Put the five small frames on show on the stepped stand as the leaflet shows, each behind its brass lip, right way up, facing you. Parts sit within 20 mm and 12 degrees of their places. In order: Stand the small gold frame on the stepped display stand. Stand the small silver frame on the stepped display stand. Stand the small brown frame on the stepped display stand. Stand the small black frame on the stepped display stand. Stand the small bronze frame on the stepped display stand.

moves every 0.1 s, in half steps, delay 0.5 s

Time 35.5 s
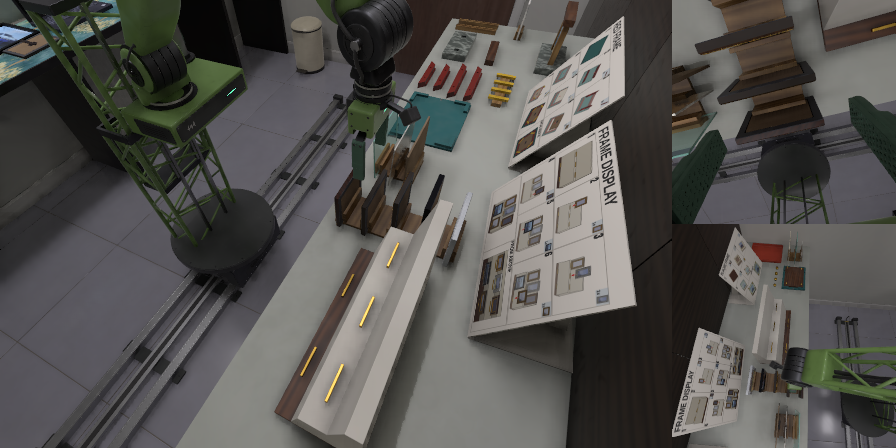C552 R517626386500600500455500411104e448485438

hold
B500496500
B500486500
B500472500
B500459501
B500449501
B500444501
B500442501
B500445501
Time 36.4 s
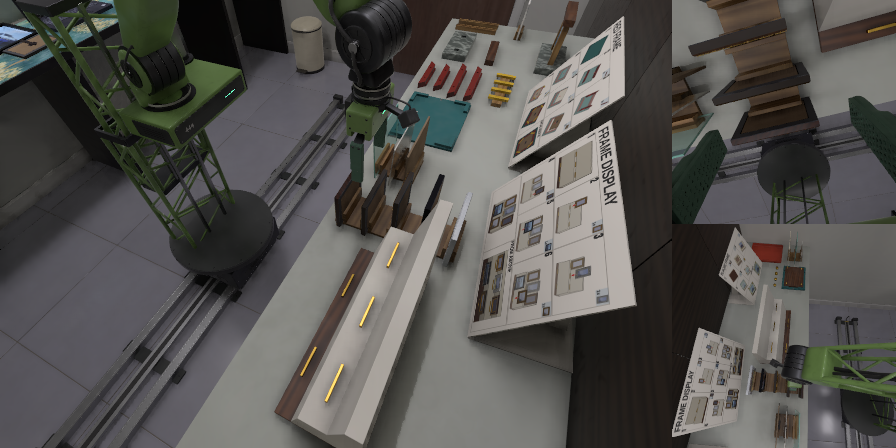C552 R515626383500600500455500411104e448485436

B500451501
B500462500
B500474500
B500488500
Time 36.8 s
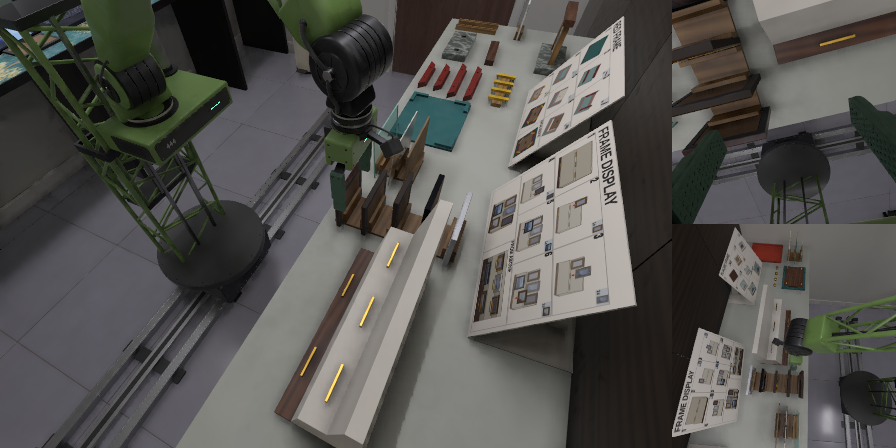C552 R505626364500600500455500411104e439485419

hold
hold
hold
hold
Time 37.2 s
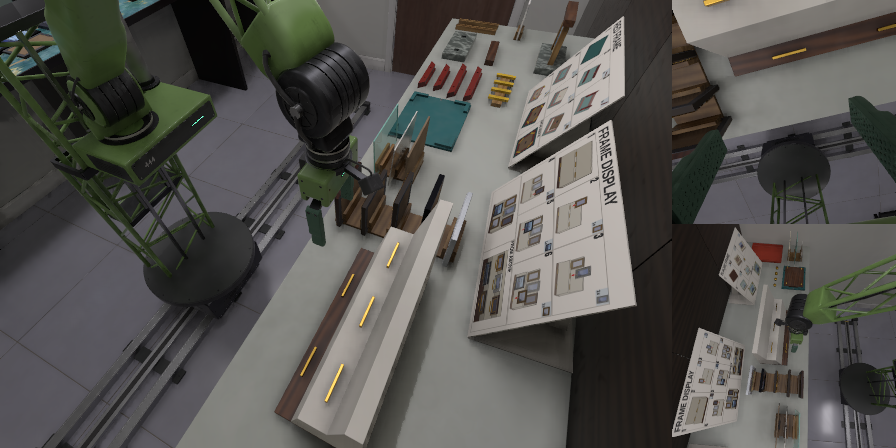C552 R497626347500600500455500410104e429485400

hold
R504502505503506499460
R511506510504514497460
R519510516506522496460
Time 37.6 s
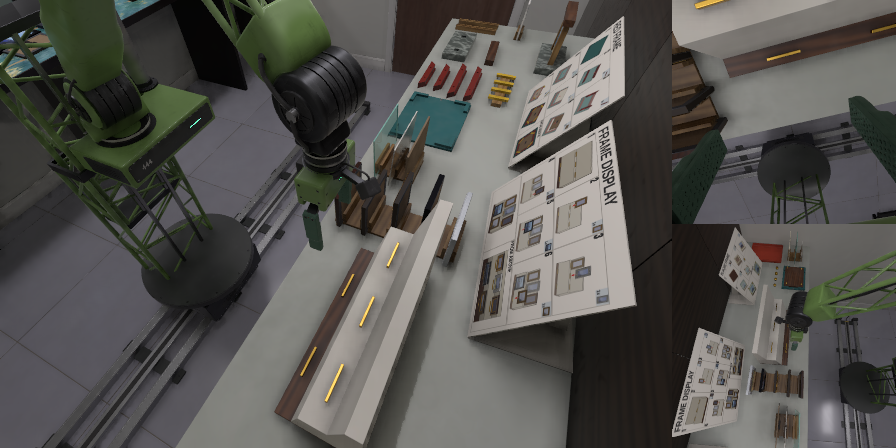C552 R496626346500600500456500410104e428485397

R524512523510530498460
R529514526513534497460
R530514529513536497468
R528514528513536497500
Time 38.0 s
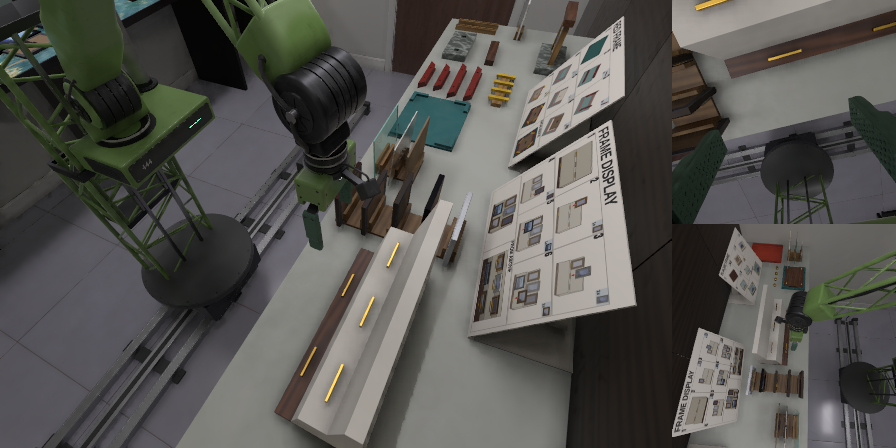C552 R497626346501600501453501412101e428485397

R530514529513536497500
R530514529514538498500
R530514529513536500500
R530514529515536501500
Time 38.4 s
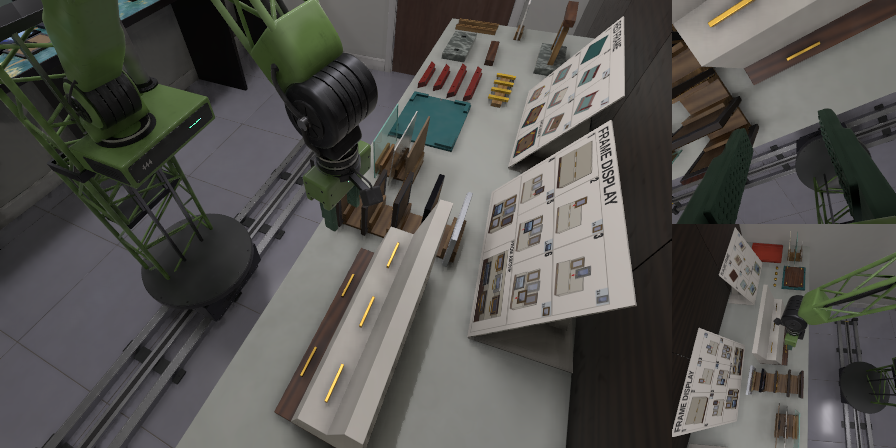C552 R503629351503600508435508425047e431487397

R532514530515536501500
R531512527515536501500
R531512527515536501500
R530514529516536504500
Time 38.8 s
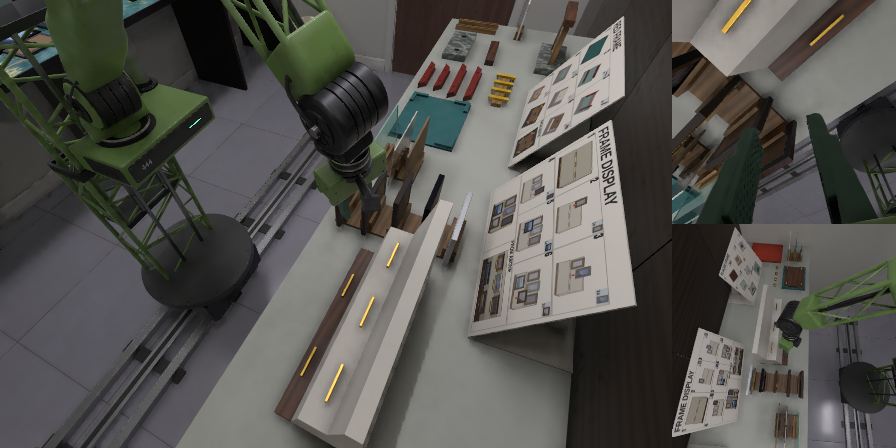C552 R509631357508598516417515447036e435490396

R530514529518534505500
R530514529518534505500
R530512529515534505500
R530512529517534506500
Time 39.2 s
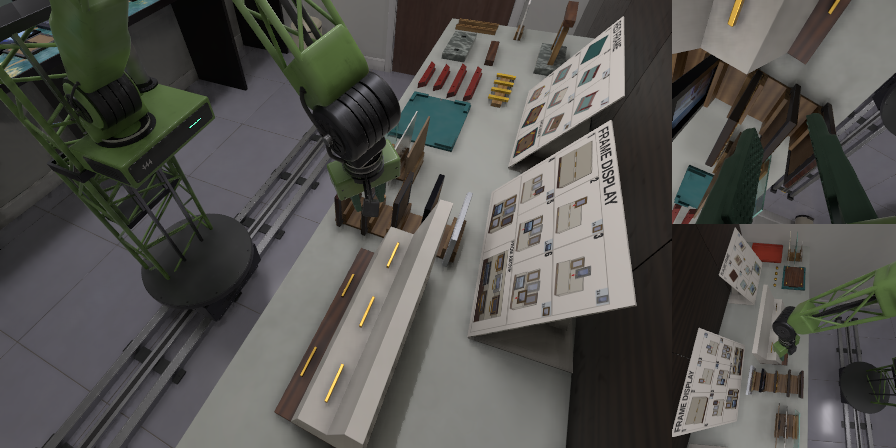C552 R516634363512596524406518473036e439493395

R531514527519534507500
R529514526519534507500
R530512529517534506500
R528510525516530508500
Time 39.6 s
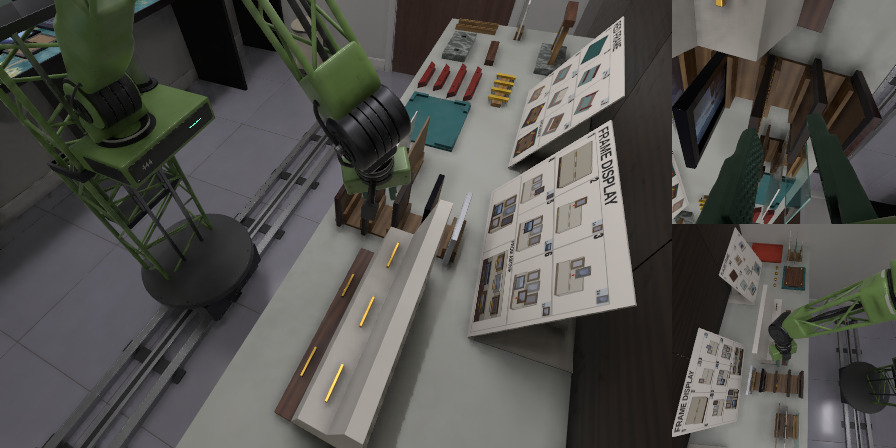C552 R522637369515594532401516500036e443496395

R523510521516524508500
R516508517511518505500
R512504511507514504500
R508502506
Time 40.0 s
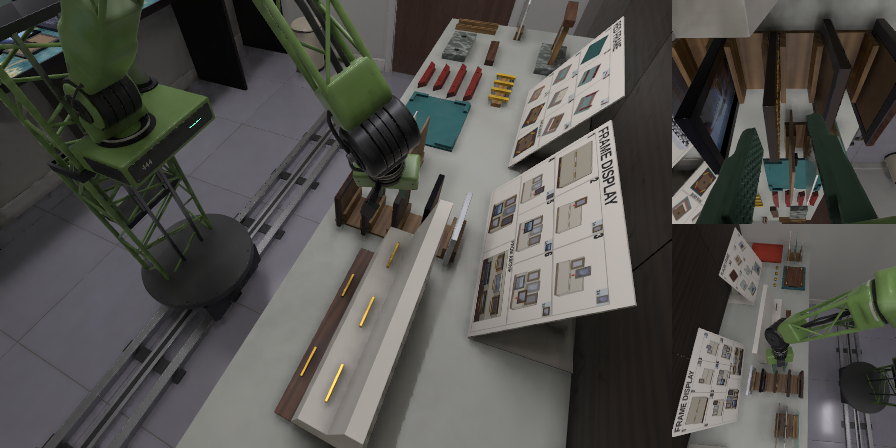C552 R529640375519590539404509527036e448500394

hold
hold
hold
R500512500
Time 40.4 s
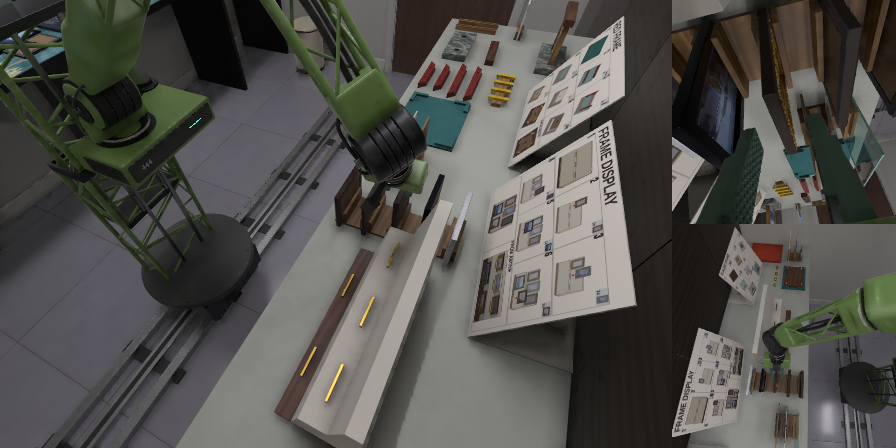C552 R533642379522587544410501543036e451503394

R500526500
R500538500
R498542499
R498538499
R500530500
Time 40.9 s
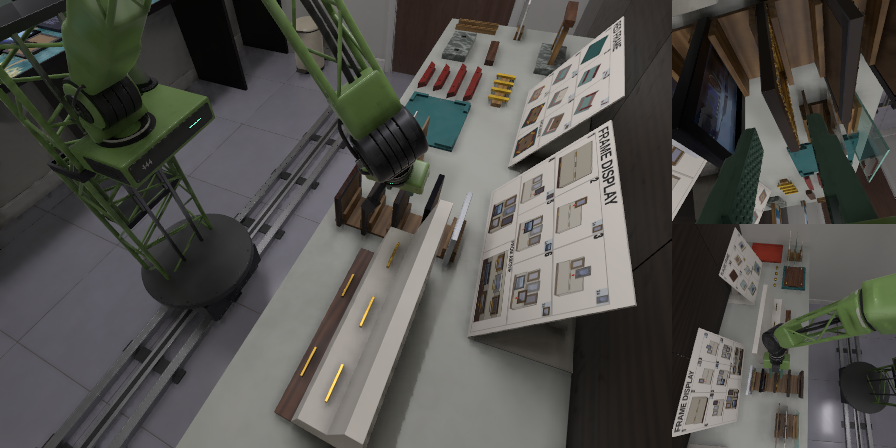C552 R534642380522587545411500545036e452504394

R500516500
hold
hold
R500500500500500500464
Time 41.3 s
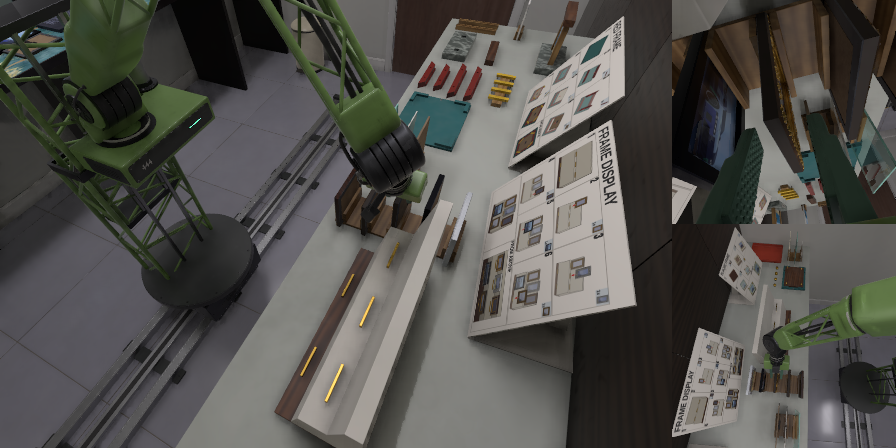C552 R534649380522587545410500545036e455507392

hold
hold
hold
hold
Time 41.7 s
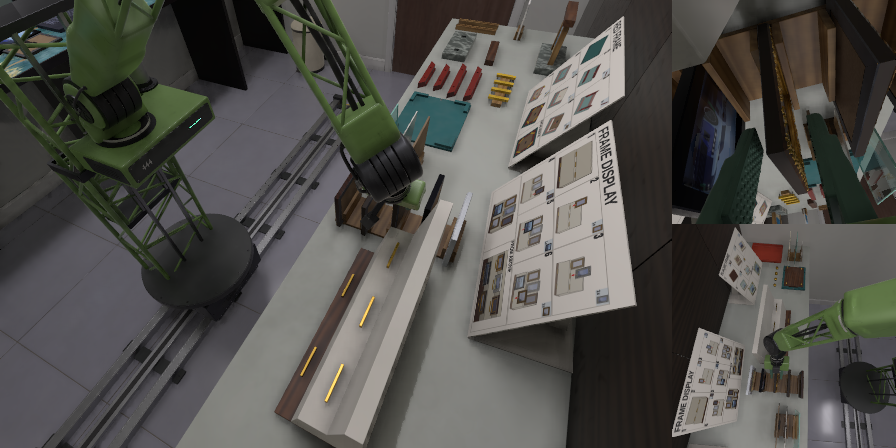C552 R534653380522587545411500545036e457510391

hold
hold
hold
R500482500
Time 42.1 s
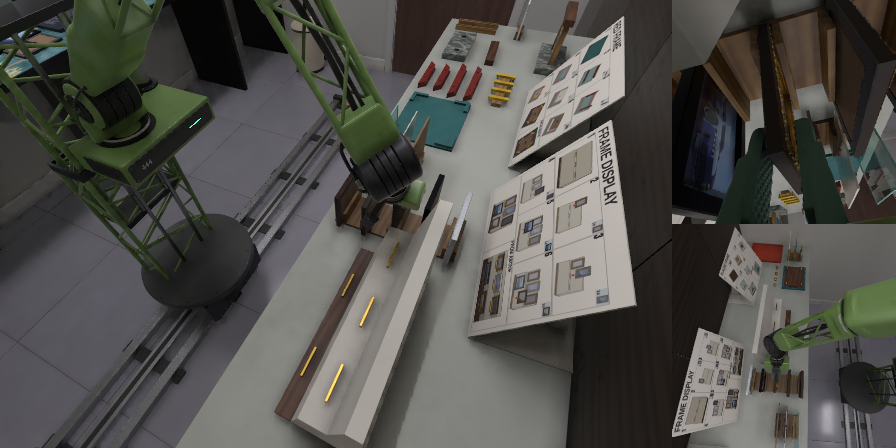C552 R534653380522587545411500545013e457510391

R500462500
R499444502
R498440499
R491436500490500506500
R482440500478500511500
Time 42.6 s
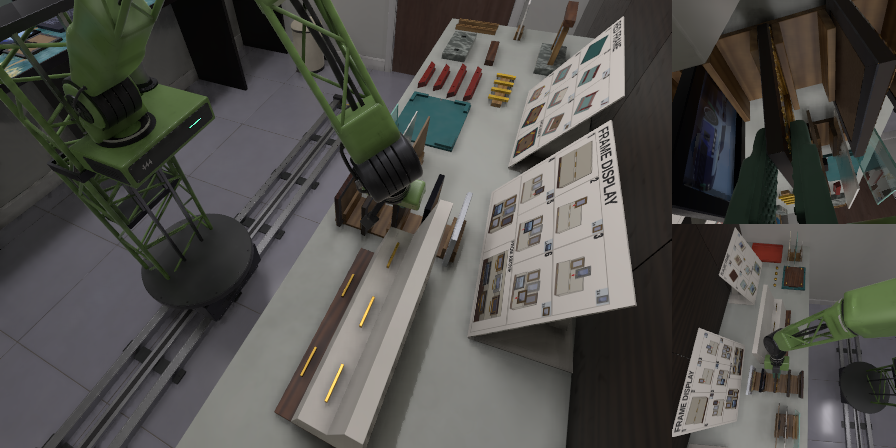C552 R534653380522587545411500545012e457510391

R478448500470500514500
R474458494467500517500
R473464491464500518500
R476466490464500518500
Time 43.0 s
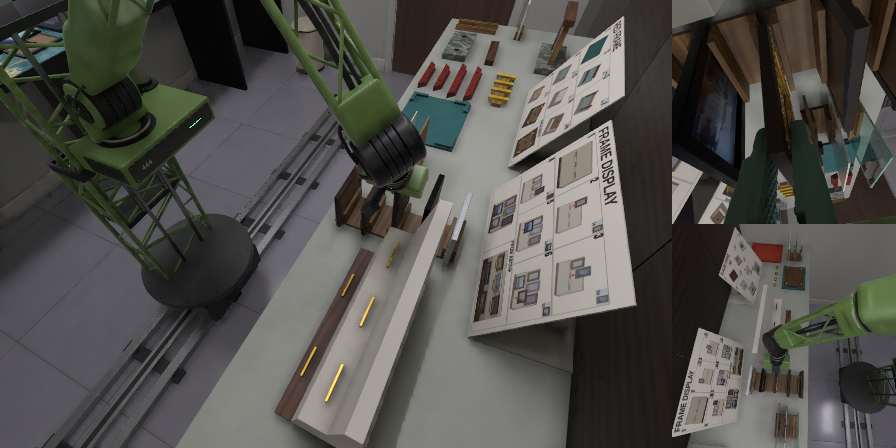C552 R534643380522587544410500545012e452504393

R477468488465500516500
R479468485464500518500
R480468483464500518500
R484470478464500518500
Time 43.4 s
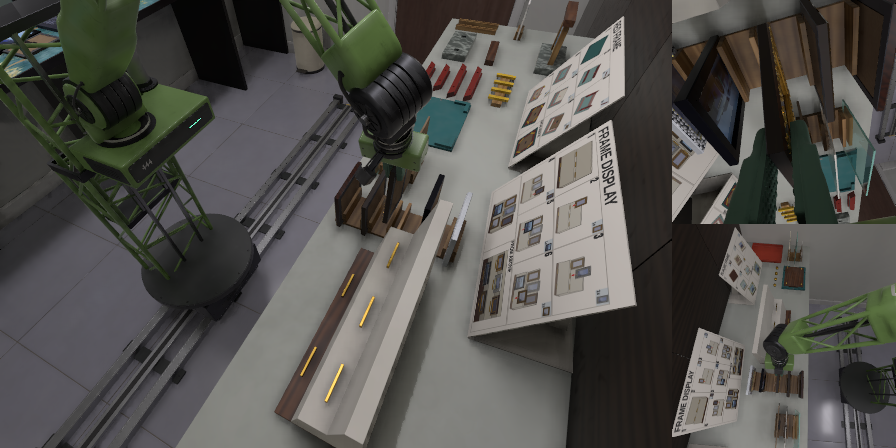C552 R529632379513595527411500545012e446494404

R487472473464500518500
R491474469466500519500
R498480465466500519500
R500484460464500518500
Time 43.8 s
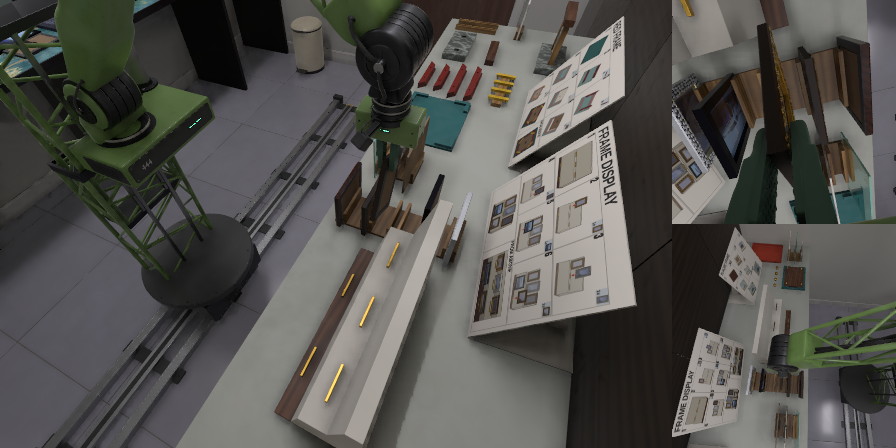C552 R524625377501600502411500545012e443488413

R506490458464500518500
R507494456464500518500
R508500457464500518500
R510504458464500518500
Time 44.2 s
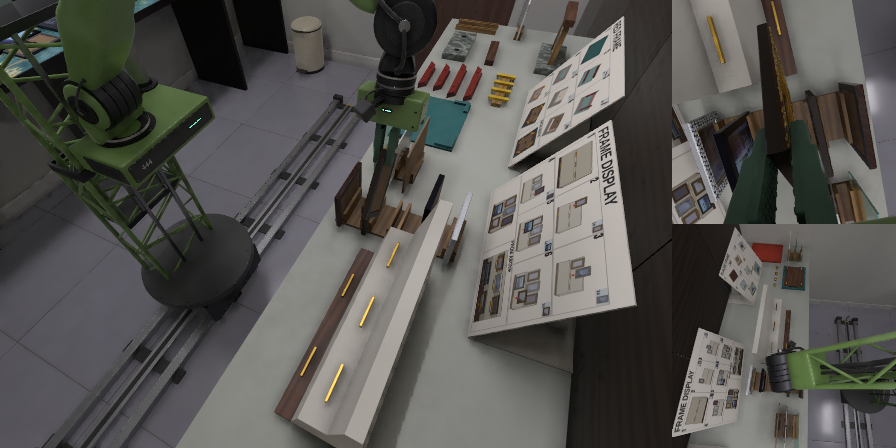C552 R521619371489597477411500545012e444487420

R511510461464500518500
R509516460464500518500
R509522464464500518500
R509526469467498517500
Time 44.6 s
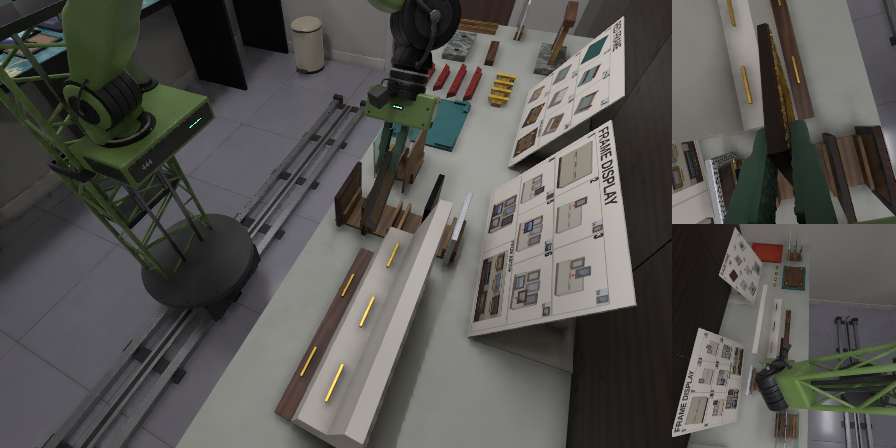C552 R521616363477586454411500545012e450491422

R507536477473498513500
R503544486482500509500
R501544494491500504500
R501536498
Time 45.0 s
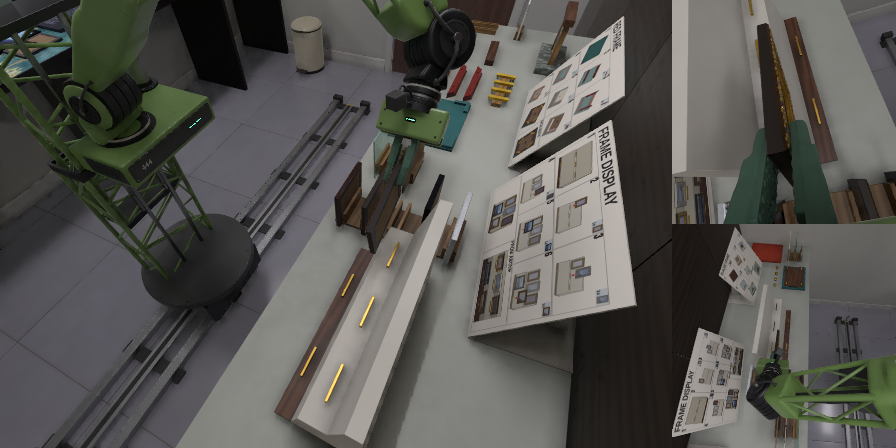C552 R523618354467568435411500545012e461500422

R498518499
hold
R500502500
hold
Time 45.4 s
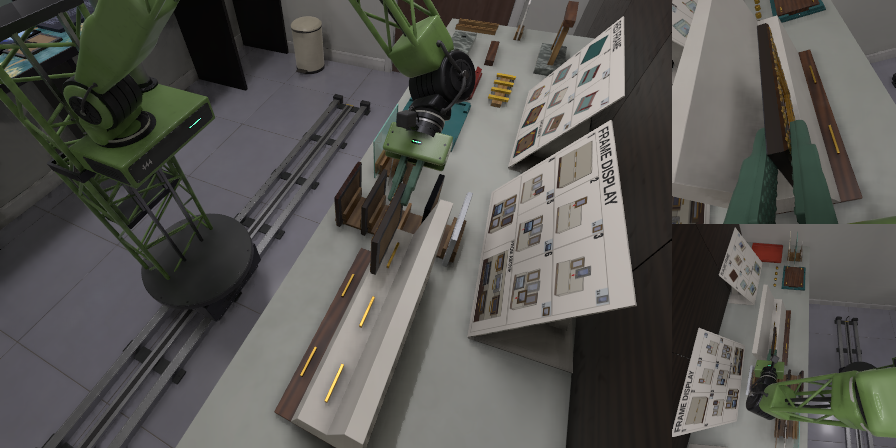C552 R525625349461551423411500545012e471510421

R500502500500500500518
hold
hold
hold
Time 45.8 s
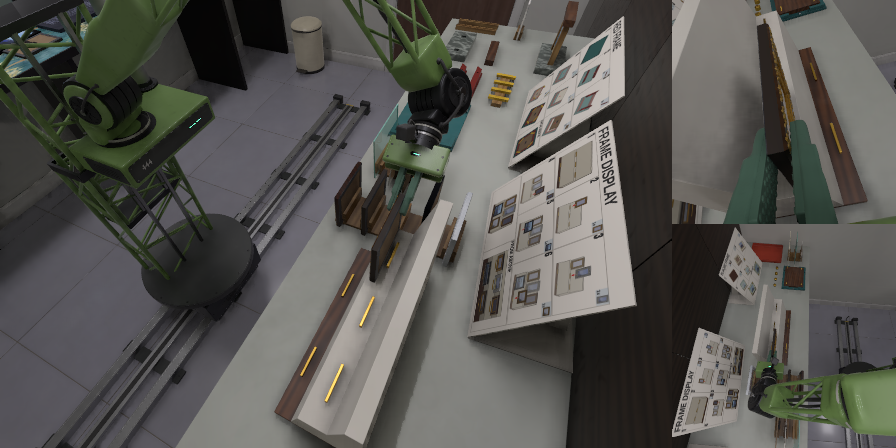C552 R525630349461550423411500545012e474514421

hold
R499502497506500496500
R498504495513500493500
R494506490521500490500
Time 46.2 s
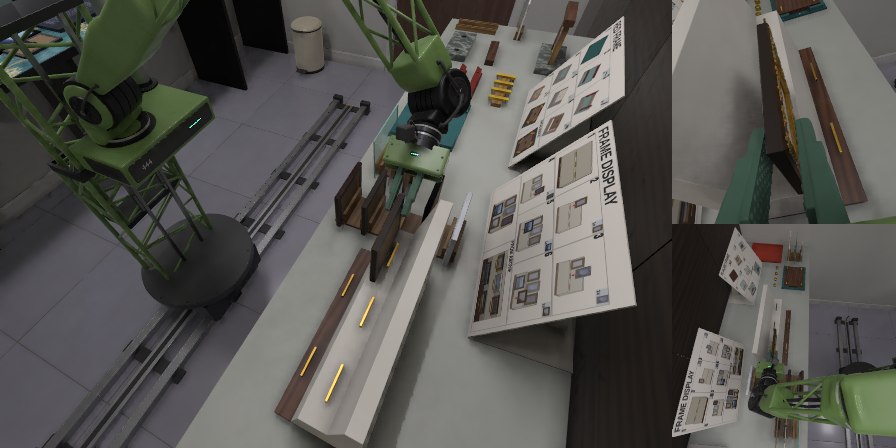C552 R525630349461550422411500545026e474514421

R493510487529500488500
R492510485533500483500
R492510485536500482500
R494512486537500481500
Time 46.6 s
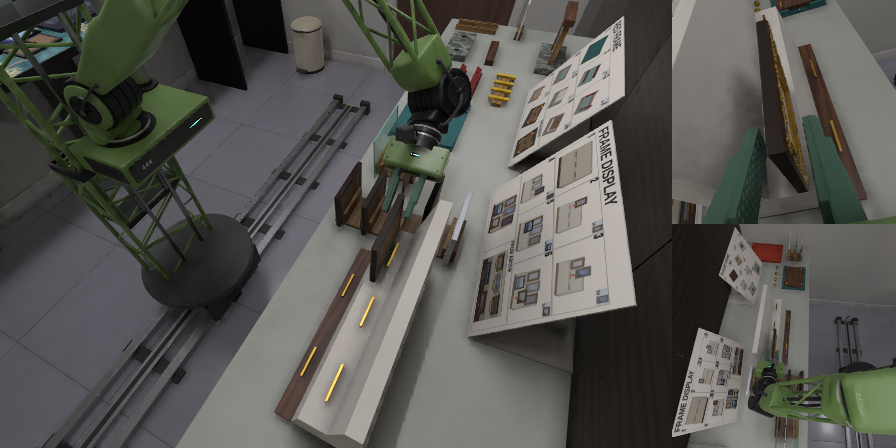C552 R524630348462553424411500545030e473513420

R494510486537500481500
R491506487536500482500
R493508487536500482500
R494508486536500482500
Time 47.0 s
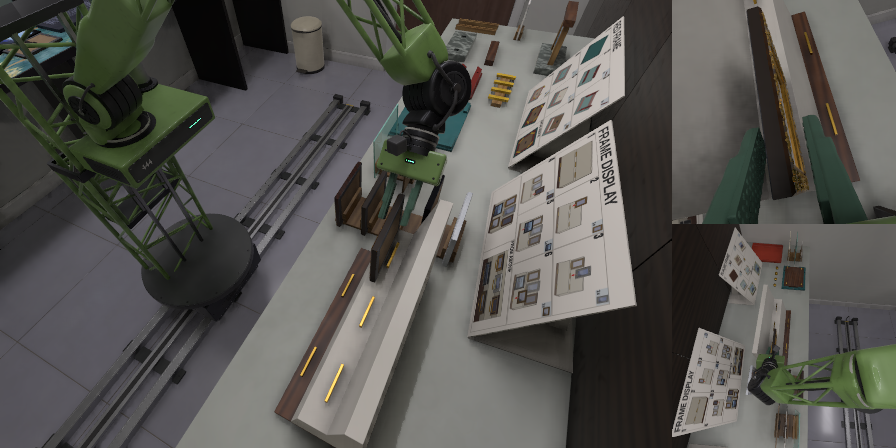C552 R523632345468571437411500545030e467508415

R493506487537500481500
R493506487537500481500
R492506489536500482500
R492504489536500482500
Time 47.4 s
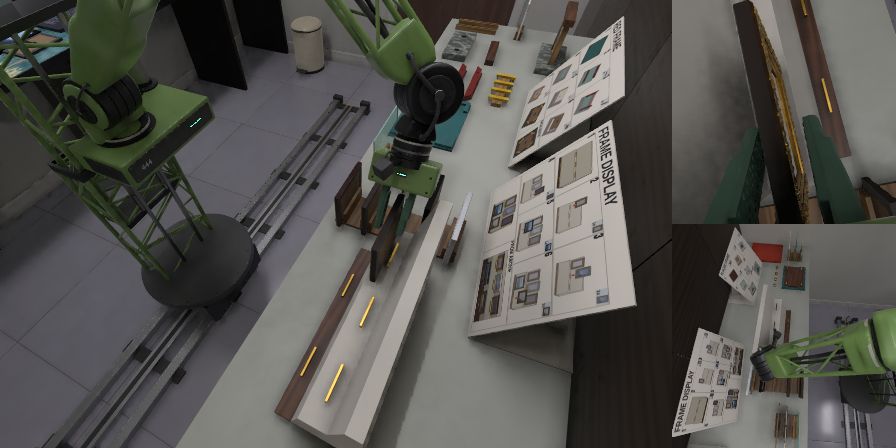C552 R521634343478588458411500545030e458502408

R494504490538500483500
R493502487538500483500
R495504488537500481500
R492502489537500481500
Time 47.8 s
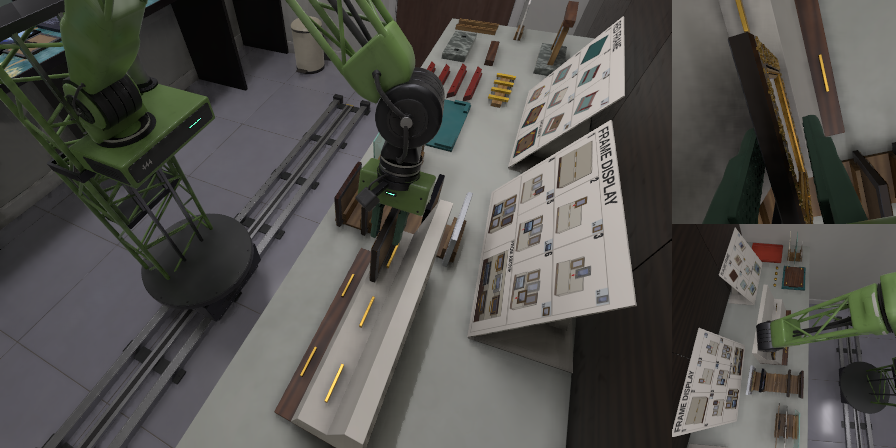C552 R520635340491598482411501545030e450500398

R492500489536500482500
R494500490538500483500
R494498490538500483500
R492498489533500483500
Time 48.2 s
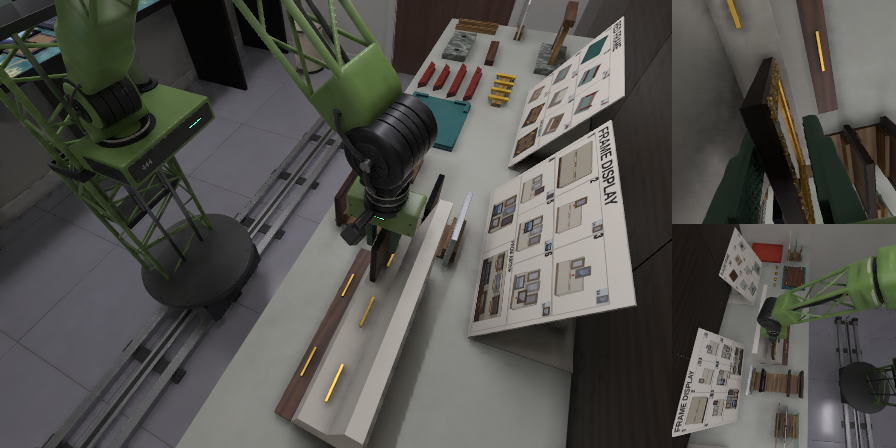C552 R519636337504600508411500545030e444501388

R494498490530500486500
R496498494522500489500
R497500496515500492500
hold
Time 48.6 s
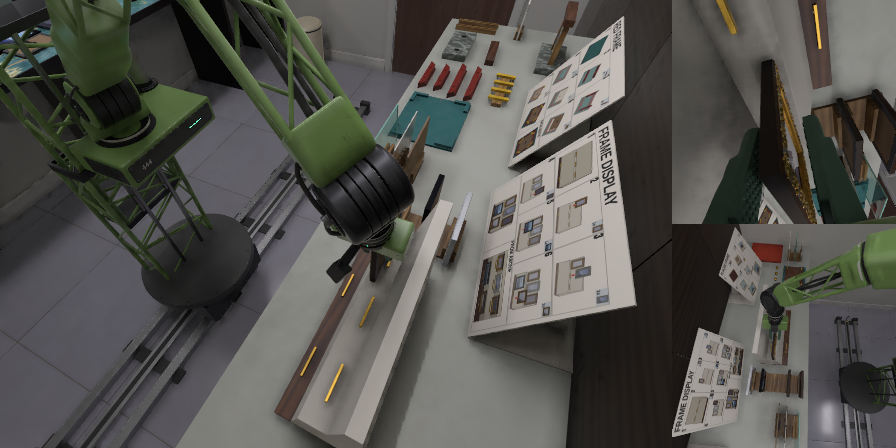C552 R518636335517593533411500545030e440504377

R498498499
hold
hold
R500502500502500501470
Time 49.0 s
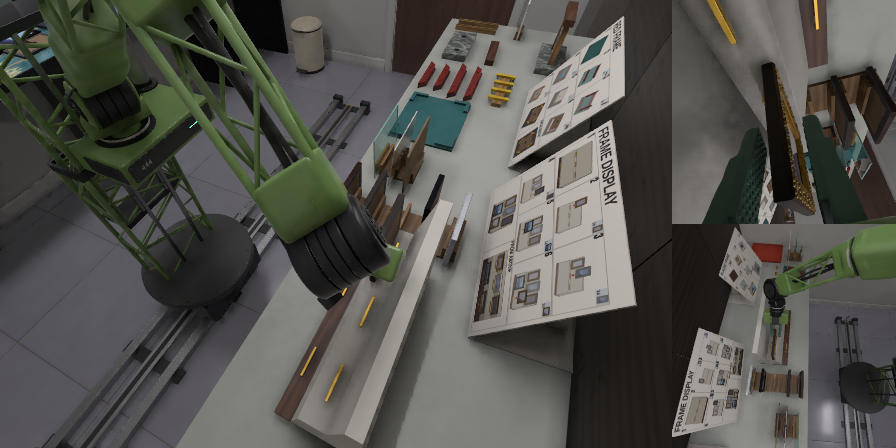C552 R516635333525583549411501545030e437510367

hold
hold
R500498500
hold
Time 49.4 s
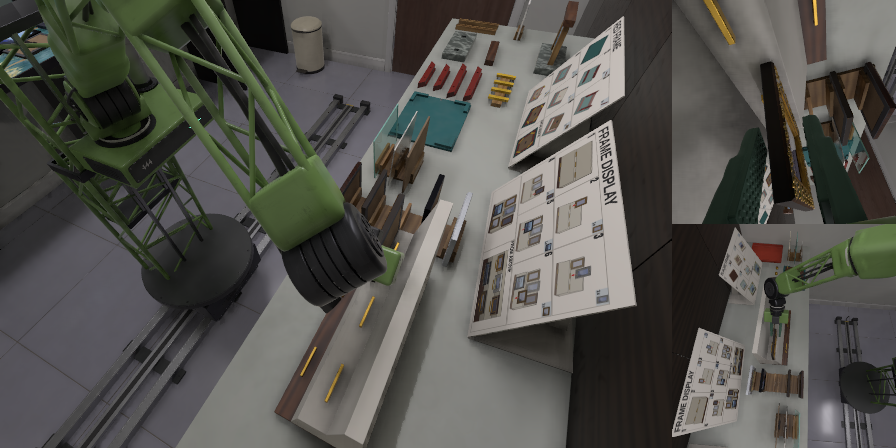C552 R516635333526582551411500545030e437510366

hold
hold
hold
R500482500
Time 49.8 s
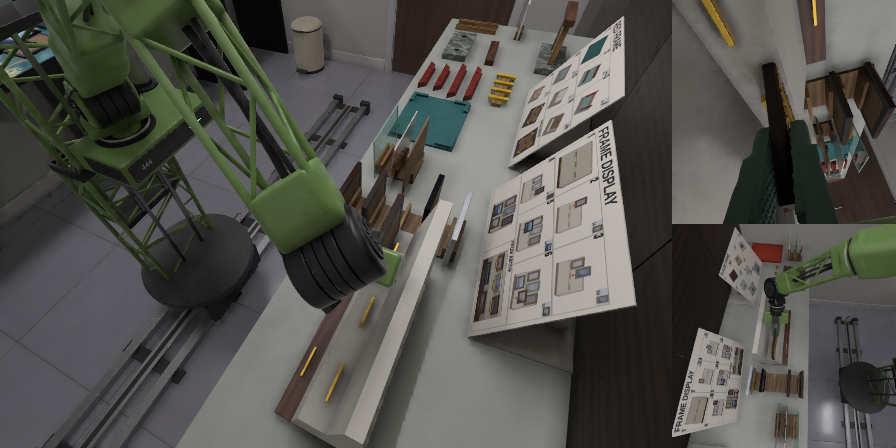C552 R516635333526582551411500545013e437511365

R497464501497500501500
R495450504486500506500
R495448506475500514500
R496452507470498519500
R497458505468498519500
R499464506467500521500
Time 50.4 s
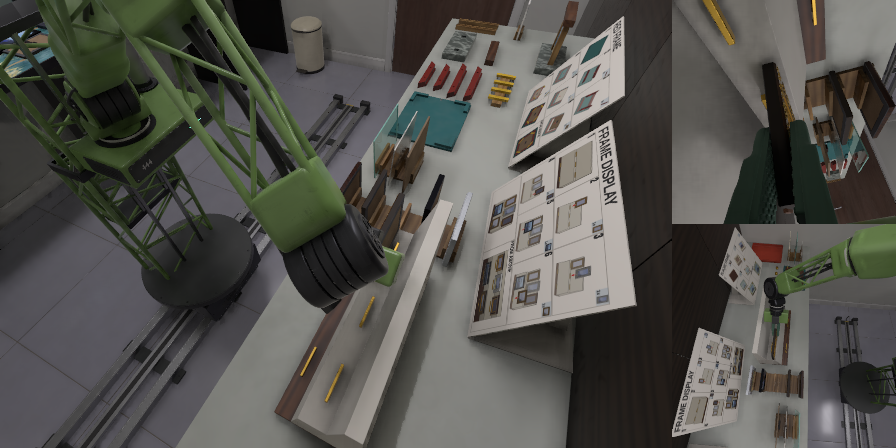C552 R516634333526582551411500545012e437510366

R498464508465500520500
R501468507465500520500
R502470505466498519500
R505472507468498519500
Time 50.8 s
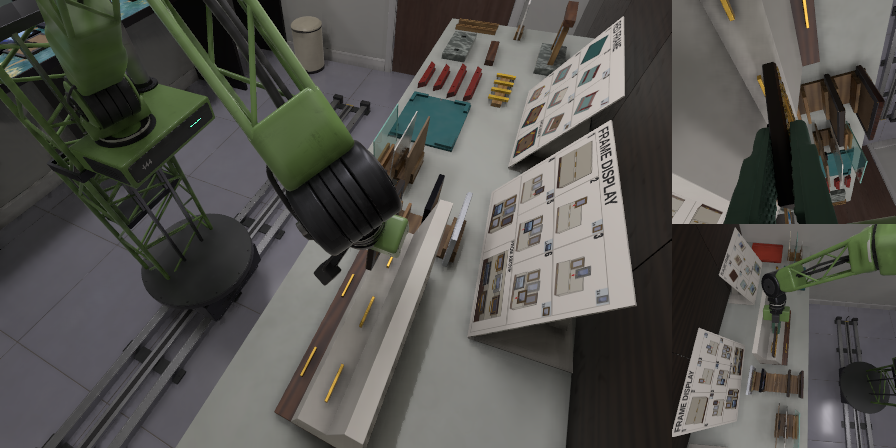C552 R515624334518591538411499545012e435501375

R505476507467498521500
R509480505465498520500
R513482505465498520500
R515488505465498520500
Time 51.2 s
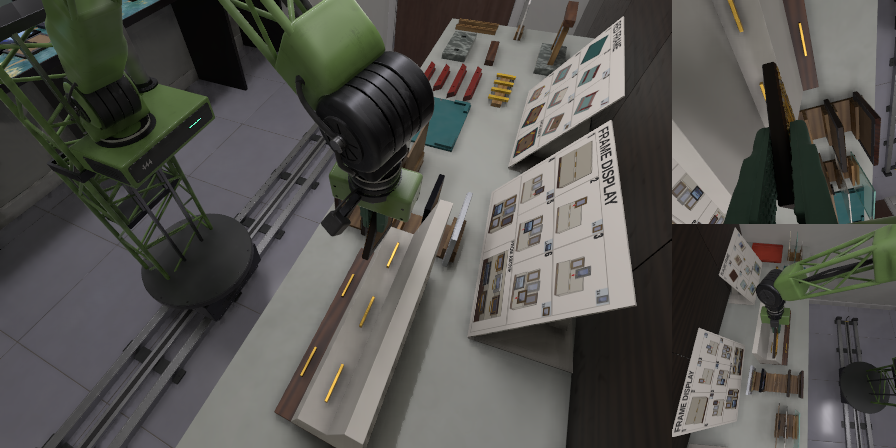C552 R515616335504599515411497545012e435494388

R516496504467498521500
R517500502468498519500
R520504501465498520500
R521510502465496520500
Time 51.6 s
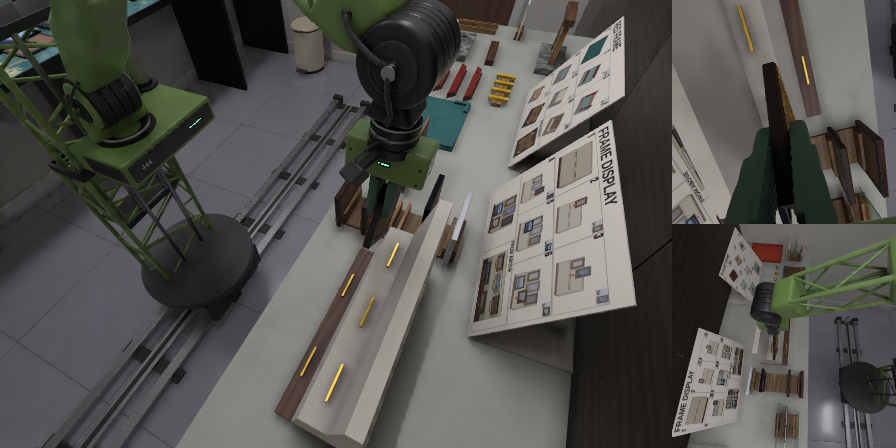C552 R516611336490599490411495545012e439491398

R524512501465496520500
R522512500465496520500
R522512500468496519500
R520510501470498519500
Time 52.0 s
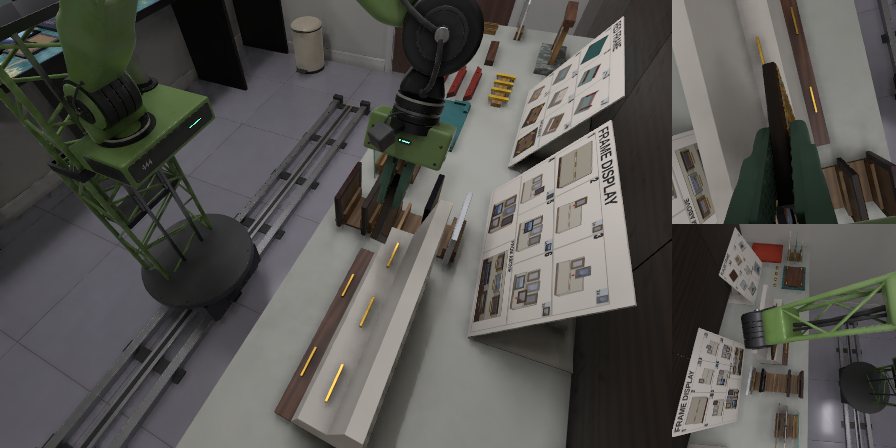C552 R519609337476591467411493545012e446494405

R517506502474498516500
R514506503478498511500
R508502502485498508500
hold
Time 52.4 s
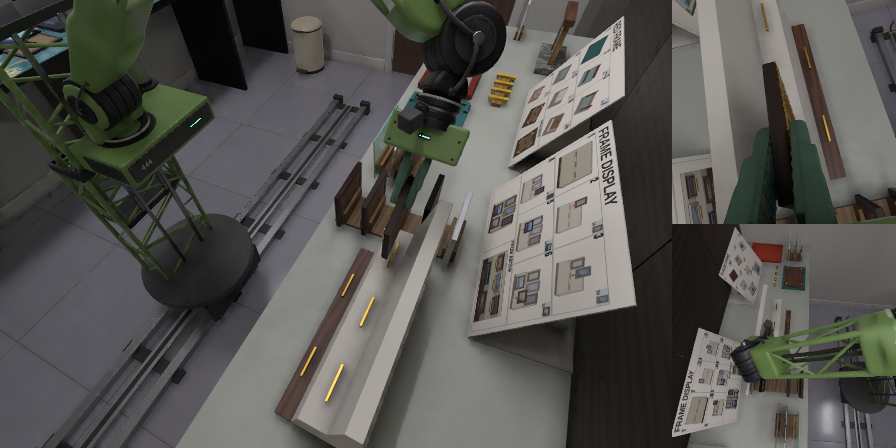C552 R524611337465576445411492545012e457500411

hold
R500500500
hold
hold
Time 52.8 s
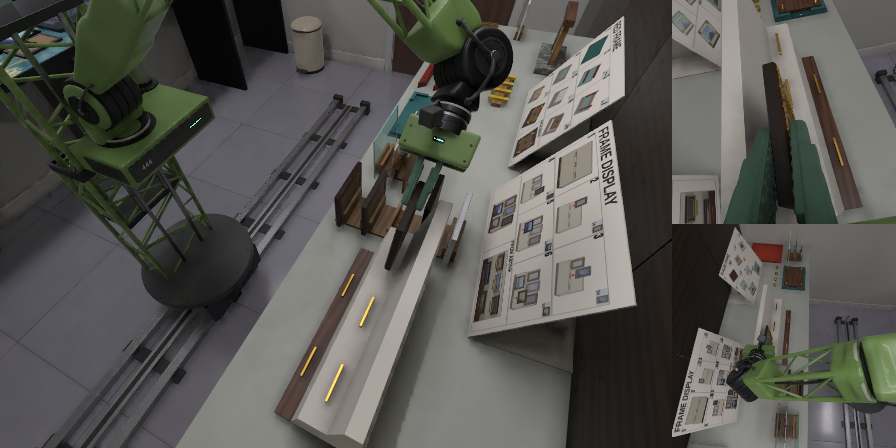C552 R528613337459560432411490545012e466508414

hold
R505510496
R510522494499500502500
R510526494
R505522498501500503500
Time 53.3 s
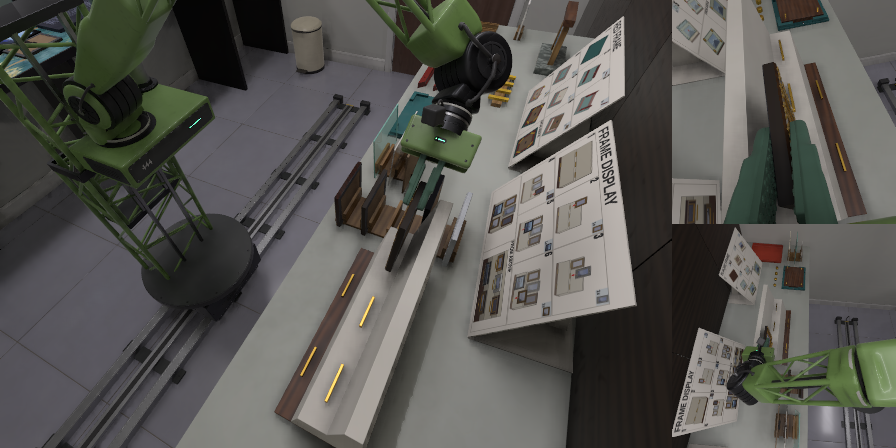C552 R528613337458557430411490545012e467509414

R500516500503500504500
R503516499504500506500
R503510499502500505500
R501506498503500504500
R501502498501500503500
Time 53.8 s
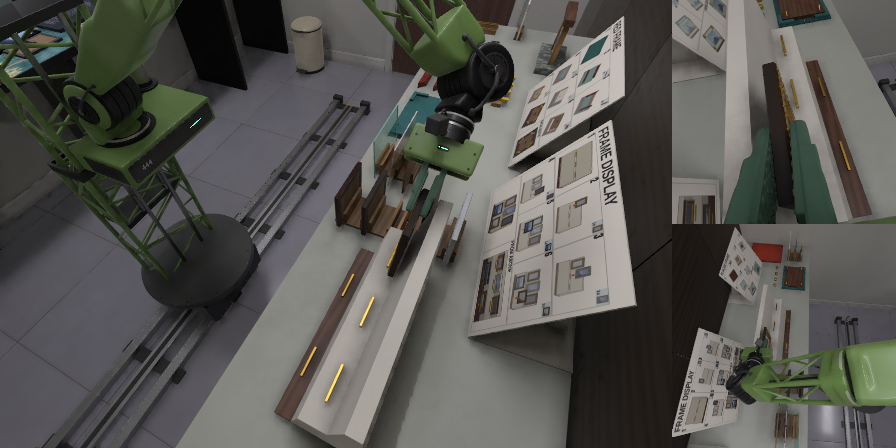C552 R530617336457557430411489545012e470512413

hold
hold
hold
R500502500500500500510
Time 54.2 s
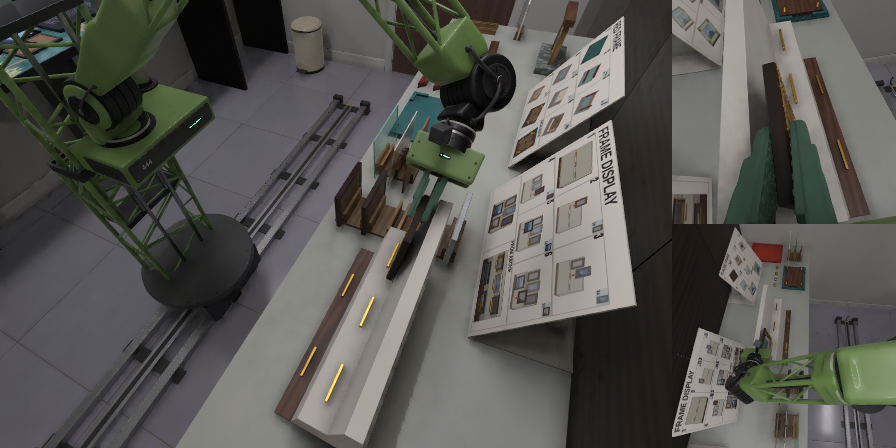C552 R530620336455557431412485545012e472515412

R500502500500500500504
hold
hold
hold
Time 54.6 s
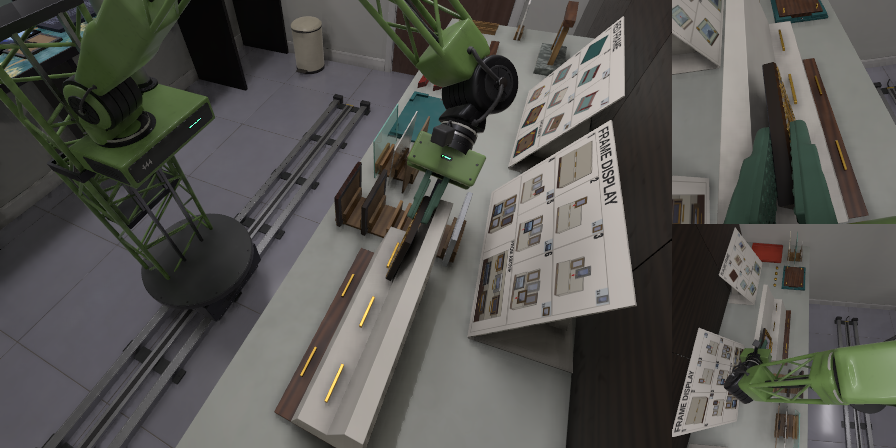C552 R530620336455556431412484545012e472515412

hold
R503490499
R505480498
R505472498
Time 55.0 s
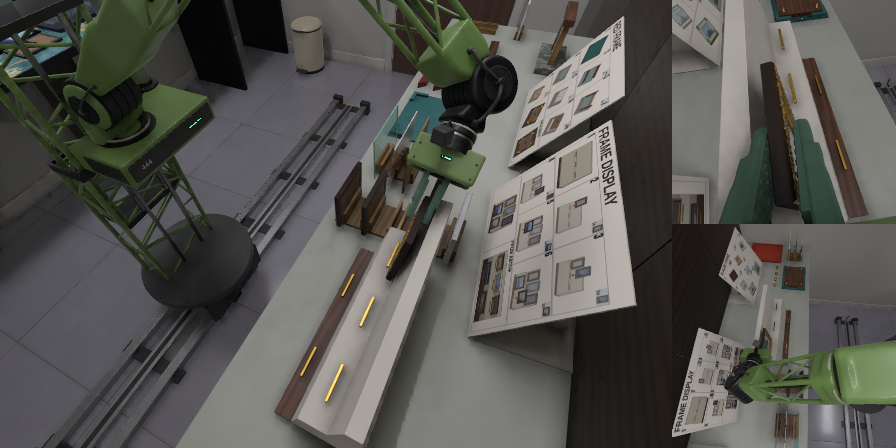C552 R530620336455557431412484545016e472515412

R505472498
R506470496
R510466498498500499500
R519466516494500499500
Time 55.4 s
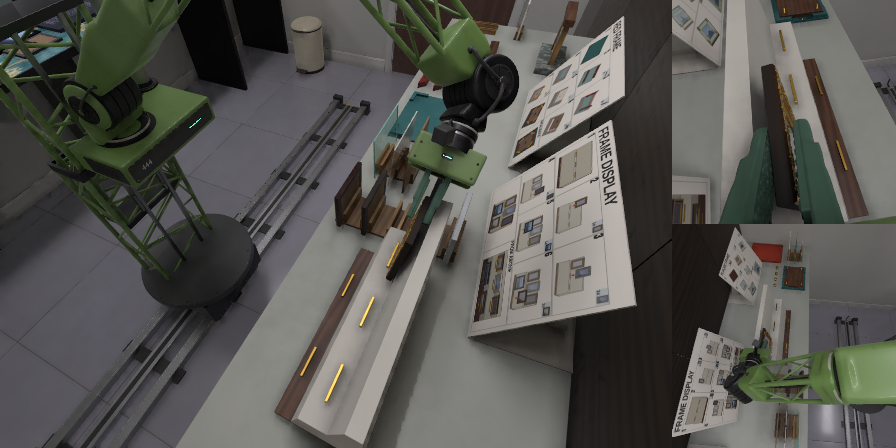C552 R531619336455556431412484545016e472515412

R529470540488498501500
R544490563484498501500
R551510575481498502520
R556530576479498501500
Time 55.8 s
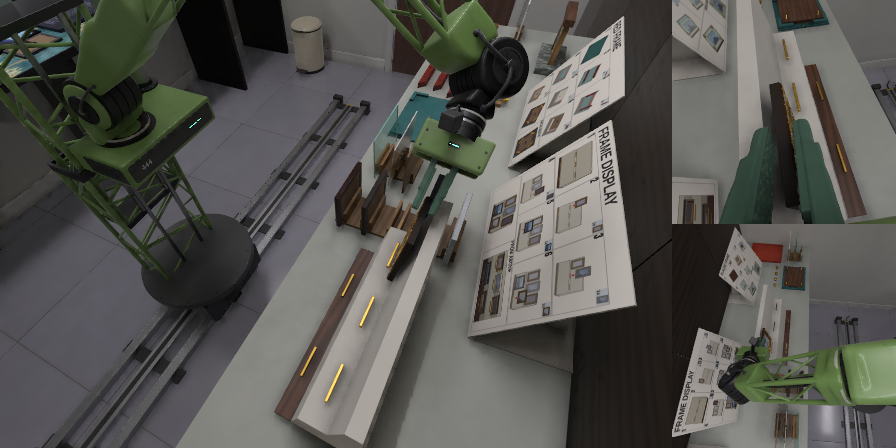C552 R532612335455557431412484545016e471513413

R557542569479498501500
R557554560481498502500
R557562556483498503500
R552568551484498501500
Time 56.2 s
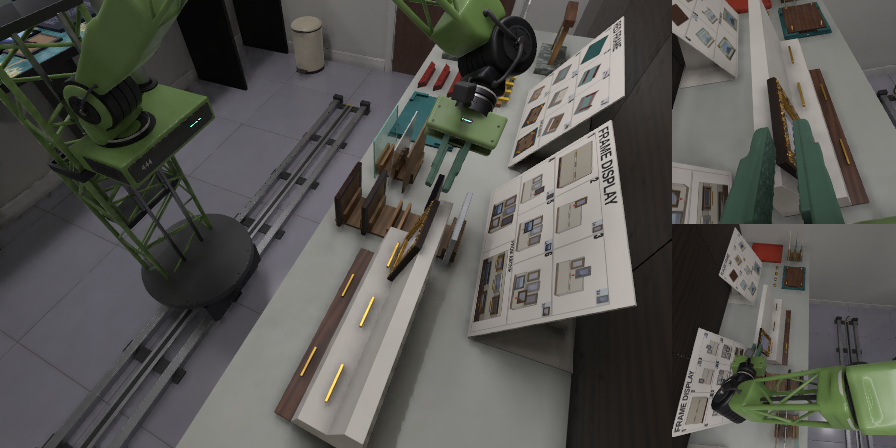C552 R539608345456550426411488545016e473513419

R552572547487498500500
R550578543488500501500
R544576541488500501500
R540570536491500500500
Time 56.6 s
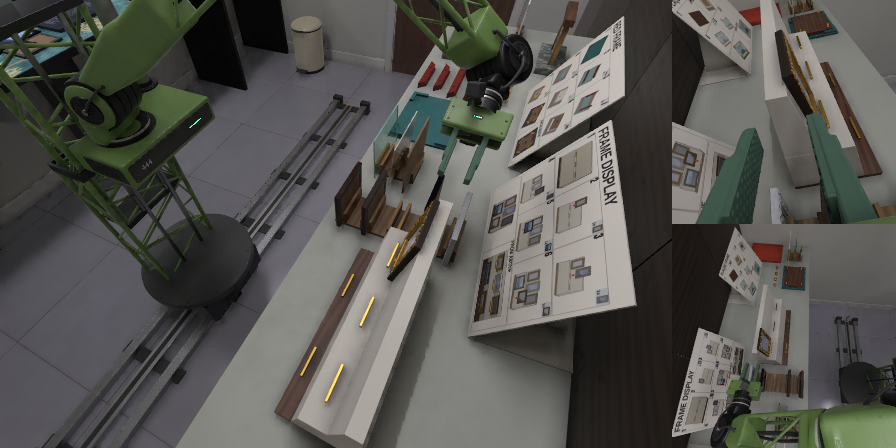C552 R552618359456539419411494545036e485525429

R533558532493500501500
R522544523496498500500
R515532514496498500500
R507514508
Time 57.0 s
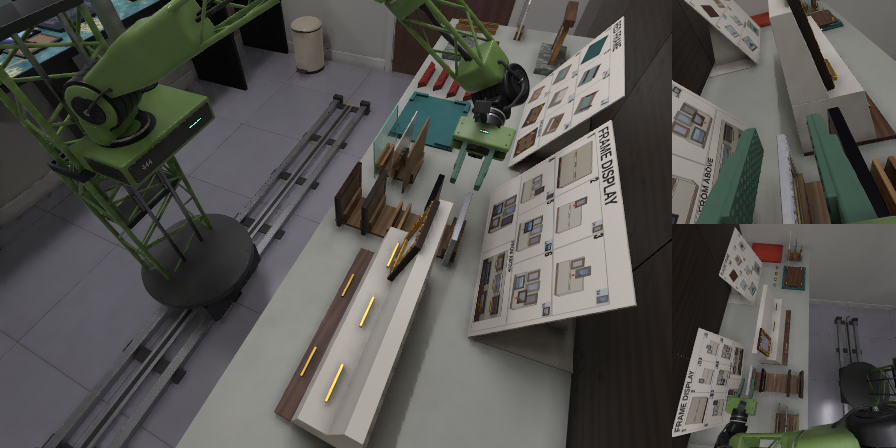C552 R562633369456531415411498545036e497542436

hold
hold
hold
R501514498
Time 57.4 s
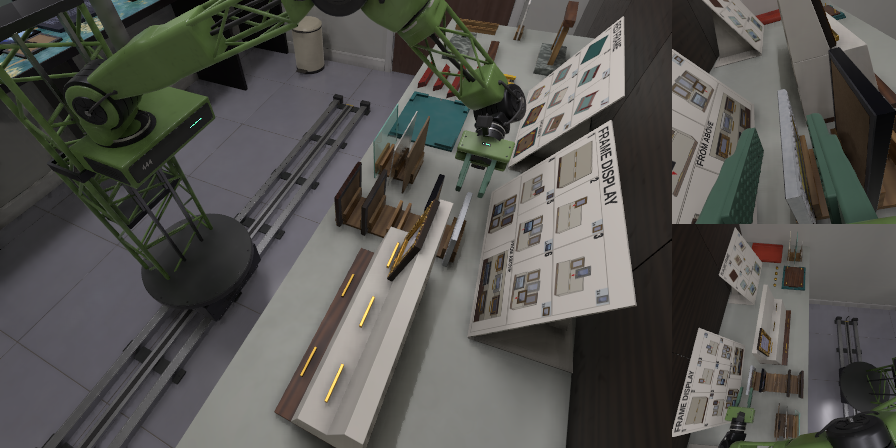C552 R569645375457526414411500545036e505557440

R501526498
R503538499
R502540501
R502538501
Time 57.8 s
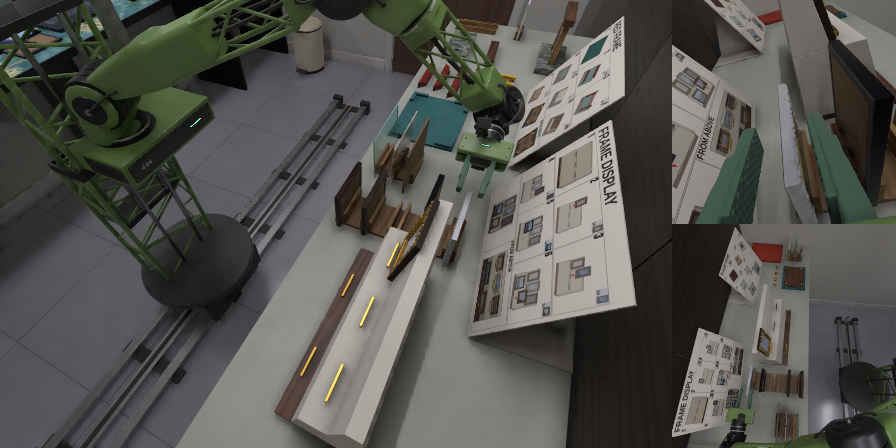C552 R569646376457526414411500545036e506559441

R500530500
R500516500
hold
hold
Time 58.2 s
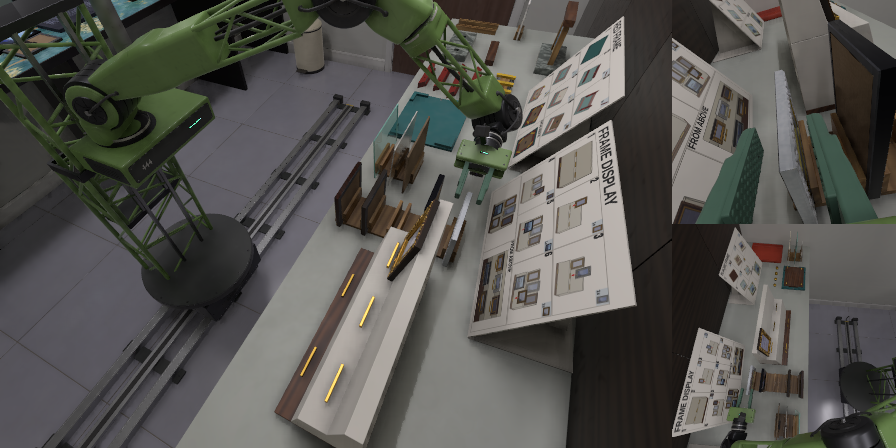C552 R570652375457526414411500545036e507563440

R500500500500500500464
hold
hold
hold
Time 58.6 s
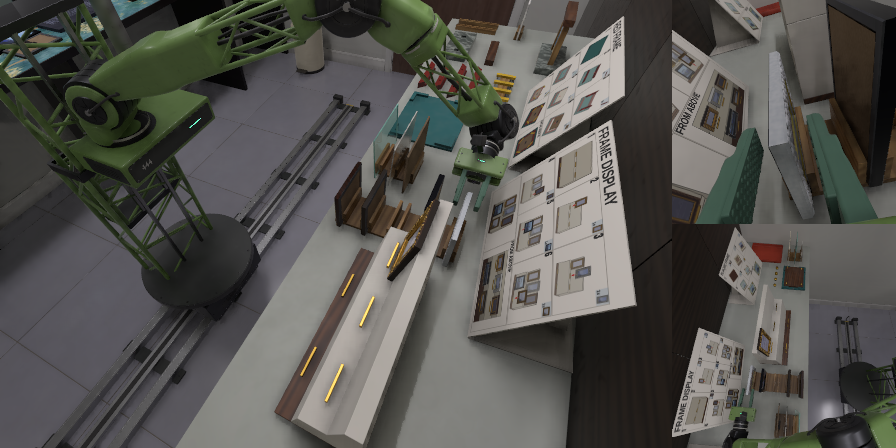C552 R570657375457526413411500545036e509567440

hold
hold
hold
hold
R500482500
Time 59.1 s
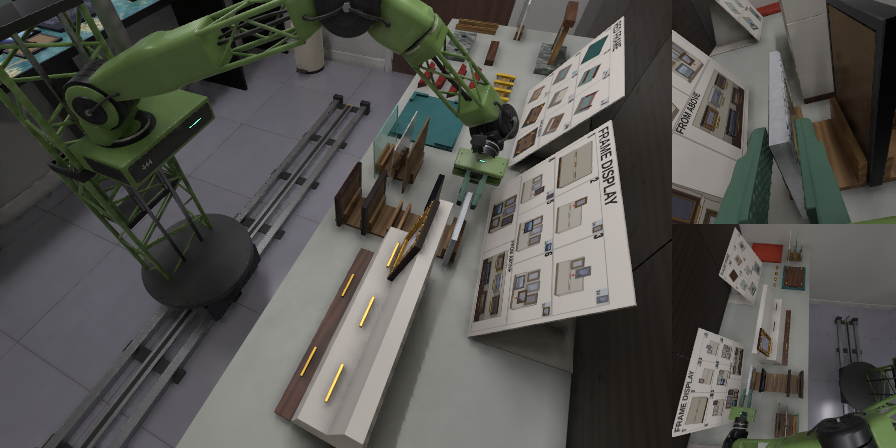C552 R570657375457526413411500545013e509567440

R500464500
R500446500
R500438500
R496424503500500500500
R492410503503500499500
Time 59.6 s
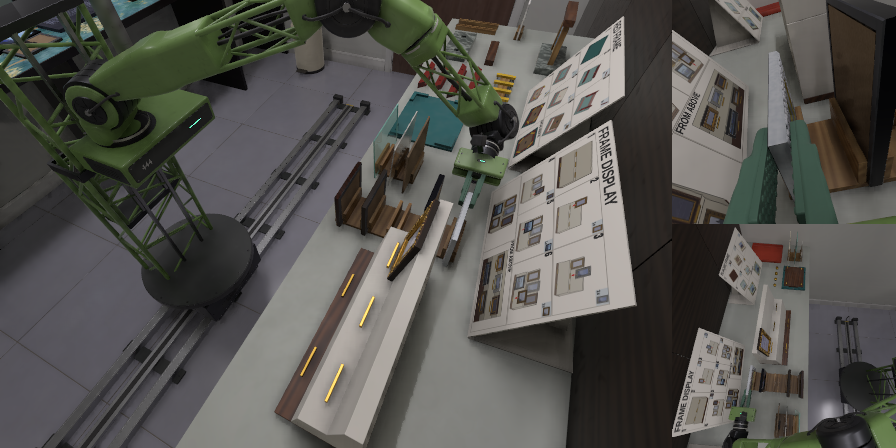C552 R570657375457526414411500545012e509567440

R484404505505500498500
R476402508506502496500
R466402510509502496500
R460404509513500496500
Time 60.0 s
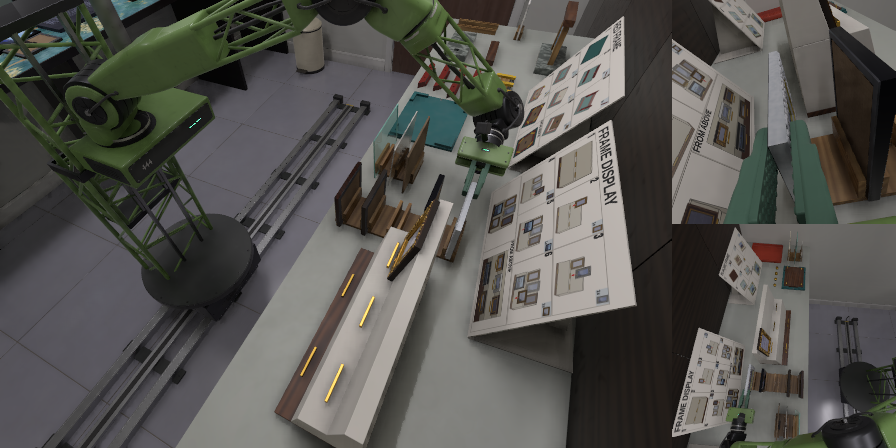C552 R570647375457526414411500545012e506560441

R450410506517500493500
R443416502518500491500
R438422493522502491500
R433426486525502490500
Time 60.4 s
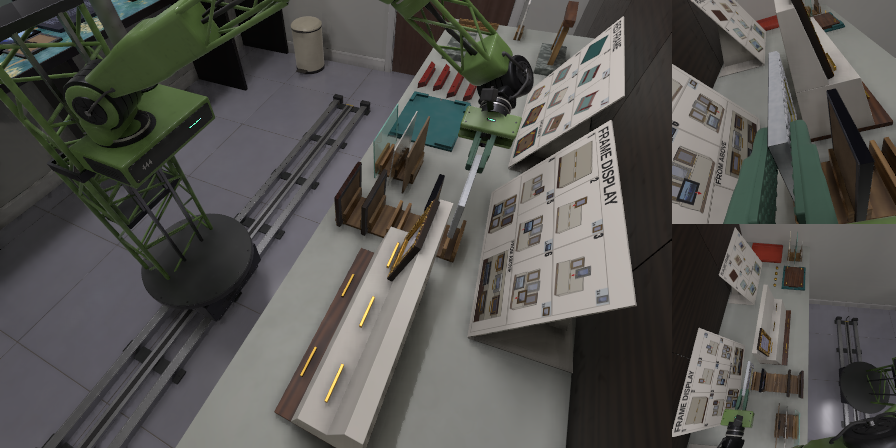C552 R567628377457530415411500545012e499544442

R430434475528502489500
R428442466528502489500
R431454451529502488500
R433462441531502487500
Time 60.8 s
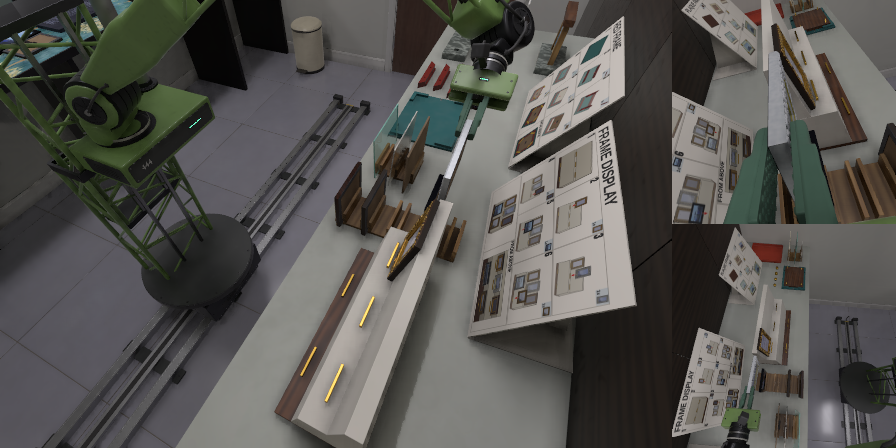C552 R556608378459541418410499544012e485522442

R436470432531502487500
R441478425530502489500
R447488419529502488500
R454496414530502486500
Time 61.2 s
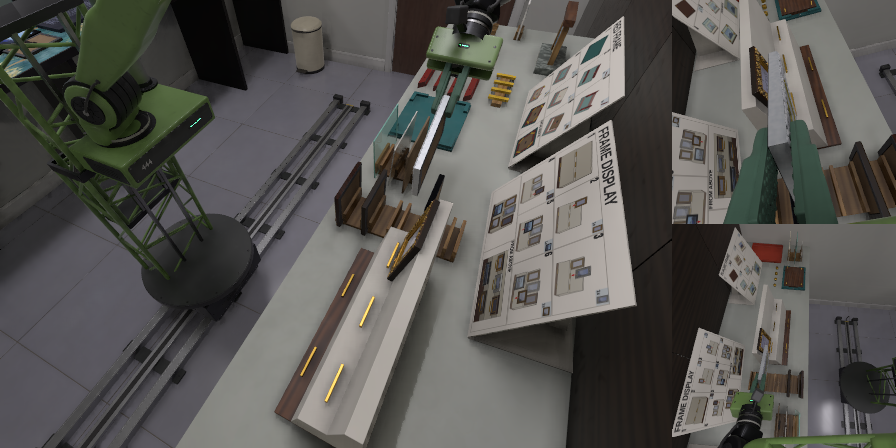C552 R542594373463559429411497545012e466501437

R459504412530500486500
R463512409530500489500
R468518409530502489500
R472524409531504487500
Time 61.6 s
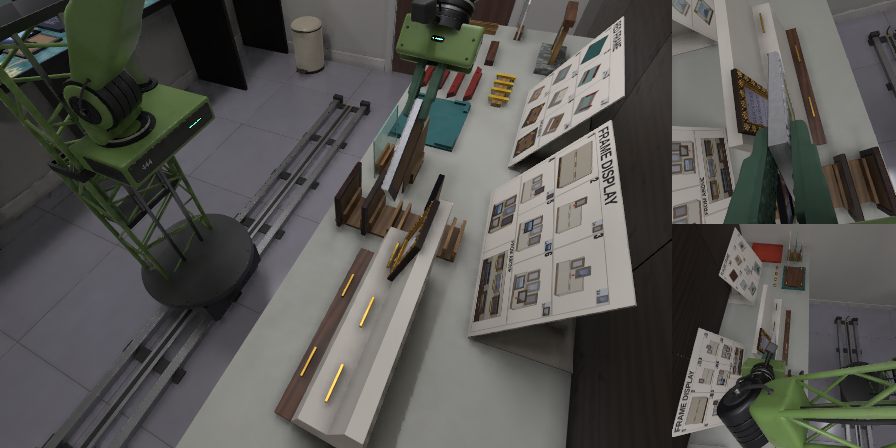C552 R528588359468577445411496545012e449489426

R476530411532502485500
R481536414532502485500
R484542422534502486500
R488548431534504486500
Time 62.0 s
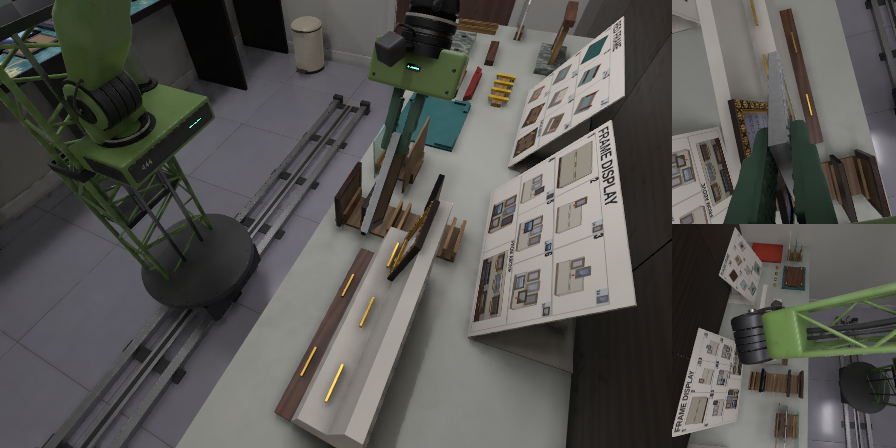C552 R519589341476590464411494545012e439486412

R491550439534504486500
R495550448532504485500
R498550461530502486500
R497544471526502489500
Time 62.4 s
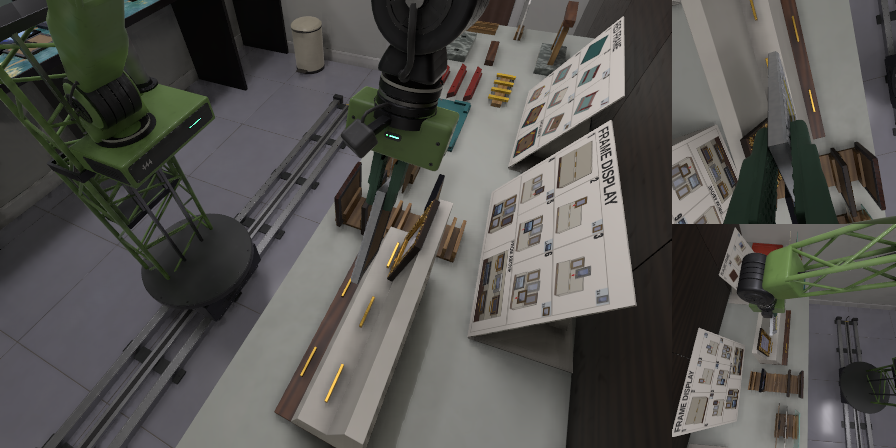C552 R513595322485598487411493545012e436491394

R499532479520502492500
R500524487513502496500
hold
R500504500
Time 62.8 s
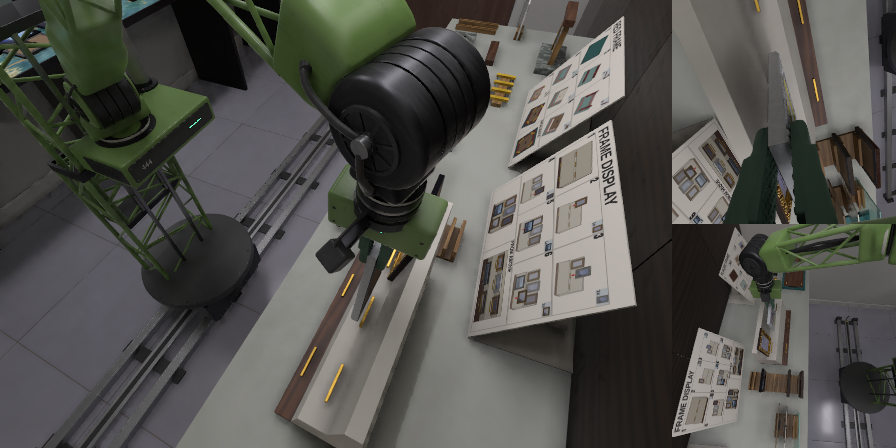C552 R511605308496599512411491545012e435502375

R501498503501500498500
hold
hold
R500500500
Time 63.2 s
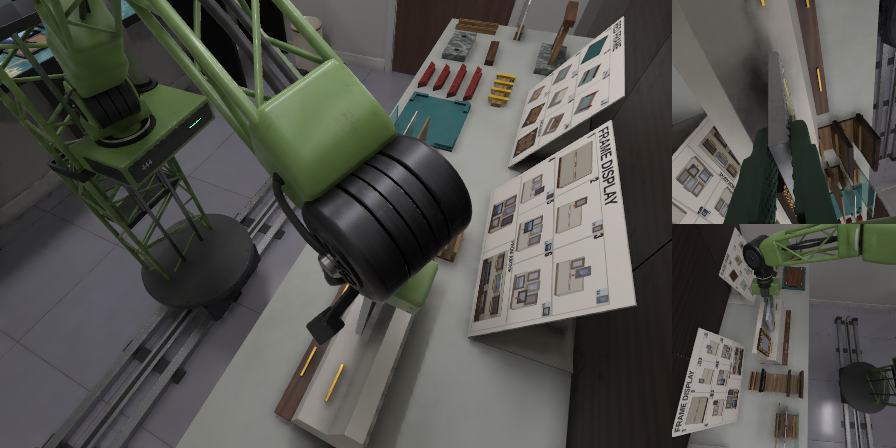C552 R511613304502596527411490545012e436510365

hold
hold
R499500502
hold
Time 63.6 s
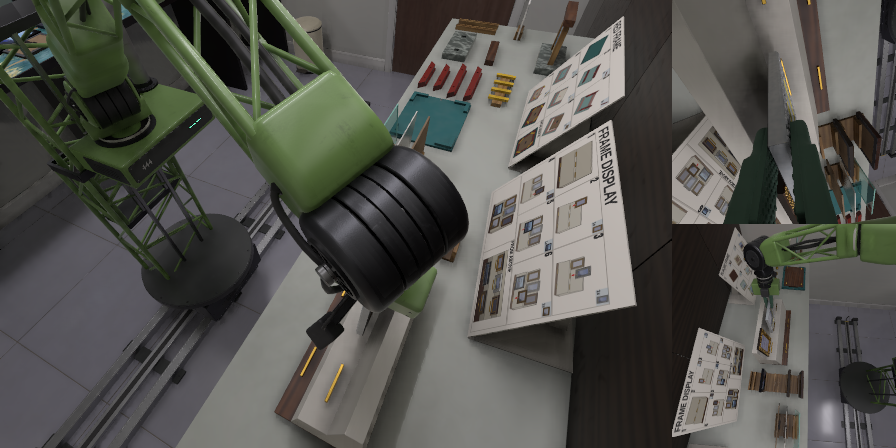C552 R511613304503596528411490545012e436510364

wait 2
R506510496
R512520495
R512526495501500503500
R505520498503500504500
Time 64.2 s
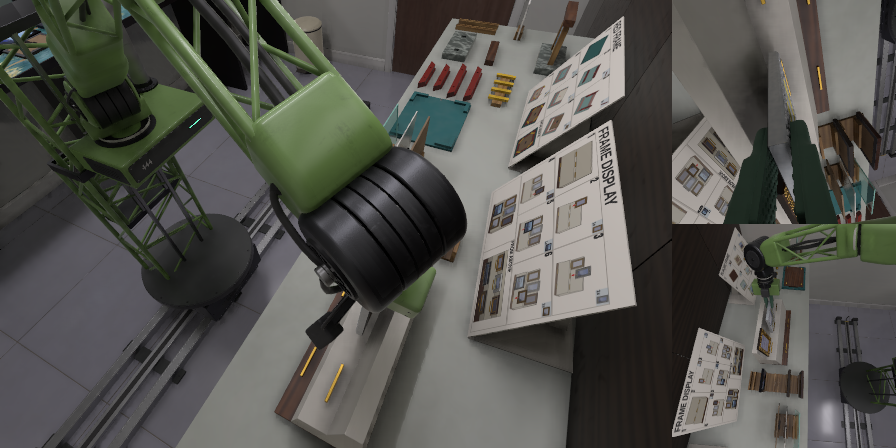C552 R511614304503596528411490545012e436510365

R503516499503500504500
R504514497502500505500
R503510499502500505500
R503508499503500504500
hold
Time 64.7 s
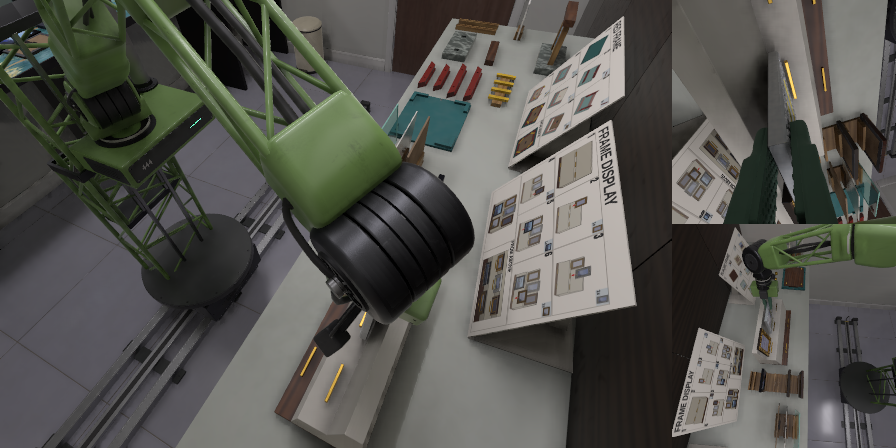C552 R513617303502596528411489545012e438513363

hold
hold
R500500500500500500510
R500500500500500500504
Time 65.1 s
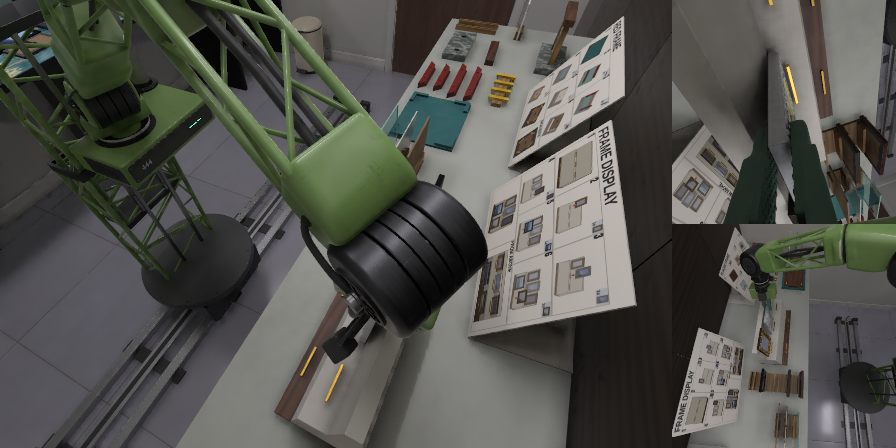C552 R514620303499596529412485545012e440516362

hold
hold
hold
hold
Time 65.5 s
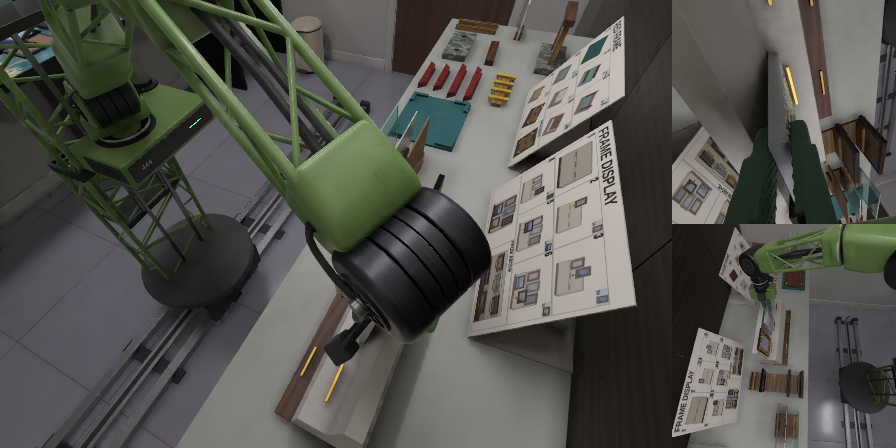C552 R514621303498595530412484545012e440517361

R503490499
R505478498
R506472496
R506472496
R506466496
R508458502
R502460528510502494500
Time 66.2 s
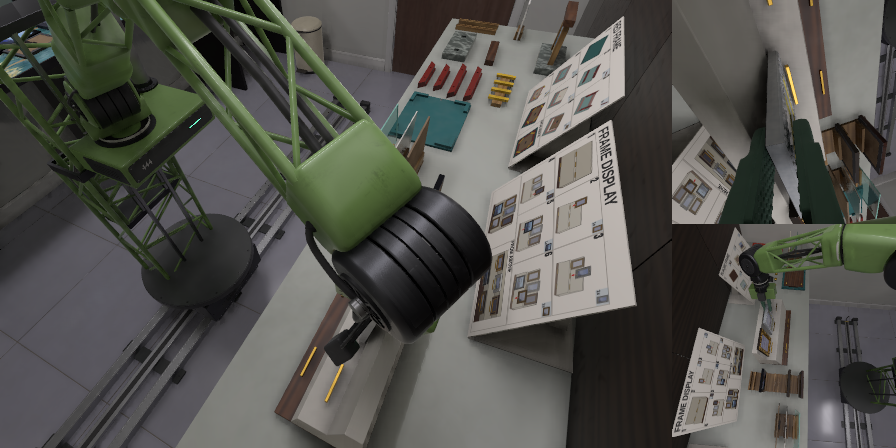C552 R514620302498595530412484545016e440517361

R494468560521504486500
R485482587528504481500
R481498603531504480520
R483516608531504480500
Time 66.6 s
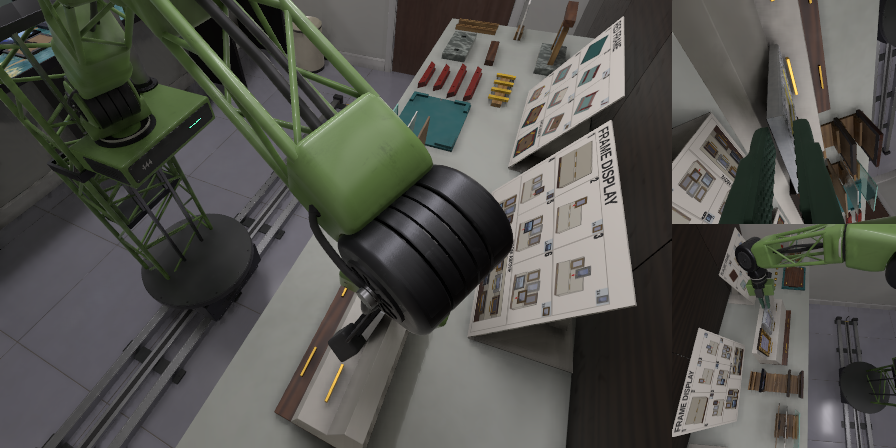C552 R515614302498595530412484545016e440516362

R480528609531504480500
R482540605529504479500
R485548600528504481500
R484554597527502482500
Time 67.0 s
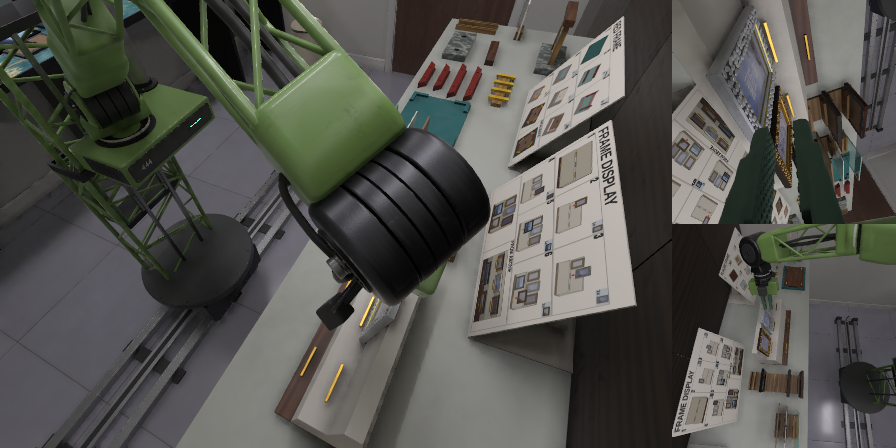C552 R514607313507591541412487545016e435509365

R486558594526502484500
R487562592524502483500
R487562592524502483500
R487560592524502483500
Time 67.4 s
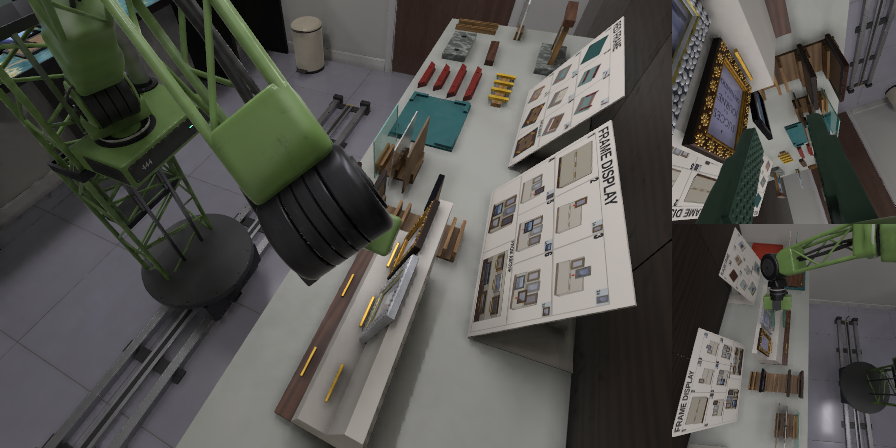C552 R511613335521578558411491545036e430502370

R485560591526502484500
R484556593527500482500
R482552592525500481500
R484546584523500485500
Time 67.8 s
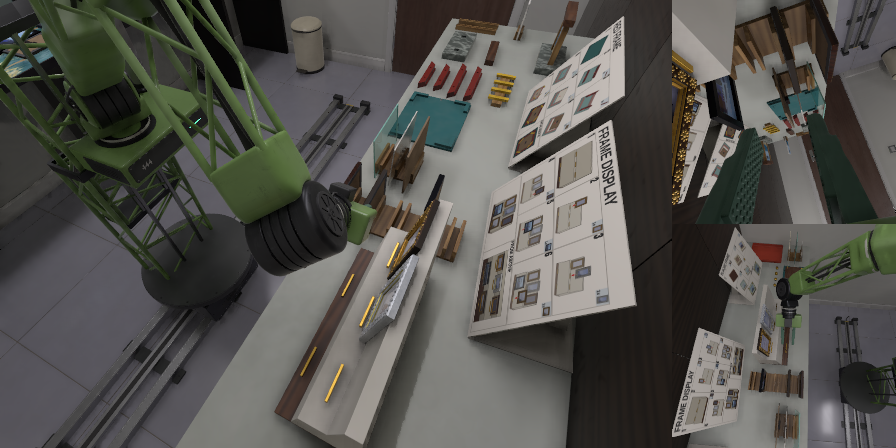C552 R508624355531563571411494545036e432503370

R486538571521500486500
R491530554516500490500
R493520537510500494500
R495510518
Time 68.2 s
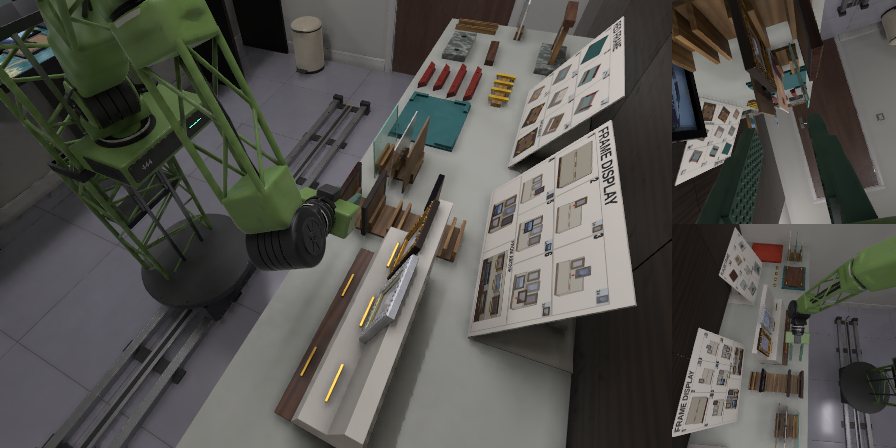C552 R505637375539545580411497545036e438510367

R497504505503500499500
hold
R500500500
hold
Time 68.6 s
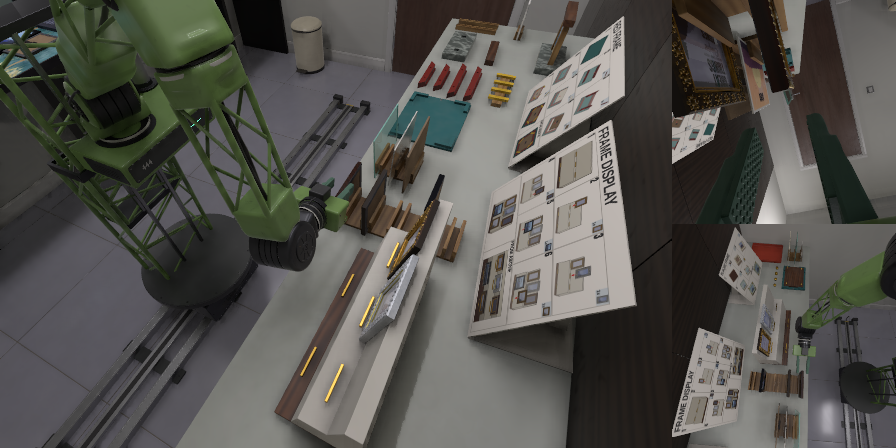C552 R503645390543528586411499545036e446519364

hold
R500500500
hold
hold
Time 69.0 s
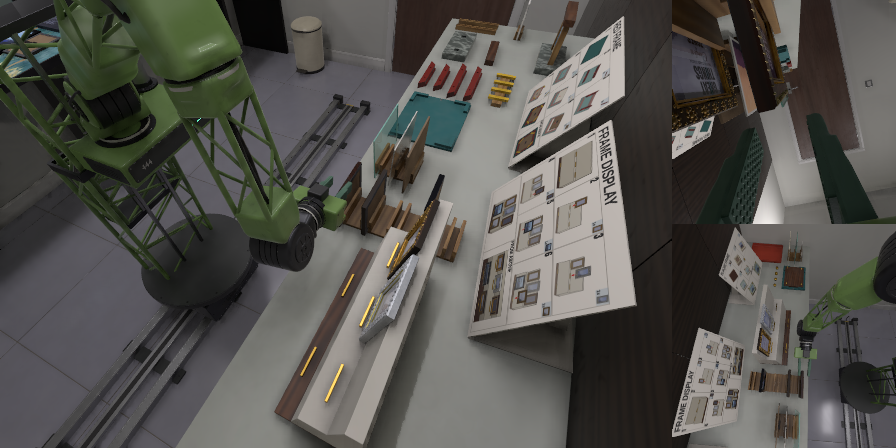C552 R502646393544526586411500545036e447521364

R500512500
R500526500
R501538498
R499542497
R499538497
R501530498
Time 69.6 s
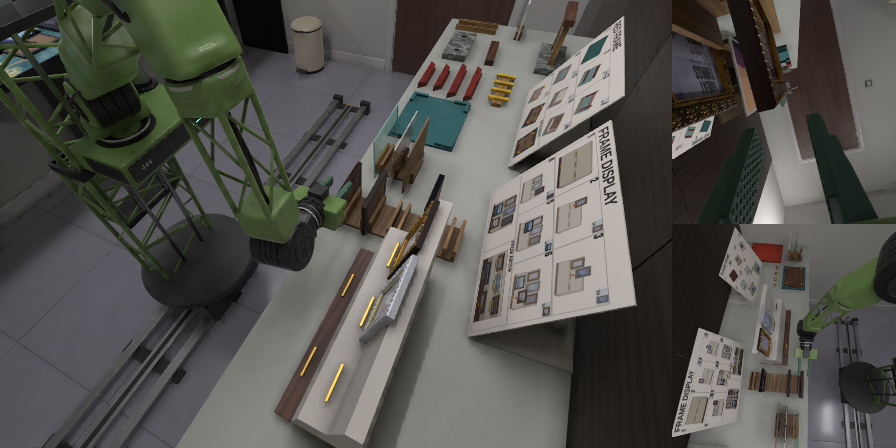C552 R502646393544526586411500545036e447521364

R500514500
hold
hold
R500500500500500500464
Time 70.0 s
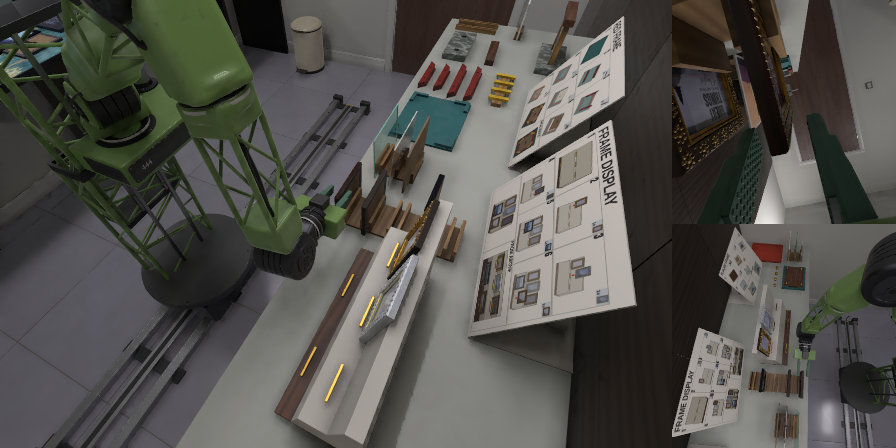C552 R502654392544526586411500545036e450526361

hold
hold
hold
hold
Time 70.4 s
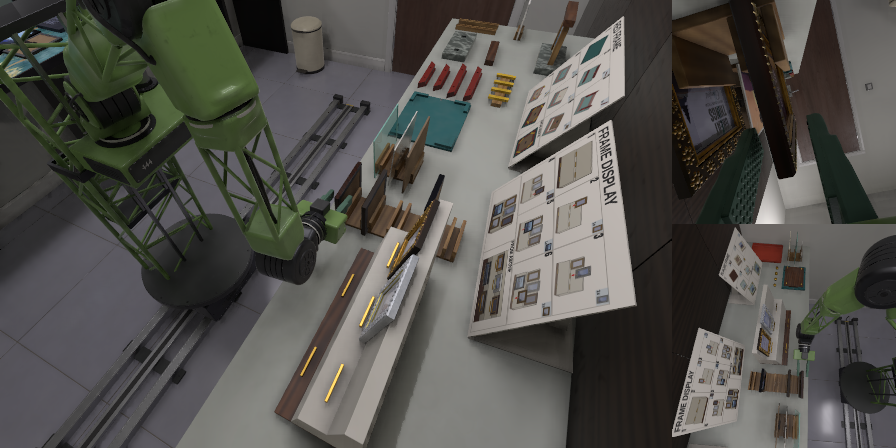C552 R502657392544526586411500545036e452530359

hold
hold
hold
R500484500
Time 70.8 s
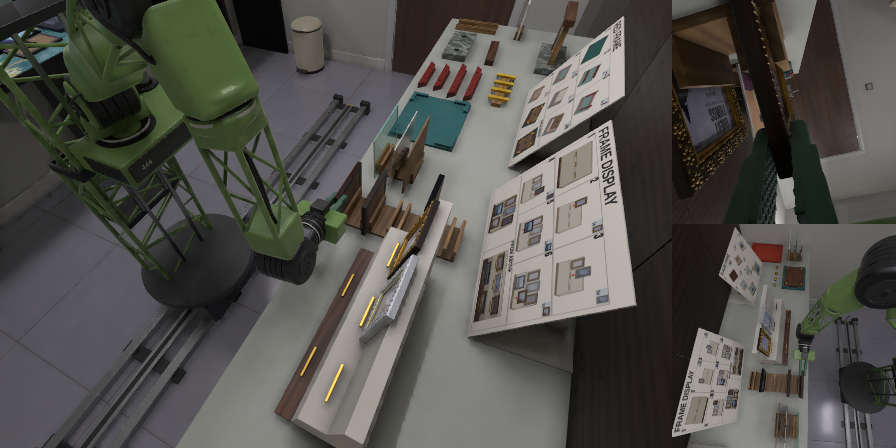C552 R502657392544526586411500545013e452530359

R500464500
R500444500
R499436497497500501500
R495436479488500505500
R491442460478500511500
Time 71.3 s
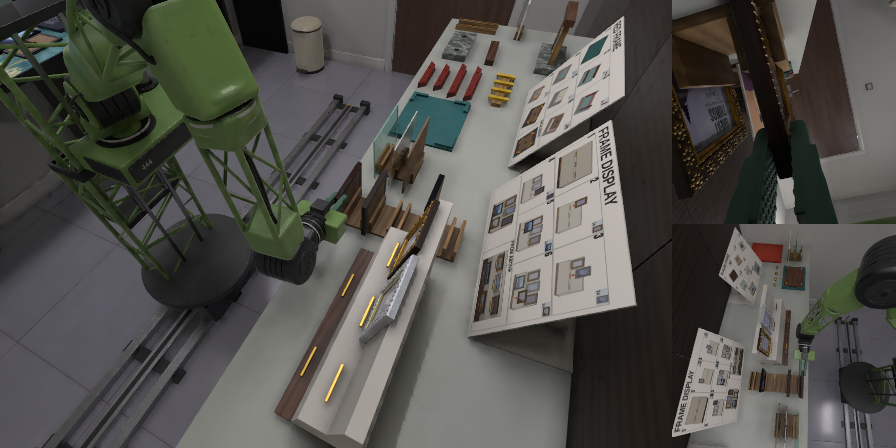C552 R502657392544526586411500545012e452530359

R489454443471500517500
R491462435468500519500
R492464428466500519500
R492466424466498519500
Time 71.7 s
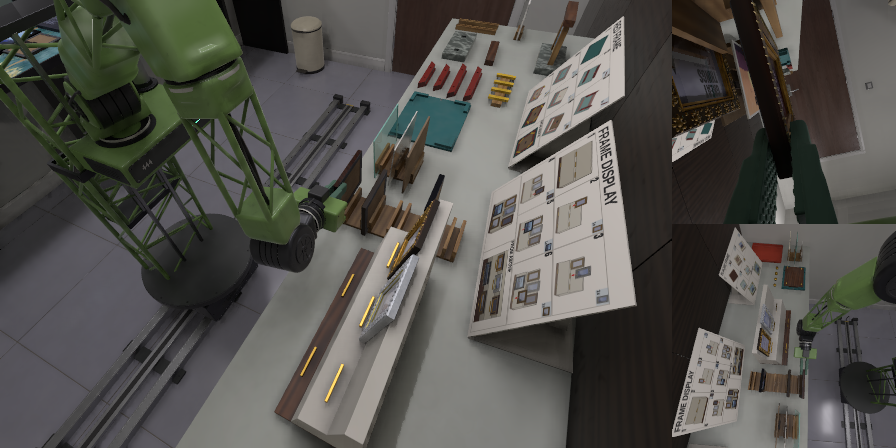C552 R502645392543528586411500545012e447521364

R492466419465498520500
R494466414465500520500
R494462410465500520500
R497462404468498519500
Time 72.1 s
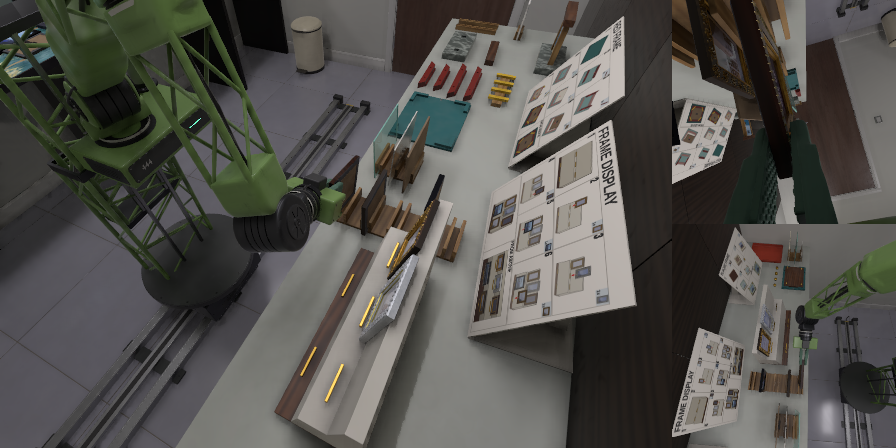C552 R499636379538551577411498545012e436505370

R497460400468498519500
R500462394465498520500
R501464393465498520500
R503466392465498520500
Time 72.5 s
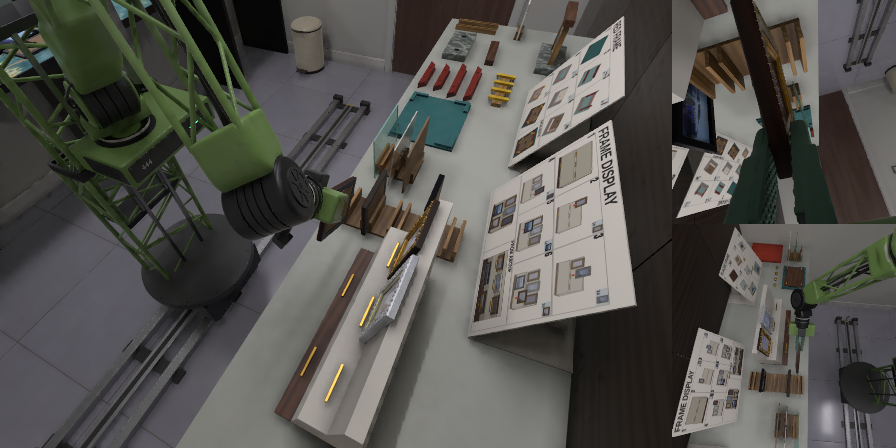C552 R498628362529573562411496545012e427496376

R503472392465496520500
R503478396465496520500
R504486399465496520500
R505492402465496520500
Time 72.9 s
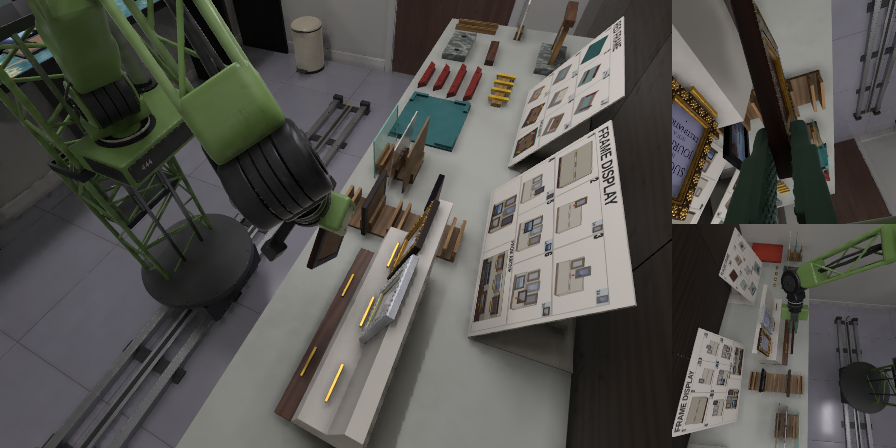C552 R497620340516589542411494545012e424492379

R508498405465496520500
R511504412466496519500
R516510421469496518500
R518514433472498515500
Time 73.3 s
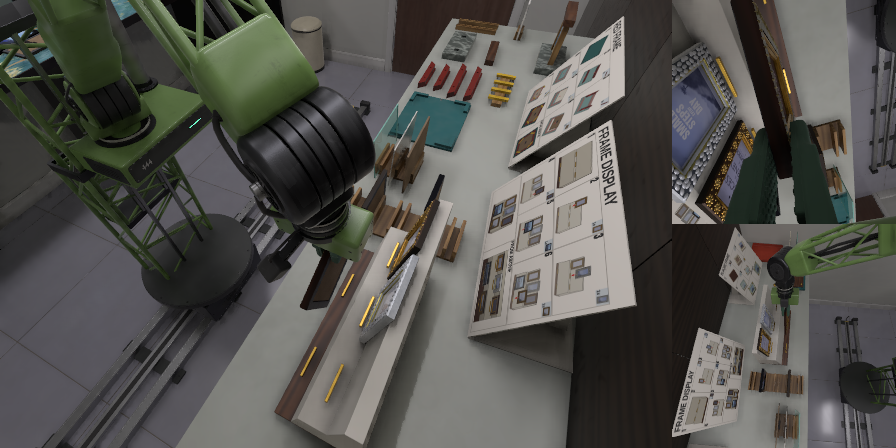C552 R497614317501598519411492545012e426494377

R520516452480498512500
R518514469487498509500
R513510484
hold
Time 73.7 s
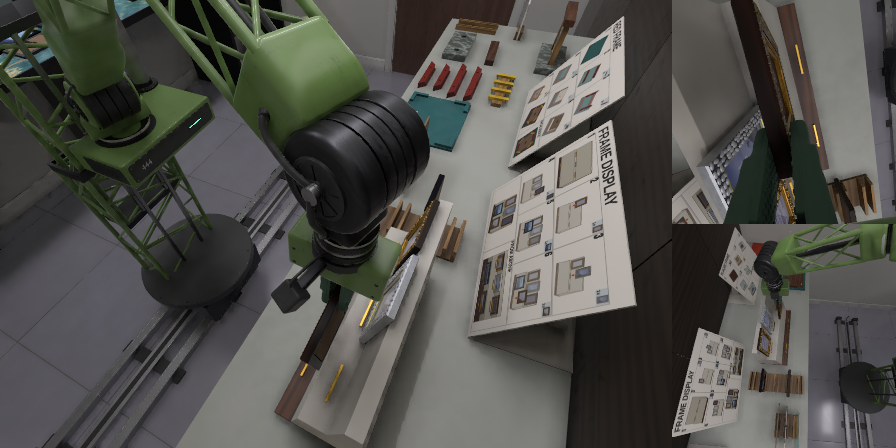C552 R499613298487599495411491545012e432500375

hold
hold
R500500500497500501500
hold
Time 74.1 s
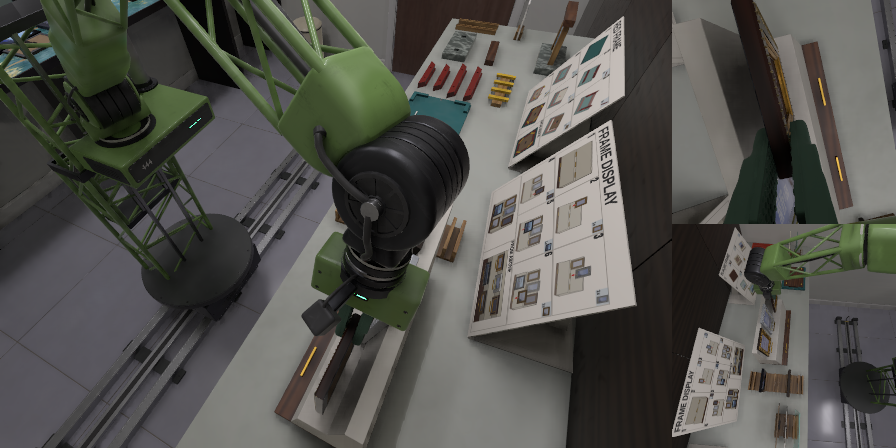C552 R503616288480596482411490545012e438507372

R504504500500500500500
R510514494
R511522492502500501500
R507524495
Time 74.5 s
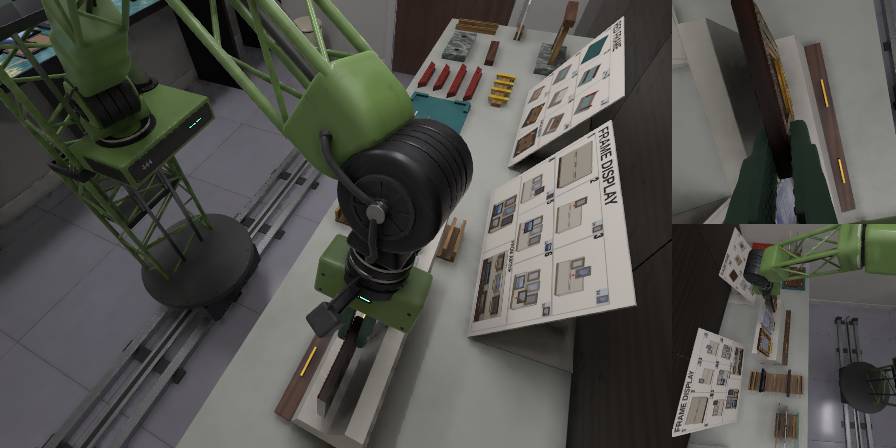C552 R503616288480596482411490545012e439507372

R504520497503500504500
R503514499502500505500
R503512499502500505500
R502508501502500505500
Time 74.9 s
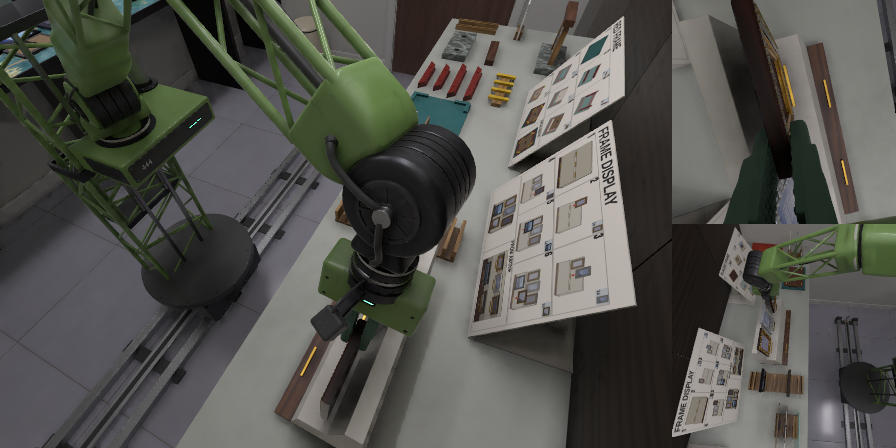C552 R504618287479596482411490545012e440508371

R503506499
hold
hold
hold
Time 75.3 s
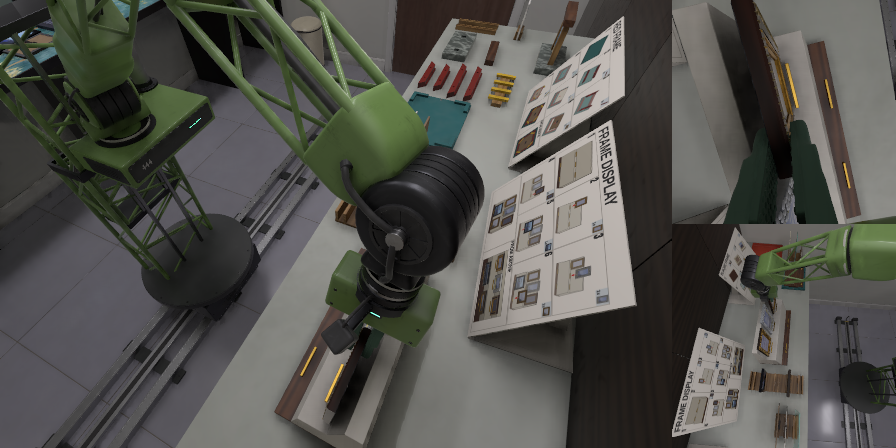C552 R505622287477596483412486545012e443512369

R500500500500500500510
R500500500500500500504
hold
hold
hold
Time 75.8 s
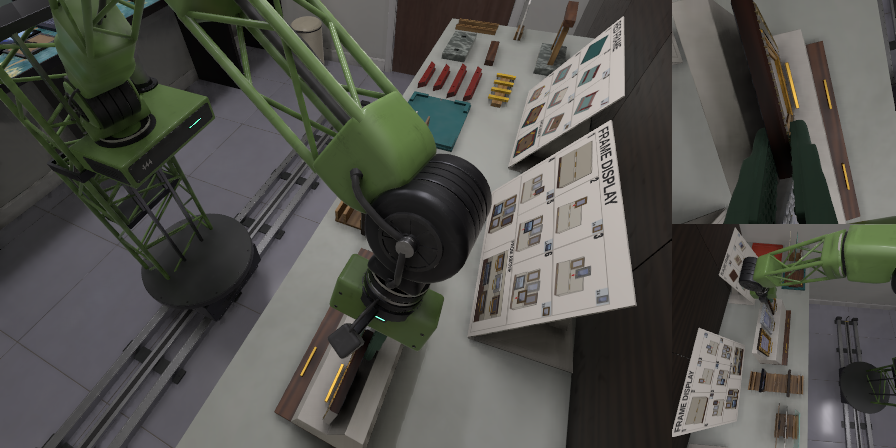C552 R505623287475595484412484545012e444514368

hold
R503490499
R504478497
R505472498
R505472498
R508468497
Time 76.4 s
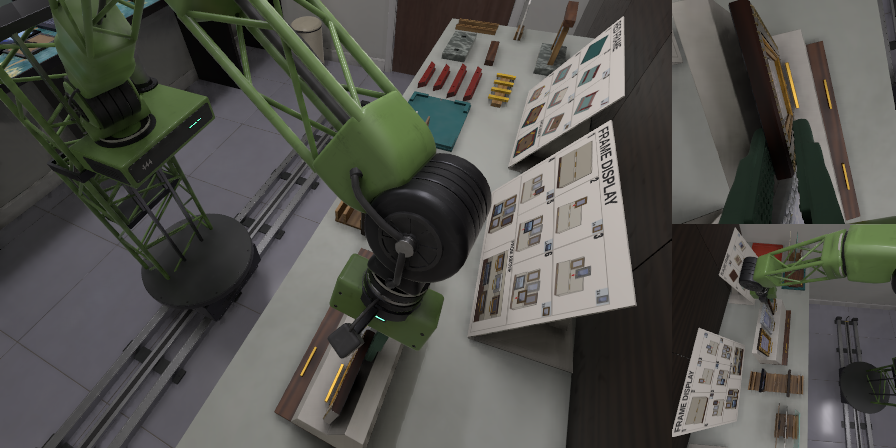C552 R505623287475596484412484545016e444514368

R510462498
R520456517492498503500
R530456542484496505500
R540460567478496507500
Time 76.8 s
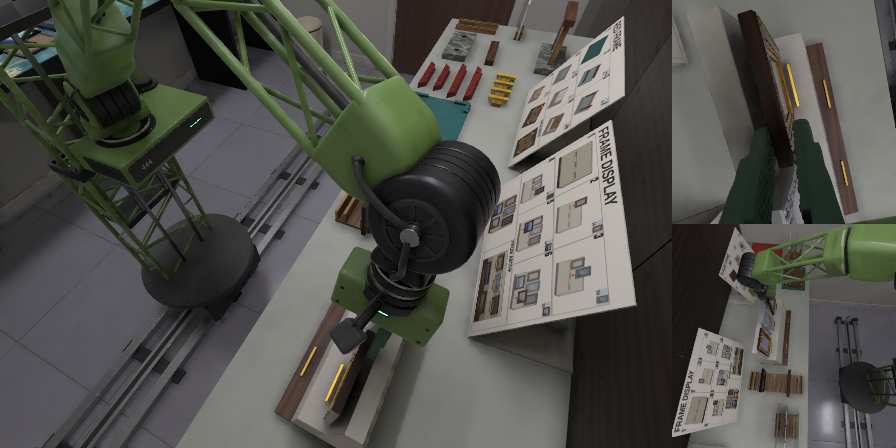C552 R506619286475596484412485545016e444513369

R543470578476498508520
R547482584474498507500
R549486590474496507500
R546490591476496508500
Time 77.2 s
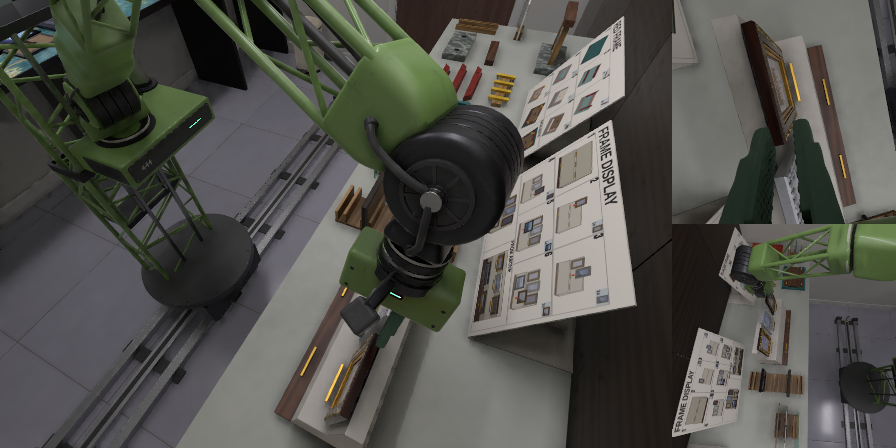C552 R509610288474595480412485545016e444512371

R547496589476498508500
R547504589478498507500
R547508589478498507500
R547516589478498507500
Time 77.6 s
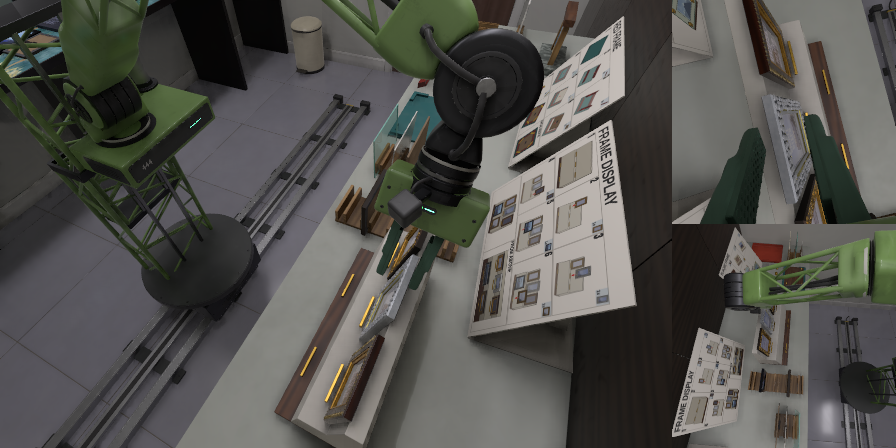C552 R519605305470588463411489545036e449505387

R547522589479498505500
R542528589481498506500
R539534587481500506500
R538542584481500506500
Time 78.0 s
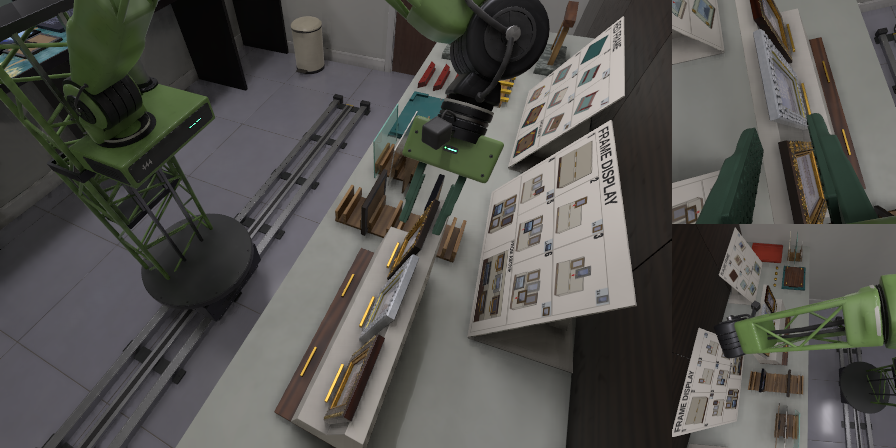C552 R529604324467579448411492545036e456503402

R536546583481500506500
R535552581481498506500
R532556579481498506500
R527558579481500506500
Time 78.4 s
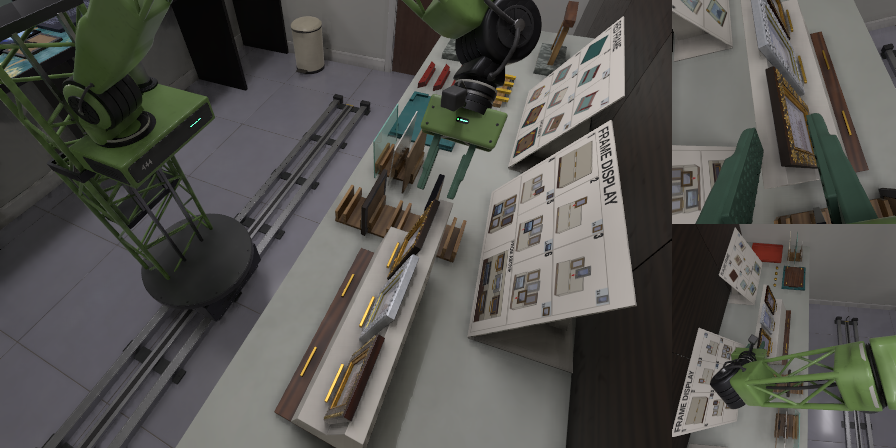C552 R538609343464569437411494545036e466507415

R525560575482500504500
R522556567484500505500
R518546556487500504500
R514536543489500504500
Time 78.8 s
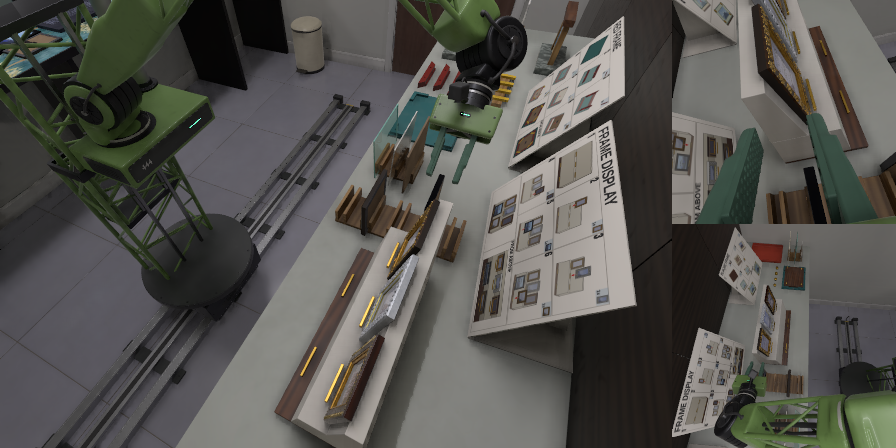C552 R546619361462557428411497545036e477515427

R508524529493500501500
R504512513497500501500
hold
R500500500
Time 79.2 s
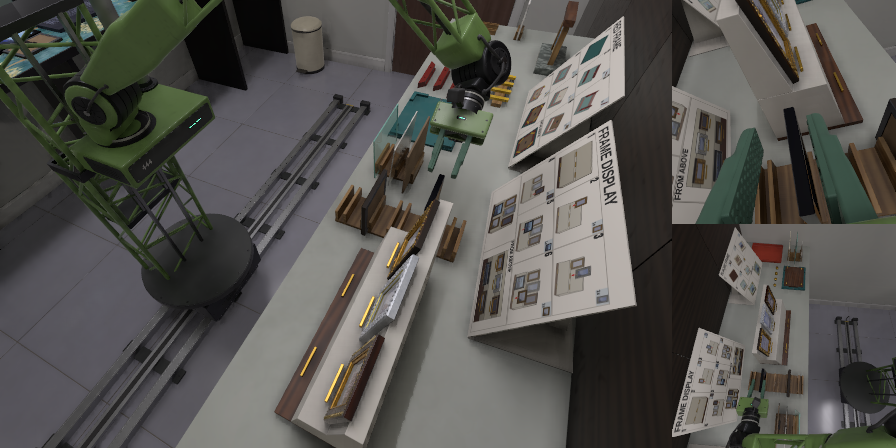C552 R551631376460546421411499545036e488527438

hold
R500502500
R500514500
R500526500
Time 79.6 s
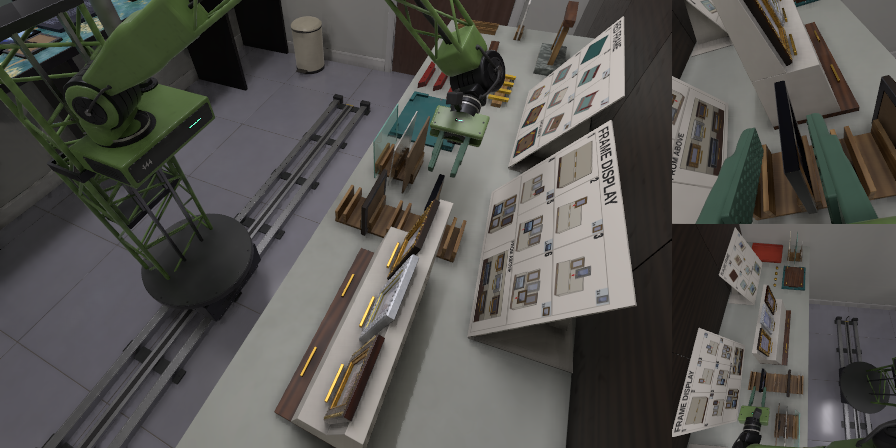C552 R553636381459542419411500545036e492533442

R500538500
R500544500
R500542500
R500530500
R500516500
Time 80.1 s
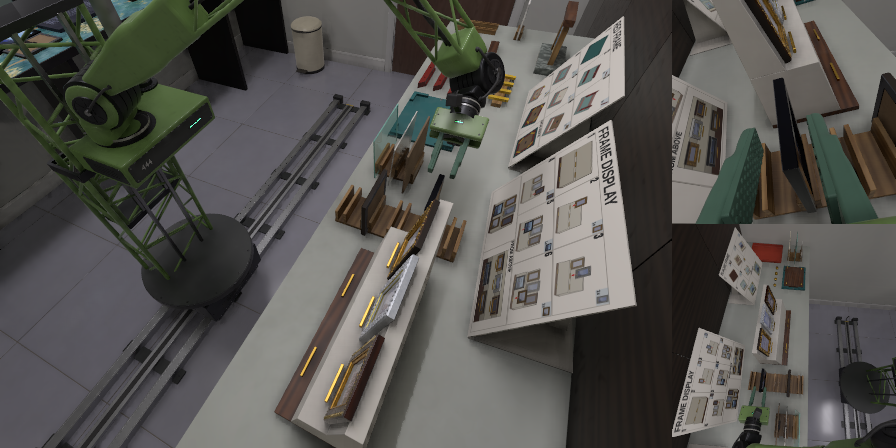C552 R553638381459542419411500545036e493533442

hold
hold
R500498500500500500464
R500500500
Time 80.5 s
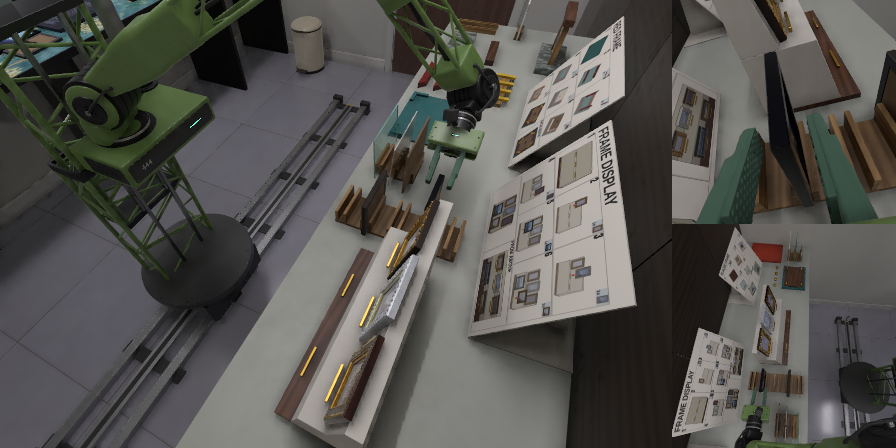C552 R553646381459542419411500545036e496539442

hold
hold
hold
hold
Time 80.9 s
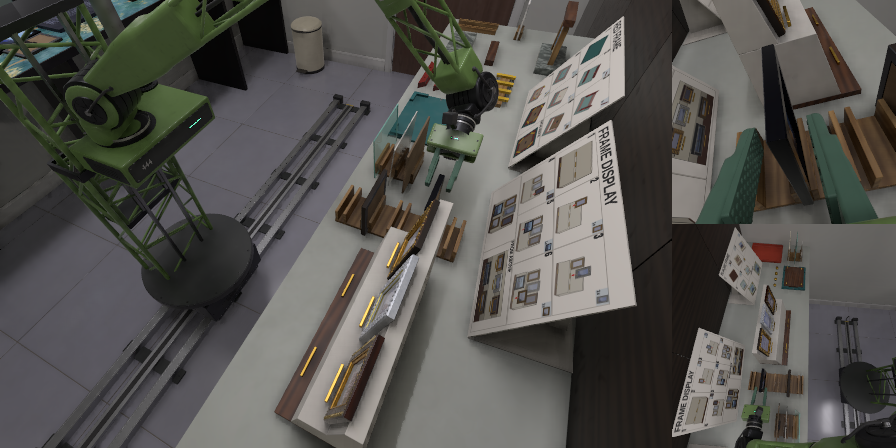C552 R553647381459542419411500545036e497540442

hold
hold
R500482500
R500462500
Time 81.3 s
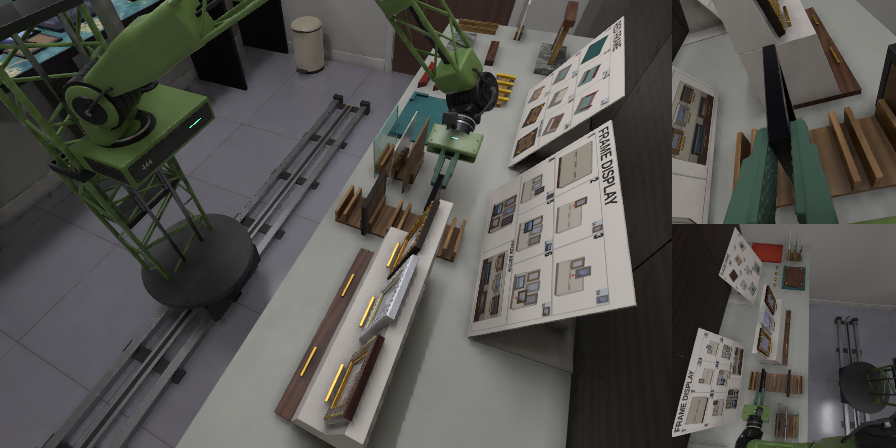C552 R553647381459542419411500545013e497540442

R498442499
R496434498501500498500
R482424495509500496500
R466420487520500492500
R450426479529500488500
R442440473534502486500
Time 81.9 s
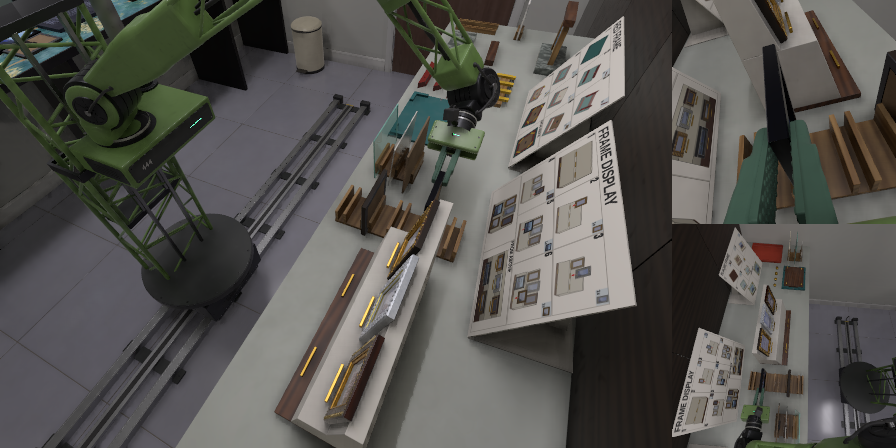C552 R553644381459543419411500545012e495538442

R437454470536502487500
R438462468537502485500
R438470464537502485500
R437476461537502485500
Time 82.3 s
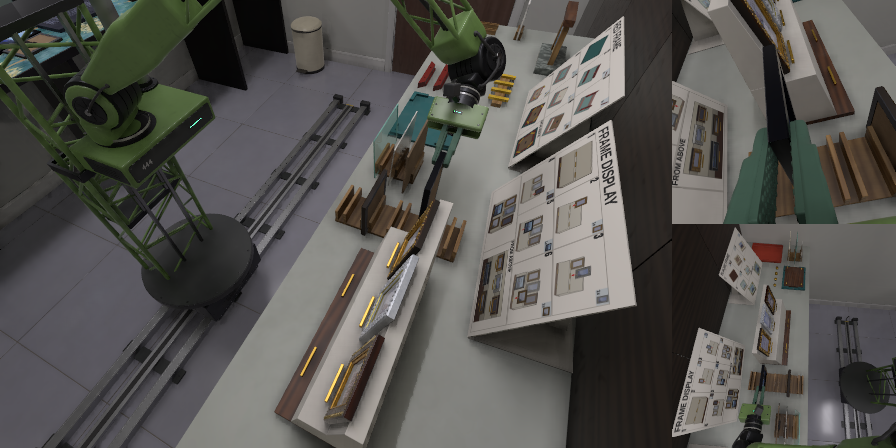C552 R550628380461549422411500545012e486523441

R437486457537502485500
R437492452537502485500
R439502449537502485500
R442512446537502485500
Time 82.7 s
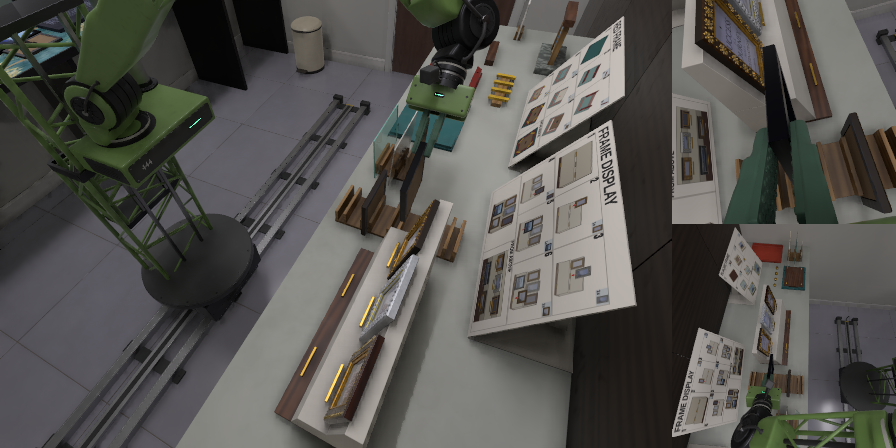C552 R537618374467571438411498545012e467503433

R446524443537502485500
R449534442537502485500
R456546442537502485500
R462554442537504485500
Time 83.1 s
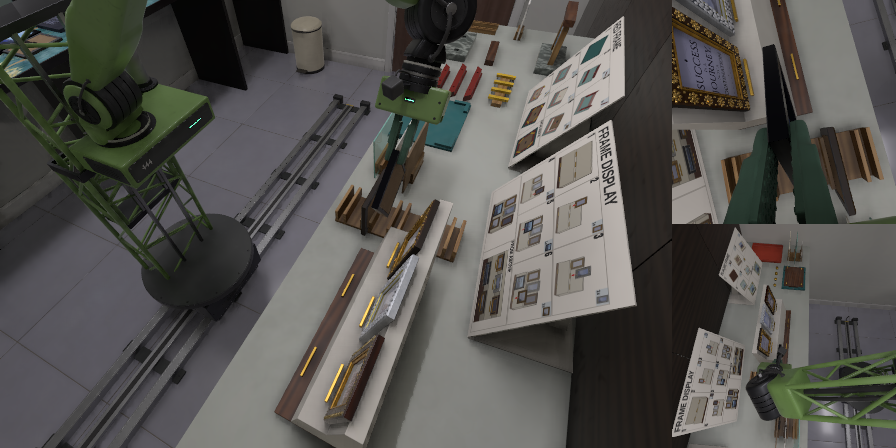C552 R523615365476588460411496545012e450491422

R471564443537504485500
R474570444535504484500
R480574447535502484500
R482572451537502485500
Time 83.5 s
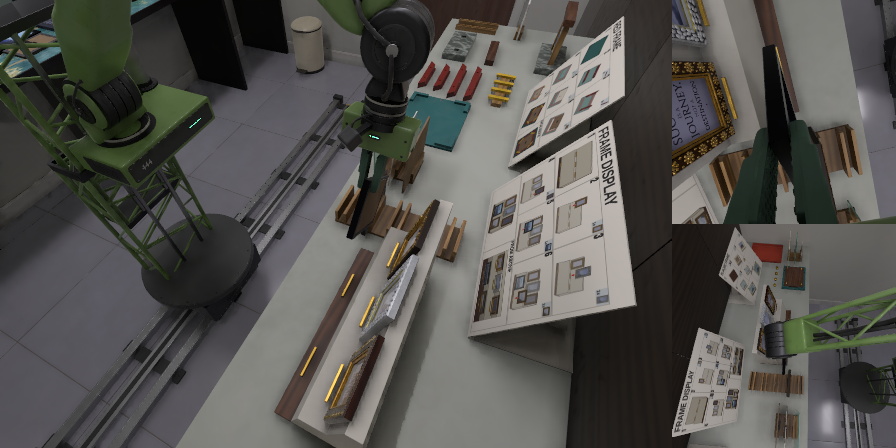C552 R511619353486598486411494545012e439488407

R489566456534504486500
R490556461529504488500
R494540472521502490500
R496526482514502494500
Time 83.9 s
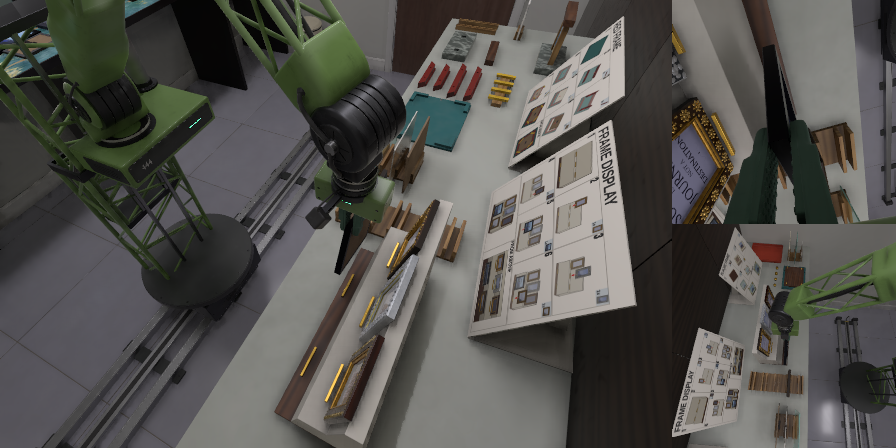C552 R504632341497599512411492545012e437495388

R497512492
R499502497503500499500
hold
hold
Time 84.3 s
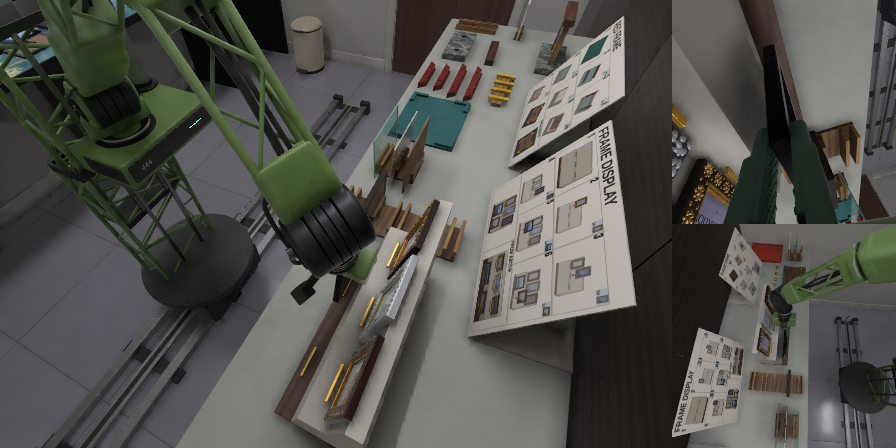C552 R501646332508593536411490545012e437508369

R504512497
R509522496
R509526496502500501500
R504520497503500504500
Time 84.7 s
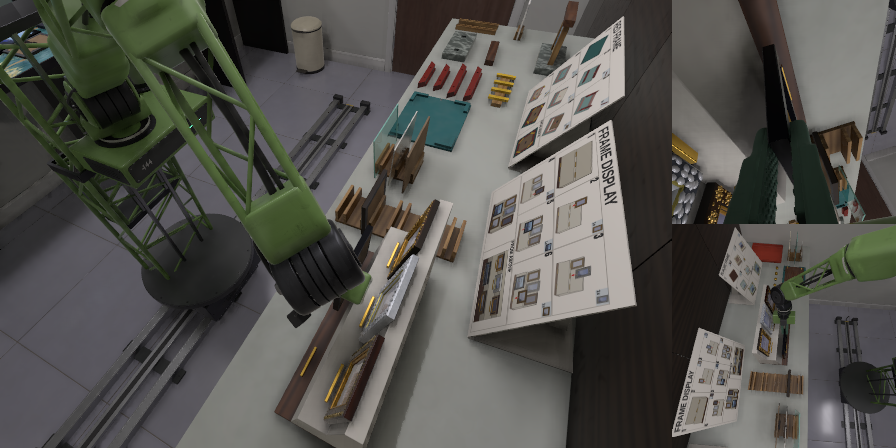C552 R501650329511590542411490545012e437512363

R501514498503500504500
R503514499503500504500
R500510500503500504500
R500506500503500504500
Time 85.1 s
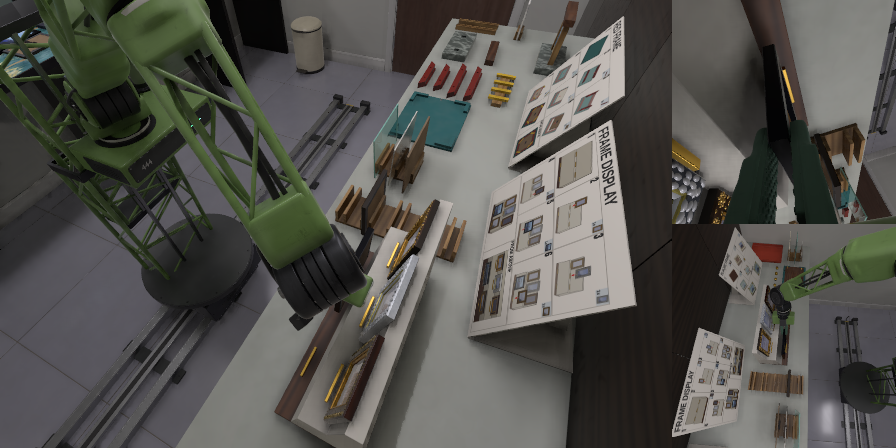C552 R502652329511590542411490545012e438514362

R500502500
hold
hold
R500500500500500500510
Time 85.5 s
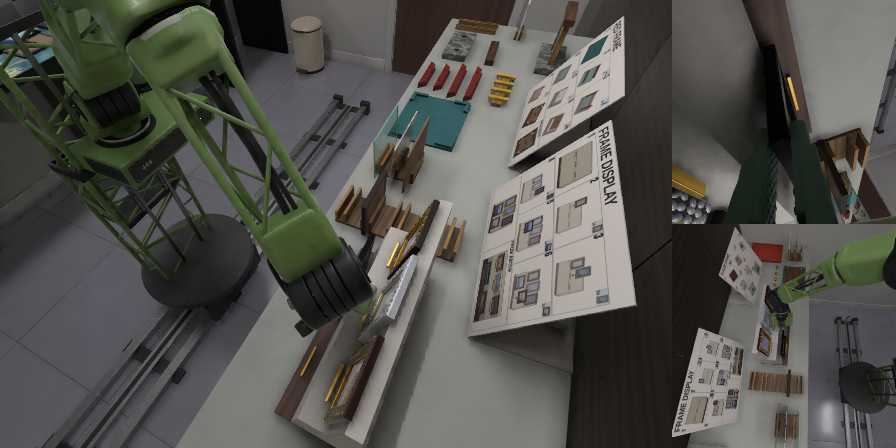C552 R502656328508590543412487545012e440518360

R500500500500500500504
hold
hold
hold
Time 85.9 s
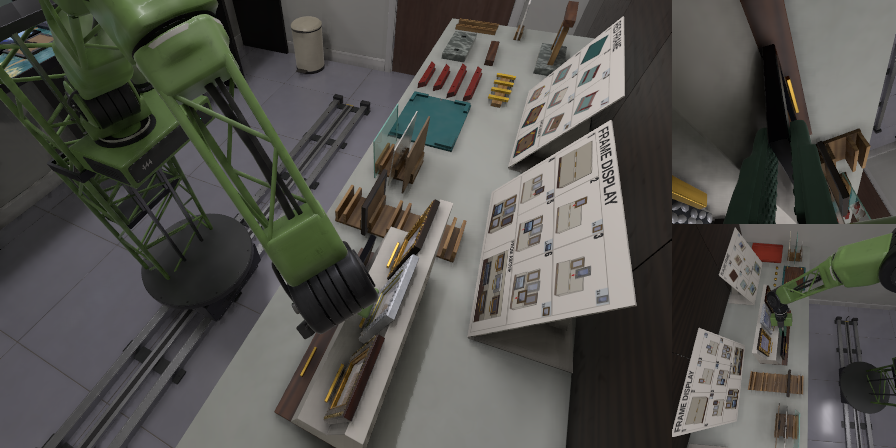C552 R502657328507589544412485545012e441519360

hold
R503490499
R504480497
R505474498
R506472496
R509466500499500502500
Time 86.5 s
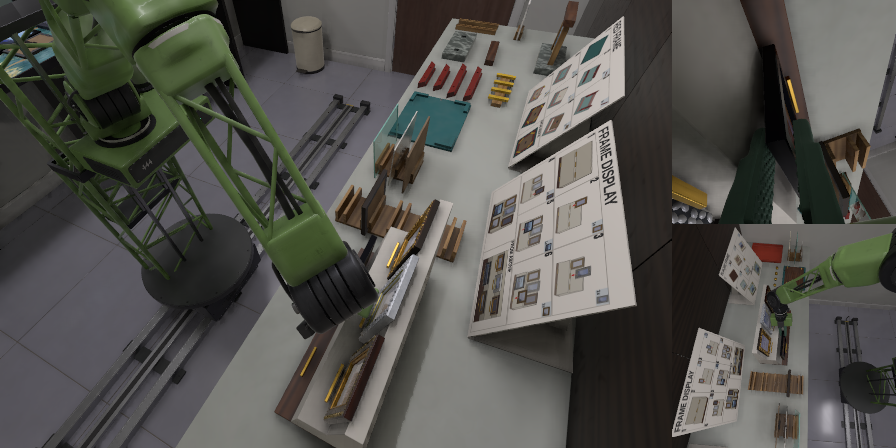C552 R502657328507589544412485545016e441519360

R511460510497500501500
R512464542493498501500
R513474572486498502520
R516482591483498503500
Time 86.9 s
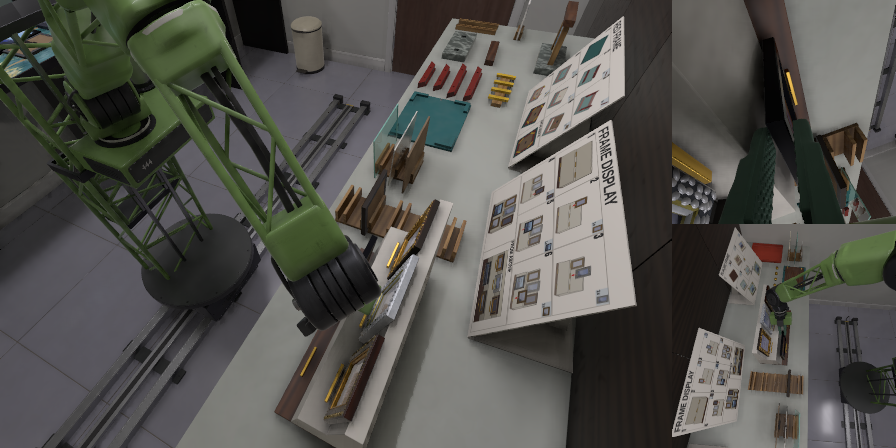C552 R503653328507589544412485545016e441517361

R518488597483498503500
R518494597483498503500
R521496596481498502500
R525500596481498502500
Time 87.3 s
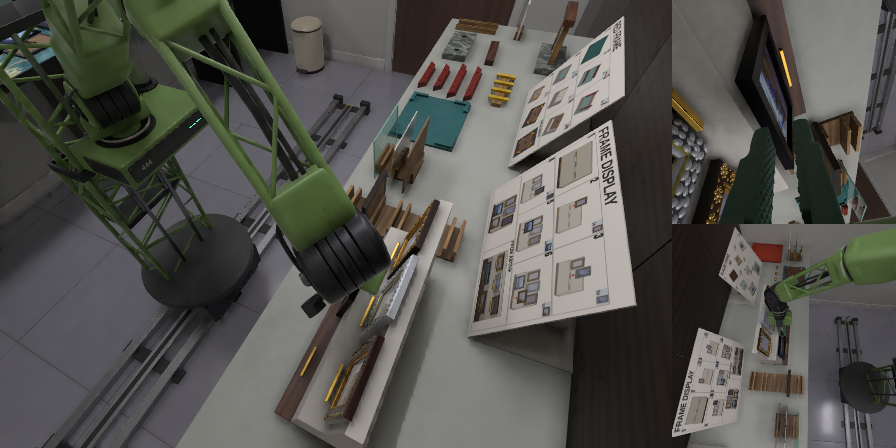C552 R506645333506591541412486545016e440512366

R525506596481498502500
R528512595481498502500
R529516593483500503500
R532522591483500503500
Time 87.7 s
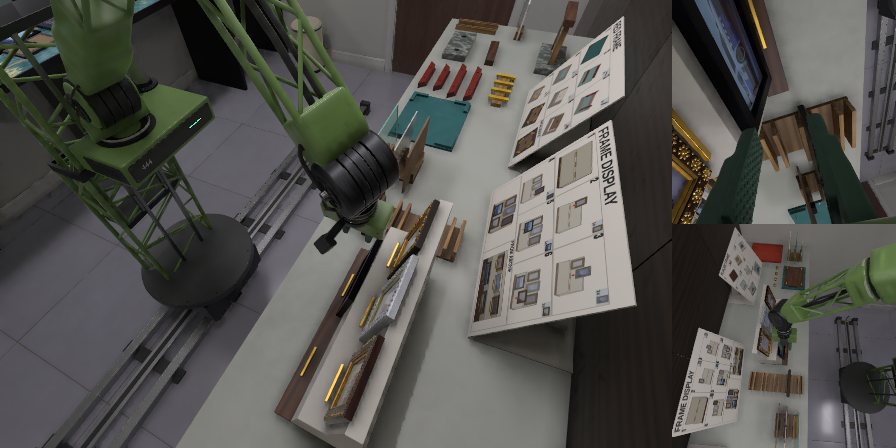C552 R510643354504596528411490545036e442502383

R530524587483500503500
R527522579486500502500
R522520567488500501500
R517514551491498500500
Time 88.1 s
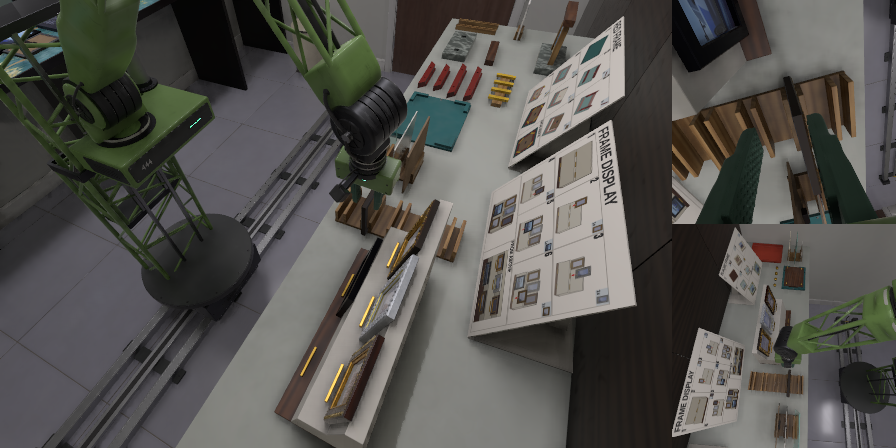C552 R515645374502599515411495545036e446496400

R511508535
R505504516497500501500
R502502505
hold
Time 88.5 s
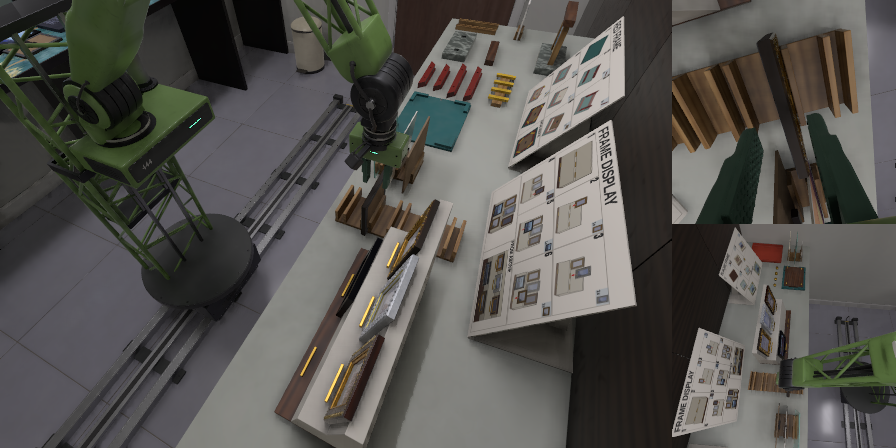C552 R522650392500600503411499545036e454496415

hold
hold
hold
R499518497
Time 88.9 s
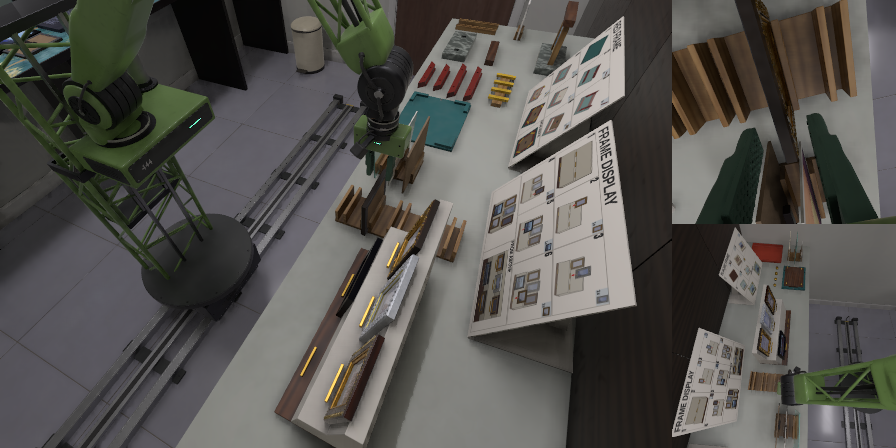C552 R524651398500600500411500545036e457497421

R499536497
R502544496
R501536498
R500520500
R500508500
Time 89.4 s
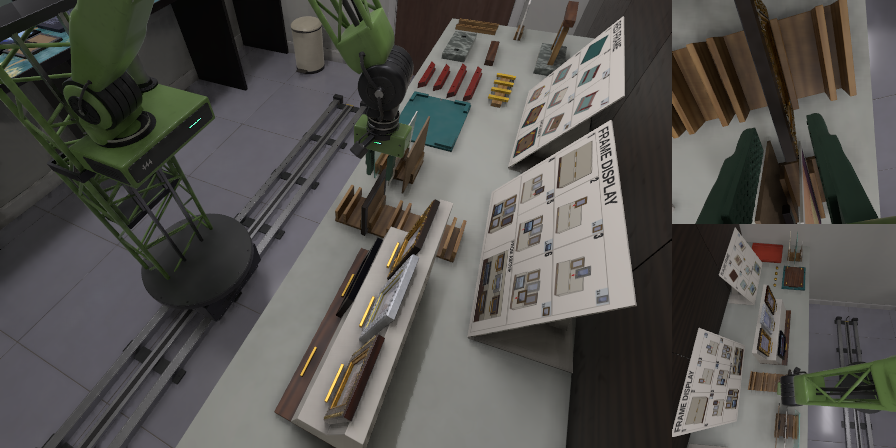C552 R524652398500600500411500545036e457497421

hold
R500500500500500500464
hold
hold
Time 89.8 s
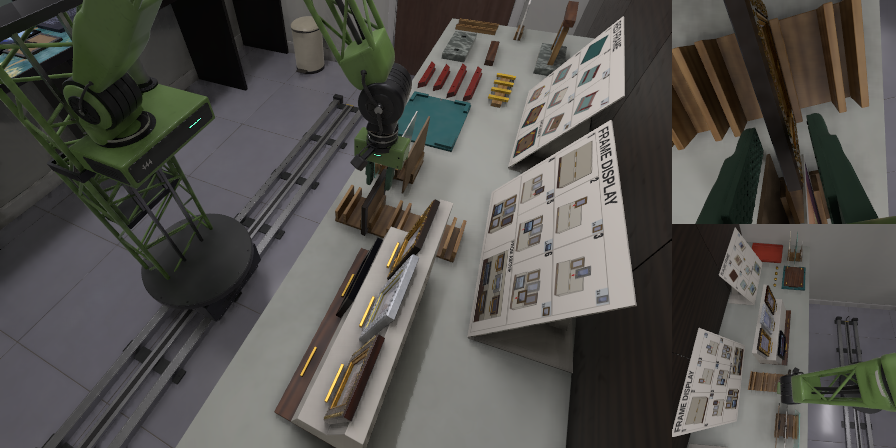C552 R524660397500600500411500545036e461501419

hold
hold
hold
hold
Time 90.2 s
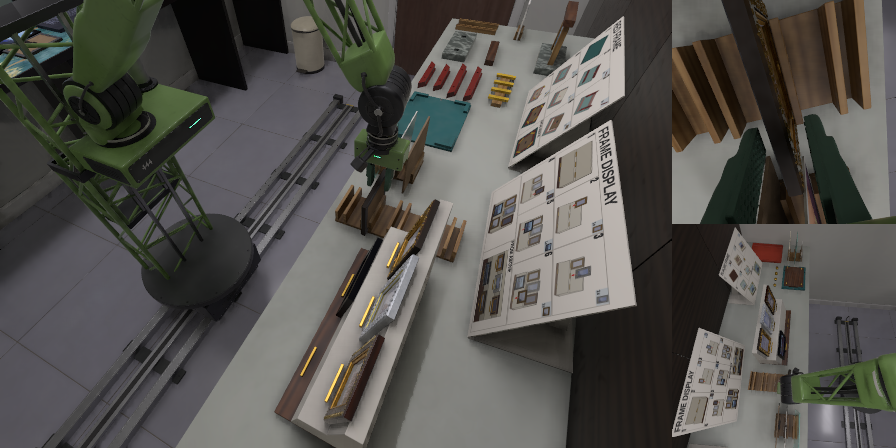C552 R524660398500600500411500545027e462502419

hold
R500482500
R500464500
R498448499
R496444494
R485452468502500501500
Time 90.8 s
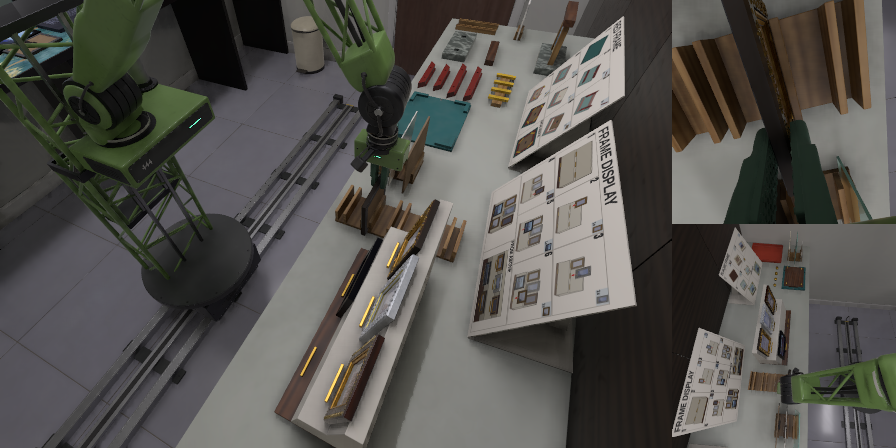C552 R524660398500600500411500545012e462502419

R472468441
R464484417501500503500
R457492408500500504500
R454498405
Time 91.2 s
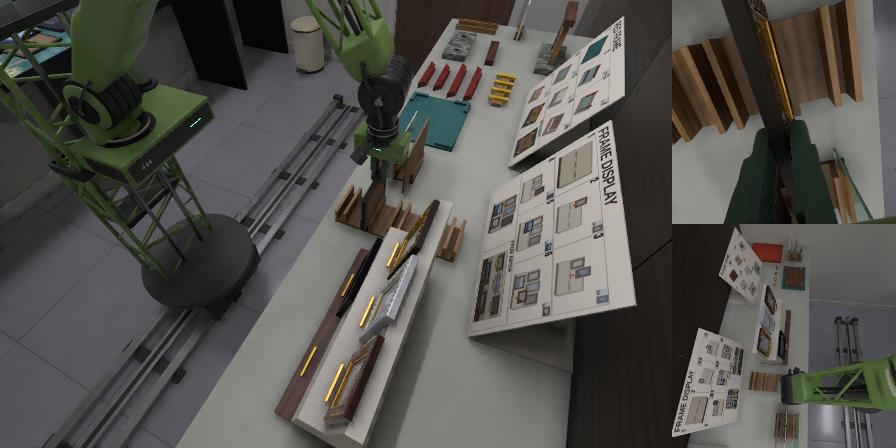C552 R524654398500600500411500545012e458498420

R453502402501500503500
R452502404503500504500
R452504404502500505500
R452504404
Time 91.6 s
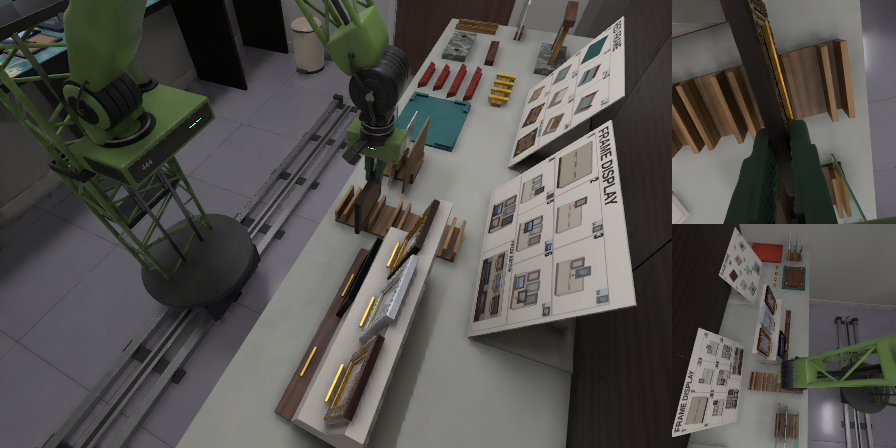C552 R518646386499600501411499545012e451494415

R454504405501500503500
R454506405501500503500
R454508405500500504500
R457508404500500504500
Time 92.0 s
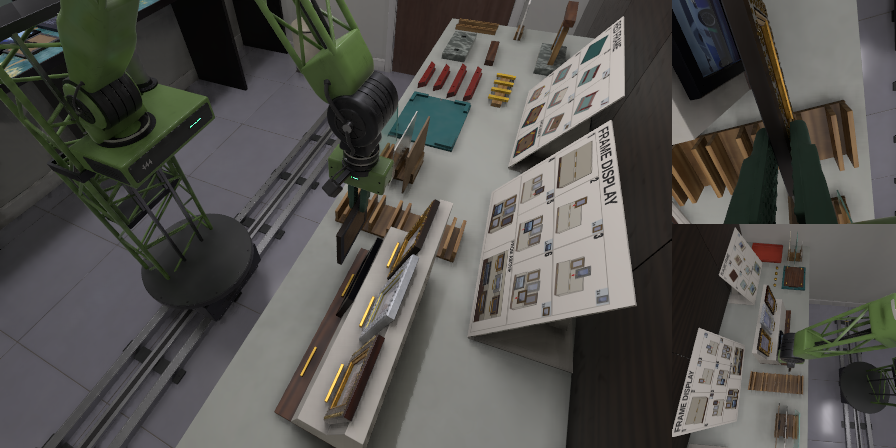C552 R508646366497600502411496545012e446495402

R460508401500500504500
R468510400501500503500
R474510401501500503500
R485512410
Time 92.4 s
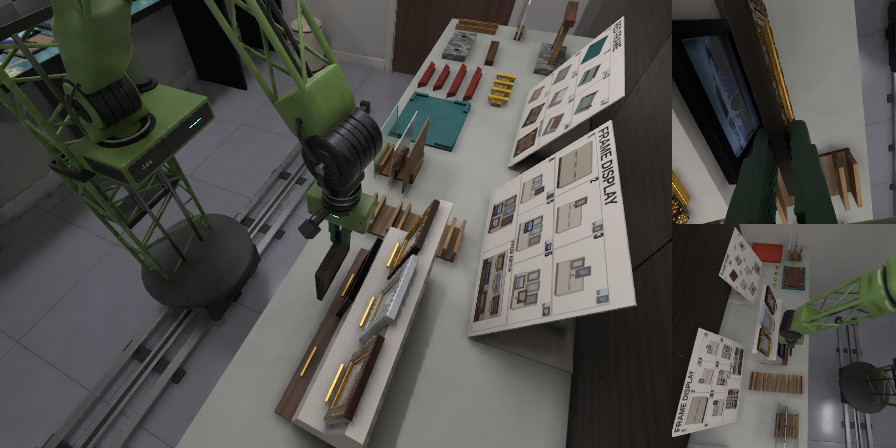C552 R498647346495600503411494545012e441497389

R496510424499500502500
R506508445
R508506462
R505504482
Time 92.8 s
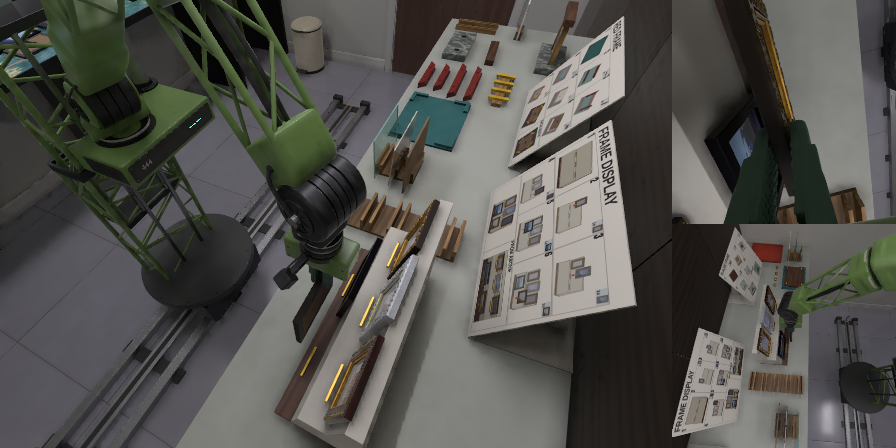C552 R490649325492600504411491545012e437502376

hold
R500498500
hold
R501500498
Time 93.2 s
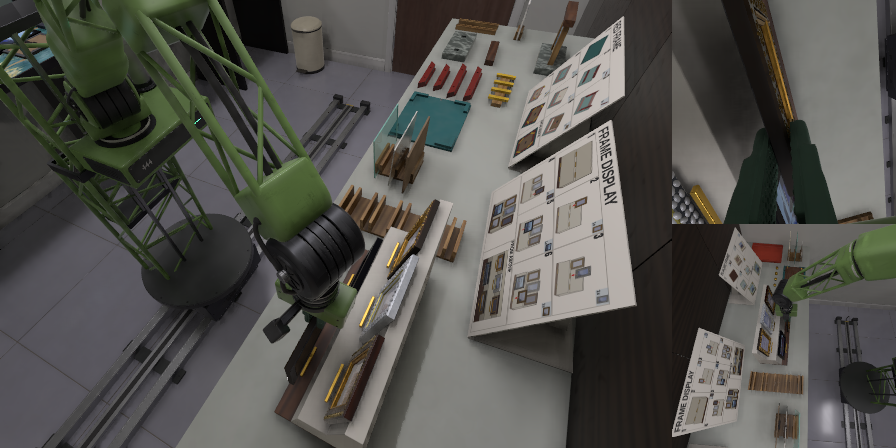C552 R488652308491599505411490545012e436509366

R506510496
R512518495
R509522496501500503500
R504520497
R503518499503500504500
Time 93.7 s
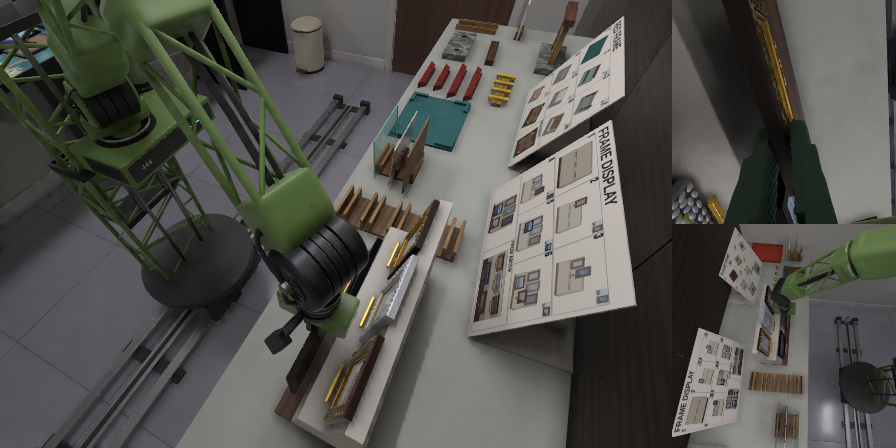C552 R489652306491599505411490545012e436510365

R502514501502500505500
R500510500502500505500
R500506500503500504500
hold
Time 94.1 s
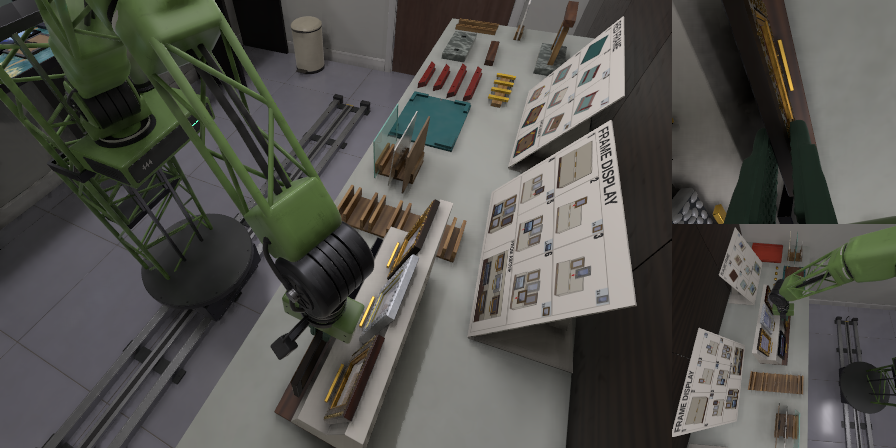C552 R490655305490599505411489545012e438513363

hold
hold
R500500500500500500510
R500500500500500500504
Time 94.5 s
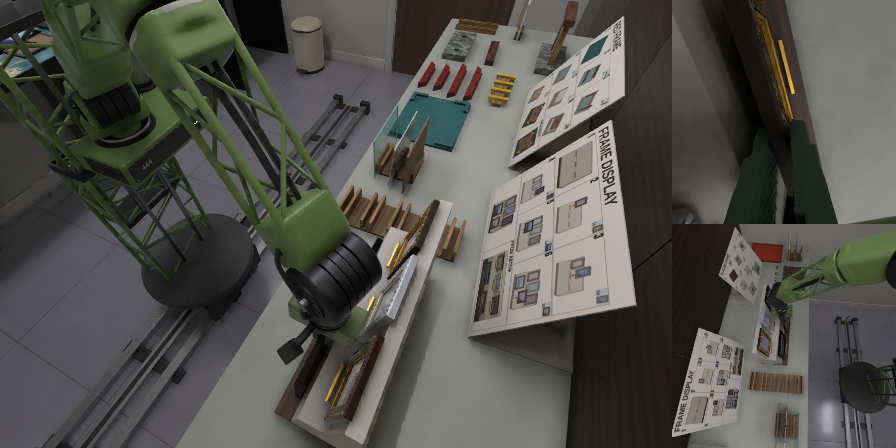C552 R491658305487599506412485544012e440517362

hold
R501502498
hold
hold
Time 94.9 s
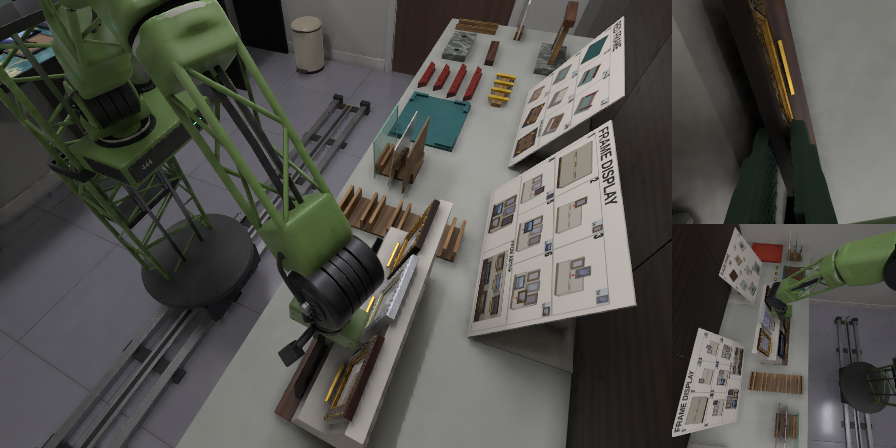C552 R491659305486599507412485544012e441517361

hold
R503490499
R505478498
R506470496
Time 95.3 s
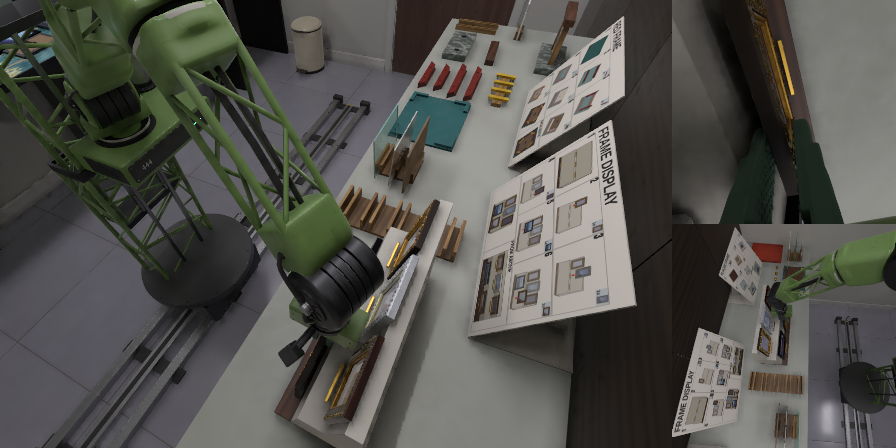C552 R491659305486599507412484544016e441517361

R505466498
R504452500
R501436507498500499500
R486422522497500496500
R468416540496500494540
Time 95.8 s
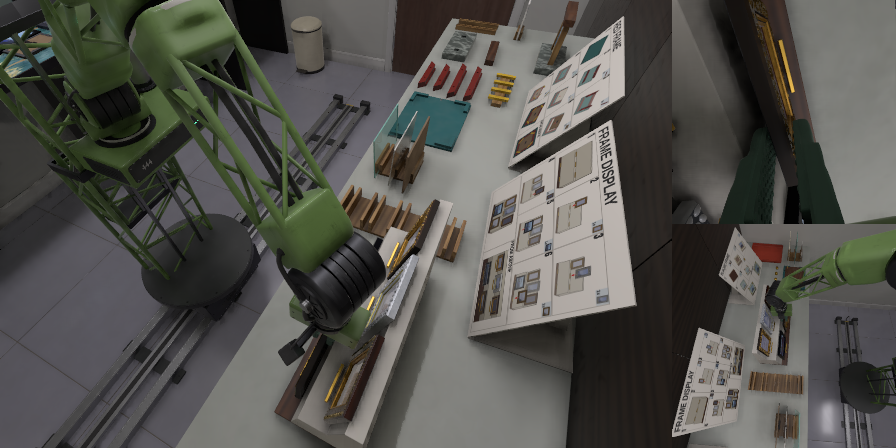C552 R491656305486599507412485544016e440516362

R459410549496502491540
R459410549496500489540
R460412547496500491540
R460412547496500491531
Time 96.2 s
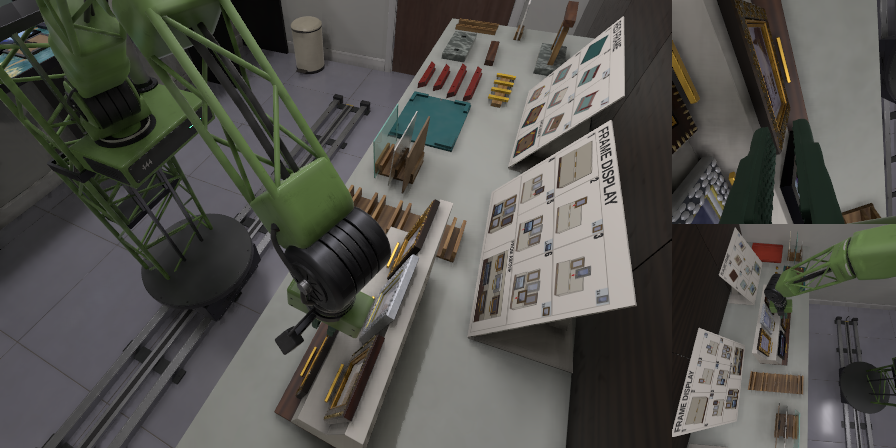C552 R492645306487599506412485544016e438511365

R464420544497500492500
R468432537498500495500
R476450526499500497500
R485466517499500497500
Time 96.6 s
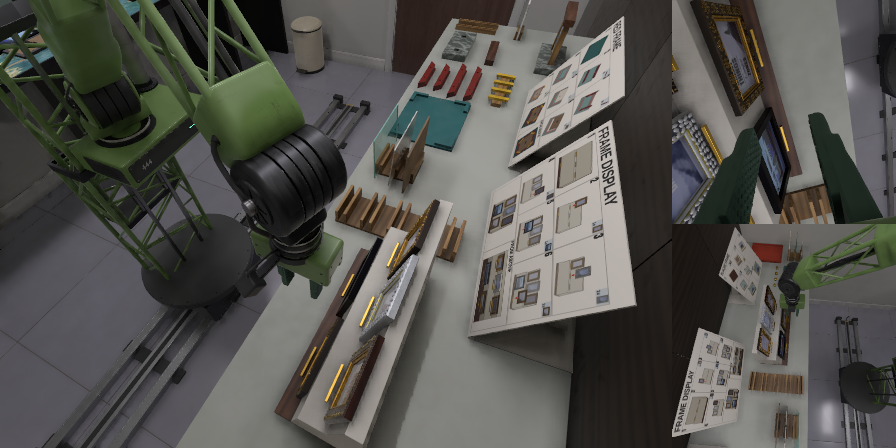C552 R484626315494600503411493545046e426494377

R494484508
R498496504
hold
hold
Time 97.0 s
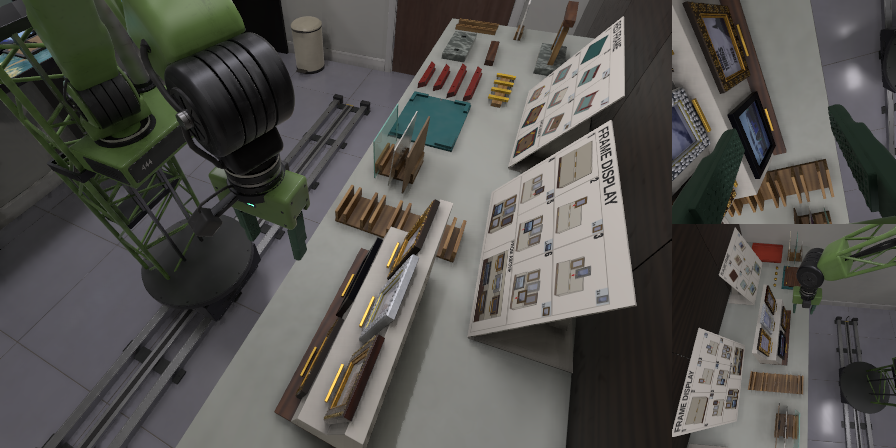C552 R476610324499600500411499545070e413480391

hold
hold
hold
hold
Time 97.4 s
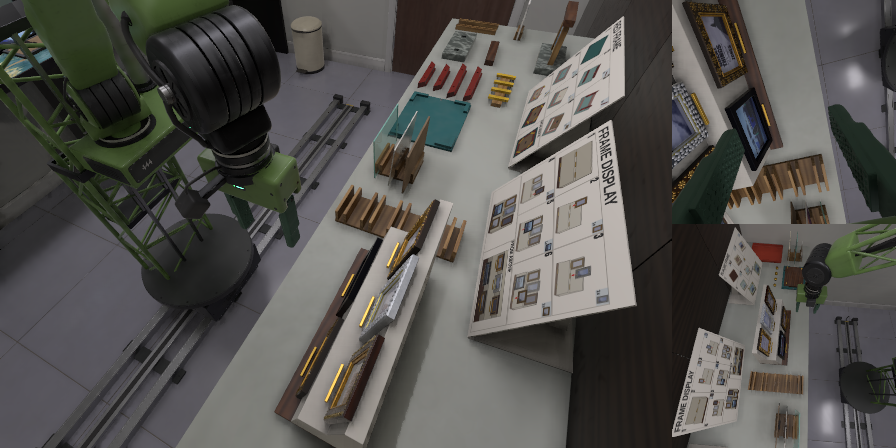C552 R475607326500600500411500545070e409477394

hold
hold
hold
hold
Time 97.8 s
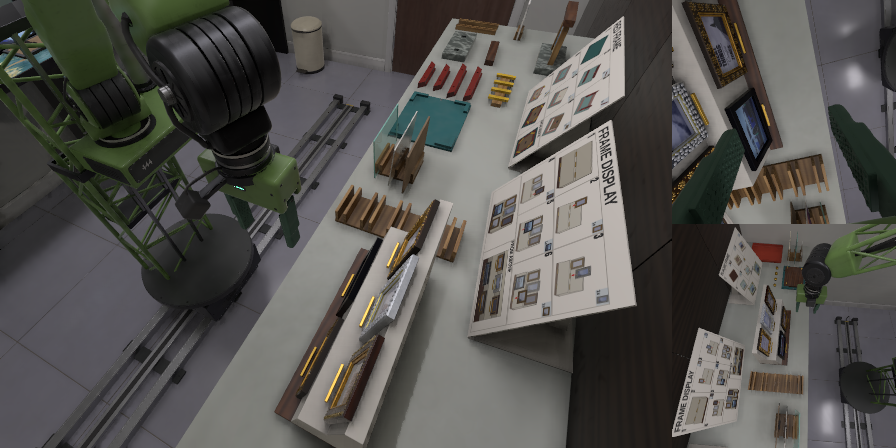C552 R475607326500600500411500545070e409477394

hold
hold
hold
hold
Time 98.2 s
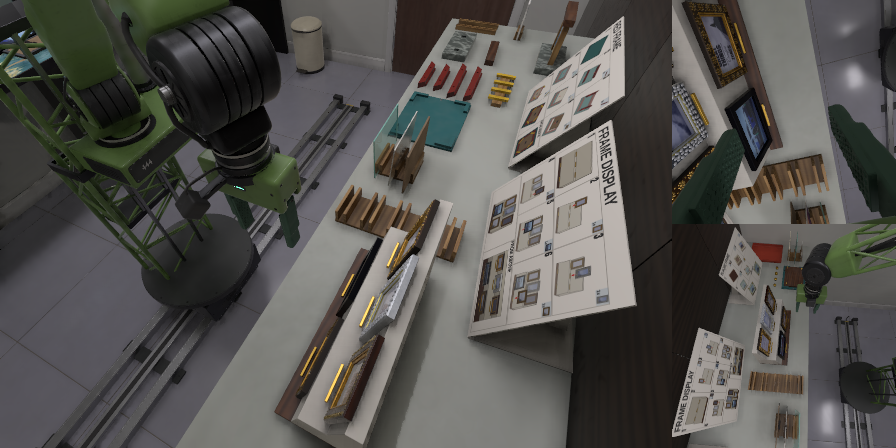C552 R475607326500600500411500545070e409477394

done
